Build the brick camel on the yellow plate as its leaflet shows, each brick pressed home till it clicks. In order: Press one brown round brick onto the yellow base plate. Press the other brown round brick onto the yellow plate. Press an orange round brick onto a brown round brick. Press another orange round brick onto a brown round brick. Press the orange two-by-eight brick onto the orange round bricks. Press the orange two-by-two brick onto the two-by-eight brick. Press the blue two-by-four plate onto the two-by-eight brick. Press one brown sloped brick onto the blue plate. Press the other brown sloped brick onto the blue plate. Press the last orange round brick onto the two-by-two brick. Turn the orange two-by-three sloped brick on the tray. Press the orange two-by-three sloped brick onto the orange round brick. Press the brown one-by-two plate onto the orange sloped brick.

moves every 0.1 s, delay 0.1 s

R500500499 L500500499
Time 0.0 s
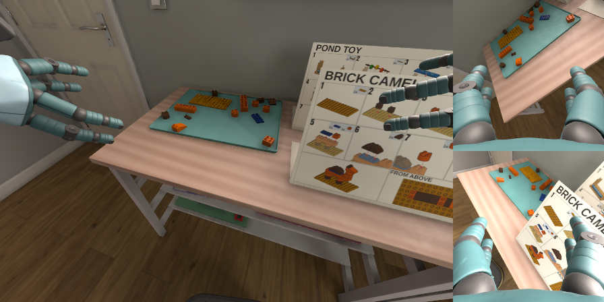C544 R566524304456556570580489560112t519434631i519566631m481566631r481434631e627553238 L441535316541557571562540433112t519566631i519434631m481434631r481566631e374546232 E506543

R500498499 L500498499
R500494499e500495500 L500494499e500495500
R500488499e500489500 L500488499e500489500
R500482499e500482500 L500482499e500482500
R500476499e500477501 L500476499e500477501
R500471499e499475507 L500471499e499476505
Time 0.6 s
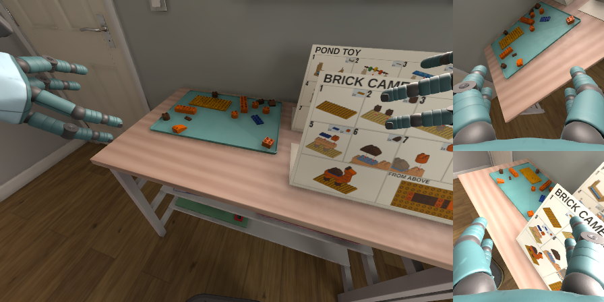C544 R566523304456556570580489560112t519434631i519566631m481566631r481434631e627553238 L441534316541557571562540433112t519566631i519434631m481434631r481566631e374546233 E506543

R500468499e499473507 L500469499e500474505
R499472499e499475506 L500472499e500476504
R499477499e500478501 L500477499e500478500
R500479498e500480500 L500479499e500480500
R500480498e500481498 L500480499e500480499
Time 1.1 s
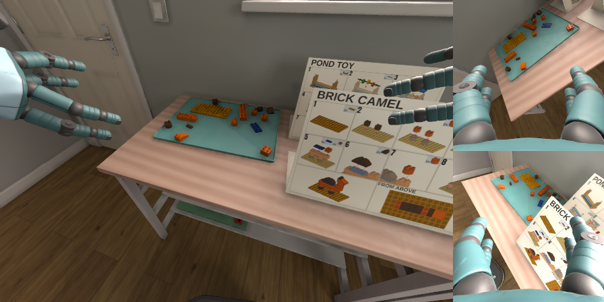C544 R565521304456556570580489560112t519434631i519566631m481566631r481434631e627552241 L441532316541557571562540432112t519566631i519434631m481434631r481566631e374546234 E506543

R500481499e500481499 L500481499e500481499
R500482499e500482499 L500481499e499482499
R500478499e500479501 L500478499e499480500
R500476499e500477500 L500476499e499477499
R500473499e500474500 L500474498e500474499
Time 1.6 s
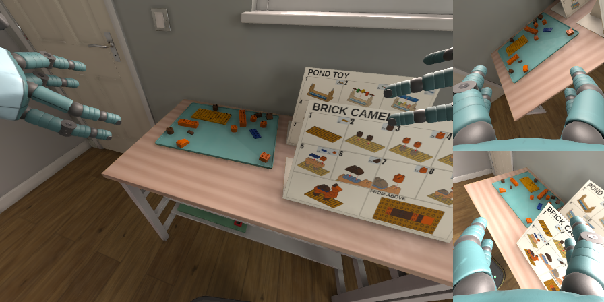C544 R566522304456556570580489560112t519434631i519566631m481566631r481434631e627553240 L441533316541557571562540433112t519566631i519434631m481434631r481566631e374546234 E506543

R500475499e500474498 L500475498e500474498
R500474498e500474499 L500474498e500474500
R500472498e500473501 L500472499e500473501
R499472499e500472501 L500471499e500473501
R499474499e500474500 L500474499e500474500
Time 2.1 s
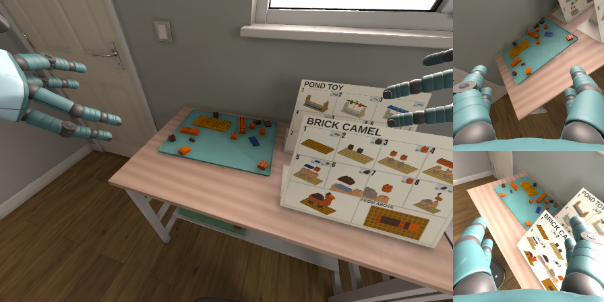C544 R566522304456556570580489560112t519434631i519566631m481566631r481434631e627553240 L441533316541557571562540433112t519566631i519434631m481434631r481566631e374546234 E506543

R500475499e500475499 L500475499e500475499
R500475498e500476499 L500476499e500476499
R500477499e500477499 L500477499e500477499
R500478499e500479499 L500478499e499479499
R500477499e500477499 L500477499e500477499
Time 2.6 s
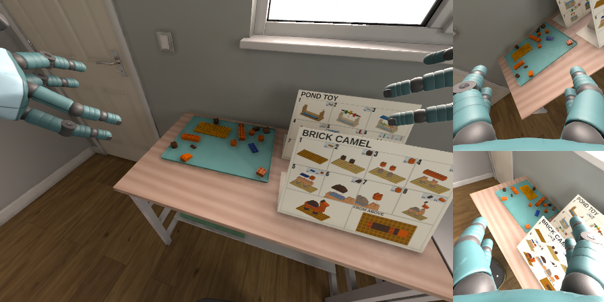C544 R565522304456556570580489560112t519434631i519566631m481566631r481434631e627552240 L441533316541557571562540432112t519566631i519434631m481434631r481566631e374546234 E506543

R500477499e500477499 L500477499e500476499
R500481498e502477492 L500481498e500476493
R500487498e502482491 L500486498e500482494
R500493498 Le500489493
hold
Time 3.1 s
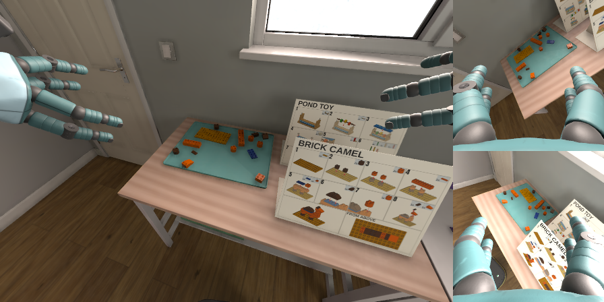C544 R565524304456556570580489560112t519434631i519566631m481566631r481434631e627553238 L441534316541557571562540433112t519566631i519434631m481434631r481566631e374546232 E506543

hold
hold
hold
hold
E497500
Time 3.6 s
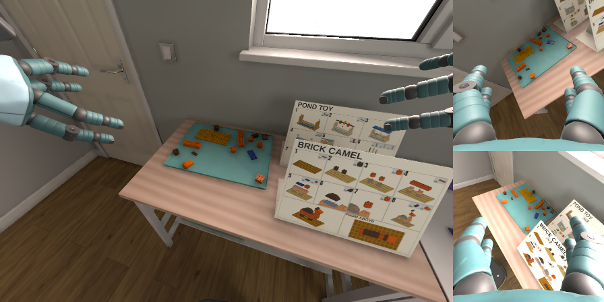C544 R566524304456556570580489560112t519434631i519566631m481566631r481434631e627553238 L441535316541557571562540433112t519566631i519434631m481434631r481566631e374546232 E506543

E482501
E453502
E419503
E386504
E363505
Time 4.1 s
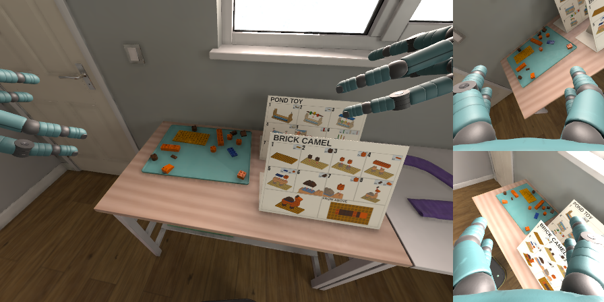C544 R549524316443556559566489574112t519434631i519566631m481566631r481434631e623553263 L425534302526557578574540446112t519566631i519434631m481434631r481566631e376546207 E494544

E353506
E356506
E373505
E401504
E437502
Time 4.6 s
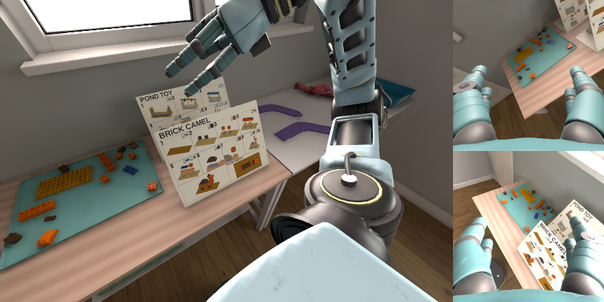C546 R480523326418556507501489599112t519434631i519566631m481566631r481434631e569552336 L395534235468557576591540508112t519566631i519434631m481434631r481566631e421545130 E453545

hold
hold
hold
hold
hold
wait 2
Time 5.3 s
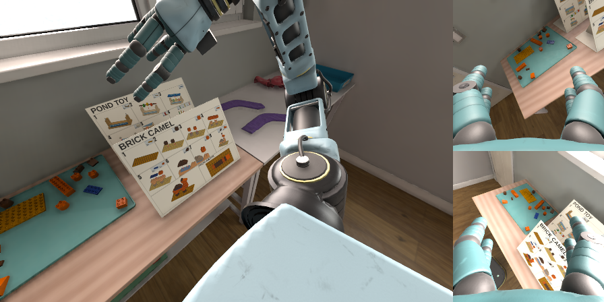C546 R464523322418556494485489598112t519434631i519566631m481566631r481434631e551552345 L395534218456557569589540523112t519566631i519434631m481434631r481566631e438545119 E444546

B502502505
B507505514
B513509525
B519513536
B524518546
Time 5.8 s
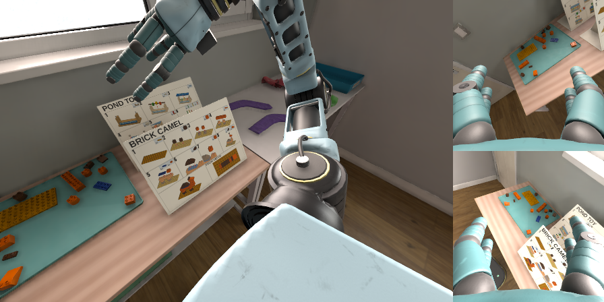C546 R464523322417556494485489598112t519434631i519566631m481566631r481434631e553552345 L395533218456557569588541523112t519566631i519434631m481434631r481566631e436545120 E444546

B529522556
B533525564
B536527571
L499500498 B538530576
B540532580
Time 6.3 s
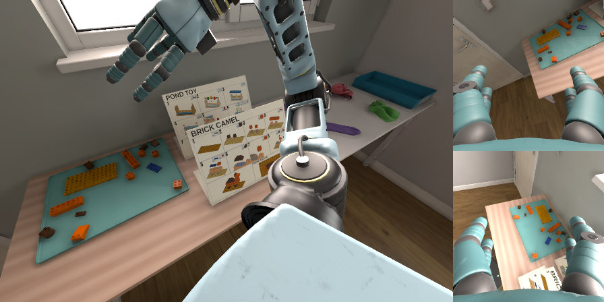C546 R464523322418556493485489598112t519434631i519566631m481566631r481434631e557552344 L395534218456557569589540523112t519566631i519434631m481434631r481566631e437545121 E444546

B541533583
B541533584
B541533584
B541533581
B539531578
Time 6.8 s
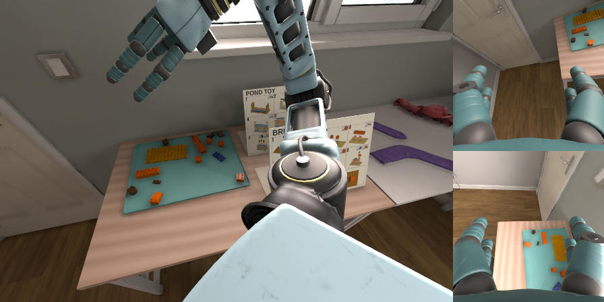C546 R464523322418556493485489598112t519434631i519566631m481566631r481434631e558552344 L395534217456557569589540523112t519566631i519434631m481434631r481566631e438545121 E444546

B536529573
B533525566
B530522558
B525519549
B520515540
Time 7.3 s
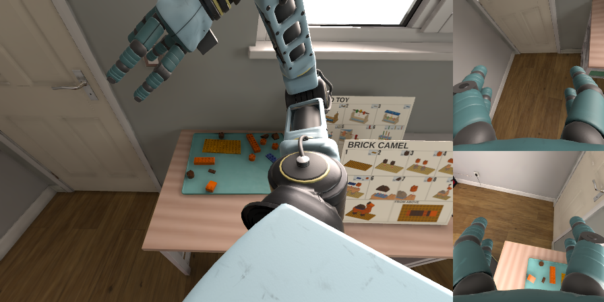C546 R465523321418556494485489598112t519434631i519566631m481566631r481434631e556552345 L395534217456557569589540523112t519566631i519434631m481434631r481566631e438545120 E444546

B515511529
B510507518
hold
hold
hold
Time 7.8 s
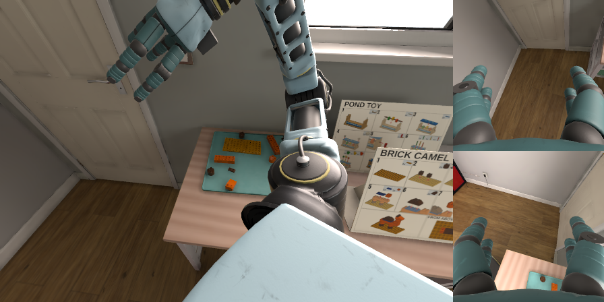C546 R465523321418557494485489598112t519434631i519566631m481566631r481434631e552552346 L395534217456557569589540523112t519566631i519434631m481434631r481566631e439545119 E444546

hold
hold
hold
hold
hold
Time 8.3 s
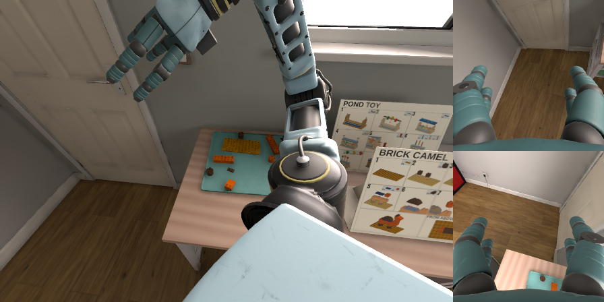C546 R464523322418556494485489598112t519434631i519566631m481566631r481434631e552552345 L395534218456557569589540523112t519566631i519434631m481434631r481566631e438545119 E444546

R502501500t500501500i500499500m500499500r500501500
R503508503t500512500i500488500m500488500r500512500
R503518506e520508492 Le500499500
R505532510500500498500t500511500i500489500m500489500r500511500e503533497
R507544515500501496500t500510499i500490499m500490499r500510499
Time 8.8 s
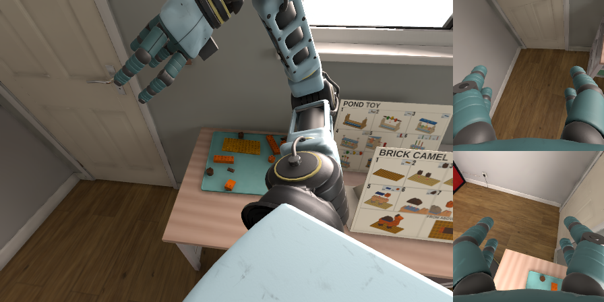C546 R465526323418556494485489598095t519445631i519556632m481556632r481444632e555553344 L395534218456557569589540523112t519566631i519434631m481434631r481566631e438545119 E444546

R508555521499503495500t500511500i500489500m500489500r500510500
R508560524499504494500t500511500i500489500m500489500r500511500
R509563524499504493500t500512500i500489500m500489500r500511500
R509563522499504492500t500512500i500489500m500489500r500511500e505552474
R510563522499504491500t500512500i500489500m500489500r500511500e515541471
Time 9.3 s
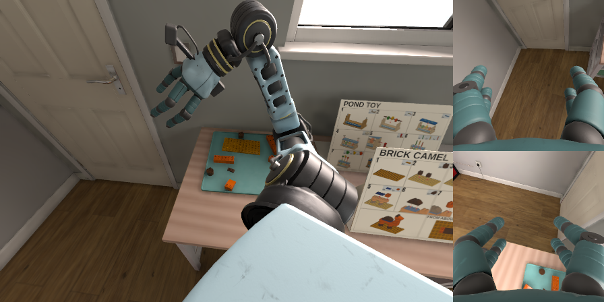C546 R468550332421561495487491599065t519461631i519542631m481542631r481458631e548580340 L395534217456557569589540523112t519566631i519434631m481434631r481566631e438545119 E444546

R509563522499504491500t500505500i500489500m500489500r500511500e518536469
R509563523499503492500t500505500i500495500m500495500r500505500
R508563522499503492500i500495500m500495500r500505500
R508562522499503492500t500504499i500495499m500495499r500505499
R508562522499503492500t500509498i500487497m500487497r500513497
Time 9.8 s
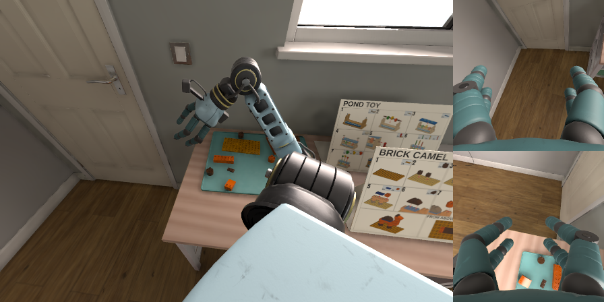C546 R471577342428570497491495599044t519470631i519531632m481531632r481469632e554597327 L395534218456557569589540523112t519566631i519434631m481434631r481566631e438545119 E444546

R509562522499503493500t500501500i500499500m500499500r500501500
R509562522499503493500t500498500
R509563522499504493500i500505501m500505501r500495501
R508562522498504493500e507508482
R507562522498503493500e504507485
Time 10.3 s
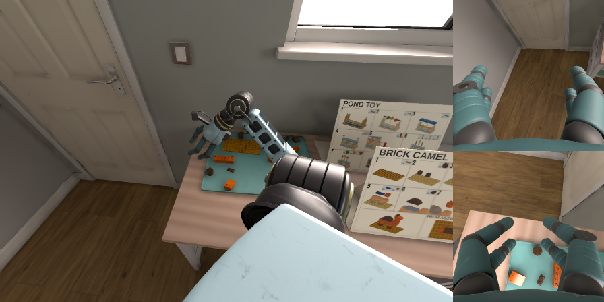C546 R475604352436576499495498600040t519471631i519528631m481528631r481472631e560604315 L395534218456557569589540523112t519566631i519434631m481434631r481566631e438545119 E444546

R507560521499503493500e502505489
R507555518499502494500e501504492
R506548515500502496500
R504536511500501498500
R503526507
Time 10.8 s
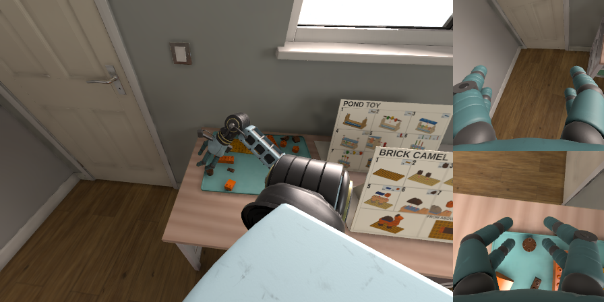C546 R478628360442581499498500600042t519471631i519529631m481529631r481471631e561606310 L395534218456557569589540523112t519566631i519434631m481434631r481566631e438545119 E444546

R502515503
hold
hold
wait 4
R501498499
hold
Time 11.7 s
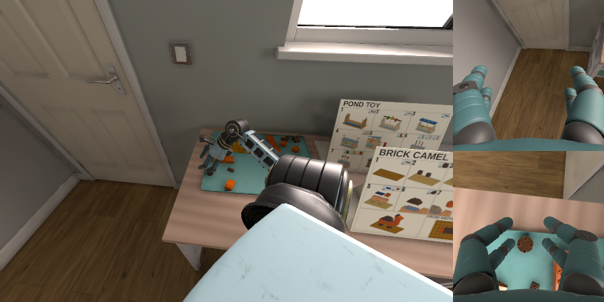C546 R478633362442582499499500600042t519471631i519529631m481529631r481471631e561607309 L395534218456557569589540523112t519566631i519434631m481434631r481566631e438545119 E444546

hold
hold
R501501499500502500500
R502503498500504500500
R503506496500505500500
R503509496500506500500
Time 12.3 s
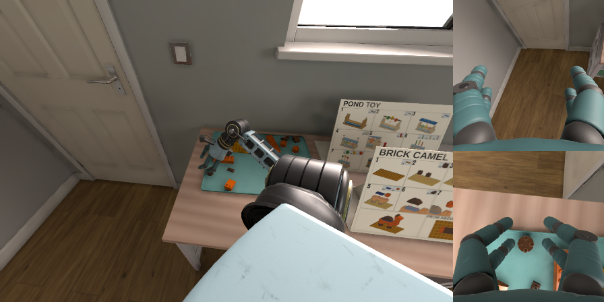C546 R478634361443582500501500600042t519471631i519529631m481529631r481471631e562607308 L395534218456557569589540523112t519566631i519434631m481434631r481566631e438545119 E444546

R503513496
R502516498
R501515499500501500500
R500512500
R500508499
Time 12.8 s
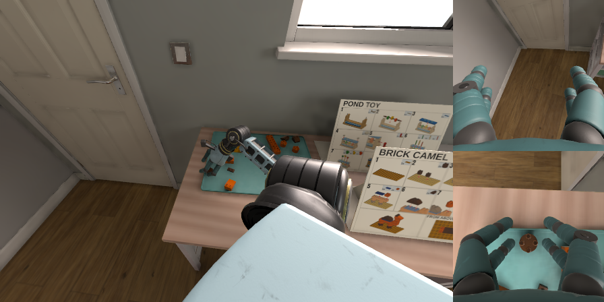C546 R479639360443582503506500600042t519471631i519529631m481529631r481471631e562608304 L395534218456557569589540523112t519566631i519434631m481434631r481566631e438545119 E444546

Rt500505501i500495500m500495500r500506500
R501502499t500510501r500510500
R501501500t500507500i500495500m500495500r500505500
Rt500505500i500495500m500495500r500505500
R501499500t500503500i500495500m500495500r500503500e497502498
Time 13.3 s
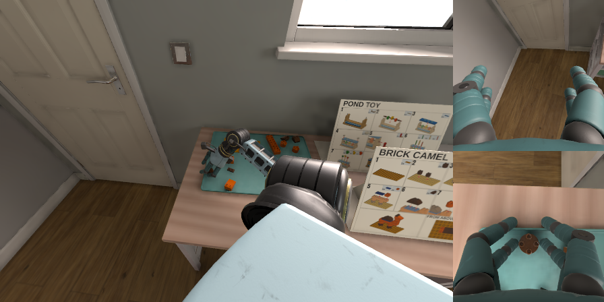C546 R479641360443582504506500600030t519478631i519525631m481525631r481477631e563608304 L395534218456557569589540523112t519566631i519434631m481434631r481566631e438545119 E444546

R501491500t500502500i500495500m500498500
R502482502500502500500t500504498i500493498m500493498r500508498
R506475509500506500500t500509496i500487495m500484494r500516494
R512473517500511500500t500499500i500499500m500496499r500503499
R520477527500516500500m500496500
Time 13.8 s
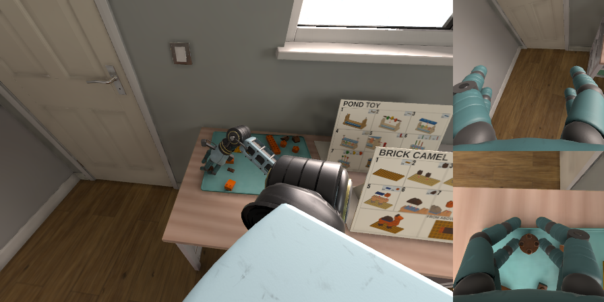C546 R480637361443582505509500600016t519484630i519516630m481522631r481479631e562608304 L395534218456557569589540523112t519566631i519434631m481434631r481566631e438545119 E444546

R526482535500520500500t500495502m500495500r500503500e500499503
R529490540500523500500t500498501i500504501m500494500r500504500e498500502
R531495542500524500500i500502501r500505500e497501502
R531499543500524500500m500493499r500506499e497500503
R532501543501524500500e496500504
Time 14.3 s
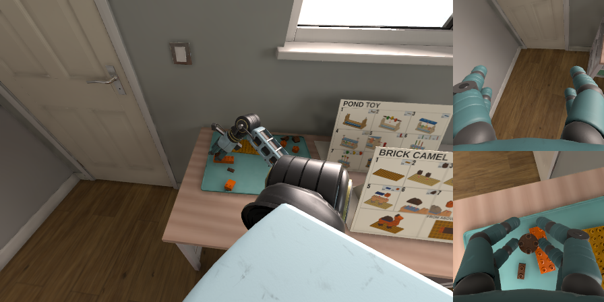C546 R490630376446582520536501593021t519481631i519518631m481522632r481477632e562608306 L395534218456557569589540523112t519566631i519434631m481434631r481566631e438545119 E444546

R532503543501524500500m500493498r500507498e495500506
R532504543501524500500m500492498r500508498e495500508
R531506542500524499500r500509498e494499510
R530506541501523499500m500491498e493498511
R528508537501520499500m500491497r500510497e493498510
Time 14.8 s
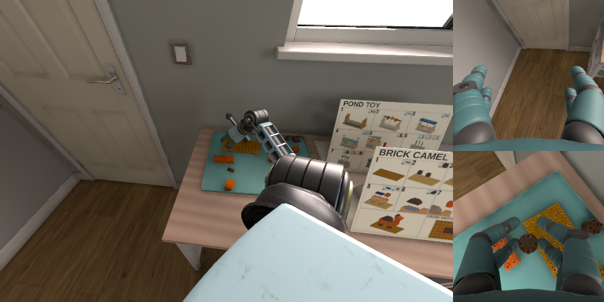C546 R503631395456582537566501575022t519481631i519519631m481521632r481478632e560607309 L395533218456557569589540523112t519566631i519434631m481434631r481566631e438545119 E444546

R524510531501516500500e494498509
R517512521m500490497r500511497e495499506
R510512512501505499500m500490497
R504509504m500489497r500511497
R502505501m500489496r500512496
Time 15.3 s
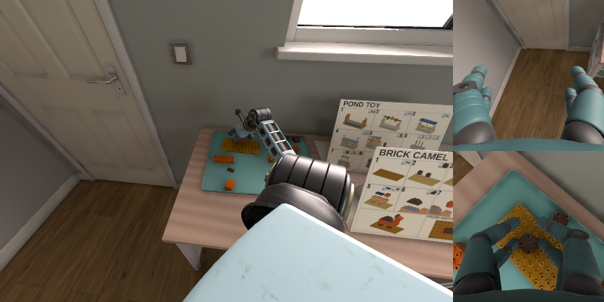C546 R513635407465582546580501560022t519481631i519519631m481522632r481478632e558607312 L395534218456557569589540523112t519566631i519434631m481434631r481566631e438545119 E444546

R501501500500500500500m500488496
Rr500513496
R500499499m500487496
Rr500513496
Rm500487495r500514495
Rm500486495
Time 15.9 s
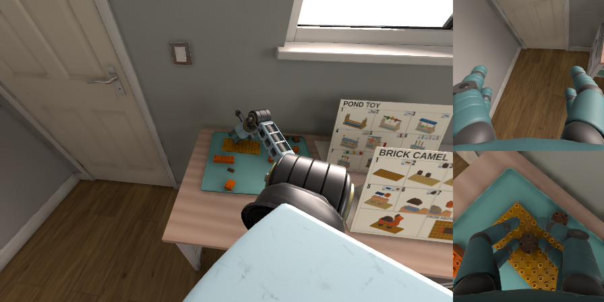C546 R513637408466582546580500560022t519481631i519519631m481521632r481479632e558607312 L395534218456557569589540523112t519566631i519434631m481434631r481566631e438545119 E444546

hold
R501500498m500485495r500515495
R503502496500501500500
R504503495m500484495
R503503495r500516495
R502503497
R501504498m500483494r500516494
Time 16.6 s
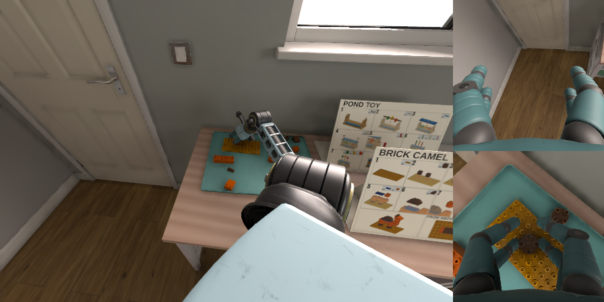C546 R514638406466582546581500559022t519481631i519519631m481521631r481479631e558607311 L395534218456557569589540523112t519566631i519434631m481434631r481566631e438545119 E444546

R501506499r500517494
R500507500m500482494
R500508500
R500509500m500482494r500518494
R500511501m500481494
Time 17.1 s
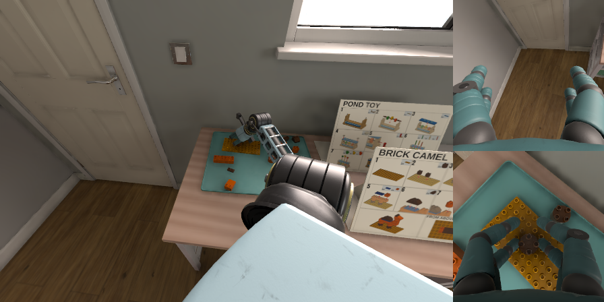C546 R514640407466582546581500559022t519481631i519519631m481521631r481479631e558608310 L395534218456557569589540523112t519566631i519434631m481434631r481566631e438545119 E444546

R499511501r500518494
R499509501
Rm500480493r500519494
R500509501
Rm500479493
hold
Rt500497500i500503500m500481494r500517494
R500507501t500485500i500515500m500494497r500504497
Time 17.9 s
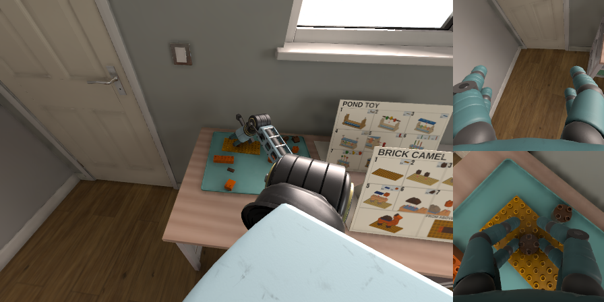C546 R514641407466582547581500559022t519481631i519519631m481521631r481480631e558608311 L395534218456557570589540523112t519566631i519434631m481434631r481566631e438545120 E444546

R500504500t500485500i500516500m500497497r500500498
R500502500t500488500m500500498r500497498
R501499500m500502499r500495499
R501498499m500504500r500494500
Rm500506500r500492501
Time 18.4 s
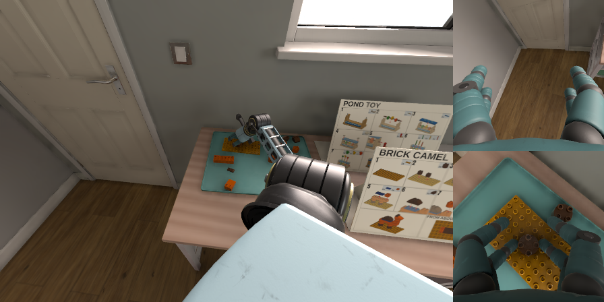C546 R514641406466582546581500559053t519465631i519534631m481523629r481476629e558607310 L395534218456557569589540523112t519566631i519434631m481434631r481566631e438545119 E444546

Rm500509501r500491502
Rm500509502
R500499500r500495501
Rm500505501
R500494500500501500500
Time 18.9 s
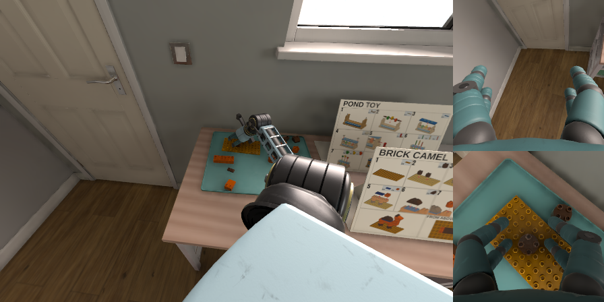C546 R514640406466582546581500559053t519465631i519535631m481533631r481466631e559607310 L395534218456557569589540523112t519566631i519434631m481434631r481566631e438545119 E444546

R501487499e499500502
R501482500500504500500e498500502
R502483502501508500500
R502485505501513501500
R503487508501518501500
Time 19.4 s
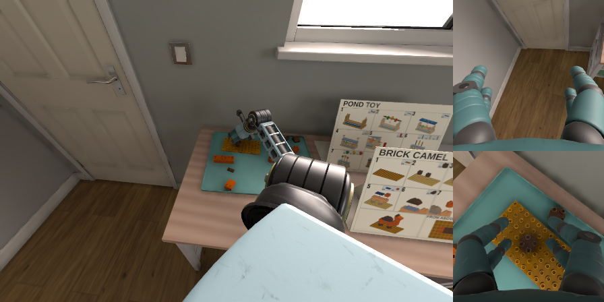C546 R514635407469582548584500554053t519465631i519535631m481535631r481465631e558607311 L395534218456557569589540523112t519566631i519434631m481434631r481566631e438545119 E444546

R504489510501521501500
R505491512501522500500e497496509
R505493513501522500500e502492512
R505494514501522500500t500502500i500498500m500498500r500502500e504488515
R505495514501522500500t500505500i500495500m500495500r500505500e503488516
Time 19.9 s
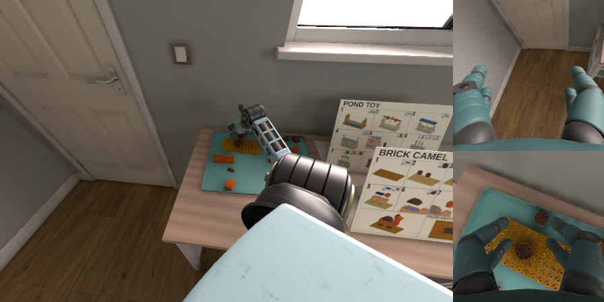C546 R516631412485581556597500526054t519465631i519535631m481535631r481465631e556607313 L395534218456557569589540523112t519566631i519434631m481434631r481566631e438545119 E444546

R505496515502522500500e501487517
R505497515502522500500t500502500i500498500m500498500r500501500e499487518
R505498514502522500500t500508498i500487497m500487497r500513497e498486519
R505498514501522500500t500502499i500496499m500496499r500503499e496485520
R506499514501522500500t500501500i500499500m500499500r500501500e493484521
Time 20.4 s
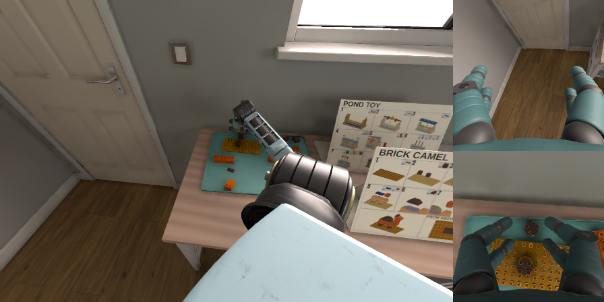C546 R519630418504580560600500493038t519472630i519527631m481527630r481473630e556601321 L395534218456557569589540523112t519566631i519434631m481434631r481566631e438545119 E444546

R505500514501522500500e492483521
R505502513501521500500e492482521
R504504511501517500500e493484517
R504506508501512500500e494489512
R503506504e496494506
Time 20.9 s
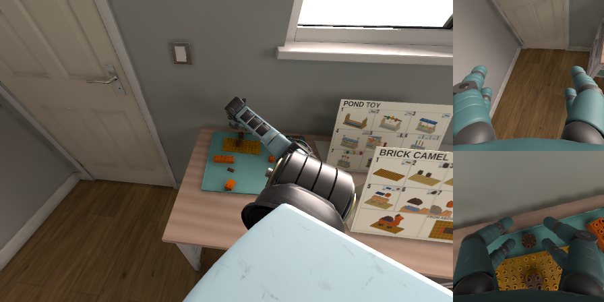C546 R521631424522579557593500464041t519471631i519528631m481529631r481472631e553594330 L395533217456557569589540523112t519566631i519434631m481434631r481566631e438545119 E444546

R502504501500503500500
hold
hold
hold
R500505499
R500511498
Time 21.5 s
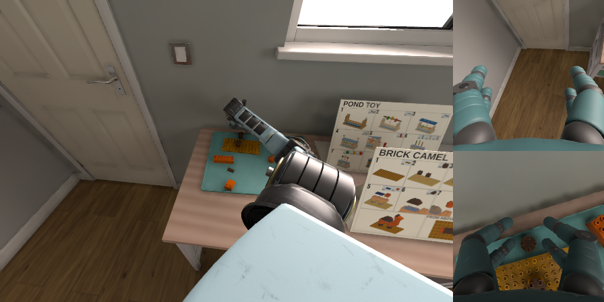C546 R522633425525579556592500460041t519471631i519529631m481529631r481472631e552592332 L395534218456557569589540523112t519566631i519434631m481434631r481566631e438545119 E444546

R500516498e503498500
R500517499e505494502
R500515499e505493503
R500512499e504494503
R500507499e503495502
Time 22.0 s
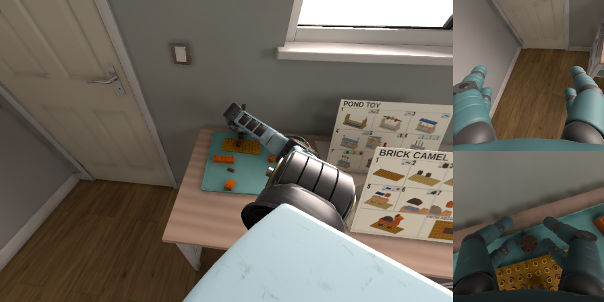C546 R521639425525579556592500460041t519471631i519529631m481529631r481472631e553591332 L395534217456557569589540523112t519566631i519434631m481434631r481566631e438545119 E444546

R501503500t500505500i500495500m500495500r500504500e503494502
R501501499e503494502
R501501499t500505500i500495500r500504500e504493502
Rt500505500i500495500m500495500r500504500e504493503
R500498499t500505500i500495500m500495500r500504500
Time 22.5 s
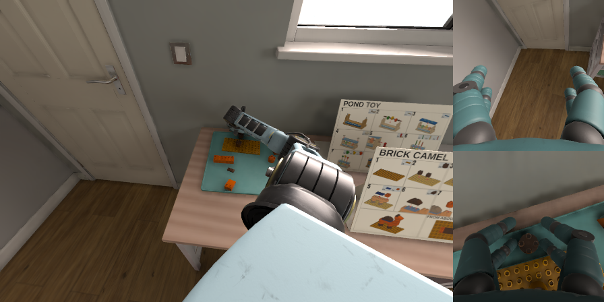C546 R521641425525579556592500460032t519476631i519524631m481525631r481475631e554589333 L395534217456557569589540523112t519566631i519434631m481434631r481566631e438545119 E444546

R500492499500499500500r500504500e507487504
R501485499501497500500t500501500i500499500m500499500r500501500e512480506
R503483497501493501500t500504499i500493498m500492498r500508498e521470506
R505484493500489501500t500509496i500485494m500483494r500517494e527465503
R505486490499484500500t500512495i500480492m500478492r500522492e530463499
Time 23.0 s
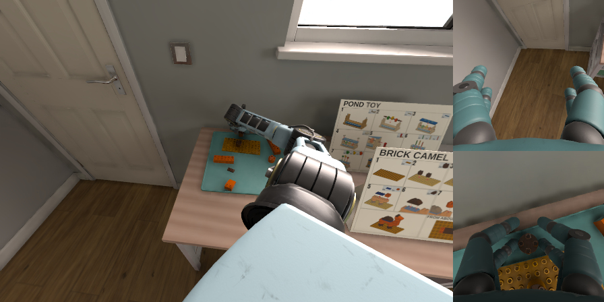C546 R522638425523578558593500463023t519481631i519520631m481522631r481477631e558582335 L395534217456557569589540523112t519566631i519434631m481434631r481566631e438545119 E444546

R504489486499480500500t500508496i500486494m500481492r500519493
R504492484499477500500t500493503i500510504m500498500r500503500
R506493483500477500500
R509494483500477500500r500504501
R511495483501478500500m500496500r500506500
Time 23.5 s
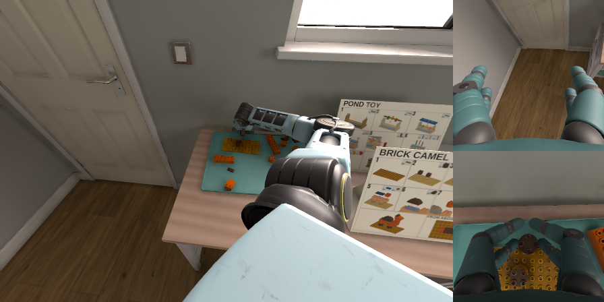C546 R523633419505579561600500491011t519484630i519512629m481522631r481477631e571573331 L395533218456557569589540523112t519566631i519434631m481434631r481566631e438545119 E444546

R510497483500477500500m500495500
R510498483500478500500r500507499
R509499483500478500500m500493499e516511473
R509500482500478500500m500493498e513515472
R509501482500477500500m500492498r500507498e509517473
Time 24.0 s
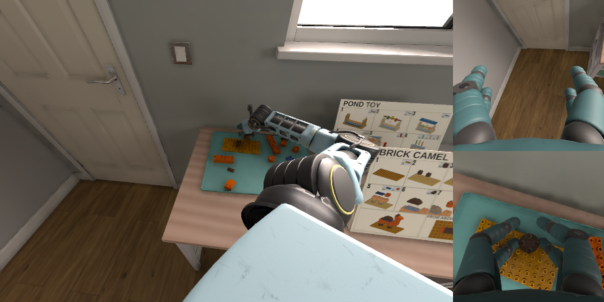C546 R526632412485579559597500524021t519481631i519519631m481523632r481479632e580578319 L395533218456557569589540523112t519566631i519434631m481434631r481566631e437545119 E444546

R508502482501477500500m500492497r500508498e507515476
R508503484501479500500m500491497e504514479
R507505485501482500500r500509497e504509484
R505508490500487500500m500490497e502506490
R503511493r500510497
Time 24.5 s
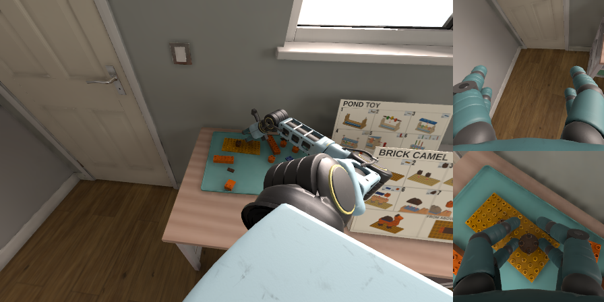C546 R529633405467578553585500553021t519481631i519519631m481522632r481478632e583584309 L395534218456557569589540523112t519566631i519434631m481434631r481566631e438545119 E444546

R501509496m500489497r500510497
R500505498500499500500r500511496
hold
Rm500488496
Rr500512496
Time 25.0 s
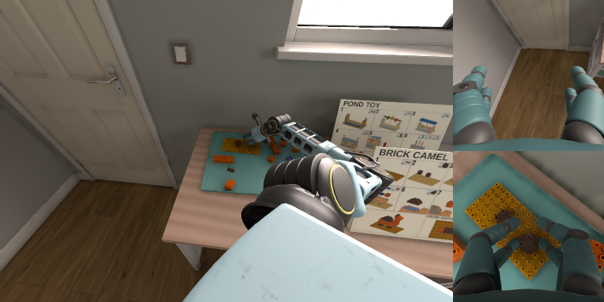C546 R530636403464579550581500559021t519481631i519519631m481522632r481479632e583585307 L395533218456557569589540523112t519566631i519434631m481434631r481566631e438545119 E444546

Rm500487496
R500502500
R500504500m500486495r500513495
R500505500
R500506500r500514495
R500506500m500486495
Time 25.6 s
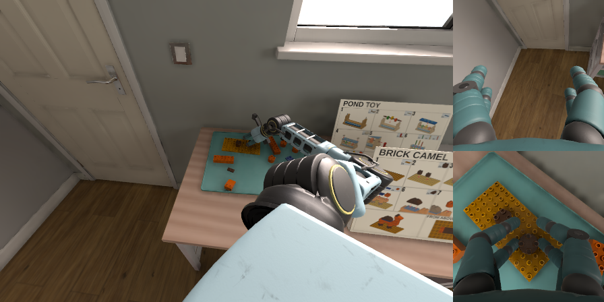C546 R530637403464579550581500559021t519481631i519519631m481521631r481478631e583585308 L395533218456557569589540523112t519566631i519434631m481434631r481566631e438545119 E444546

R500507500m500485495r500515495
R500508500
R500509500r500516495
R500510500499501499500m500484495
R500509501r500517495
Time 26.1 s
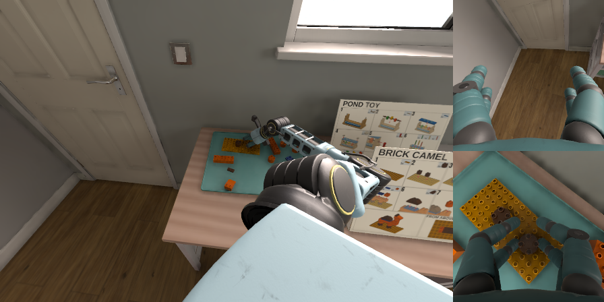C546 R530640404464578550581500559021t519481631i519519631m481521631r481479631e583586309 L395534218456557569589540523112t519566631i519434631m481434631r481566631e438545119 E444546

R500508501
Rm500483495
Rr500518495
hold
Rm500482494
Rr500519495
R500509501
R500510501m500481494
Rr500520495
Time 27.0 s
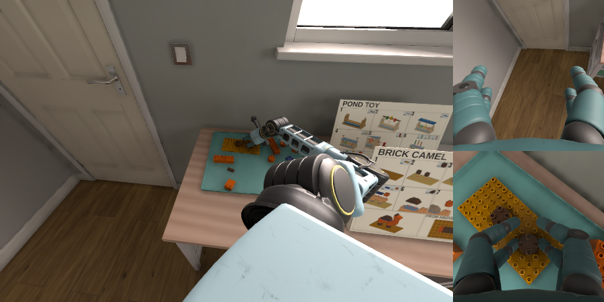C546 R530640405465579550581499558021t519481631i519519631m481521631r481479631e582586310 L395534218456557570589540523112t519566631i519434631m481434631r481566631e438545120 E444546

Rm500480494
R500511501
Rm500479494r500520494
hold
Rm500478493r500520494
hold
R501510502t500493500i500507500m500483494r500514495
R501507501t500484500i500516500m500494496r500502497
R501504501m500497497r500499498
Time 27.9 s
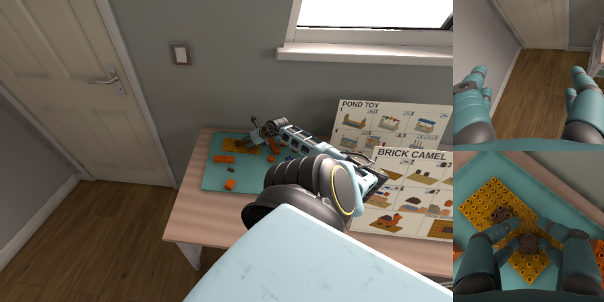C546 R529640405465579550581499558023t519480631i519520631m481522632r481480632e582586310 L395534218456557570589540523112t519566631i519434631m481434631r481566631e438545120 E444546

R501501500t500490500i500511500m500500498r500497498
R501498499m500502499r500496499
Rm500504500r500494500
Rm500507501r500493501
Rm500510501r500491501
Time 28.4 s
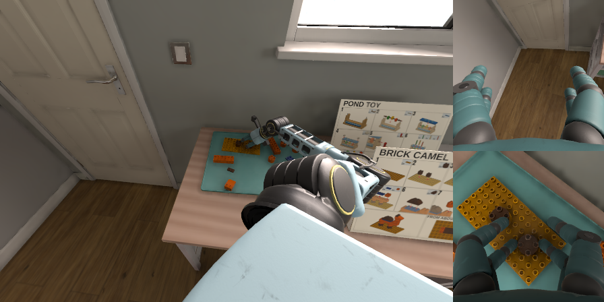C546 R530640403465579550581500558053t519465631i519534631m481523629r481475629e582586308 L395533217456557569589540523112t519566631i519434631m481434631r481566631e437545119 E444546

Rm500509501r500493501
Rm500507501r500495501
hold
hold
R500498499r500499500
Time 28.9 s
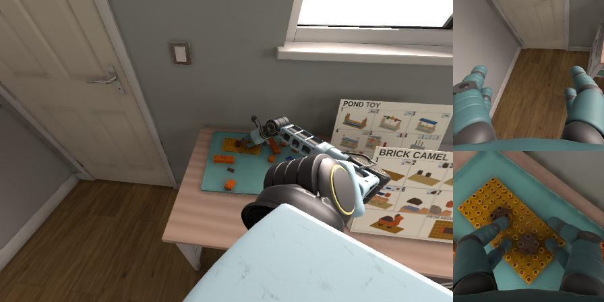C546 R530640404465579550581500558053t519465631i519534631m481534631r481466631e583586308 L395533218456557569589540523112t519566631i519434631m481434631r481566631e437545119 E444546

R500491499
R501484499
R500476500
R500475499t500505500i500495500m500495500r500505500e501499499
R500482500e499502499
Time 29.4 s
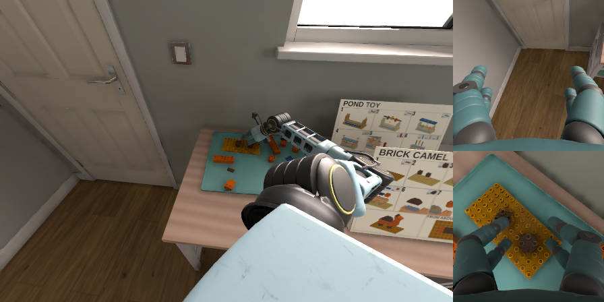C546 R530634403465579550581500558053t519465631i519534631m481534631r481465631e583585308 L395533218456557569589540523112t519566631i519434631m481434631r481566631e437545119 E444546

R500493500t500505500i500495500m500495500r500505500
R500501500t500505500i500495500m500495500r500505500
R500504500t500505500i500495500m500495500r500505500
R500504500t500505500i500495500m500495500r500505500
R500503499t500505500i500495500m500495500r500505500
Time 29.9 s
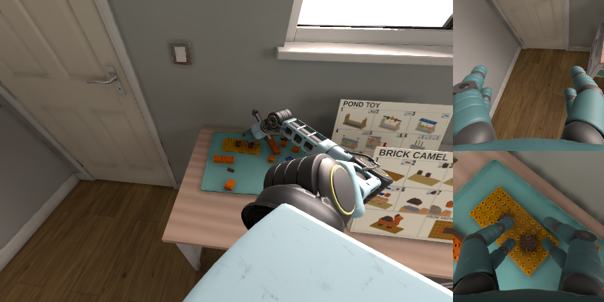C546 R530632404465579550581500558038t519473631i519527631m481527631r481472631e583586308 L395534218456557569589540523112t519566631i519434631m481434631r481566631e438545119 E444546

R500503499t500505500i500495500m500495500r500505500
R500503499t500505500i500495500m500495500r500505500
R500505499t500505500i500495500m500495500r500505500
R500506500t500505500i500495500m500495500r500505500
R500508500t500505500i500495500m500495500r500505500
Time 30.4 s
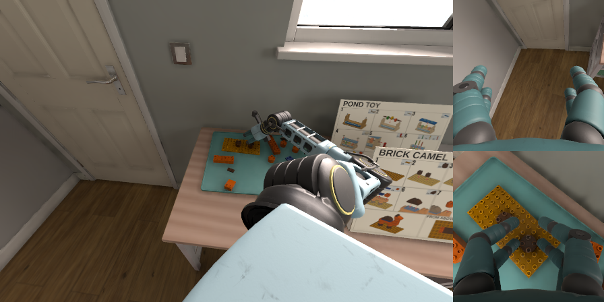C546 R530634403465579550581500558024t519481631i519521631m481521631r481479631e583586308 L395534218456557569589540523112t519566631i519434631m481434631r481566631e438545119 E444546

R499510500t500505500i500495500m500495500r500505500
R499510500t500505500i500495500m500495500r500505500
R499509501t500505500i500495500m500495500r500505500
R500507500t500505500i500495500m500495500r500505500
Rt500505500i500495500r500505500
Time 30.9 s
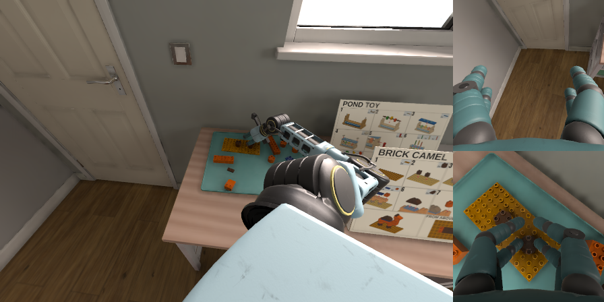C546 R529637404465579550581500558009t519488631i519514631m481516631r481484631e582587309 L395534218456557570589540523112t519566631i519434631m481434631r481566631e438545120 E444546

R501503500t500505500i500495500m500494500r500505500
R501499500t500505500i500495500r500506500
R501493500t500504500i500495500m500493499r500507499
R501487500t500492500i500507500m500499499r500500499
R501484500t500480500i500519500m500515499r500484499
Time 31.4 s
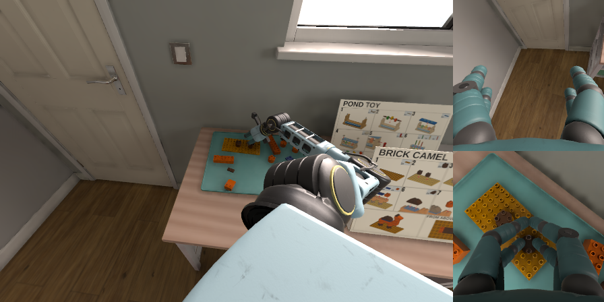C546 R530636404465579550581500558000t519494631i519508632m481512632r481489632e582586308 L395534218456557569589540523112t519566631i519434631m481434631r481566631e438545119 E444546

R500484499t500478500i500520500m500518500
R500488499m500514500
R500491499
R500494500
R500495500
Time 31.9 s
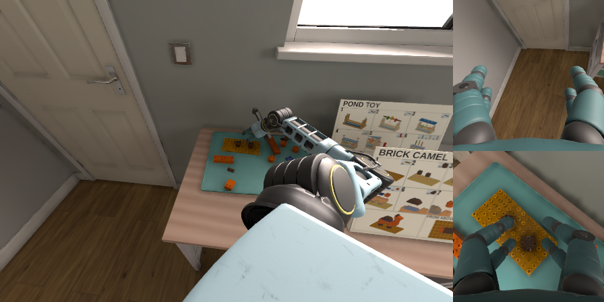C546 R530630404465579550581500558040t519471631i519528632m481528631r481472631e583585308 L395534218456557569589540523112t519566631i519434631m481434631r481566631e438545119 E444546

hold
hold
hold
R507500500500502500500
R514500501500506500500
R520500501500512500500
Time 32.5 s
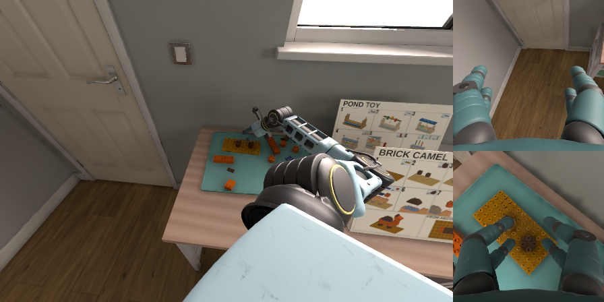C546 R530629404465579550582500558041t519471631i519529632m481529631r481471631e583585308 L395534218456557569589540523112t519566631i519434631m481434631r481566631e438545119 E444546

R522499502501517500500
R522499502501521500500
R522499502500523500500
R523499502500524500500
R523499502500524500500
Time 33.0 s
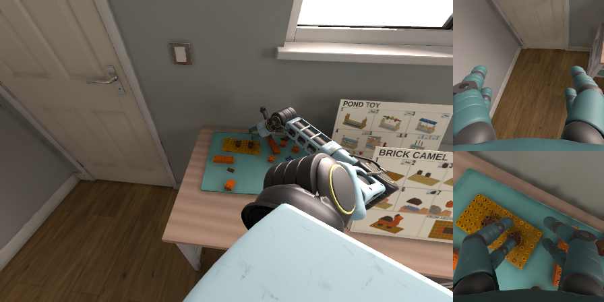C546 R539629405478579557593500537041t519471631i519529632m481529631r481471631e584587304 L395534218456557569589540523112t519566631i519434631m481434631r481566631e438545119 E444546

R523500502500524500500
R523500501500525500500
R523500501500525500500
R523499501500524499500
R522499502500524499500
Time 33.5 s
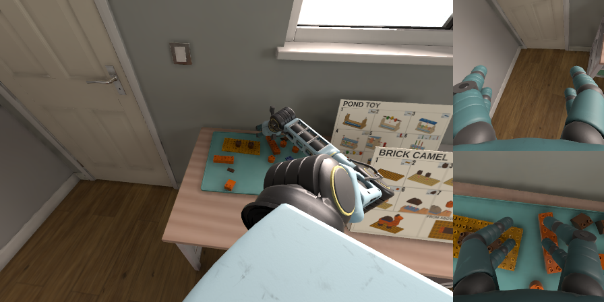C546 R550629406499579561600501501041t519471631i519529632m481529631r481471631e583589303 L395534218456557569589540523112t519566631i519434631m481434631r481566631e438545119 E444546

R523500502500524499500
R523500501500524500500
R523500501500524500500
R522500501500524500500e497496511
R522501501500524499500e500491513
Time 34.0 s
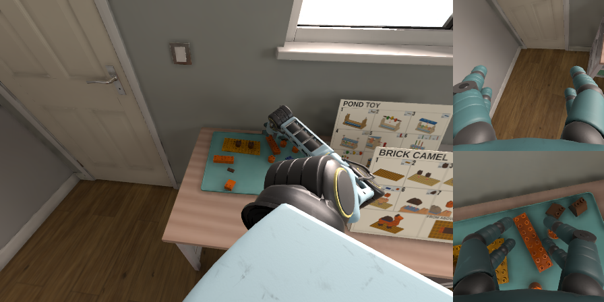C546 R560629406520579558594501466041t519471631i519529632m481529631r481471631e580592305 L395534218456557569589540523112t519566631i519434631m481434631r481566631e438545119 E444546

R523501501500524499500e503484516
R523502501500524499500e501485516
R522502501500523500500e500485516
R520503500500521500500e500486515
R518506500500516500500e500490511
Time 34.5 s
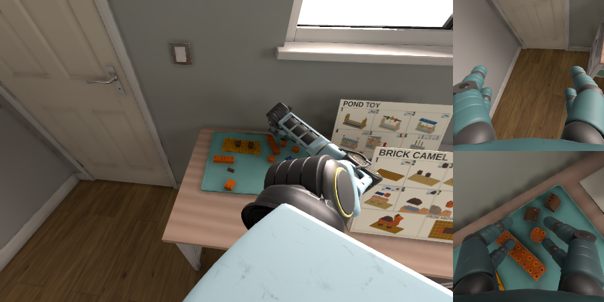C546 R570630407539579547576500436041t519471631i519529632m481529631r481471631e580587312 L395534218456557569589540523112t519566631i519434631m481434631r481566631e438545119 E444546

R514508500500511499500
R509506500
R504503500
hold
hold
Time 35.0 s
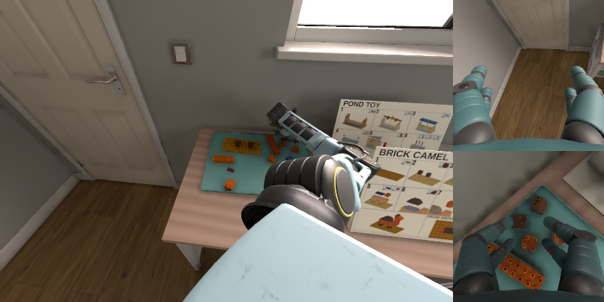C546 R576633407547579540565500424041t519471631i519529632m481529631r481471631e580584315 L395533217456557569589540523112t519566631i519434631m481434631r481566631e437545119 E444546

hold
R500505498500502501500
R500512498501504501500e499498504
R501517498501505500500e499494506
R500518499e499494506
R500515499
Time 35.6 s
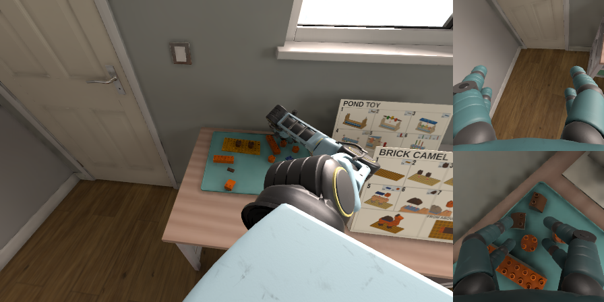C546 R576636407548579539562500422041t519471631i519529632m481529631r481471631e580583316 L395533218456557569589540523112t519566631i519434631m481434631r481566631e437545119 E444546

R500512499
R500507499
Rt500506500i500494500m500494500r500505500
R500501499
R500501499t500506500i500494500r500505500
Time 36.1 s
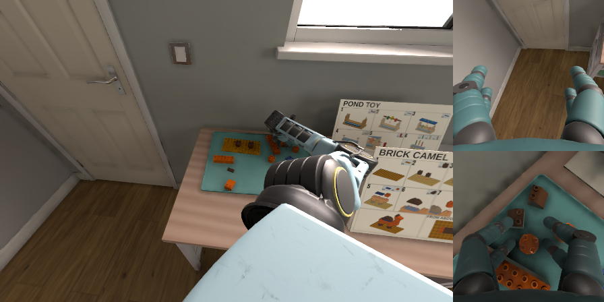C546 R576641407549579538561500421040t519472631i519528632m481528631r481472631e579583317 L395534218456557569589540523112t519566631i519434631m481434631r481566631e438545119 E444546

Rt500506500i500494500m500494500r500505500
R500499499r500505500
R500491499t500502499i500496499m500496499r500503499
R499483499500498500500t500506498i500489496m500489496r500511497
R495476499500494500500t500501500i500499500m500496499r500505500
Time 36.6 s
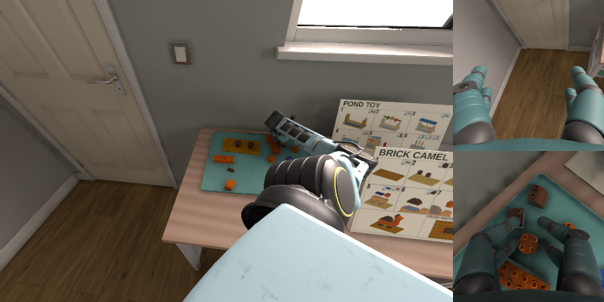C546 R576641406549579538562500421023t519481631i519520632m481522632r481477631e579583316 L395534218456557569589540523112t519566631i519434631m481434631r481566631e438545119 E444546

R489474499500488500500r500505500
R482476498500483500500t500498501r500506500
R475479498500480500500m500496499r500507499
R470484498500478500500t500499500m500495499
R467488498500477500500i500501500m500494499r500507498
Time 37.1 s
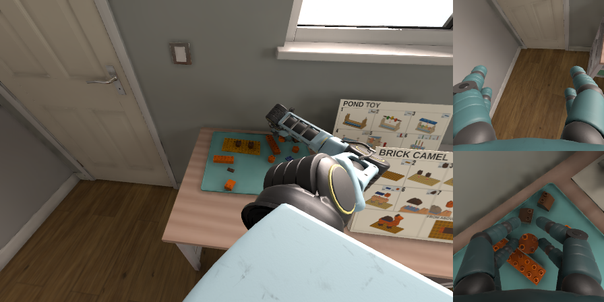C546 R571631406541579546574500433020t519482631i519518631m481522632r481478632e583581313 L395534218456557569589540523112t519566631i519434631m481434631r481566631e437545119 E444546

R466492497500477500500m500493499r500508498
R465494497500477500500
R465497496500477500500m500492498r500508498e500507493
R465498496500477501500m500491498r500509498e498510494
R465499496500477501500m500491497r500509497
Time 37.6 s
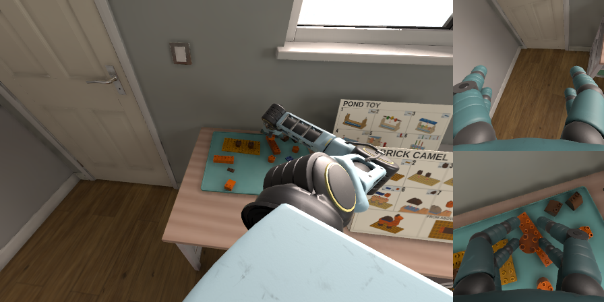C546 R556628406524579557592500462022t519481631i519519631m481522632r481479632e584580311 L395534218456557569589540523112t519566631i519434631m481434631r481566631e438545119 E444546

R464500497500477501500m500490497
R464501496500477500500r500510497e500501500
R465502496500478500500m500489497e496507500
R468504496500480500500r500511497e495509500
R472505497500484501500m500488496r500511496
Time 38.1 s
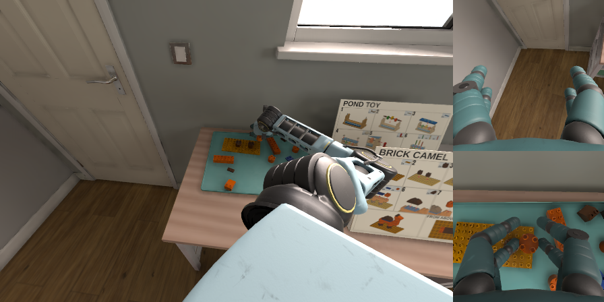C546 R540628404503579561600500495022t519481631i519519631m481522632r481479632e584582309 L395533218456557569589540523112t519566631i519434631m481434631r481566631e437545119 E444546

R480509498500490501500
R488510499500495501500m500487496r500512496
R495509499500498500500
Rm500487496r500513496
Rm500486496
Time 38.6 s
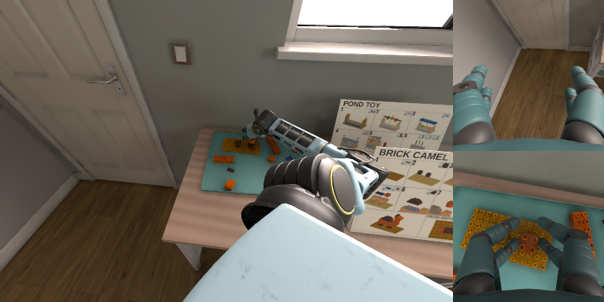C546 R531631404494579561600500510022t519481631i519519631m481521632r481479632e582584310 L395533218456557569589540523112t519566631i519434631m481434631r481566631e438545119 E444546

hold
Rm500485495r500514495
hold
R501502499r500515495
R501504499m500484495
R501506499r500516495
R500506500m500484494
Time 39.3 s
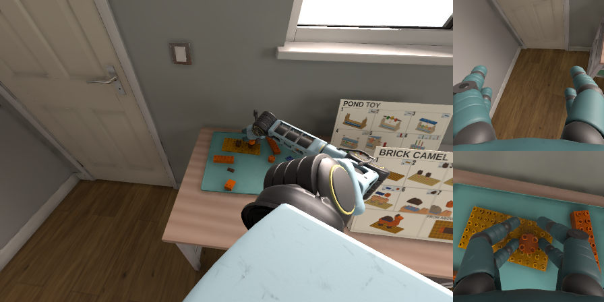C546 R531633403494579561599500510022t519481631i519519631m481521632r481479631e582584310 L395533218456557569589540523112t519566631i519434631m481434631r481566631e438545119 E444546

R500506500m500483494
R500507500r500517495
R500508500m500483494r500517494
R500509501m500482494r500518494
R500510501
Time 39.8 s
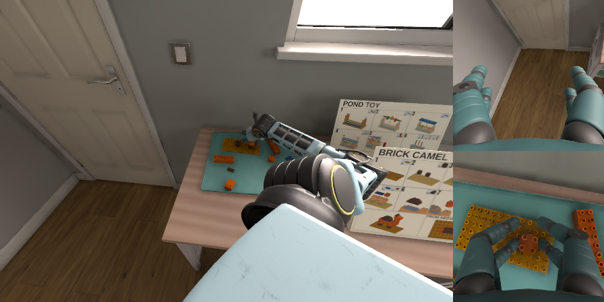C546 R531635404494579561599500510022t519481631i519519631m481521631r481479631e582585311 L395534218456557569589540523112t519566631i519434631m481434631r481566631e438545119 E444546

R500509502r500518494
Rm500481493r500518494
hold
R501508501m500480493r500519494
hold
Rm500479493
Rt500494500i500506500m500485495r500513496
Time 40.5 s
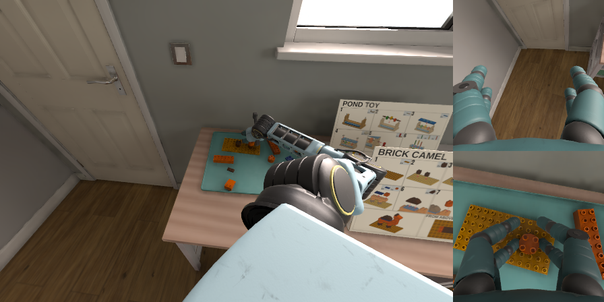C546 R531636405493579562599500510022t519481631i519519631m481522631r481480631e582585312 L395534218456557570589540523112t519566631i519434631m481434631r481566631e438545120 E444546

R501505501t500482500i500518500m500498498r500499499
R501503500t500478500i500522500m500506499r500490500
R501501500m500510500r500487500
R501498500m500513500r500485500
R500495499m500514500r500486500
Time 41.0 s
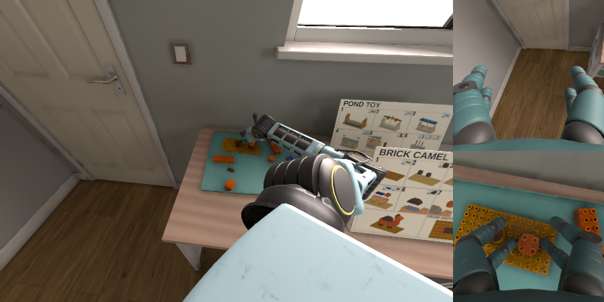C546 R531636404494579561599500510063t519460631i519539632m481528630r481471631e582585310 L395533217456557569589540523112t519566631i519434631m481434631r481566631e437545119 E444546

R500495498m500512501r500489501
R500490499
R501484499500501500500r500496500
R505480495498504500500
R511481490495508500500
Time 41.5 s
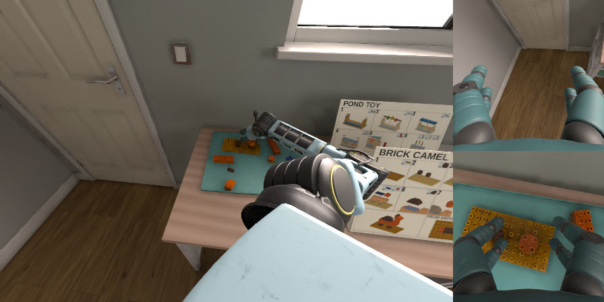C546 R532632403494579561600500510067t519458631i519541631m481541631r481458631e582585310 L395533218456557569589540523112t519566631i519434631m481434631r481566631e437545119 E444546

R518486483492512500500
R524491479490516500500t500506500i500495500m500495500r500506500
R528497475489519500500t500512500i500489500m500489500r500512500
R530500473488520501500t500512500i500489500r500512500
R531504472488520502500t500504499i500494499m500494499r500507499
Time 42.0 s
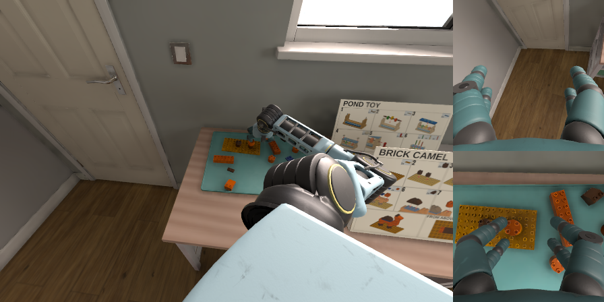C546 R540628396505586551599501489054t519466631i519536632m481536632r481464631e584584307 L395533218456557569589540523112t519566631i519434631m481434631r481566631e437545119 E444546

R531506472488519502500t500514497i500477495m500478495r500522495
R529508474489518502500t500504499i500493499m500493499r500506499
R525510477490516502500t500514497i500481495m500481495r500518496
R519512483493512502500t500495502i500508502m500508502r500492502
R513512488496508501500r500492502
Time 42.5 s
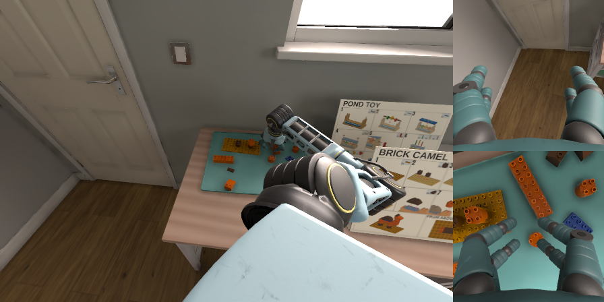C546 R553631384513593535593501464023t519479629i519518629m481518629r481481629e586586301 L395533218456557569589540523112t519566631i519434631m481434631r481566631e437545119 E444546

R507509494t500492502
Ri500506501m500506501
hold
hold
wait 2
R501506500500501501500
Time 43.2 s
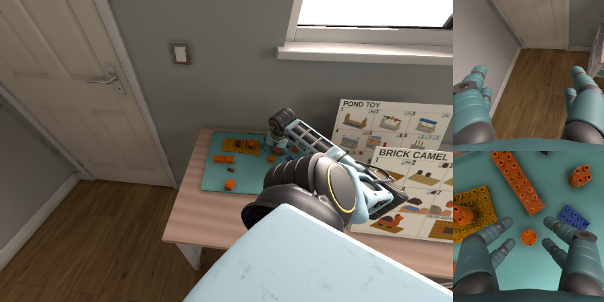C546 R555634382514594532591500459041t519471631i519529631m481529631r481471631e586587299 L395533218456557569589540523112t519566631i519434631m481434631r481566631e437545119 E444546

R501512500499503501500
R501517500
R501518500500502500500
R500515500
R500512499
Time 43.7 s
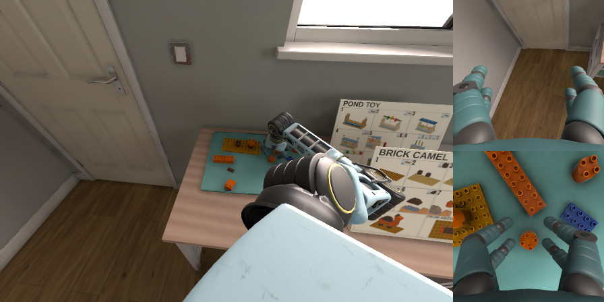C546 R555639382514594531590500457041t519471631i519529631m481529631r481471631e585588299 L395533218456557569589540523112t519566631i519434631m481434631r481566631e437545119 E444546

R500507499
R500504499t500505500i500495500m500495500r500505500
R500502500
Rt500505500i500495500m500495500r500505500
Rt500505500i500495500m500494500r500505500
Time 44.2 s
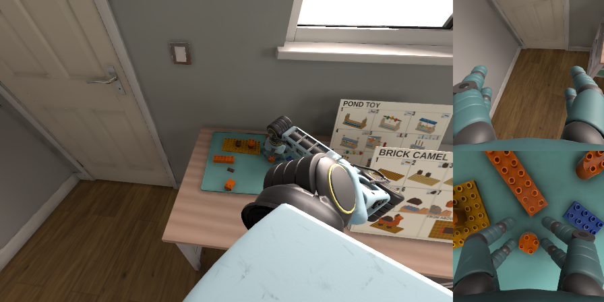C546 R555642382514594531590500456034t519475631i519525631m481525631r481475631e585589299 L395533218456557569589540523112t519566631i519434631m481434631r481566631e437545119 E444546

R500499500t500505500i500495500m500495500r500505500
R500492500t500501500i500499500m500498500r500501500
R499484500500499500500t500505498i500490497m500490497r500510497
R495476503500495500500t500511496i500481493m500479492r500520493
R489472507500490500500t500515493i500476489m500474488r500526489
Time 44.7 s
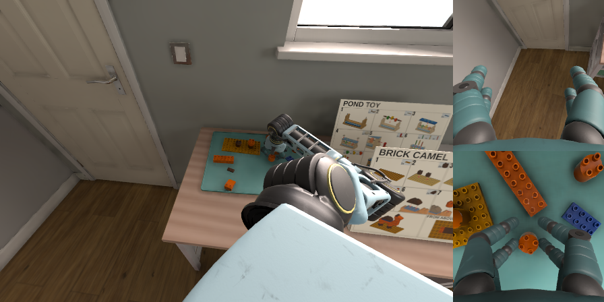C546 R555639382514594531590501457021t519481630i519518630m481522631r481478631e585588299 L395533218456557569589540523112t519566631i519434631m481434631r481566631e437545119 E444546

R479471513500485500500t500511495i500483492m500476489r500524490
R471474518500481500500t500492504i500512505m500498501r500502501
R465479521500479500500t500490505r500503500
R462484523500478500500r500504500
R461488524500478500500m500496499
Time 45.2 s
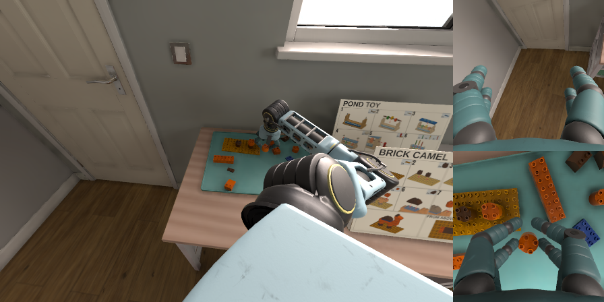C546 R545628389507594533598500480015t519483630i519514630m481522632r481478632e584584307 L395533218456557569589540523112t519566631i519434631m481434631r481566631e437545119 E444546

R460490525500478500500m500495499r500506500
R460493525500478500500m500494498r500506499
R459495524501478501500m500494498
R459499524501478501500m500493498r500507498
R461503522501479501500m500493498
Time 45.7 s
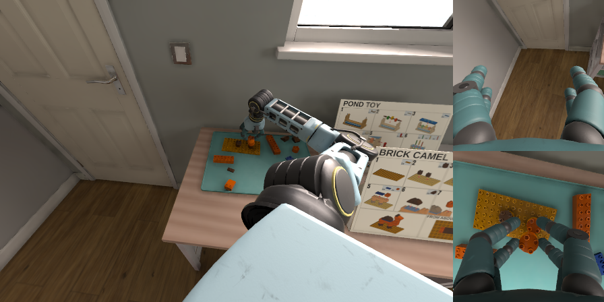C546 R527625400496594533599500513021t519481631i519519631m481522632r481478632e578578321 L395533218456557569589540523112t519566631i519434631m481434631r481566631e438545119 E444546

R467509519500482501500m500492498r500508498
R474514515501486501500r500508497
R485517509501491501500m500491497r500509497
R493517504m500490497
R499512501r500509497
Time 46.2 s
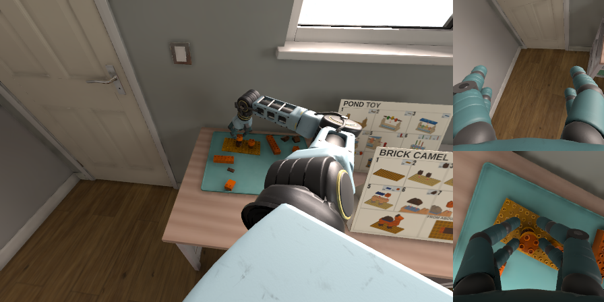C546 R515630407488594532594500534021t519481631i519519631m481522632r481479632e571571331 L395534217456557569589540523112t519566631i519434631m481434631r481566631e438545119 E444546

R500506499500499500500m500489497r500510497
hold
Rr500511497
Rm500488496r500511496
hold
R500501499500501501500m500487496r500512496
R500503499m500487496
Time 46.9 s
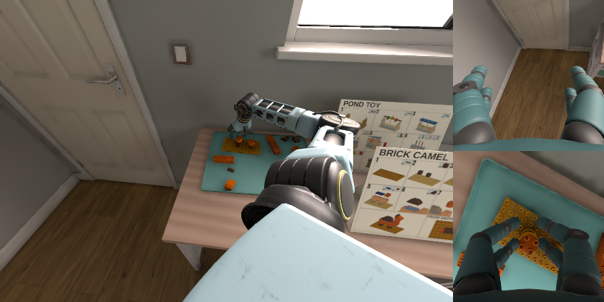C546 R514633407488594532593500536021t519481631i519519631m481522632r481479631e571570332 L395533218456557569589540523112t519566631i519434631m481434631r481566631e438545119 E444546

R500505499m500486496r500513496
R500506499
R500506499r500514496
R501507499m500485495
R501507500
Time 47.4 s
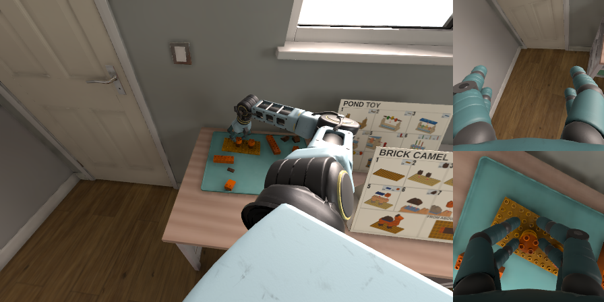C546 R514635407487594532594501535021t519481631i519519631m481521632r481479631e570570332 L395533218456557569589540523112t519566631i519434631m481434631r481566631e438545119 E444546

R501509500r500515495
R500510501m500484495
R500510501r500516495
hold
Rm500483495
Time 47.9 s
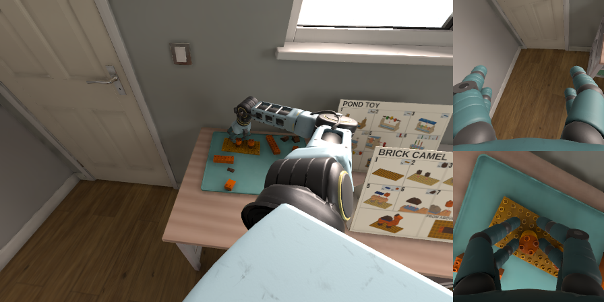C546 R514637408487594532594501535021t519481631i519519631m481521631r481479631e570570334 L395534218456557570589540523112t519566631i519434631m481434631r481566631e438545120 E444546

Rm500482495r500516496
hold
Rr500517496
Rt500493500i500507500m500488496r500510497
R501505500t500484500i500516500m500499498r500499498
R501503500m500501498r500496499
R501501500i500511500m500503499r500494499
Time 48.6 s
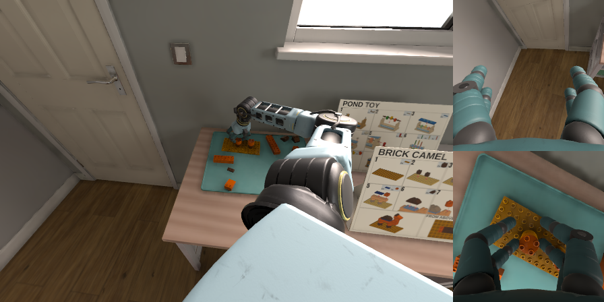C546 R514637408487594532594501535039t519472631i519527631m481522630r481478630e570570334 L395534218456557569589540523112t519566631i519434631m481434631r481566631e438545120 E444546

R501498500t500496500m500505500r500492500
R501496499m500508501r500491501
Rm500510501r500491501
hold
R501498499m500506501
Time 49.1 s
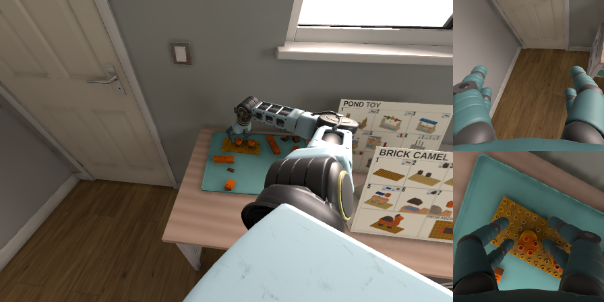C546 R514636407487594532594501535053t519465631i519534631m481531630r481468631e570570333 L395533218456557569589540523112t519566631i519434631m481434631r481566631e438545119 E444546

R501491499
R502484499
R511478498502501500500
R523477498504503501500
R540480497507505502500
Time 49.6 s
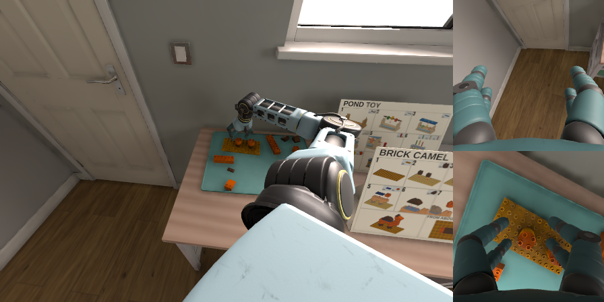C546 R516631407487594533594501534053t519465631i519535631m481535631r481465631e571571331 L395534218456557569589540523112t519566631i519434631m481434631r481566631e438545119 E444546

R553484497510506503500t500505500i500495500m500495500r500505500
R563489496512507503500
R567493496513508503500t500505500i500495500m500495500r500505500
R567498495513508503500t500503499i500494499m500494499r500505499
R564503496512508502500t500509498i500485497m500485497r500514497e510524454
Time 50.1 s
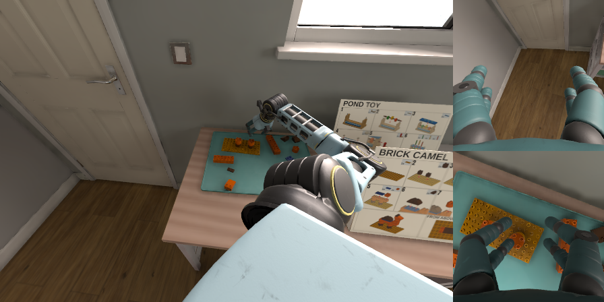C546 R539625406486587548597501526044t519470631i519530631m481531631r481470631e581582315 L395533218456557569589540523112t519566631i519434631m481434631r481566631e437545119 E444546

R555510496511507501500t500501500i500499500m500499500r500501500e503524460
R544516497509506501500t500499501r500498501
R528519497506504501500i500507501
R516518498504503500500
R506513499
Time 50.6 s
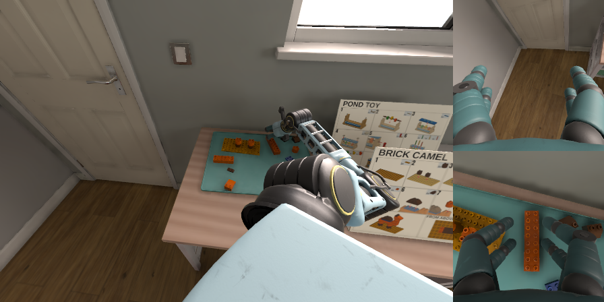C546 R559631405489579560598501517040t519472631i519528631m481528631r481472631e584590299 L395534218456557569589540523112t519566631i519434631m481434631r481566631e438545119 E444546

hold
R500502500500500500500
hold
hold
R500505499
R500512499
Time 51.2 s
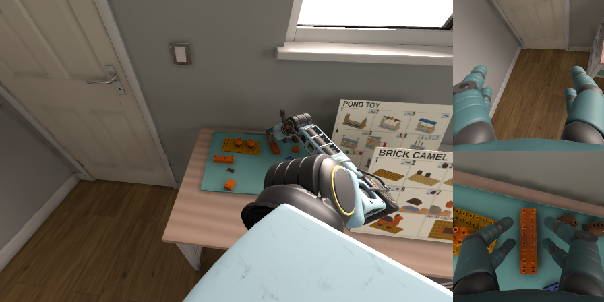C546 R560633405490579561599500517041t519471631i519529631m481529631r481471631e583592297 L395534218456557569589540523112t519566631i519434631m481434631r481566631e438545119 E444546

R500517499
R500518500
R499515500
R500512500
R500507499
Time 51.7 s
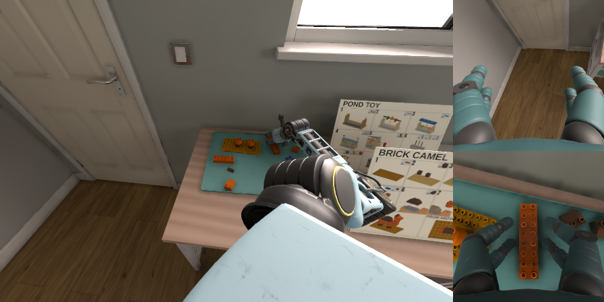C546 R560639405490579561599500517041t519471631i519529631m481529631r481471631e582593297 L395534218456557569589540523112t519566631i519434631m481434631r481566631e438545119 E444546

R500504499t500505500i500494500m500495500r500505500
R500502499i500490500
Rt500505500i500495500m500495500r500505500
R500501500t500505500i500495500m500495500r500505500
R500499500t500505500i500497500m500495500r500505500
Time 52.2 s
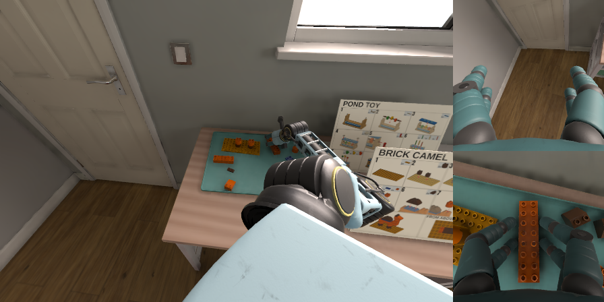C546 R560642405490579561599500517030t519476631i519522631m481525631r481475631e582594297 L395534218456557569589540523112t519566631i519434631m481434631r481566631e438545119 E444546

R500492500500499500500t500504499i500494499m500494499r500506499
R499483499500497500500t500510496i500483494m500483494r500517494
R495477499500492500500t500515493i500475488m500473488r500527488
R491475499500487500500t500512495i500481491m500476490r500524490
R486477500500482500500t500504499i500493497m500480492r500520492
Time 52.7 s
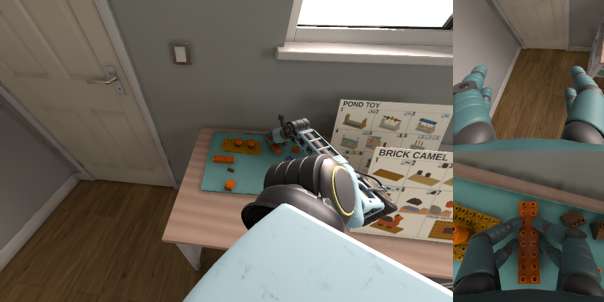C546 R560638405487579560598500520005t519487628i519508627m481521631r481479631e583592297 L395534218456557569589540523112t519566631i519434631m481434631r481566631e438545119 E444546

R482479500500478500500t500490505i500516507m500498500r500502500
R478482500500476500500
R476484499500475500500m500497500r500503500
R474487499500476500500m500495500r500505500
R472490499500476501500
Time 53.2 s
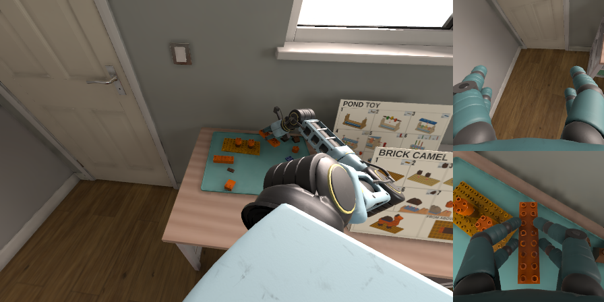C546 R551629405470579554587500549018t519482631i519516630m481522631r481478631e585587301 L395534218456557569589540523112t519566631i519434631m481434631r481566631e438545119 E444546

R471492499500476501500m500494499r500506499
R471493499500476501500m500493499r500507499
R471494499500475500500
R472495499500475500500m500492498r500508498
R472495499500476500500
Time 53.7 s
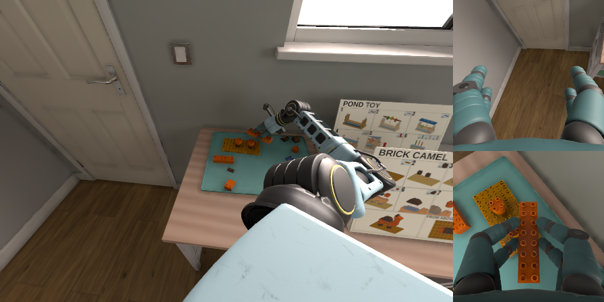C546 R539626404453579539564500576021t519481631i519518631m481522632r481478632e583585308 L395534218456557569589540523112t519566631i519434631m481434631r481566631e438545119 E444546

R472496498500476500500m500491497r500509497
R471496498500476500500
R472498498500476500500m500490497r500510497
R473500498500479500500m500490497
R475502499500482500500m500489497
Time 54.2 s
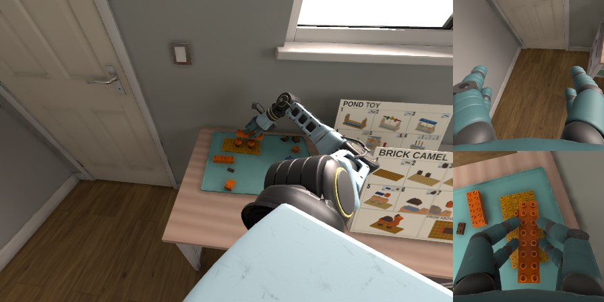C546 R526624403442579520533500594021t519481631i519519631m481522632r481478632e578581318 L395534218456557569589540523112t519566631i519434631m481434631r481566631e438545119 E444546

R481506499500488500500m500489496r500511496
R488509499
Rm500488496r500512496
hold
R500500499m500487496r500513496
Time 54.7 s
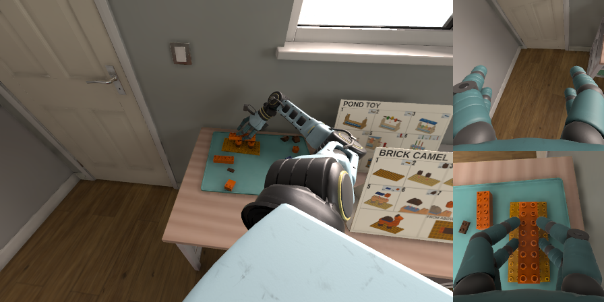C546 R519627403439579510516501599021t519481631i519519631m481522632r481479632e574580324 L395534218456557569589540523112t519566631i519434631m481434631r481566631e438545119 E444546

hold
Rm500486495
R501500499501500501500r500514495
R501501499501500504500
R501503499500500507500m500485495r500515495
R501505500
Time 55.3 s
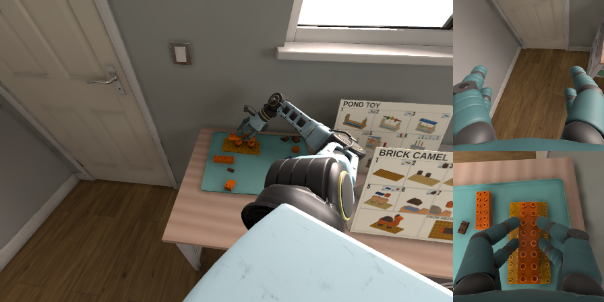C546 R519628403437577510516500599021t519481631i519519631m481521631r481479631e574580324 L395534218456557569589540523112t519566631i519434631m481434631r481566631e438545119 E444546

R501506500r500515495
R501507499m500484495r500516495
R500507499
R499509499m500483494
R499513499r500517494
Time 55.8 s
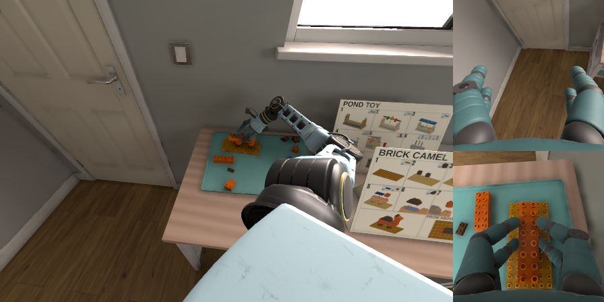C546 R519630403434575510516501599021t519481631i519519631m481521631r481479631e574582324 L395534218456557569589540523112t519566631i519434631m481434631r481566631e438545119 E444546

R498515500
R499515500m500482494r500517494
R499514500r500517495
Rm500481495r500517495
R499513500m500480495r500518495
hold
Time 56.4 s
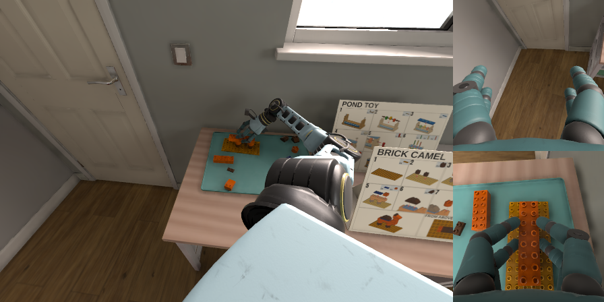C546 R518631404435575511516500599021t519481631i519519631m481522631r481480630e573583326 L395534218456557570589540523112t519566631i519434631m481434631r481566631e438545120 E444546

hold
R500508500t500487500i500513500m500492497r500505498
R500504500t500477500i500524500m500505500r500491500
R500502500i500522500m500509500r500487501
R501498500m500512501r500484501
Rm500514501r500485501
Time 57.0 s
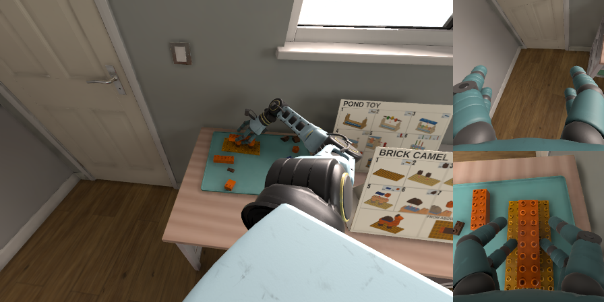C546 R519632403435575510516501599061t519460631i519538631m481527631r481472631e573583323 L395534217456557569589540523112t519566631i519434631m481434631r481566631e438545118 E444546

R501493498m500513500r500489500
R500489498r500493500
R501482498
R507477493500503500500m500503500r500498500
R515476486500507500500
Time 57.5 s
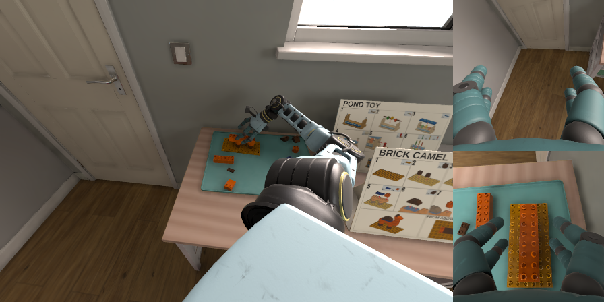C546 R519627402435575510516501599067t519458631i519542631m481541631r481459631e574582323 L395534218456557569589540523112t519566631i519434631m481434631r481566631e438545119 E444546

R522480479500514499500
R526486475500518499500
R528492474499522498500
R529495474499523498500e515517452
R529498474499523498500e508521452
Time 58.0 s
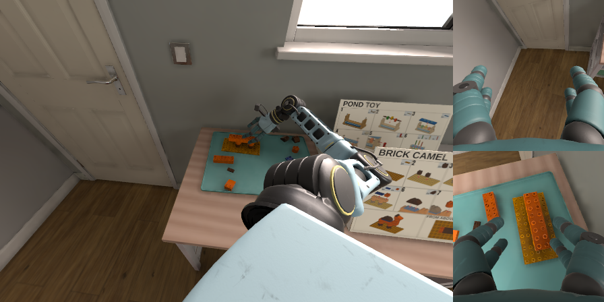C546 R529621394440576525539501592067t519458631i519542631m481542631r481459631e583584310 L395534218456557569589540523112t519566631i519434631m481434631r481566631e438545119 E444546

R529499474499523499500e504521452
R529501474499523499500e498521454
R529502474498523498500e496519455
R528504474498523498500
R528504474498523498500
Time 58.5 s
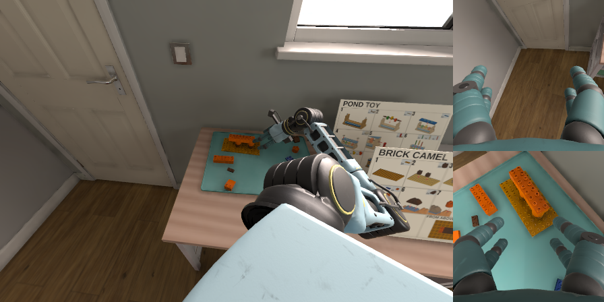C546 R542621384454578542568501573067t519458631i519542631m481542631r481459631e584593289 L395534218456557569589540523112t519566631i519434631m481434631r481566631e437545119 E444546

R528504474498523499500e490514460
R529504475498524499500e485516462
R528505475498524499500e483514464
R529506475498524499500e487507465
R529506474498523499500e488503466
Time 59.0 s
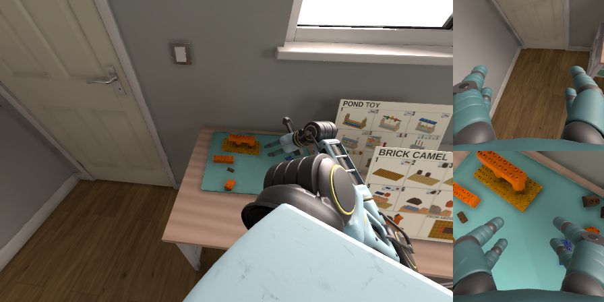C546 R554622373472580554589501545067t519458631i519542631m481542631r481459631e580598272 L395534218456557569589540523112t519566631i519434631m481434631r481566631e437545119 E444546

R528506476498522499500e490500469
R519504483498515499500e502489478
Re515477487
Re525467495
R501501499499501500500t500504500i500495500m500496500r500504500e525465497
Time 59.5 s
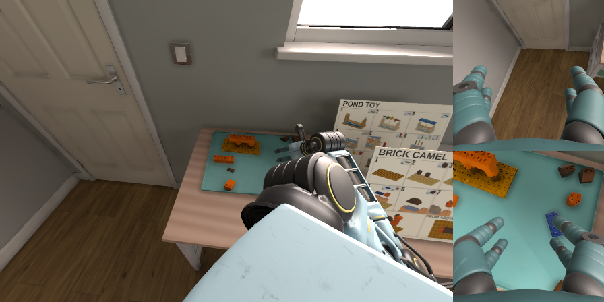C546 R564624365487581557597501522067t519458631i519542631m481542631r481459631e579596260 L395534218456557569589540523112t519566631i519434631m481434631r481566631e438545119 E444546

R509502492499507500500t500512500i500488500m500488500r500512500e510480490
R518504484499515500500i500488500
R526505477498521500500t500503500i500495500m500496500r500504500
R529506474498523500500t500513497i500480495m500480495r500520495
R529506474497523500500t500505499i500493499m500493499r500507499
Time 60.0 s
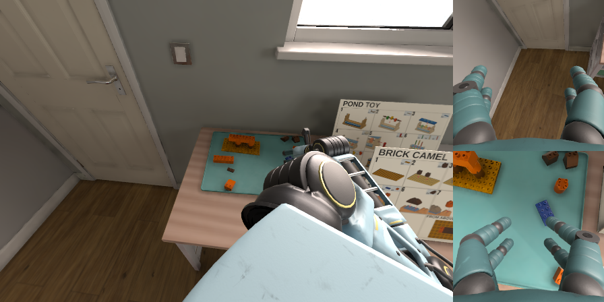C546 R570625360496582557600501505048t519468631i519532631m481532631r481468631e582588255 L395534218456557569589540523112t519566631i519434631m481434631r481566631e438545119 E444546

R529507474498524500500t500515497i500480495m500479495r500521495
R529508475498524500500t500496502i500506502m500506502r500494502
R530509474497523500500t500495501
R530509474497521500500
R529510475498517500500
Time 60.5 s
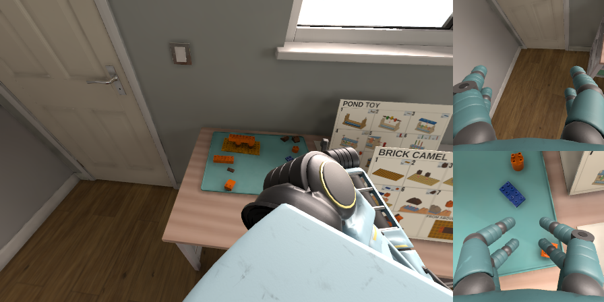C546 R583629349515584552596501471036t519473631i519525630m481525631r481475631e575589245 L395534218456557569589540523112t519566631i519434631m481434631r481566631e438545119 E444546

R523511479499512500500t500499500r500497500
R517511485499507500500m500501500
R509508492i500501500
hold
hold
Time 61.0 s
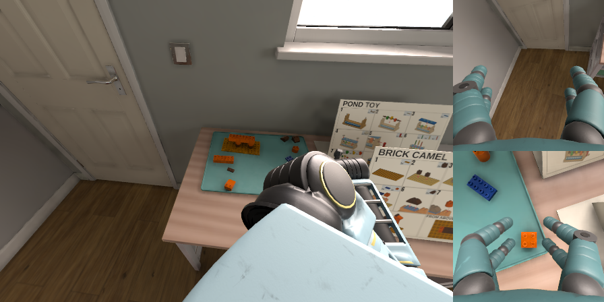C546 R591633341522585548591501458041t519471631i519529631m481529631r481471631e571589239 L395534218456557569589540523112t519566631i519434631m481434631r481566631e438545119 E444546

hold
hold
hold
R500501501
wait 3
R500506502
R500512503
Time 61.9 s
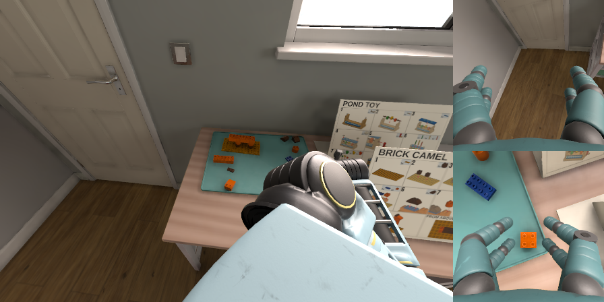C546 R591633341522585548591501458042t519471631i519529631m481529631r481471631e570589239 L395534218456557569589540523112t519566631i519434631m481434631r481566631e438545119 E444546

R501517503
R500518502
R500516501
R500513501
R500508500
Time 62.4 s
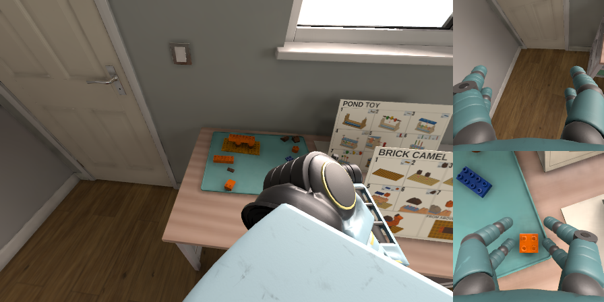C546 R591640342522585548591501458042t519471631i519529631m481529631r481471631e569591240 L395534218456557569589540523112t519566631i519434631m481434631r481566631e438545119 E444546

R500505500t500506500i500495500m500494500r500505500
Rt500510500
R500502501t500505500i500495500r500505500
Rt500505500i500495500m500494500r500505500e502498500
R500500501i500495500m500495500r500505500
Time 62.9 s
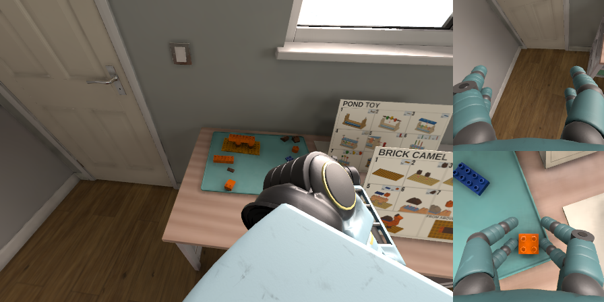C546 R592642342522585548591501458030t519478631i519524631m481524631r481475631e569592240 L395534218456557569589540523112t519566631i519434631m481434631r481566631e438545119 E444546

R499493501t500501500i500499500m500498500r500501500e500501500
R496486503t500505498i500492497m500490497r500509497e500503502
R487481510t500510496i500483494m500481493r500519493
R476480519500499500500t500514494i500478491m500476489r500524490
R464481530500497500500t500510496i500484493m500477490r500523491
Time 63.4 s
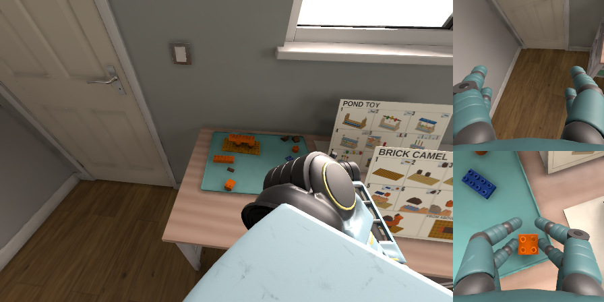C546 R589637344522585548591501458010t519486628i519513628m481521631r481478631e569592241 L395533218456557569589540523112t519566631i519434631m481434631r481566631e437545120 E444546

R455482537500496500500t500503499i500495498m500481492r500520493
R451484540500495500500t500489505i500515506m500499500r500503500
R449485541500495500500r500504501e510519553
R449487541500494500500t500491504e506519557
R448488542500494500500m500496500r500506500
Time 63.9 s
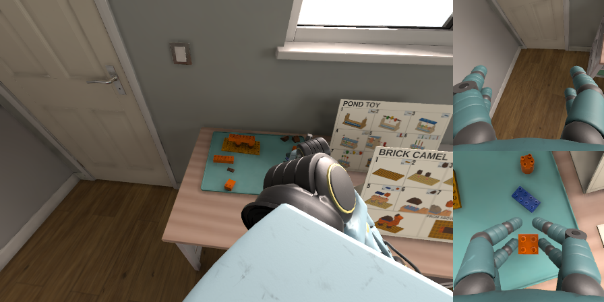C546 R570630359519585549593500463016t519482630i519515629m481522631r481477632e575598257 L395533218456557569589540523112t519566631i519434631m481434631r481566631e437545119 E444546

R448489542500494500500r500506499
R448489542500494500500m500494500r500507499e503504566
R448488541500494500500r500507498e510489568
R448489541501494501500m500493499r500507498e510479569
R448490540500494501500m500492498r500508498e508472570
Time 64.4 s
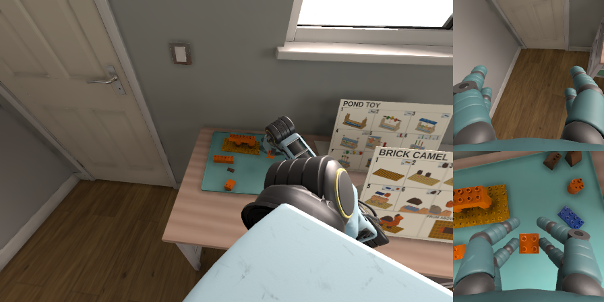C546 R547625377516585550596499471022t519481631i519519631m481523633r481479632e577602285 L395534218456557569589540523112t519566631i519434631m481434631r481566631e438545119 E444546

R448491540500494501500r500508498e496475567
R448491541500494501500m500491497r500508497
R448492541500494501500m500490497
R449493540501494501500r500509497
R451494538501495501500m500489497r500509497
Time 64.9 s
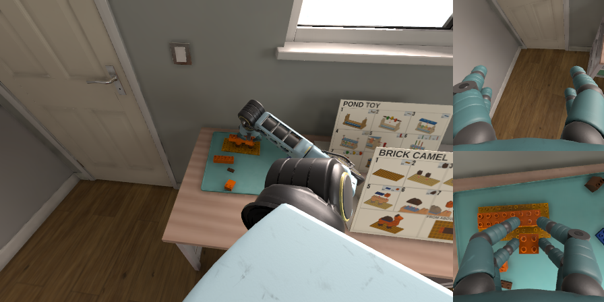C546 R525622395512585551598499479022t519481631i519519631m481522632r481479632e575592314 L395534218456557569589540523112t519566631i519434631m481434631r481566631e438545119 E444546

R456496534501496501500m500489496r500510497
R464498528500497501500
R476503519m500488495r500511496
R487506510
R494507503m500488496r500512496
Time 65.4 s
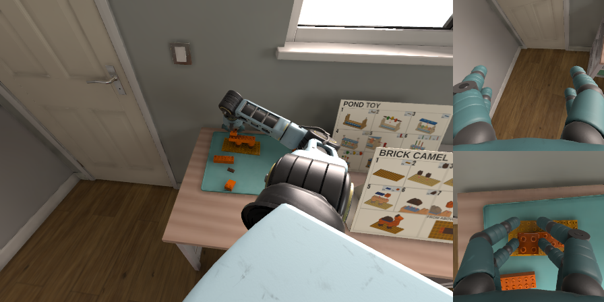C546 R509621407510585552599499483022t519481631i519519631m481521631r481478632e564583331 L395534217456557569589540523112t519566631i519434631m481434631r481566631e438545119 E444546

R498504500m500487496
Rr500513496
hold
Rm500486496r500514496
Rr500514496
Rr500515495
R501499498m500485496
Rr500516495
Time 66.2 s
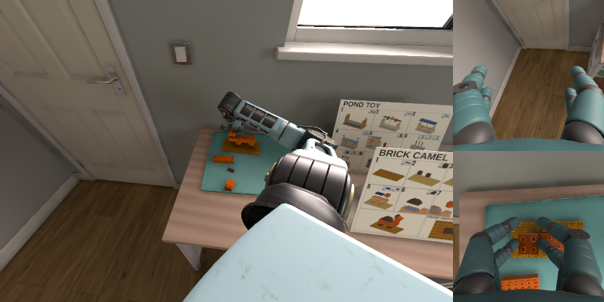C546 R508623408509585552599500484022t519481631i519519631m481521631r481478631e563583332 L395534218456557569589540523112t519566631i519434631m481434631r481566631e438545119 E444546

R501499498
Rm500484495r500517495
hold
Rm500483494r500517494
Rr500518494
R500500499m500482494
R500502499
R500504499
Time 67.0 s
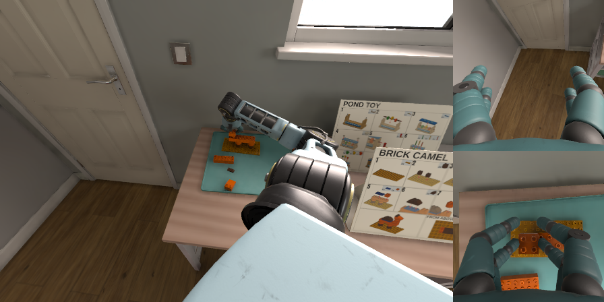C546 R508623408509585552599500484022t519481631i519519631m481521632r481479632e563583332 L395534218456557569589540523112t519566631i519434631m481434631r481566631e438545119 E444546

R501506499m500481493r500519493
R501506499
R501506499r500520493
R500507500m500480493
R501508500
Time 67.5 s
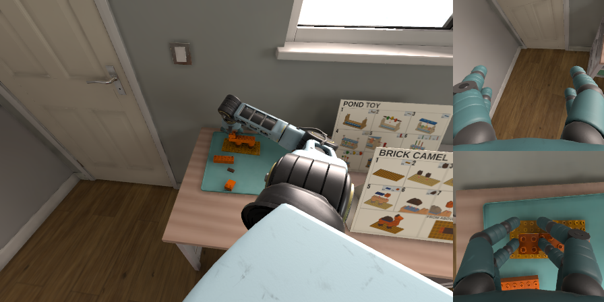C546 R508625408509585552599500484022t519481631i519519631m481521632r481479632e563584331 L395534218456557569589540523112t519566631i519434631m481434631r481566631e438545119 E444546

R501509500500499500500r500521493
R501510501m500479492r500521492
Re499506498
R501508501500500500500
Rm500478492r500522492
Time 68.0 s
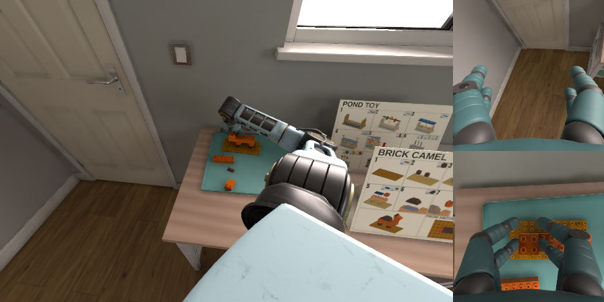C546 R508626409508585553599500485022t519481631i519519631m481521631r481479631e563584332 L395534218456557570589540523112t519566631i519434631m481434631r481566631e438545120 E444546

hold
Rm500477492
hold
R501506501t500488500i500512501m500489495r500510495
R501503500t500484500i500516500m500495496r500504496
R501501500m500498497r500501497
R500499499i500509500m500500498r500499498
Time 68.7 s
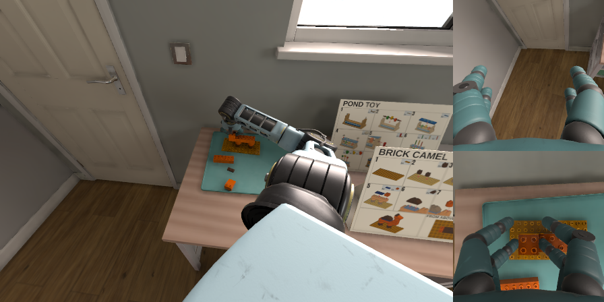C546 R508626408508585552599500485044t519469631i519529631m481522630r481478630e563585331 L395533218456557569589540523112t519566631i519434631m481434631r481566631e438545119 E444546

R500497499m500502499r500497499
Rm500504500r500495500
Rm500506501r500493501
Rm500509502r500491502
R501499499m500509502r500492502
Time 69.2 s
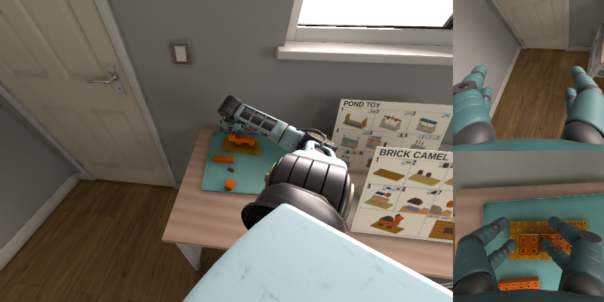C546 R508626408508585552599500485054t519465631i519535631m481526629r481473629e563585331 L395533218456557569589540523112t519566631i519434631m481434631r481566631e437545119 E444546

Rr500494502
Rm500504501
hold
R501495499r500499500
R501487499m500501500
R506479497500499500500
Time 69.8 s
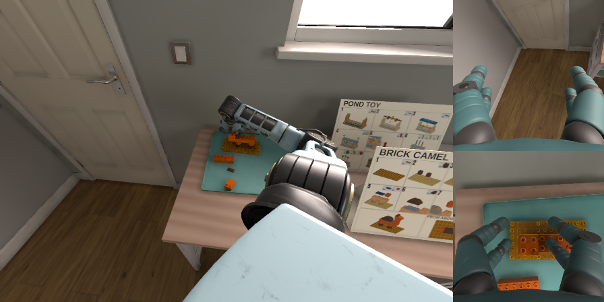C546 R508625408508585552599500484054t519465631i519535631m481534631r481465631e563585331 L395533218456557569589540523112t519566631i519434631m481434631r481566631e438545119 E444546

R514476493499498500500
R526479487498494500500
R540486481497490501500
R552495476496487500500
R560502474495485500500
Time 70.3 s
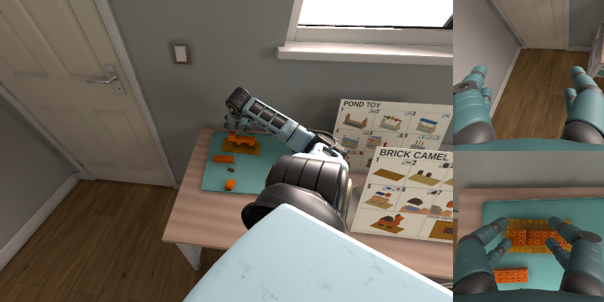C546 R515617404504586551600501491054t519465631i519535631m481535631r481465631e569585326 L395533217456557569589540523112t519566631i519434631m481434631r481566631e438545119 E444546

R562508474495485499500
R561512473495484499500e522514449
R560514473495484498500t500505500i500495500m500495500r500505500e518510452
R559516473495484498500
R559517473495484498500t500505500i500495500m500495500r500505500
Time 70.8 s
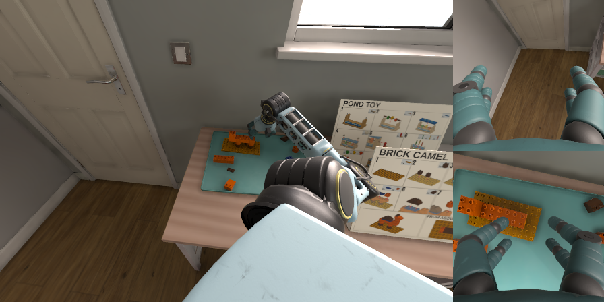C546 R540620393493589545599501514053t519466631i519535631m481535631r481465631e580592305 L395533218456557569589540523112t519566631i519434631m481434631r481566631e437545119 E444546

R558518473494484498500t500502500i500498500m500498500r500502500
R557518474495484498500t500508499i500489498m500489498r500511498
R556518474495485498500t500503500i500497500m500497500r500503500e505500472
R552519476496486498500t500508498i500488497m500488497r500512497e499506477
R545518478496489498500t500498500i500502500m500502500r500498500e497506482
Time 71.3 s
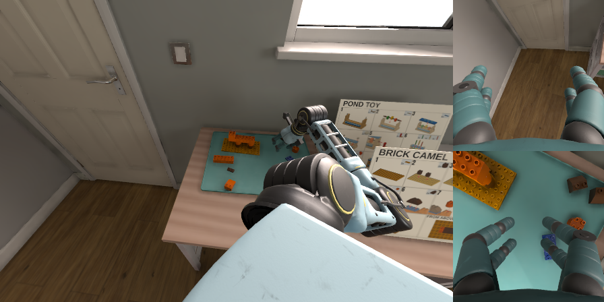C546 R564628382486592536593500537035t519474631i519525631m481525631r481475630e585592289 L395533218456557569589540523112t519566631i519434631m481434631r481566631e437545119 E444546

R535517483497492498500
R524515488i500505501m500505501r500495501
R514511493499498499500i500503501m500503501r500497501
R506507497
hold
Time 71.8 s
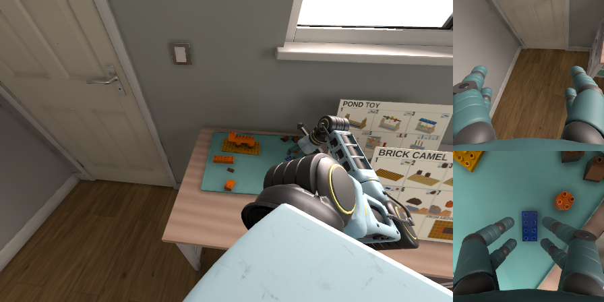C546 R579635375483594530588500547038t519473631i519527631m481527631r481473631e584593283 L395534218456557569589540523112t519566631i519434631m481434631r481566631e438545119 E444546

hold
hold
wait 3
R499499501
hold
hold
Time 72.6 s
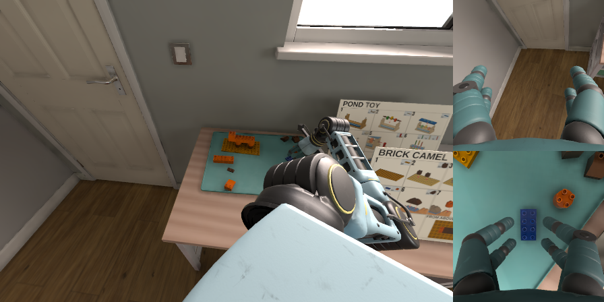C546 R579636375484594530588500548039t519472631i519528631m481528631r481472631e585593283 L395534218456557569589540523112t519566631i519434631m481434631r481566631e438545119 E444546

hold
R500506500
R500512499
R500518499
R499518500
R500516500
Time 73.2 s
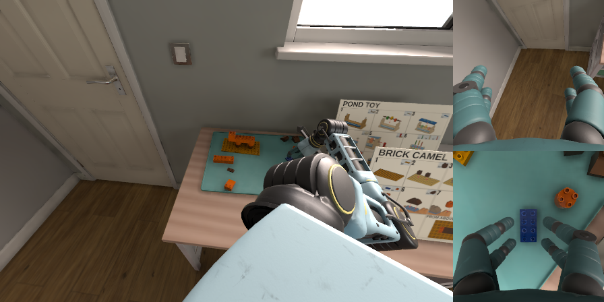C546 R579639375484594530588500548039t519472631i519528631m481528631r481472631e584594283 L395534218456557569589540523112t519566631i519434631m481434631r481566631e438545119 E444546

R500512500
R500508499
Rt500505500i500494500m500494500r500506500
R500502500t500512500i500488500m500488500r500512500
hold
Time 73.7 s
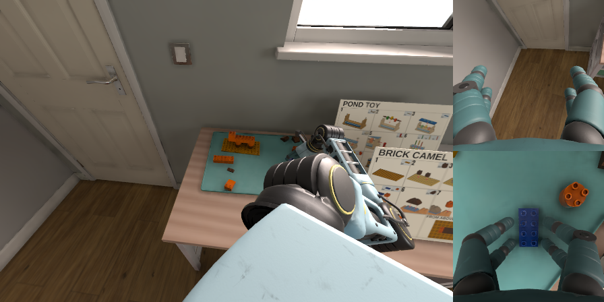C546 R579644375484594530588500548037t519473631i519527631m481527631r481473631e583595282 L395534218456557569589540523112t519566631i519434631m481434631r481566631e438545119 E444546

R500501500t500503500i500495499m500495499r500505499
Rt500500499i500497498m500495498r500505498
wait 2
R500500500
Rm500496499r500504499
hold
R500499500
hold
R500498500
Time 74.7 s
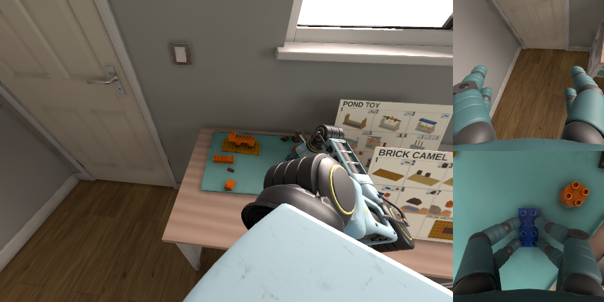C546 R579644375484594530588500547018t519482630i519516629m481520631r481480631e583595282 L395534218456557569589540523112t519566631i519434631m481434631r481566631e438545119 E444546

R499492500
R498485501500499500500
R492476504500495500500e503496506
R485472507500491500500
R474471513500485500500
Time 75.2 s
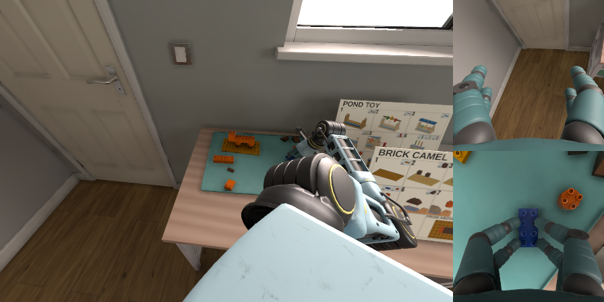C546 R578638376483594530587500550018t519482630i519516629m481520631r481480631e584594283 L395534218456557569589540523112t519566631i519434631m481434631r481566631e438545119 E444546

R467473517500481500500
R460477520500479500500
R458481521500478500500
R456484522500478501500
R456487522500478501500
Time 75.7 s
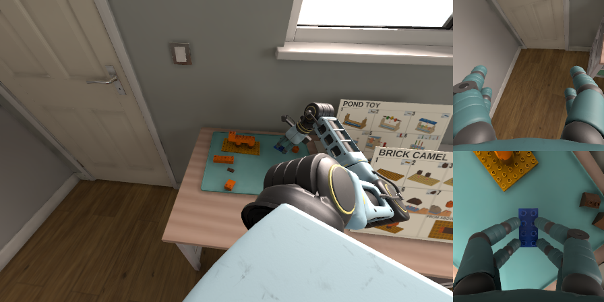C546 R563628383476594524569500572018t519482630i519516629m481520631r481480631e585590294 L395534218456557569589540523112t519566631i519434631m481434631r481566631e438545119 E444546

R456488522500478501500e490492538
R456489522500478500500
R456490522501478500500
R456491522501478500500
R457492521501479501500
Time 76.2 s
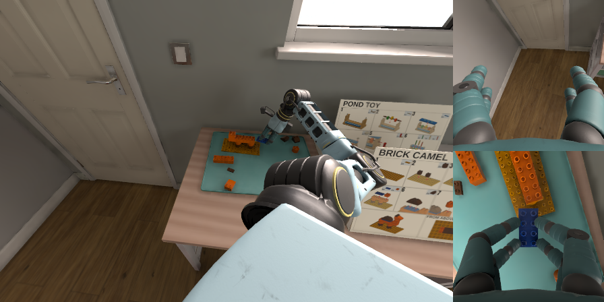C546 R544624392469594514542500591018t519482630i519516629m481520631r481480631e582585311 L395534218456557569589540523112t519566631i519434631m481434631r481566631e438545119 E444546

R459494520500480501500
R463497518500483500500
R469499516501488500500
R479503511501493500500
R489507505
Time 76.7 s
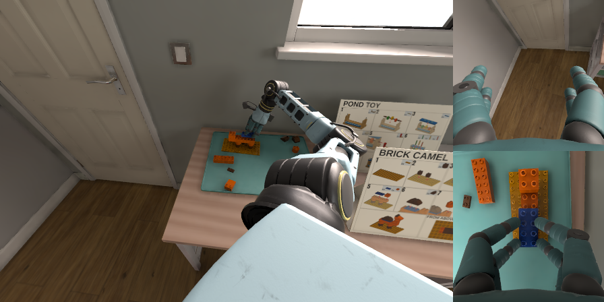C546 R527622400467594505517500598018t519482630i519516629m481520631r481480631e574577326 L395534217456557569589540523112t519566631i519434631m481434631r481566631e438545119 E444546

R496506502
R499504500
hold
hold
hold
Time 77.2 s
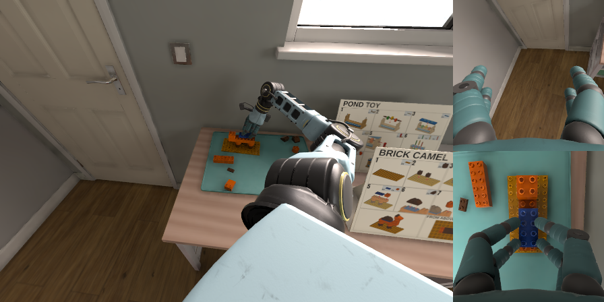C546 R525625402466594505516500599018t519482630i519516629m481520631r481480631e573576328 L395534218456557569589540523112t519566631i519434631m481434631r481566631e438545119 E444546

hold
hold
R501499498
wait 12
R500502499501500503500
R500505498501500505500
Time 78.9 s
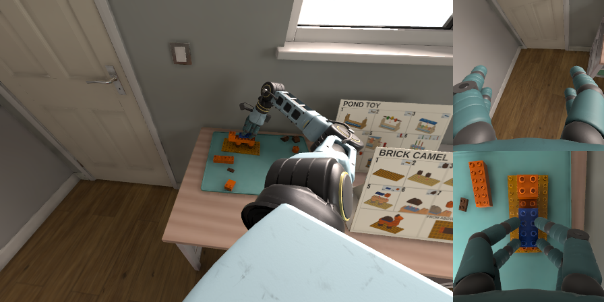C546 R525624401466594505516500599018t519482630i519516629m481520631r481480631e573576328 L395534218456557569589540523112t519566631i519434631m481434631r481566631e438545119 E444546

R500506498
R501506498
R500505499
R500504500
R499503500500499496500
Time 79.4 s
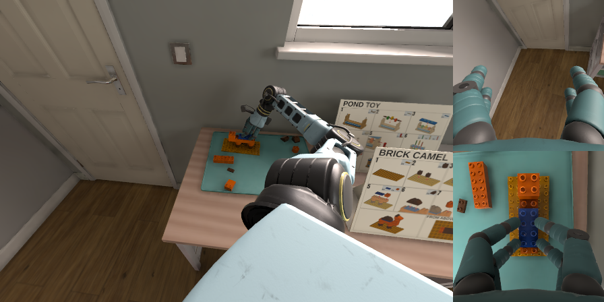C546 R525627401462592506516500599018t519482630i519516629m481520631r481480631e573579326 L395534218456557569589540523112t519566631i519434631m481434631r481566631e438545119 E444546

R499504500499500492500
R498504500498500488500
R498504500497500486500
R497504500497500486500
R497503500498500485500
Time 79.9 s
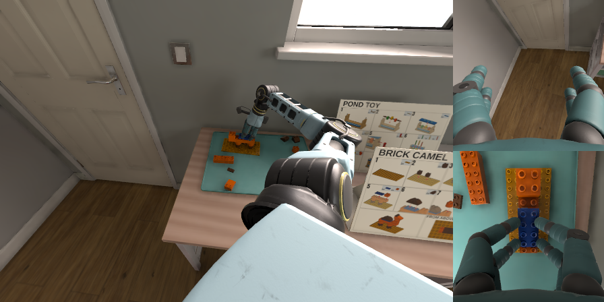C546 R525628401475597504515500599018t519482630i519516629m481520631r481480631e572575330 L395534218456557569589540523112t519566631i519434631m481434631r481566631e438545119 E444546

R497504500498500485500
R497505500498500486500
R498507500498500490500
R500509500
R500510500i500500501
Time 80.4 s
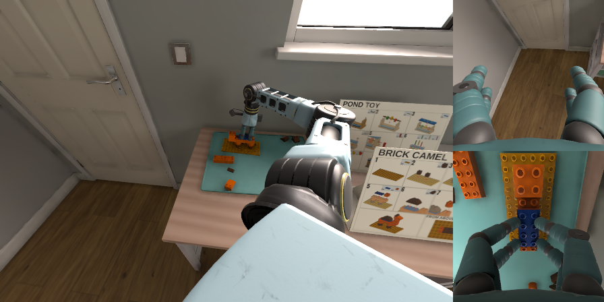C546 R524629402494600501515500599018t519482630i519516629m481520631r481480630e567566336 L395534218456557569589540523112t519566631i519434631m481434631r481566631e438545119 E444546

R501511500
hold
hold
hold
R501507499t500499500i500501501
R501503499t500494501i500507502m500503500r500499500
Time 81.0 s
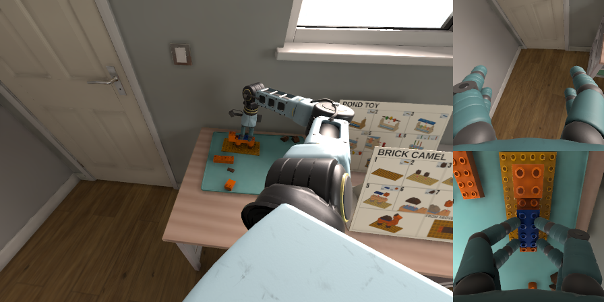C546 R524630402495600502515499599018t519481630i519516629m481520630r481479631e566565338 L395534218456557570589540523112t519566631i519434631m481434631r481566631e438545120 E444546

R501501500t500484502i500518503m500514501r500487501
R501500500t500478502i500525503m500521501r500480501
R501499500t500482500i500526501m500521500r500479500
R500495499i500516500m500513500r500487500
R500489498i500507499
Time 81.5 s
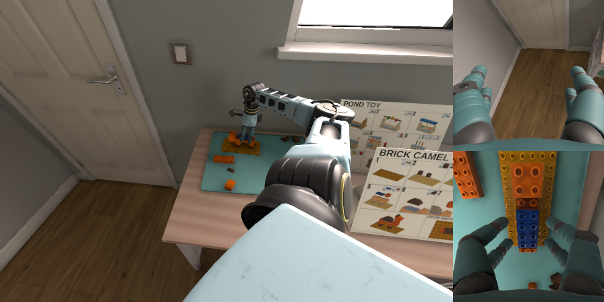C546 R524630401495600501515500599057t519462632i519536632m481536631r481464632e567565336 L395534217456557569589540523112t519566631i519434631m481434631r481566631e438545118 E444546

R502484499i500502500r500498500
R510482501501503501500
R520484504501506503500
R530489507501511506500
R536494508502516508500
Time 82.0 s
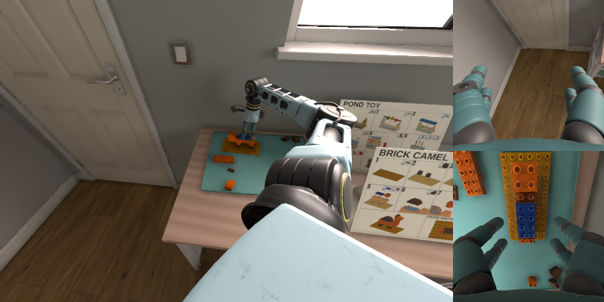C546 R527624402494600502518500598068t519458631i519542631m481542631r481458631e568567335 L395534218456557569589540523112t519566631i519434631m481434631r481566631e438545119 E444546

R540499509503519509500
R541501509504521509500
R542502509505521509500
R541503509505521510500
R541504509506521509500
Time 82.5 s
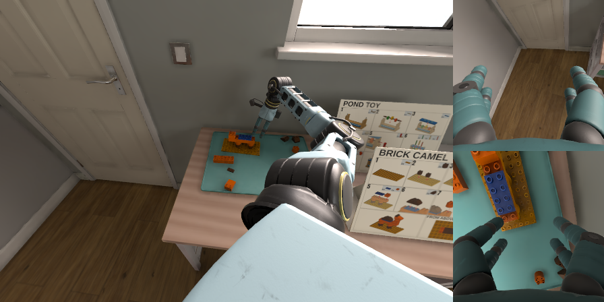C546 R543623406481598509543500590068t519458631i519542631m481542631r481458631e573575328 L395534218456557569589540523112t519566631i519434631m481434631r481566631e438545119 E444546

R541505508506521509500t500506500i500494500m500494500r500505500
R541505508507521508500t500512500i500488500m500488500r500512500
R540506508508521508500t500512500i500488500
R540506508509521507500t500502500i500497500m500497500r500503500
R540506508509521507500t500504500i500493499m500493499r500507499
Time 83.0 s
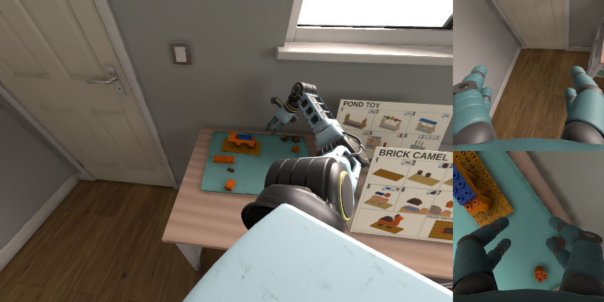C546 R560625411473593525569501573050t519467631i519534631m481534631r481466631e576582321 L395534218456557569589540523112t519566631i519434631m481434631r481566631e438545119 E444546

R540506507509521506500t500501500i500498500m500497500r500503500
R540507507510521506500t500505499i500493499m500493499r500507499
R540508506510522505500t500501500i500500501m500499500r500501500
R539509506510521504500t500504499i500495499m500495499r500505499
R537509506510520503500t500500501i500501500m500501500r500499500
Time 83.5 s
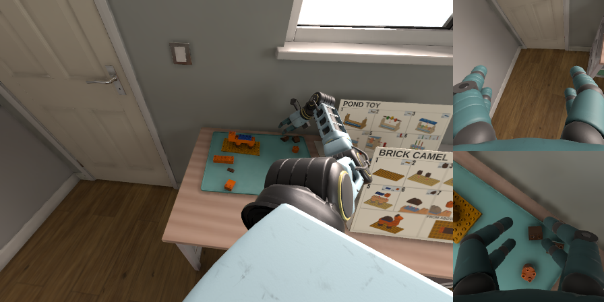C546 R577628415475586545588501548041t519471630i519528631m481528631r481472631e578587315 L395534218456557569589540523112t519566631i519434631m481434631r481566631e438545119 E444546

R534510506509517503500
R527511505506512502500
R519511504504507501500
R510508502
hold
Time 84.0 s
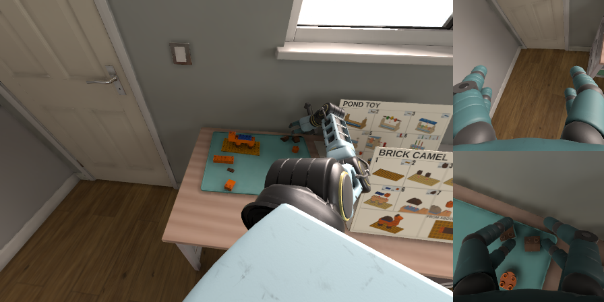C546 R591633417483579559596501527041t519471631i519529631m481528631r481472631e577590312 L395534218456557569589540523112t519566631i519434631m481434631r481566631e438545119 E444546

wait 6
R499499500
hold
hold
hold
R500506499
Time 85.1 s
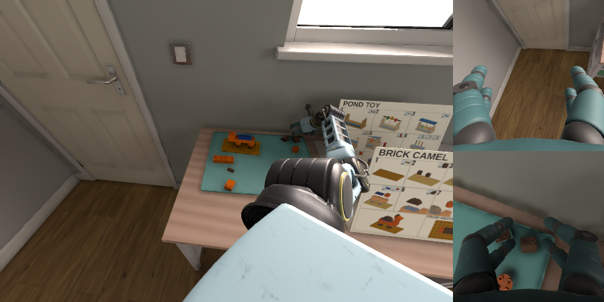C546 R592634418483579559596500526041t519471631i519529631m481528631r481472631e577590313 L395534218456557569589540523112t519566631i519434631m481434631r481566631e438545119 E444546

R500512499
R500517499e494506501
R500517499e493507502
R500515499
R499512499
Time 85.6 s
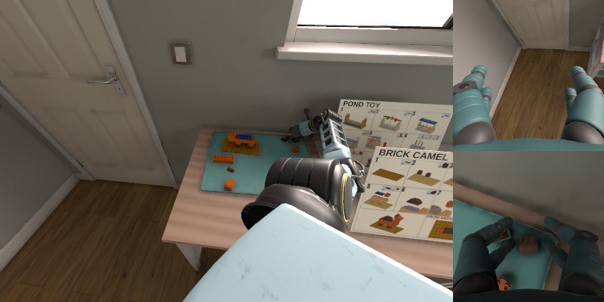C546 R592639418483579559596501526041t519471631i519529631m481528631r481472631e576591313 L395533218456557569589540523112t519566631i519434631m481434631r481566631e437545119 E444546

R500508499
R500504499t500506499i500495500m500496500r500504500
Ri500490500
R499501499m500496500r500504500
Rt500504500i500496500m500496500r500504500
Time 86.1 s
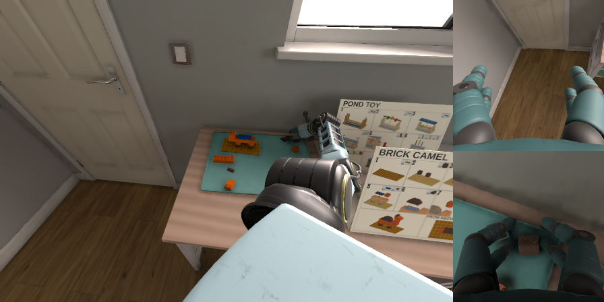C546 R592642418483579559596500526031t519476631i519524631m481525631r481474631e574592314 L395533218456557569589540523112t519566631i519434631m481434631r481566631e437545119 E444546

R500499499t500504500i500497500m500496500r500504500
R499490500m500496500r500504500
R498481499500499500500m500496500r500504500
R490473498500495500500t500504499i500492498m500492498r500508498
R481470495500490500500t500511496i500482493m500481493r500519493
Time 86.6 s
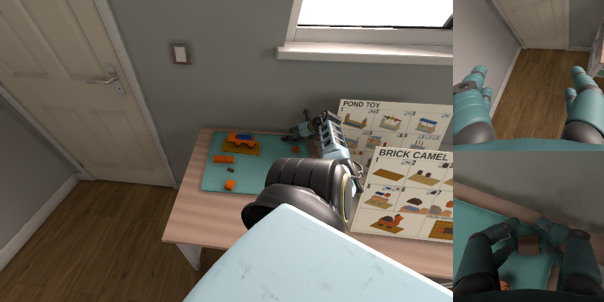C546 R592639417483579559596500527022t519480630i519519631m481522631r481477631e575592313 L395533218456557569589540523112t519566631i519434631m481434631r481566631e437545119 E444546

R470471493500485500500t500516493i500475488m500473488r500527488
R463474491500481500500t500511496i500482492m500476490r500524490
R457479490500478500500t500491504i500513505m500498501r500502501
R454482490500476500500t500490505r500503501
R452485490500476501500m500497501e497501502
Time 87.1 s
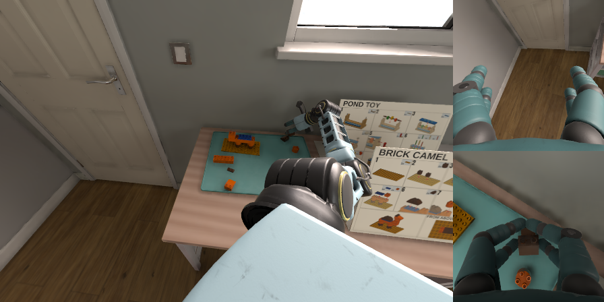C546 R578628414470579554587500549003t519487629i519507627m481522631r481478631e578591310 L395534218456557569589540523112t519566631i519434631m481434631r481566631e437545119 E444546

R452486489500476501500r500505500e496501504
R452488489500476501500m500494499e495501506
R451489489500476501500r500506499
R451490489500476501500m500493498r500506498
R451490489500476501500m500493498r500507498
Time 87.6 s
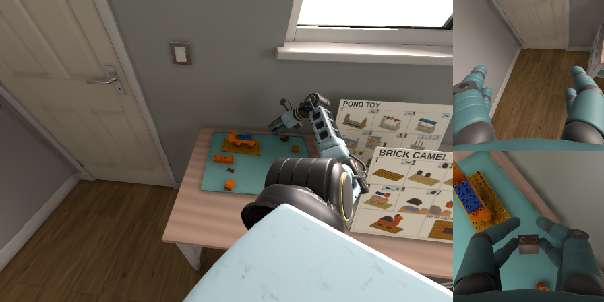C546 R557623410454579540565500576020t519481631i519518631m481522632r481478632e577591312 L395534218456557569589540523112t519566631i519434631m481434631r481566631e438545119 E444546

R451491488500476500500m500492498r500508498
R451492488500476500500r500508498
R452493488500477500500m500491497r500509497
R454494489500478501500
R458496490500482501500
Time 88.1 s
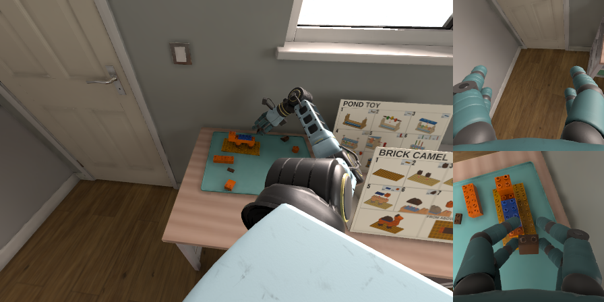C546 R536620404443579522536500593021t519481631i519518631m481522632r481478632e575589317 L395534218456557569589540523112t519566631i519434631m481434631r481566631e438545119 E444546

R463499491500486501500m500490497r500510497
R473504493
R484507496m500489496r500511496
R493506498
Rm500488496r500512496
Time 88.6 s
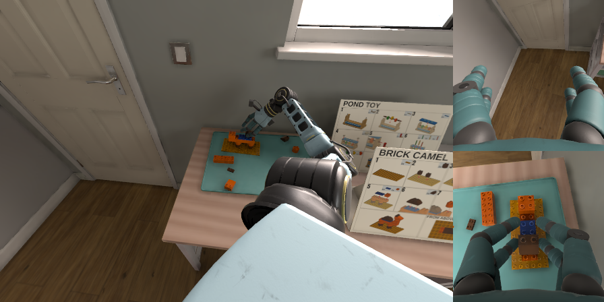C546 R523621401440579513521500598021t519481631i519518631m481521632r481478632e572588320 L395534218456557569589540523112t519566631i519434631m481434631r481566631e438545119 E444546

R500501499r500512496
Rr500513496
Rm500487496
hold
Rm500486496r500514496
R501499499
Rr500515495
Rm500485495
Rr500516495
Rm500484495
hold
Rm500483495r500517495
R501501500500499500500r500517495
R502503500500497500500r500518494
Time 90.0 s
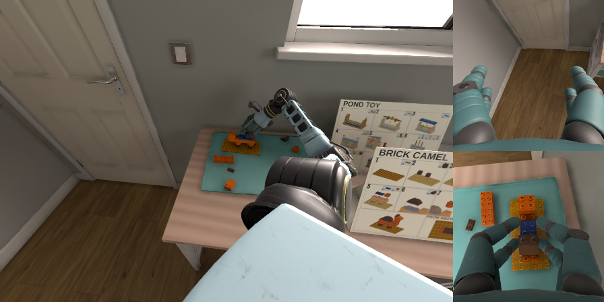C546 R523622401440579513521500598021t519481631i519518631m481521631r481479631e572589320 L395534218456557569589540523112t519566631i519434631m481434631r481566631e438545119 E444546

R502505499m500482494
R501506499500497500500
R500506499r500519494
R500506499m500481493r500519493
R499507499
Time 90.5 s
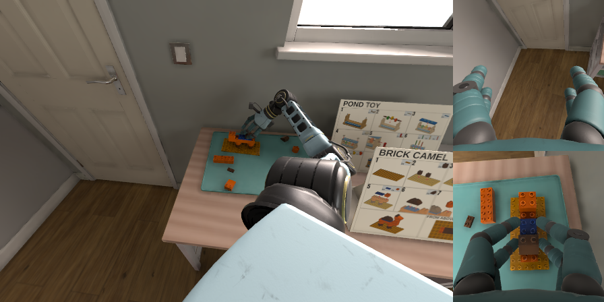C546 R524624401439579511518500598021t519481631i519518631m481521632r481479632e572589321 L395534218456557569589540523112t519566631i519434631m481434631r481566631e438545119 E444546

R499509499m500480493r500520493
R499510500
R499510500r500520493
R499509500m500479493
R499509500m500479492r500520492
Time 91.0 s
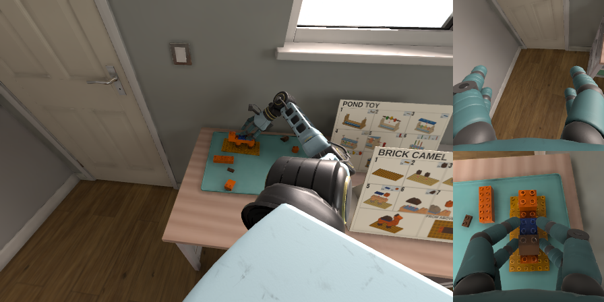C546 R523625402439579511518499598021t519481631i519518631m481521632r481479631e571589322 L395534218456557570589540523112t519566631i519434631m481434631r481566631e438545120 E444546

Rm500478492r500520492
hold
Rm500477492r500521493
hold
R499507500t500487500i500513500m500489495r500508496
R500504500t500477500i500524500m500502498r500495499
R500502500m500506498r500491499
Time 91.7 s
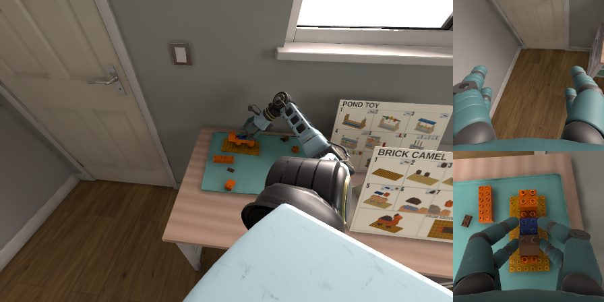C546 R523626402440579512518499598031t519476632i519523631m481522631r481479630e571589322 L395534218456557570589540523112t519566631i519434631m481434631r481566631e438545120 E444546

R501500500i500515500m500509500r500487500
R501497500m500512501r500485501
R501496499m500514502r500486501
R500493499m500512501r500490501
R500487499
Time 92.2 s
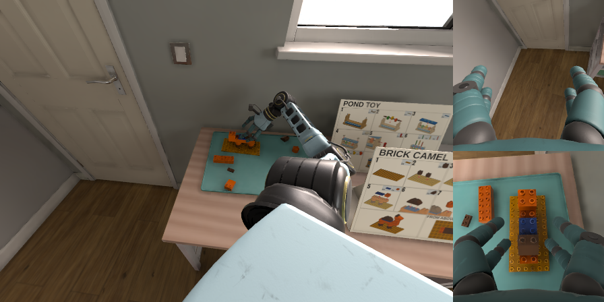C546 R524625401439579511518500598067t519459631i519542631m481535631r481463631e571589321 L395534218456557569589540523112t519566631i519434631m481434631r481566631e438545119 E444546

R504483501500502500500m500505500r500497500
R513483503500504500500
R524488506500508500500
R534494509500513500500
R541501511500517500500t500512500i500488500m500488500r500512500
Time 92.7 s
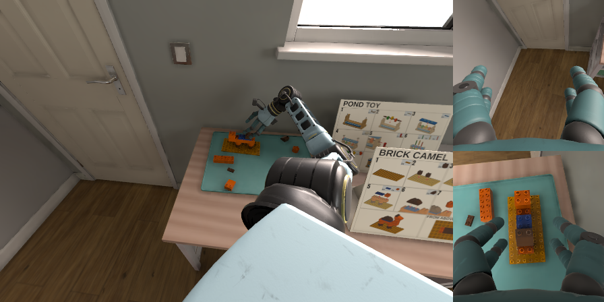C546 R529620403440579514524500597067t519459631i519542631m481542631r481458631e573587321 L395534218456557569589540523112t519566631i519434631m481434631r481566631e438545119 E444546

R546506513500521500500e505506489
R549509514500522500500i500488500r500511500e504507489
R550511514500523499500t500508498i500487498m500487498r500513498
R550512514500523499500t500502500i500497500m500497500r500503500
R549512514500523499500
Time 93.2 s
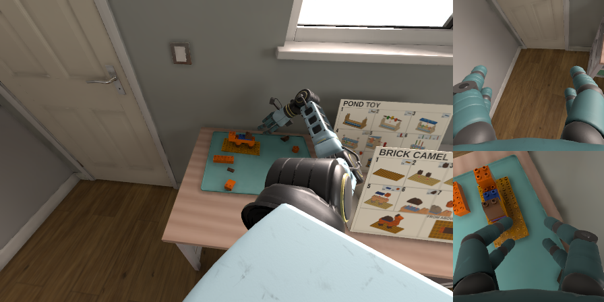C546 R549622409447579531552501586039t519472631i519527631m481528631r481473630e575589317 L395533217456557569589540523112t519566631i519434631m481434631r481566631e437545119 E444546

R549514514500523499500r500497501
R549514514501523499500t500499500
R546515513501522499500
R542515511501519499500
R533515509500515499500
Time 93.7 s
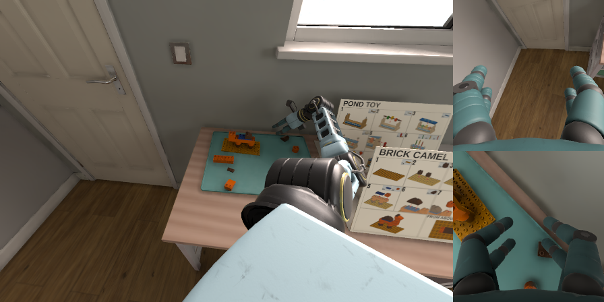C546 R569628416460579547576501564041t519471631i519528631m481528631r481471631e576589315 L395533218456557569589540523112t519566631i519434631m481434631r481566631e437545119 E444546

R523515506500509499500
R514511503
R506507501
hold
hold
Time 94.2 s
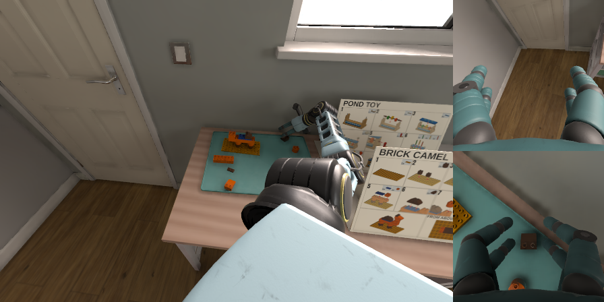C546 R578634418465579551583500556041t519471631i519528631m481528631r481471631e575588317 L395533218456557569589540523112t519566631i519434631m481434631r481566631e437545119 E444546

hold
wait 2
R500505500500501500500
R500511500
R500516499
R500518499
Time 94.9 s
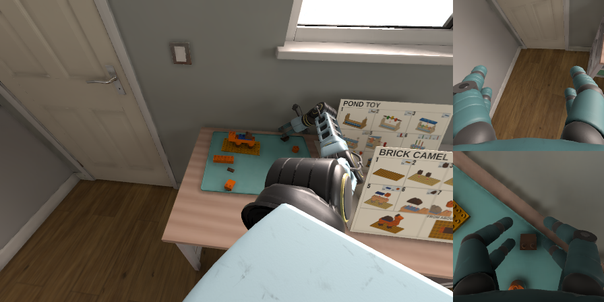C546 R578635418466579551583500556041t519471631i519528631m481528631r481471631e575588317 L395533218456557569589540523112t519566631i519434631m481434631r481566631e437545119 E444546

R500516499
R500512499
R500507499
Rt500506500i500495500m500495500r500505500
R500501499t500510500
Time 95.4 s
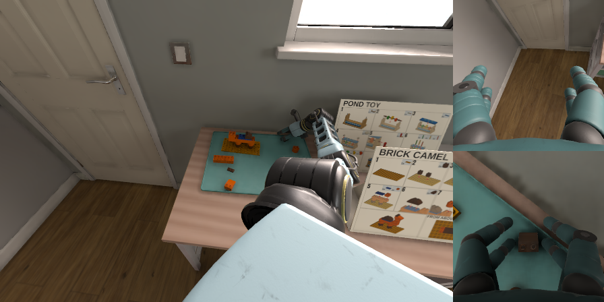C546 R578642418466579551583500555041t519471631i519528631m481528631r481471631e574590317 L395533218456557569589540523112t519566631i519434631m481434631r481566631e437545119 E444546

Rt500505500i500495500m500495500r500505500
R500500499t500505500i500495500m500495500r500505500
R500499500i500495500m500495500r500505500
R499491499t500503499i500495499m500495499r500505499
R498480499500499500500t500509497i500486495m500485495r500515495e502499498
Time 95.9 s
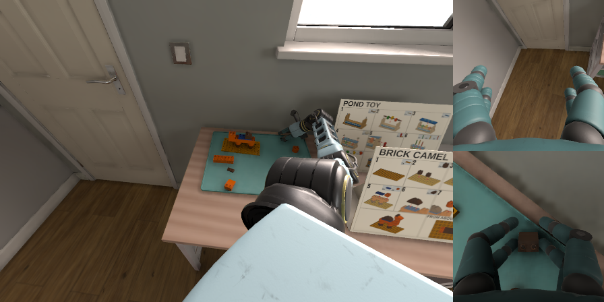C546 R578642418466579551583500555026t519479631i519522631m481523631r481477631e573590318 L395533218456557569589540523112t519566631i519434631m481434631r481566631e437545119 E444546

R493467498500495500500t500515494i500477490m500475490r500525490
R486459496500490500500i500480491m500476490r500524490
R473456493500484500500t500506498i500491496m500480492r500521492
R461457490500480501500t500489504i500515506m500498500r500503500
R450463488500478501500
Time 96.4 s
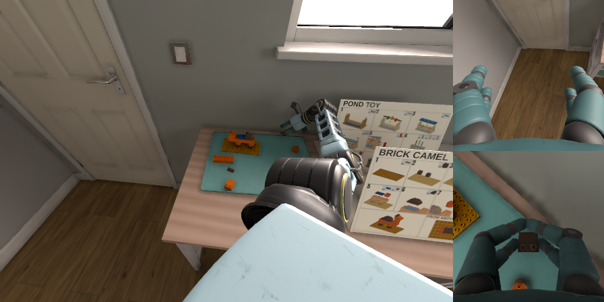C546 R573630417462579548578500563000t519492627i519504625m481521631r481479631e576588317 L395533218456557569589540523112t519566631i519434631m481434631r481566631e437545119 E444546

R443470486500477501500m500497500
R439477485500476500500t500496502r500505500
R437482484500476500500t500499501m500495500r500506500
R435487483500476501500m500494499r500506499
R435491483500477501500m500493499r500507499
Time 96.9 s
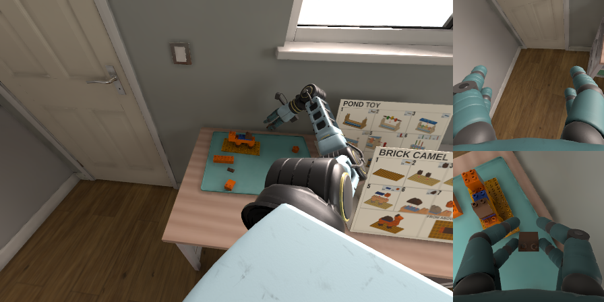C546 R550617411448579533553499585022t519481631i519519631m481522632r481478632e576586318 L395533218456557569589540523112t519566631i519434631m481434631r481566631e437545119 E444546

R435495484500477501500r500507498
R438498484500478501500m500492498r500508498e487499515
R446505486499481501500
R457511489499486501500m500491498
R473516493500491501500m500490497r500509497
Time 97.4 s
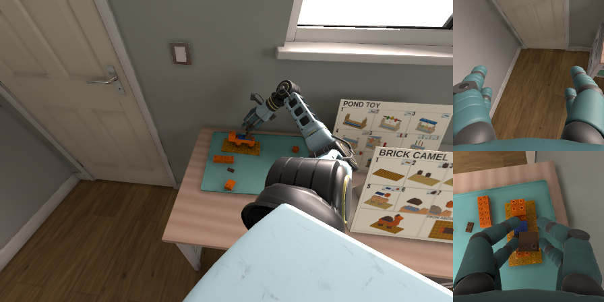C546 R523616404441579515524500597022t519481631i519519631m481522632r481478632e572586323 L395534218456557569589540523112t519566631i519434631m481434631r481566631e438545119 E444546

R486517496
R495513497m500490497r500510497
Rm500489497r500510497
Rm500489496r500511496
hold
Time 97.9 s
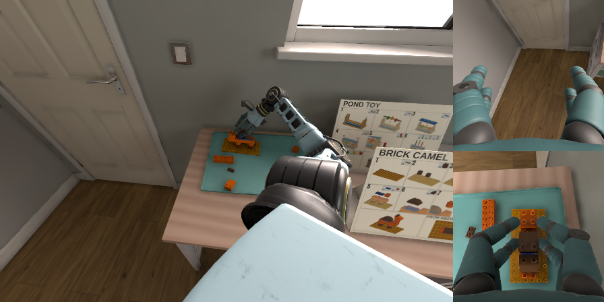C546 R516622402439579510516500599022t519481631i519519631m481522632r481478632e570587324 L395534218456557569589540523112t519566631i519434631m481434631r481566631e438545119 E444546

Rm500488496r500512496
Rr500512496
R502500499m500487496r500513496
R504501499
R505502499r500513495
R504503499m500486495r500514495
R502504499
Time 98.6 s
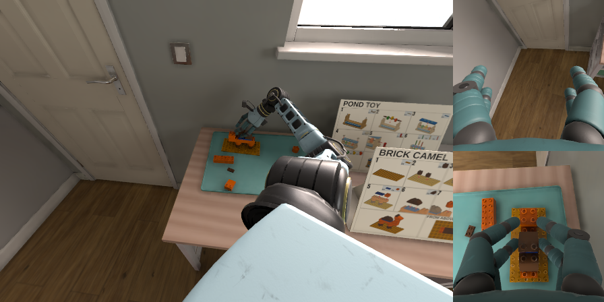C546 R517622402439579510516500599022t519481631i519519631m481521632r481479632e570587323 L395534218456557569589540523112t519566631i519434631m481434631r481566631e438545119 E444546

R501505499m500485495r500515495
R500506499
R500507499m500484495
R499508499r500516495
R499510499
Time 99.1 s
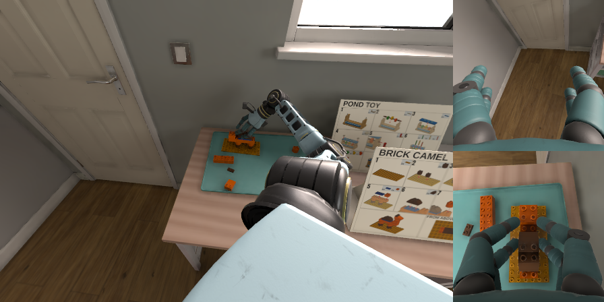C546 R517624402439579510516500599022t519481631i519519631m481521631r481479631e570588323 L395534218456557569589540523112t519566631i519434631m481434631r481566631e438545119 E444546

R499511500m500483495r500516495
R499510500r500517495
Rm500482494
hold
Rr500517495
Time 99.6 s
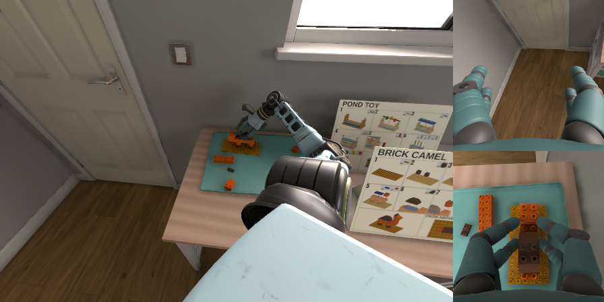C546 R517625403439579511516499599022t519481631i519519631m481521631r481479631e570588324 L395534218456557570589540523112t519566631i519434631m481434631r481566631e438545120 E444546

Rm500481494r500518495
hold
Rt500493500i500507500m500487495r500512496
R500506500t500482500i500519500m500501498r500498498
R500503500t500478500i500522500m500509499r500490499
R501501500m500512500r500486500
R501497500i500510500m500514500r500484501
R501495499m500513501r500486501
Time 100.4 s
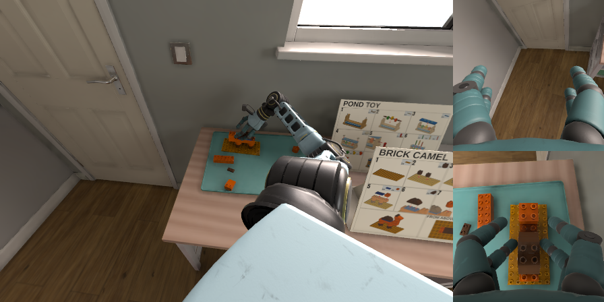C546 R517626402439579510516500599061t519461631i519538631m481527630r481473630e570588323 L395534217456557569589540523112t519566631i519434631m481434631r481566631e438545119 E444546

R500495498m500510501
R500490499r500494500
R502485499m500504500
R510483499500502499500
R519485498500506498500
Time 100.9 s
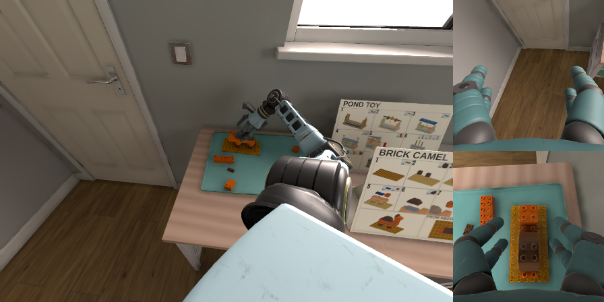C546 R517623402439579510516500599067t519458631i519542631m481541631r481459631e570587323 L395534218456557569589540523112t519566631i519434631m481434631r481566631e438545119 E444546

R528490497499511497500
R533495496499516496500
R537500496498520495500
R539503497498522495500
R540504497498522495500
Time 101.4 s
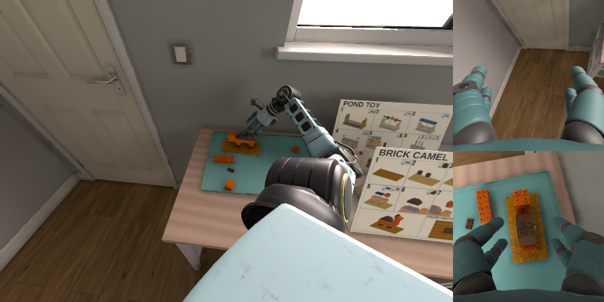C546 R529619402445581519532500595067t519458631i519542631m481542631r481458631e575588318 L395534218456557569589540523112t519566631i519434631m481434631r481566631e438545119 E444546

R540505497497522495500
R540506497497522495500
R540507497496523495500t500506500i500494500m500494500r500506500e506505485
R539508498496523495500t500512500i500488500m500488500r500512500
R539508497496523495500t500512500i500488500m500488500r500512500
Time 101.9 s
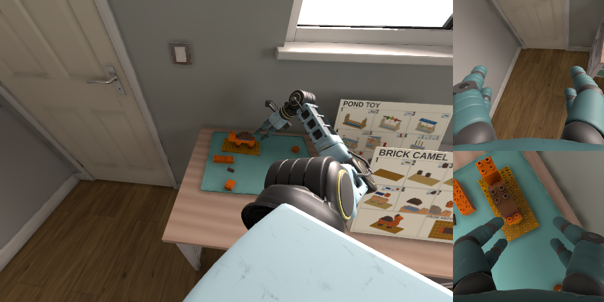C546 R546622401459586531562500579066t519459631i519541631m481542631r481459631e579590310 L395534218456557569589540523112t519566631i519434631m481434631r481566631e438545119 E444546

R540509498496522495500t500504500i500494500m500493500r500507500
R540508497496522496500t500514497i500478495m500478495r500522495
R541509497495522496500t500505499i500493499m500494499r500506499
R541509497495523497500t500514497i500481495m500481495r500519495
R541510498495523497500t500495501i500508502m500508502r500492502
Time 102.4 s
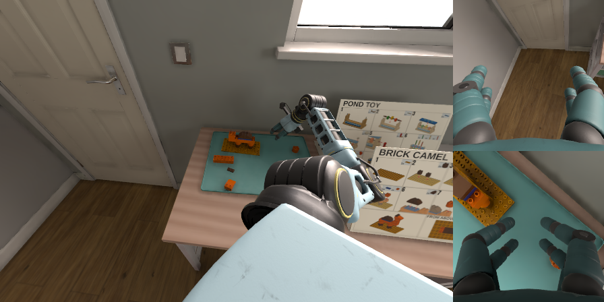C546 R564626400476590536584500554029t519476630i519521629m481521629r481479629e581590305 L395533218456557569589540523112t519566631i519434631m481434631r481566631e437545119 E444546

R540511498495522497500m500508502
R538511497495520497500
R535511497496517498500
R527512497497512499500
R519512498498507499500
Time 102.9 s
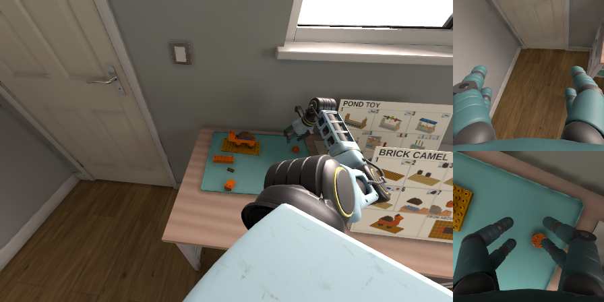C546 R581630399490593534597500526040t519471631i519528631m481528631r481472631e582589305 L395533218456557569589540523112t519566631i519434631m481434631r481566631e437545119 E444546

R510508499
R504504499
hold
R500500499
hold
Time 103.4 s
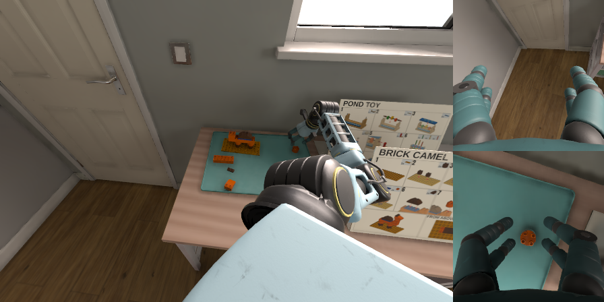C546 R586634399493594533598500519041t519471631i519529631m481529631r481471631e582588305 L395533218456557569589540523112t519566631i519434631m481434631r481566631e437545119 E444546

R500500500
R500505500e496505500
R499511499
R499517499
R499518499
R500515499
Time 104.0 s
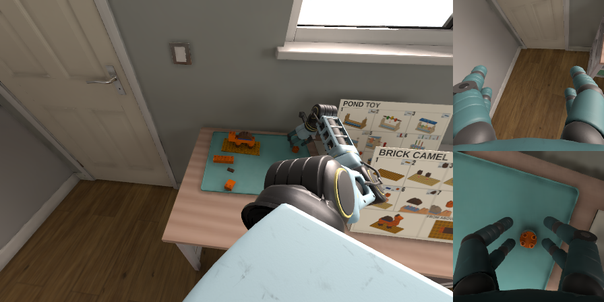C546 R586638399493594533598500519041t519471631i519529631m481529631r481471631e581590305 L395534218456557569589540523112t519566631i519434631m481434631r481566631e437545119 E444546

R500511499
R500507499
Rt500505500i500495500m500495500r500505500
R500502500t500510500
R500501500t500505500i500495500m500495500r500505500
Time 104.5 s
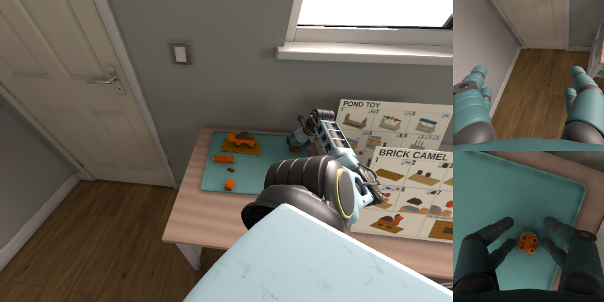C546 R586642399493594533598500520038t519473631i519527631m481527631r481473631e581591304 L395534218456557569589540523112t519566631i519434631m481434631r481566631e437545119 E444546

Rt500504500i500494500m500495500r500505500
R499499500t500503500i500495500m500495500r500505500
R498492499t500501500i500499500m500499500r500501500
R495484500t500506498i500491497m500490497r500510497
R484476501t500511495i500481492m500480492r500520492
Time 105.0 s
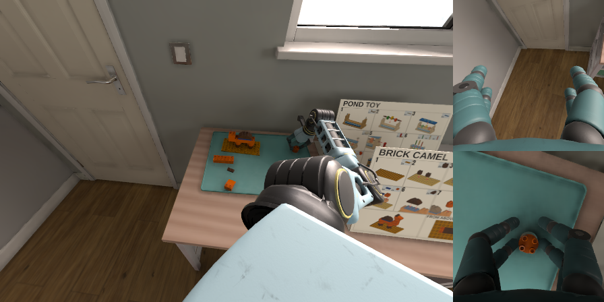C546 R586641399493594533598500519025t519480631i519521631m481523631r481477631e580591305 L395533218456557569589540523112t519566631i519434631m481434631r481566631e437545119 E444546

R471473503500501500500t500515494i500475489m500474489r500526489
R457471504t500510496i500483492m500476490r500524490
R447472506500502500500t500503499i500495498m500479492r500521492
R441473506500502500500t500490505i500516507m500498501r500502501e492500515
R439475507500503501500r500503501
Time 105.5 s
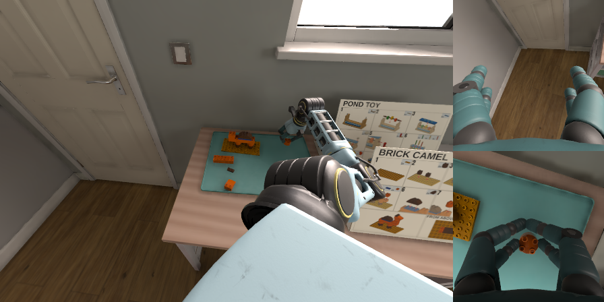C546 R571630400494594534598500518000t519491626i519504625m481521630r481479630e581590306 L395534218456557569589540523112t519566631i519434631m481434631r481566631e437545119 E444546

R438476507t500491504m500497501
R438477507500502501500m500495500r500505500
R438478506500502500500
R438478506500502500500m500494499r500506499
R438479506500502501500m500493498r500507498
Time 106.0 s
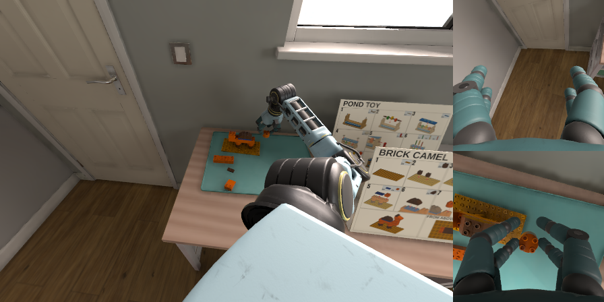C546 R544620404496594534599499514021t519481631i519519631m481522632r481478632e577588316 L395534218456557569589540523112t519566631i519434631m481434631r481566631e438545119 E444546

R438480506500502501500
R437482506500502501500m500492498r500508498
R439483506500502501500m500492497
R446487506m500491497r500508497
R456492505r500509497
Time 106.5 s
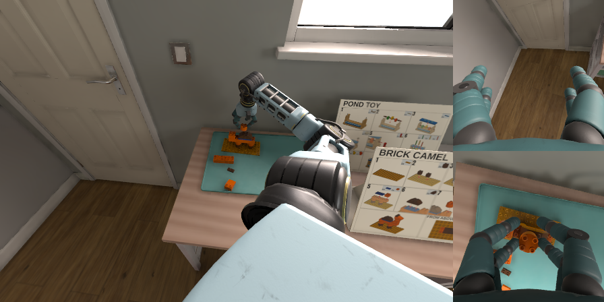C546 R517613406497594534599499511022t519481631i519519631m481522632r481478632e569578330 L395534218456557569589540523112t519566631i519434631m481434631r481566631e438545119 E444546

R471502503m500491497
R484511502500500501500m500490497r500510497
R494518500e497503501
R498519500m500489496r500511496
R500514499
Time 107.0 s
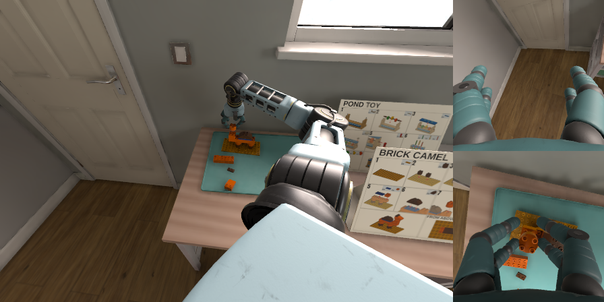C546 R507616408497594534599499510022t519481631i519519631m481521632r481478632e565569337 L395534217456557569589540523112t519566631i519434631m481434631r481566631e438545119 E444546

R500507500r500512496
Rm500488496
Rr500513496
hold
Rm500487496r500514496
R501501499
R500504499500499500500m500486496r500514495
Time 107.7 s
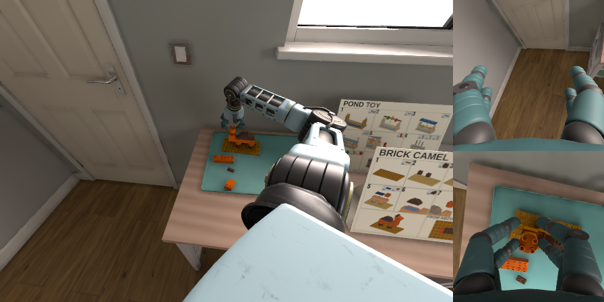C546 R507618408497594534599500510022t519481631i519519631m481521631r481479631e564571337 L395534218456557569589540523112t519566631i519434631m481434631r481566631e438545119 E444546

R500505498r500515495
R500506499m500485495
R501506499r500515495
R501507499m500484495r500516495
R500507499
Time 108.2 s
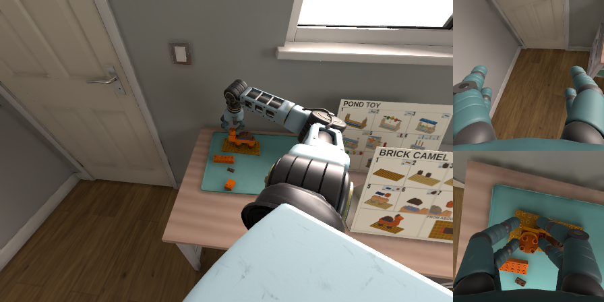C546 R507621408496594534599500511022t519481631i519519631m481521631r481479631e564571336 L395534218456557569589540523112t519566631i519434631m481434631r481566631e438545119 E444546

R500509500m500484495
R500510501m500483495r500517495
R501510501
R501509500
Rm500482495r500518495
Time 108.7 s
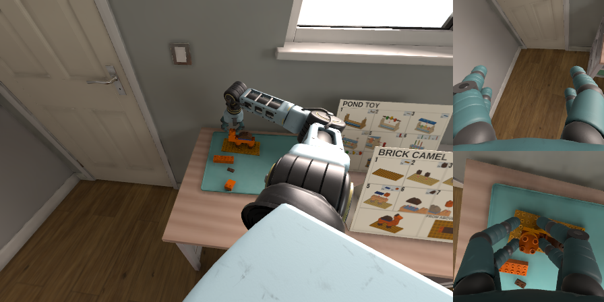C546 R507622408496594534599500511022t519481631i519519631m481521631r481479631e564571337 L395534218456557570589540523112t519566631i519434631m481434631r481566631e438545120 E444546

Rm500482494r500518494
Rm500481494
hold
Rt500494500i500506500m500487495r500512496
R501505500t500484500i500516500m500498498r500501498
R501503500m500501498r500498498
R501500500m500503499r500496499
R500498499m500505500r500494500
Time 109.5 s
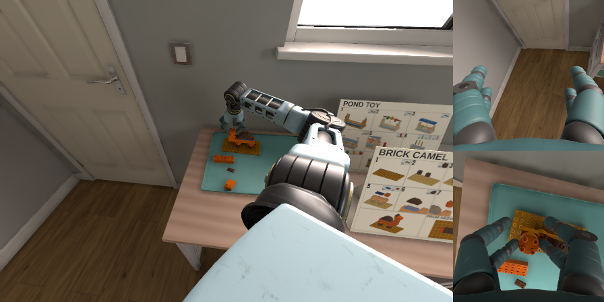C546 R507623408496594533599500511048t519467631i519532631m481523630r481477630e564571337 L395534218456557569589540523112t519566631i519434631m481434631r481566631e438545119 E444546

Rm500506500r500493500
Rm500509501r500491501
Rm500509501r500492501
R501499499r500494501
hold
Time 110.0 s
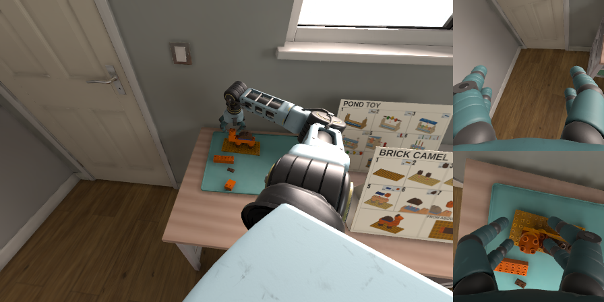C546 R507622408496594534599500511053t519465631i519535631m481532630r481468630e564571336 L395534218456557569589540523112t519566631i519434631m481434631r481566631e438545119 E444546

R501498499
R500492499
R500485498
R500483491500501500500
R500486481500503500500
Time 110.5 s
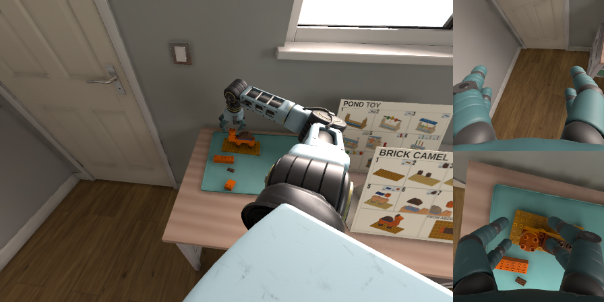C546 R507619407496594534599500511053t519465631i519535631m481535631r481466631e564571336 L395534218456557569589540523112t519566631i519434631m481434631r481566631e438545119 E444546

R500493466500507500500
R499499454500511500500
R499506445500514500500
R499511440500516500500t500505500i500495500m500495500r500505500
R499515439499517500500
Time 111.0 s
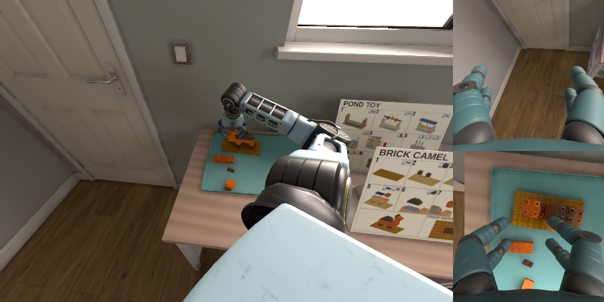C546 R506618391500594535600500498053t519465631i519535631m481535631r481466631e568577331 L395534218456557569589540523112t519566631i519434631m481434631r481566631e438545119 E444546

R499516438499518500500t500505500i500495500
R499518439499518500500t500504499i500494499m500494499r500506499e509506488
R498518439499518500500t500510498i500485497m500485497r500515497e510495494
R498519440499517500500t500501500i500499500m500499500r500501500e509487500
R499520442499516500500t500498501r500497501e505481506
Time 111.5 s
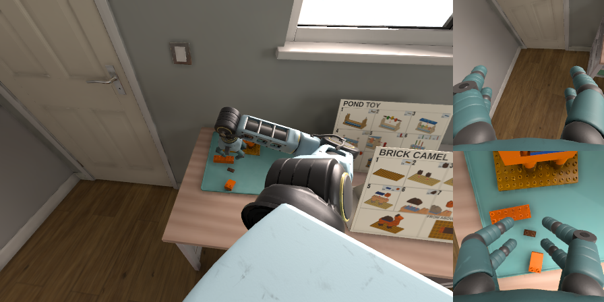C546 R506625366509594534596501472032t519475630i519524630m481524630r481477630e573583324 L395534218456557569589540523112t519566631i519434631m481434631r481566631e438545119 E444546

R499520448499514500500e501486507
R499519457499511500500m500504501e498486510
R499517469499507500500i500502500e496488510
R500514480e497488509
R501509489e498493505
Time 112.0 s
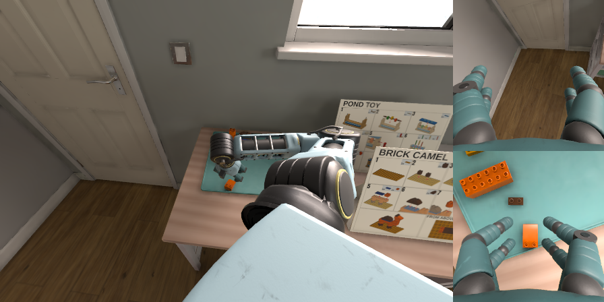C546 R505633347515594532590501457041t519471631i519528631m481529631r481471631e573577327 L395534218456557569589540523112t519566631i519434631m481434631r481566631e438545119 E444546

Re499497502
hold
hold
hold
Re500506496
R500500500e501518490
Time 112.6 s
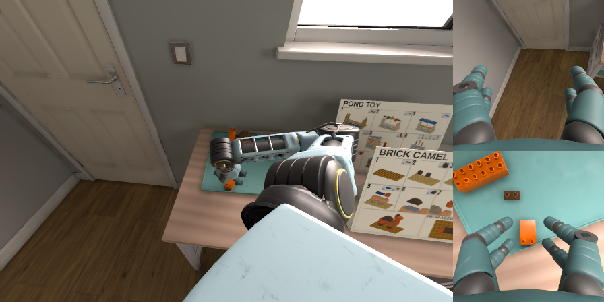C546 R505634345515594531590500456042t519471631i519529631m481529631r481471631e573575329 L395533218456557569589540523112t519566631i519434631m481434631r481566631e438545119 E444546

Re501529483
Re499536478
Re498530480
hold
R501500500500501500500
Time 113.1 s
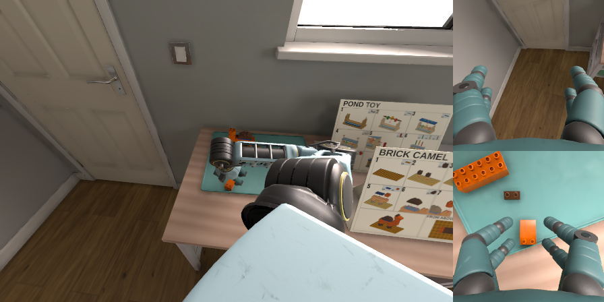C546 R505635345515594531590500456042t519471631i519529631m481529631r481471631e573586322 L395534218456557569589540523112t519566631i519434631m481434631r481566631e438545119 E444546

R501500500
hold
hold
R502502503500499500500
R503505506e503492503
R505508510e504486507
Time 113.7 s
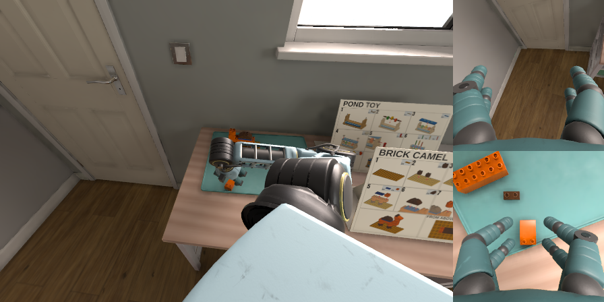C546 R505635345515594531590500456042t519471631i519529631m481529631r481471631e573587321 L395534218456557569589540523112t519566631i519434631m481434631r481566631e438545119 E444546

R505511512500499500500e504481510
R504514509e503481511
R502516505e500487508
R501515501
R501511500
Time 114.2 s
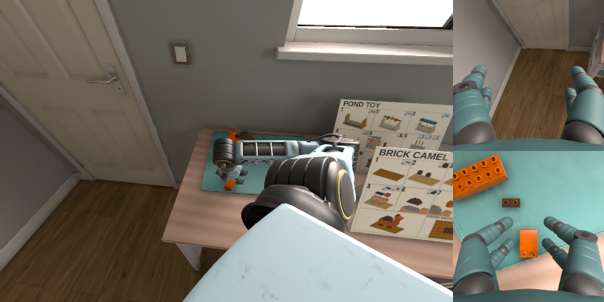C546 R507640349515594531590500457042t519471631i519529631m481529631r481471631e574580324 L395534218456557569589540523112t519566631i519434631m481434631r481566631e438545119 E444546

R501507499
R500504500t500505500i500494500m500495500r500506500
R500502500i500490500r500510500
R500502500t500506500i500495500m500495500r500505500
Rt500506500i500495500m500495500r500505500
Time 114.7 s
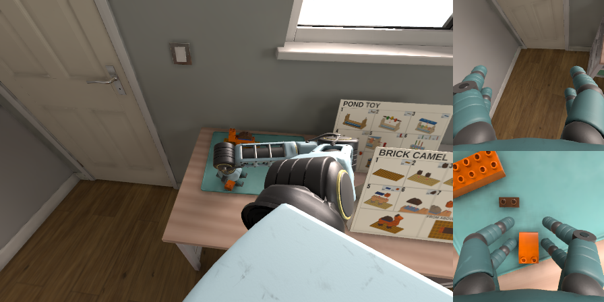C546 R507643350515594531590500457035t519474631i519525631m481526631r481475631e574581325 L395534218456557569589540523112t519566631i519434631m481434631r481566631e438545119 E444546

R501499499t500505500i500497500m500495500r500503500
R501494499500499500500t500501500i500499500m500499500r500502500
R500489500500497500500t500505498i500492497m500491497r500509497
R499488500500493500500t500510496i500484494m500483494r500518493
R497489501500488500500t500512495i500481492m500479492r500521491
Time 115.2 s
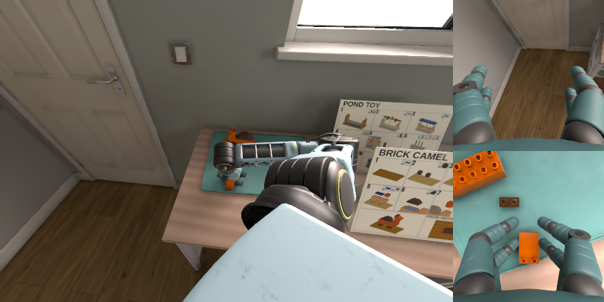C546 R507642349514594531591500458023t519480631i519520631m481523631r481478631e574580324 L395534218456557569589540523112t519566631i519434631m481434631r481566631e438545119 E444546

R495491501500484500500t500508497i500486495m500481493r500520493
R493493502500480500500t500493503i500510505m500497501r500501501
R491495502500478500500i500515506m500496500r500501501
R489496503500477500500
R489497503500478500500i500507502m500494500r500504500
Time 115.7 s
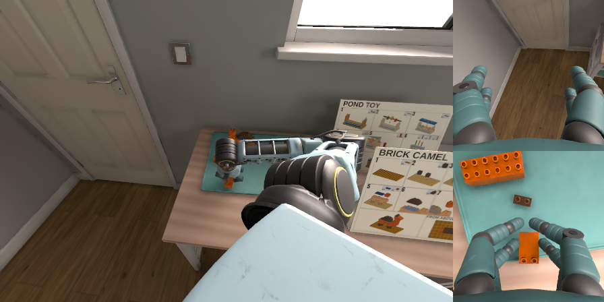C546 R504638350507594533598500480011t519484630i519512629m481523632r481478632e576577324 L395534218456557569589540523112t519566631i519434631m481434631r481566631e438545119 E444546

R489499503500478500500r500505499
R489500502500478501500m500494499r500506499
R489500502500477501500m500493498r500507498
R489501501500477501500
R489501502501477500500m500493498r500508498
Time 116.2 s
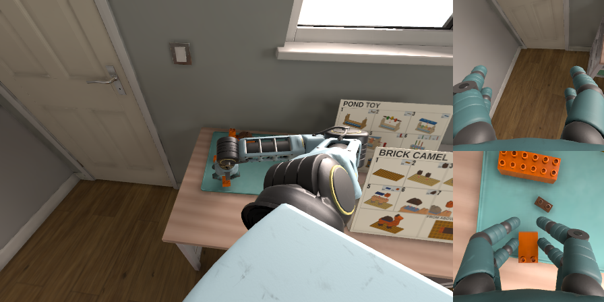C546 R499638351496594533599500514021t519481631i519519631m481521632r481477632e577575325 L395534218456557569589540523112t519566631i519434631m481434631r481566631e438545119 E444546

R489502501501478500500m500492498
R489502501500478500500r500509497e501499500
R489503501500478501500m500491497r500510497e501504497
R490503501500478501500e501504497
R491504501500479501500r500510497e501501499
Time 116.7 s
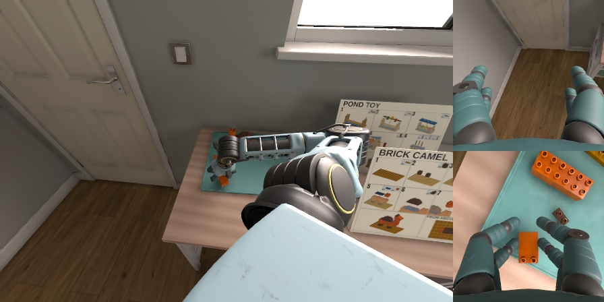C546 R494639352485594530589500546021t519481631i519519631m481521632r481478632e577574325 L395534218456557569589540523112t519566631i519434631m481434631r481566631e438545119 E444546

R493505500500482500500m500490497r500511497
R495508500500487500500
R498510500500493500500m500489496r500512496
R499510500
R500507500500499500500m500488496r500513496
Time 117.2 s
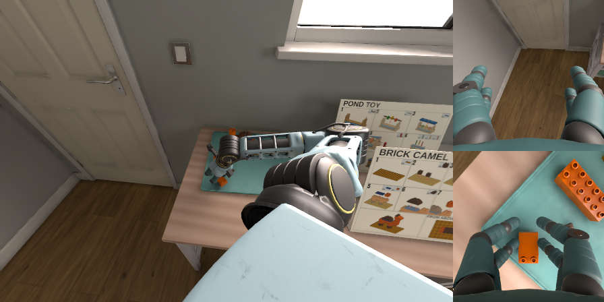C546 R491642352478594526576500566021t519481631i519519631m481521632r481478632e577573326 L395533218456557569589540523112t519566631i519434631m481434631r481566631e438545119 E444546

R500504499r500513496
Rm500487496
R501501499r500514496
Rm500486496
Rm500486495
Rt500493500i500507500m500492496r500508496
Rt500489500i500511500m500498497r500502497
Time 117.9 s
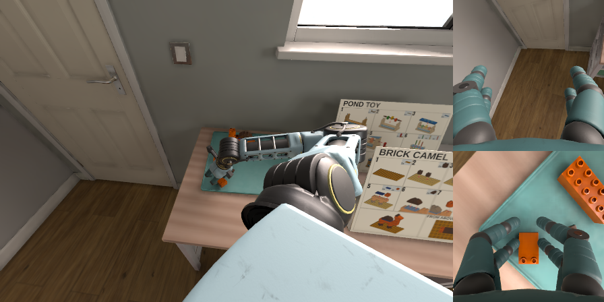C546 R491643352478594526575500566022t519481631i519519631m481521631r481479631e576573327 L395533218456557569589540523112t519566631i519434631m481434631r481566631e438545119 E444546

Rm500500497r500501497
Rm500501498r500499498
Rm500502499r500498499
Rm500502500r500497500
Rm500503501r500496501
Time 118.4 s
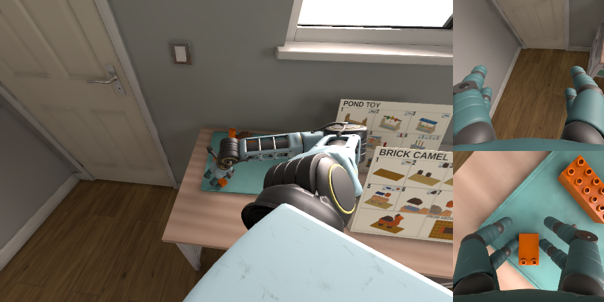C546 R491644352478594526575500566043t519470631i519529631m481524629r481477629e576573327 L395533218456557569589540523112t519566631i519434631m481434631r481566631e438545119 E444546

Rm500505502r500495502
Rm500505502r500495502
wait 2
R500499500
R500499499r500499500
R502499498501500501500
R503499496502500502500
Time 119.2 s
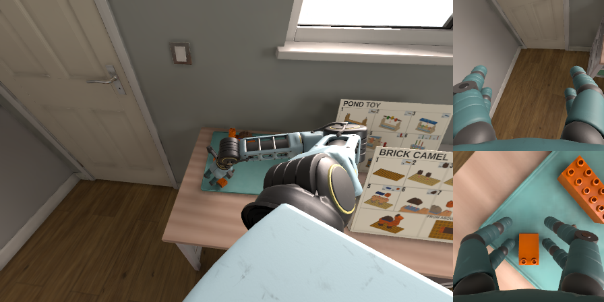C546 R491643352478594526575500566043t519470631i519530631m481529631r481471631e576573327 L395533218456557569589540523112t519566631i519434631m481434631r481566631e438545119 E444546

R506499493503500503500
R507498492504500504500e514512477
R507498492505500504500e514515474
R506498494504500503500e511515476
hold
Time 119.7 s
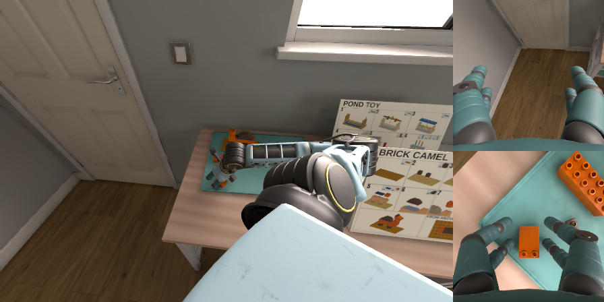C546 R493643350473591530575500566043t519470631i519530631m481529631r481470631e580576320 L395534218456557569589540523112t519566631i519434631m481434631r481566631e438545119 E444546

R502500498501500501500
hold
Rt500506500i500494500m500494500r500506500
Rt500503499i500495499m500495499r500505499
R500500500t500513496i500480494m500480494r500520494
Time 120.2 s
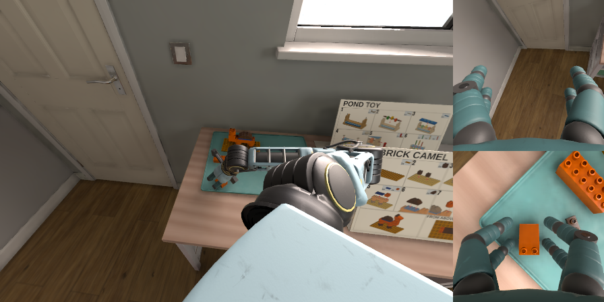C546 R493643349472591532575500566039t519472631i519528631m481527631r481472631e582579316 L395534218456557569589540523112t519566631i519434631m481434631r481566631e438545119 E444546

Rt500505500i500495500m500495500r500505500
Rt500503501i500497501m500501501r500499501
Rt500501502i500502502m500503501r500497501
Rt500505499i500491498m500489497r500511497
Rt500518493i500473488m500471488r500530488
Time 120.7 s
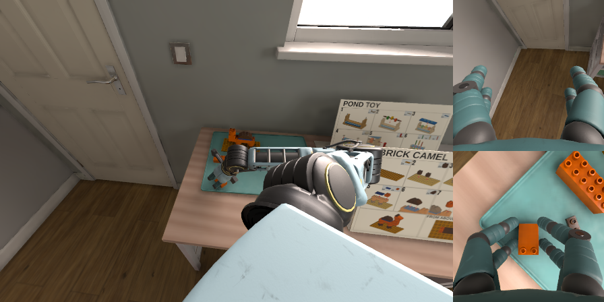C546 R493643349472591532575500566024t519479631i519520631m481524631r481476631e582579316 L395534218456557569589540523112t519566631i519434631m481434631r481566631e438545119 E444546

Rt500525487i500462477m500459477r500541477
Rt500517492i500474485m500465482r500535482
Rt500489505i500517507m500498501r500502501
Rt500488505i500518507
R500498500i500518507
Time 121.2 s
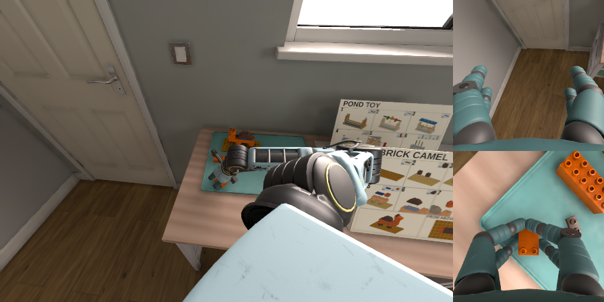C546 R493643349472591532575500566001t519488628i519505626m481522631r481478631e582579316 L395534218456557569589540523112t519566631i519434631m481434631r481566631e438545119 E444546

R501491500m500496500r500504500e501504495
R501481503500498500500i500504501m500495500r500505500e502509489
R502470511500494500500m500494499r500506499e502513486
R504463522500490500500e501509491
R507462537500485500500t500501500m500493498r500507498e498507498
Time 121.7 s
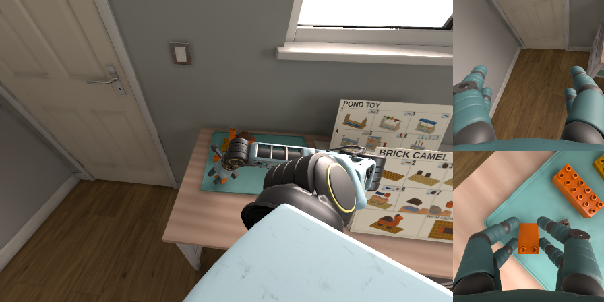C546 R494636351471591530572500569023t519480631i519520631m481522632r481478632e583581313 L395534218456557569589540523112t519566631i519434631m481434631r481566631e438545119 E444546

R510463549500481500500e493504507
R511467557500478500500m500492498r500508498e490499516
R512470561501477500500
R512473563501477500500m500491497r500509497
R512475564501477500500
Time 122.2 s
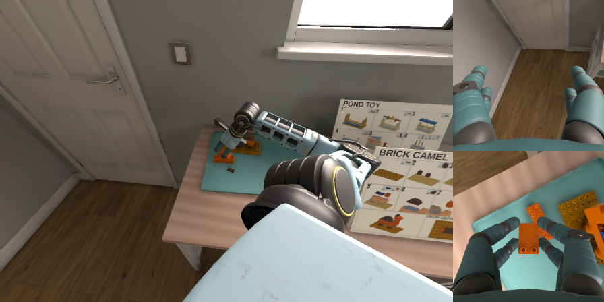C546 R497622373463591520549501587022t519481631i519520631m481522632r481478632e580582316 L395534218456557569589540523112t519566631i519434631m481434631r481566631e438545119 E444546

R512477563501477500500m500490497r500510497
R512480561501478500500m500490497r500510497
R511484554501483500500m500489496
R510490544501488500500r500511496
R507498529501493500500m500488496r500512496
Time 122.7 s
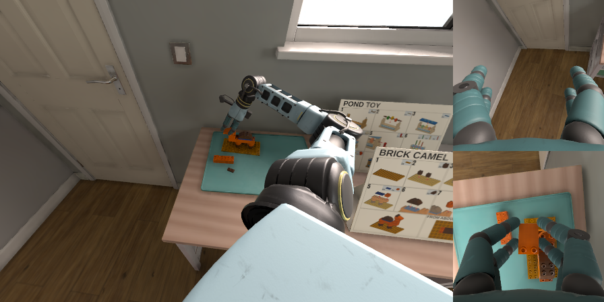C546 R502613398458591507520501598022t519481631i519520631m481521632r481478632e571571331 L395534217456557569589540523112t519566631i519434631m481434631r481566631e438545119 E444546

R505505517
hold
R501504502m500487496r500513496
hold
Rr500514495
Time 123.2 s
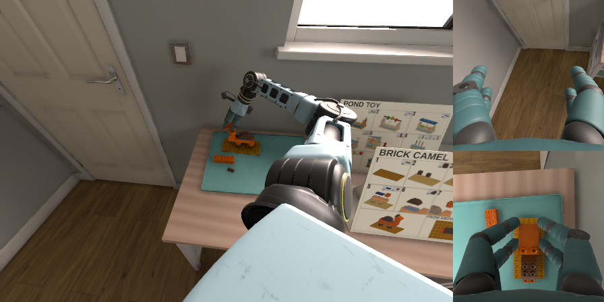C546 R504614404458591506516501599022t519481631i519520631m481521631r481479632e567564336 L395534218456557569589540523112t519566631i519434631m481434631r481566631e438545119 E444546

Rm500486495
Rr500515495
R501501498501499500500m500485495
R502502498501498499500r500515495
R502504498m500484495
R501505499r500516495
R500506499
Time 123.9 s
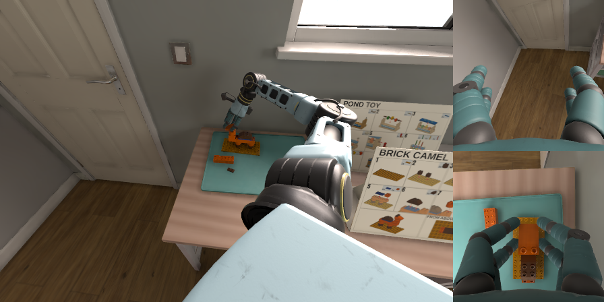C546 R504615404459591506514500599022t519481631i519520631m481521631r481479631e567565336 L395534218456557569589540523112t519566631i519434631m481434631r481566631e438545119 E444546

R500506499m500483494r500517494
R500507499
R500509499m500482494
R500510499r500518494
R500509500m500481494
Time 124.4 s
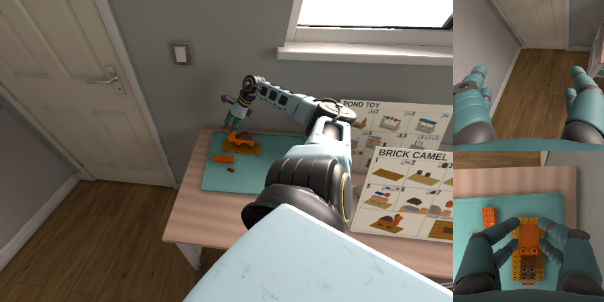C546 R504618405459591506514499599022t519481631i519520631m481522631r481479631e567565337 L395534218456557569589540523112t519566631i519434631m481434631r481566631e438545119 E444546

hold
Rm500480494
R500508500r500518494
Rm500479494
Rr500519494
Rt500493500i500507500m500486495r500512496
R500505500t500481500i500518500m500499498r500498499
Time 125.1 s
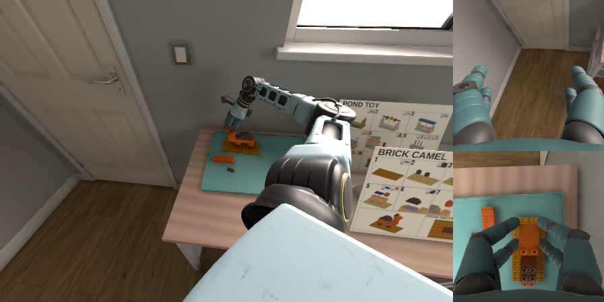C546 R503618405459591507514499599022t519481631i519520631m481522631r481480631e567564337 L395534218456557570589540523112t519566631i519434631m481434631r481566631e438545120 E444546

R500503500t500478500i500522500m500507499r500490500
R501501500i500517500m500510500r500486500
R501498499m500513500r500484500
R501495499m500514501r500486500
R500494498m500512500r500490500
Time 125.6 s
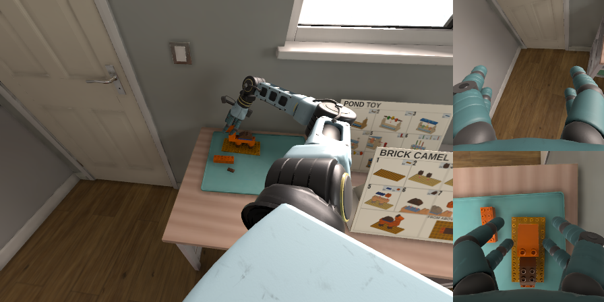C546 R504618404459591506514500599066t519458631i519541631m481532631r481466631e567565336 L395533217456557569589540523112t519566631i519434631m481434631r481566631e438545118 E444546

R500489498
R500482498500502500500
R500477495500506500500m500502500
R500477492500510500500
R500481486500515500500
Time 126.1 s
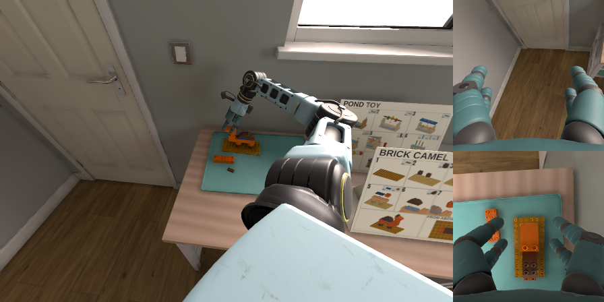C546 R504612404459591508518500598067t519458631i519542631m481541631r481459631e568565336 L395534218456557569589540523112t519566631i519434631m481434631r481566631e438545119 E444546

R500487483500519499500
R500492480500522499500
R499496479499523499500
R499500478499523500500
R499502479499523500500
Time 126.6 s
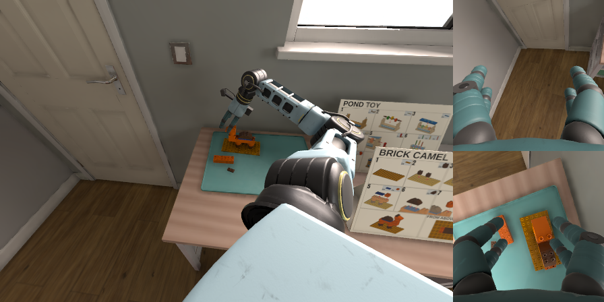C546 R503608397464591519546499589067t519458631i519542631m481542631r481459631e572572330 L395534218456557569589540523112t519566631i519434631m481434631r481566631e438545119 E444546

R500504479500523500500e509507488
R500505479499523499500e508505490
R500506479499523499500
R500506479499523499500
R500507479499523500500
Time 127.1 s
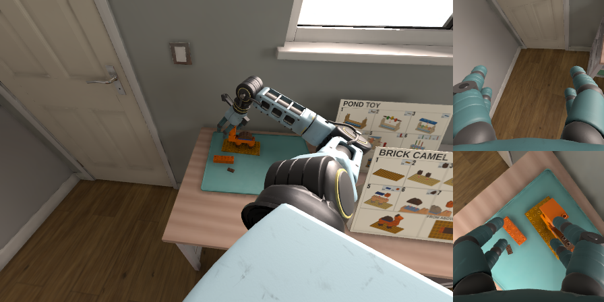C546 R503610388474592529573499568067t519458631i519542631m481542631r481459631e576576325 L395534218456557569589540523112t519566631i519434631m481434631r481566631e438545119 E444546

R500507479499523500500
R501509479499522500500
R501509480499522500500t500506500i500494500m500493500r500507500
R501510480499523500500t500512500i500488500m500487500r500513500
R501511481498523500500t500512500i500488500
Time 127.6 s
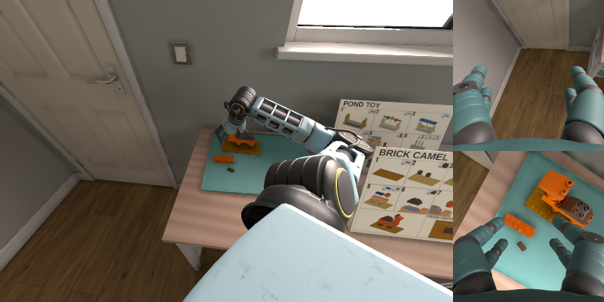C546 R504614380485592536592500540063t519461631i519540631m481539631r481461631e577578323 L395534218456557569589540523112t519566631i519434631m481434631r481566631e438545119 E444546

R501512481498523500500t500501500i500498500m500498500r500502500
R501513481499523500500t500509499i500486498m500486498r500514498
R501514482499523500500t500504500i500496500m500496500r500503500
R502515483499523500500t500511498i500484496m500484497r500516497
R502516484498523500500t500500501i500499500m500500501r500500501
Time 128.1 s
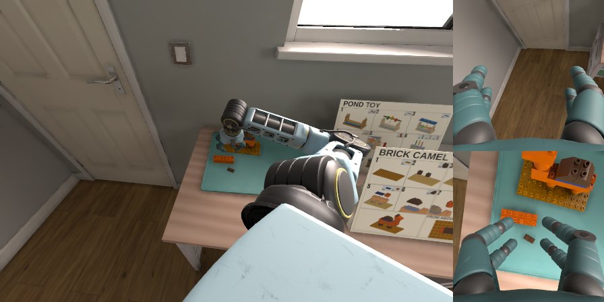C546 R504619372497593537600500507037t519473631i519526631m481525630r481474630e576579323 L395534218456557569589540523112t519566631i519434631m481434631r481566631e438545119 E444546

R502517485498523500500i500502501m500503501r500497501
R502518487498523500500i500506502e494495509
R502520489499523500500
R502521490499522500500
R502522492499520500500
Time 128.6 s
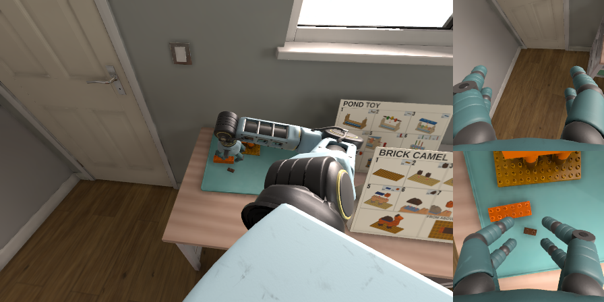C546 R505627366510593534596500473038t519473632i519527631m481527631r481473631e574578326 L395534218456557569589540523112t519566631i519434631m481434631r481566631e438545119 E444546

R502521494499515501500
R502519497500510501500
R501513498
hold
hold
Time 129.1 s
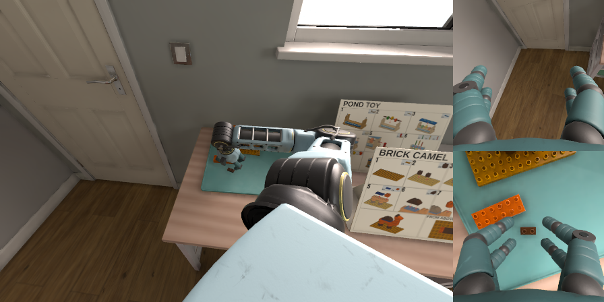C546 R506635364515594532590500456038t519473632i519527631m481527631r481473631e571578329 L395534218456557569589540523112t519566631i519434631m481434631r481566631e438545119 E444546

hold
R500505499499500500500
R500512499
R500517499
R500518500
R500515500
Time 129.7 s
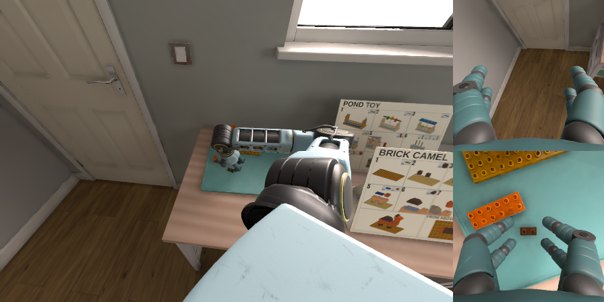C546 R506639364515594531590500456038t519473632i519527631m481527631r481473631e571578329 L395534218456557569589540523112t519566631i519434631m481434631r481566631e438545119 E444546

R501511500
R502507501
R502504502
R503501504
R503500506
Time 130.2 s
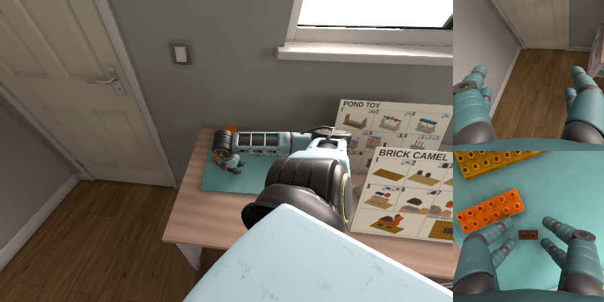C546 R506644365515594531590500456038t519473632i519527631m481527631r481473631e570578329 L395534218456557569589540523112t519566631i519434631m481434631r481566631e438545119 E444546

R504500506
R503500505t500507500i500494500m500494500r500506500
R502500503t500503499i500497499m500498499r500502499
Rt500505499i500493499m500493499r500507499
R501500500t500506500i500495500m500495500r500505500
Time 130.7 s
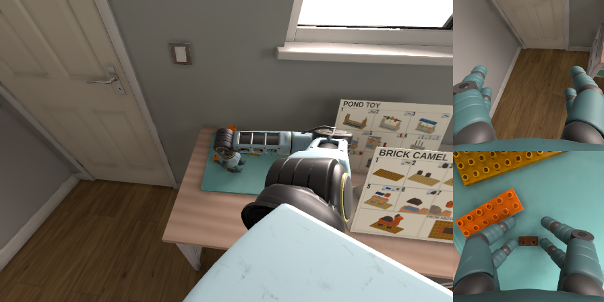C546 R507644367515594531590500456031t519477631i519524631m481524631r481475631e571578329 L395534218456557569589540523112t519566631i519434631m481434631r481566631e438545119 E444546

Rt500505500
Rt500504500i500496500m500496500r500504500
Rt500504500i500495500m500501500r500499500
Rt500503499i500496499m500496499r500504499
Rt500503499i500496499m500494499r500506499
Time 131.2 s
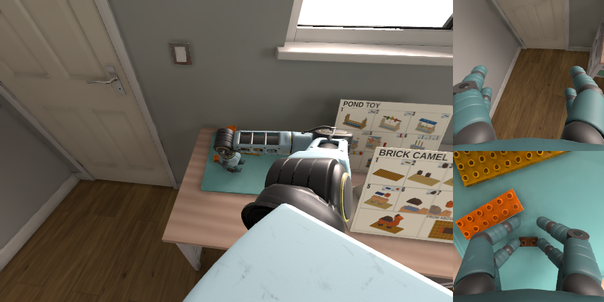C546 R507644367515594531590500456019t519482631i519518631m481521631r481479631e571578329 L395534218456557569589540523112t519566631i519434631m481434631r481566631e438545119 E444546

R500499500t500503498i500496498m500492498r500508498
Rt500502500
Rt500502500
R501499500i500499500
hold
hold
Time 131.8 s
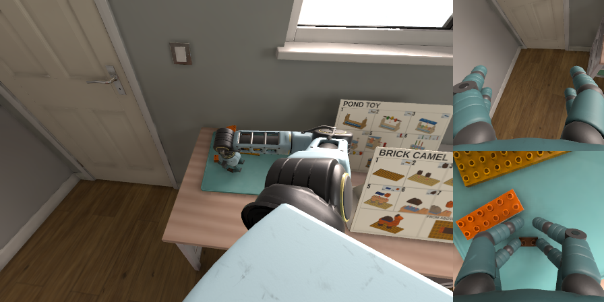C546 R507644367515594531590500456010t519487630i519513629m481519631r481480631e571578329 L395534218456557569589540523112t519566631i519434631m481434631r481566631e438545119 E444546

hold
R500492499500499500500
R500485500500497500500
R500479501500492500500
R500477502500488500500
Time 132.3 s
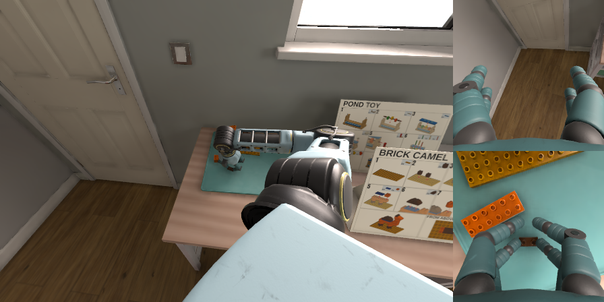C546 R507641367515594531590500457009t519487630i519513629m481519631r481480631e571578329 L395534218456557569589540523112t519566631i519434631m481434631r481566631e438545119 E444546

R499477504500482500500
R499477505500479500500
R499478507500477500500
R499478509500477500500
R499480510500477500500
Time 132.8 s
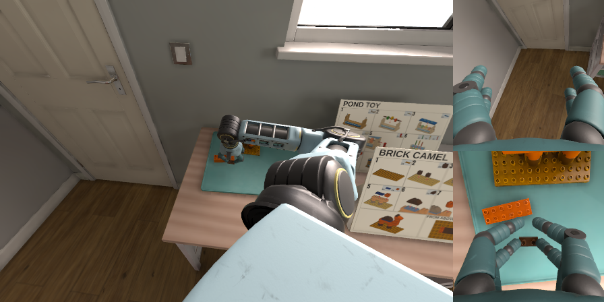C546 R506631370505594533599500484009t519487630i519513629m481519631r481480631e575577326 L395534218456557569589540523112t519566631i519434631m481434631r481566631e438545119 E444546

R499480511501477500500
R499482512501477500500
R499482513501477500500
R499483514500477500500
R500484514500477500500
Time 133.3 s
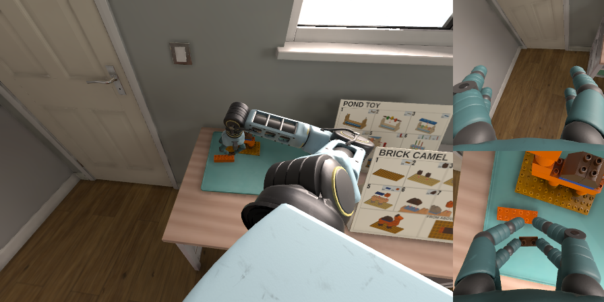C546 R505623375494594534598500518009t519487630i519513629m481519631r481480631e577577323 L395534218456557569589540523112t519566631i519434631m481434631r481566631e438545119 E444546

R500485516500477500500
R500486516500477500500
R500487517500477500500
R500488517501477500500
R500489517501477500500
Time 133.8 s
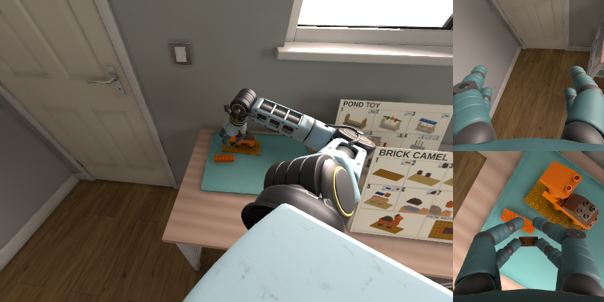C546 R505617382483594529586500551009t519487630i519513629m481519631r481480631e577576324 L395534218456557569589540523112t519566631i519434631m481434631r481566631e438545119 E444546

R500489518501477500500
R500489518500477500500
R501490518500477500500
R501490518500477500500
R501490518501477501500
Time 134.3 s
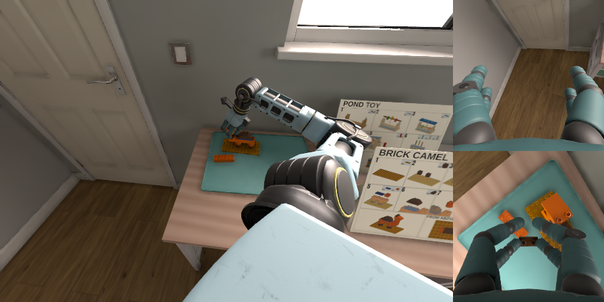C546 R505613389474594521564500577009t519487630i519513629m481519631r481480631e575573327 L395534218456557569589540523112t519566631i519434631m481434631r481566631e438545119 E444546

R501490518501477501500
R502491518501477500500
R502492518500477500500
R502493518500477500500
R502494519500480500500
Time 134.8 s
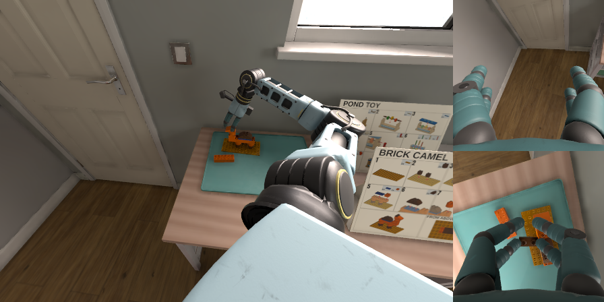C546 R505609397468594511534501594009t519487630i519513629m481519631r481480631e572568332 L395534218456557569589540523112t519566631i519434631m481434631r481566631e438545119 E444546

R502496519501484500500
R502501515501490500500
R501505510501494500500
R501505504
hold
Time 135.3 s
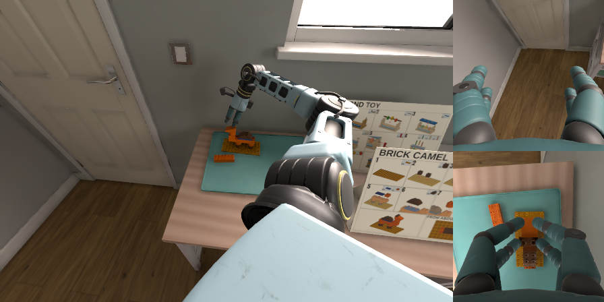C546 R505609404466594505516500599009t519487630i519513629m481519631r481480631e567561337 L395534217456557569589540523112t519566631i519434631m481434631r481566631e438545119 E444546

hold
hold
R501502499
R501504499500501499500
R501506499
R501506499
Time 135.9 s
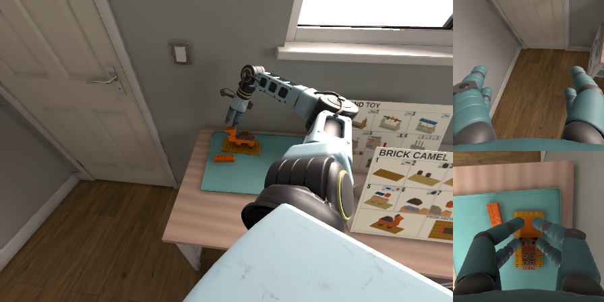C546 R506611404466594505515500599009t519487630i519513629m481519631r481480631e566560337 L395534218456557569589540523112t519566631i519434631m481434631r481566631e438545119 E444546

R500506499
R500506499
R500506499
R500507499
R500507499
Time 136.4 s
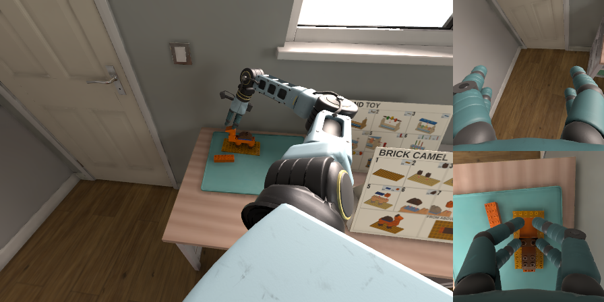C546 R505613404467594505516500599009t519487630i519513629m481519631r481481631e566560338 L395534218456557569589540523112t519566631i519434631m481434631r481566631e438545119 E444546

Rm500494499r500505499
R500505500
R500505500
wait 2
R500503500t500497500i500502500m500496499r500502499
R500501500t500487502i500513502m500507501r500492501
R501500500t500475501i500525502m500518500r500481501
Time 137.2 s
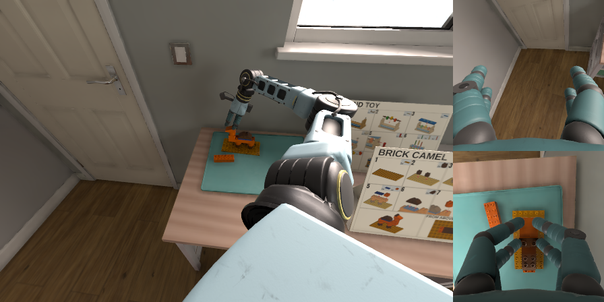C546 R505614405467594506516500599010t519487630i519513629m481520631r481481630e566560338 L395534218456557569589540523112t519566631i519434631m481434631r481566631e438545119 E444546

R501499499t500474501i500527501m500522500r500478501
Ri500520500m500519499r500480500
R500496498m500510500r500489500
R500490499r500496500
R501482498r500499500
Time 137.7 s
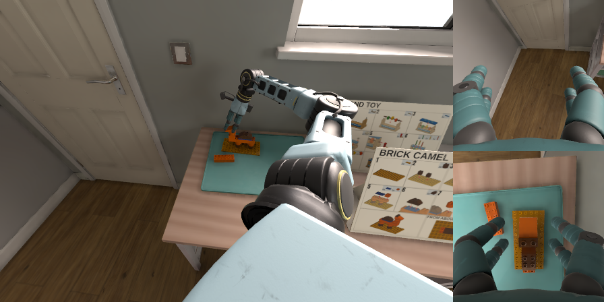C546 R506614404467594505516500599065t519459631i519540631m481541631r481459631e566561337 L395534218456557569589540523112t519566631i519434631m481434631r481566631e438545119 E444546

R505474493
R510470485t500494500i500507500m500506500r500494500
R518470474t500482500i500518500m500518500r500482500e517520484
R524472466t500480500i500523500m500523500r500477500e519527479
R526477464t500484500i500519500e519526477
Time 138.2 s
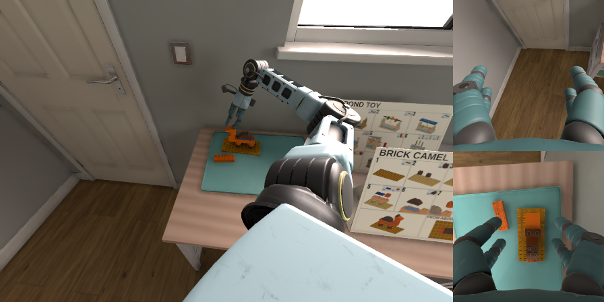C546 R508604400467594506516500599079t519452632i519547631m481547632r481453631e569565335 L395534218456557569589540523112t519566631i519434631m481434631r481566631e438545119 E444546

R523482467t500490499m500511499e515523479
R518488474
R513492481
R507496489
hold
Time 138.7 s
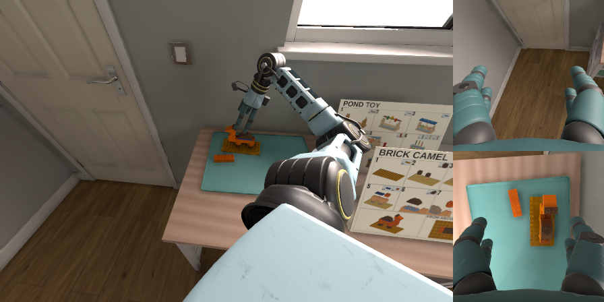C546 R517596388467594506516499599112t519434631i519566631m481566631r481434631e575574327 L395534218456557569589540523112t519566631i519434631m481434631r481566631e438545119 E444546

hold
hold
hold
hold
hold
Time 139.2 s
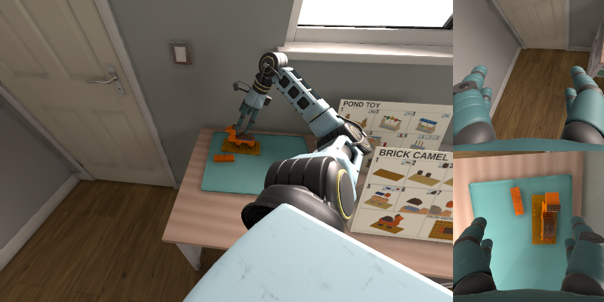C546 R518596387467594505516500599112t519434631i519566631m481566631r481434631e576574326 L395534218456557569589540523112t519566631i519434631m481434631r481566631e438545119 E444546

hold
hold
hold
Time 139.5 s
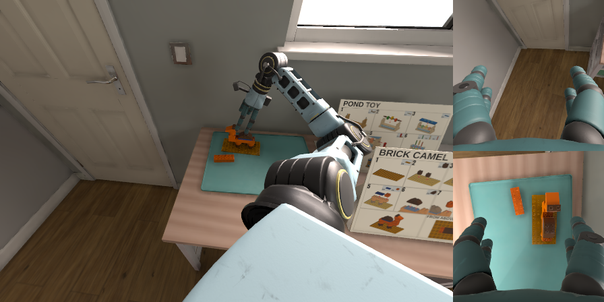C546 R518596387467594505516500599112t519434631i519566631m481566631r481434631e576574326 L395534218456557569589540523112t519566631i519434631m481434631r481566631e438545119 E444546

hold
hold
hold
R501499499
done
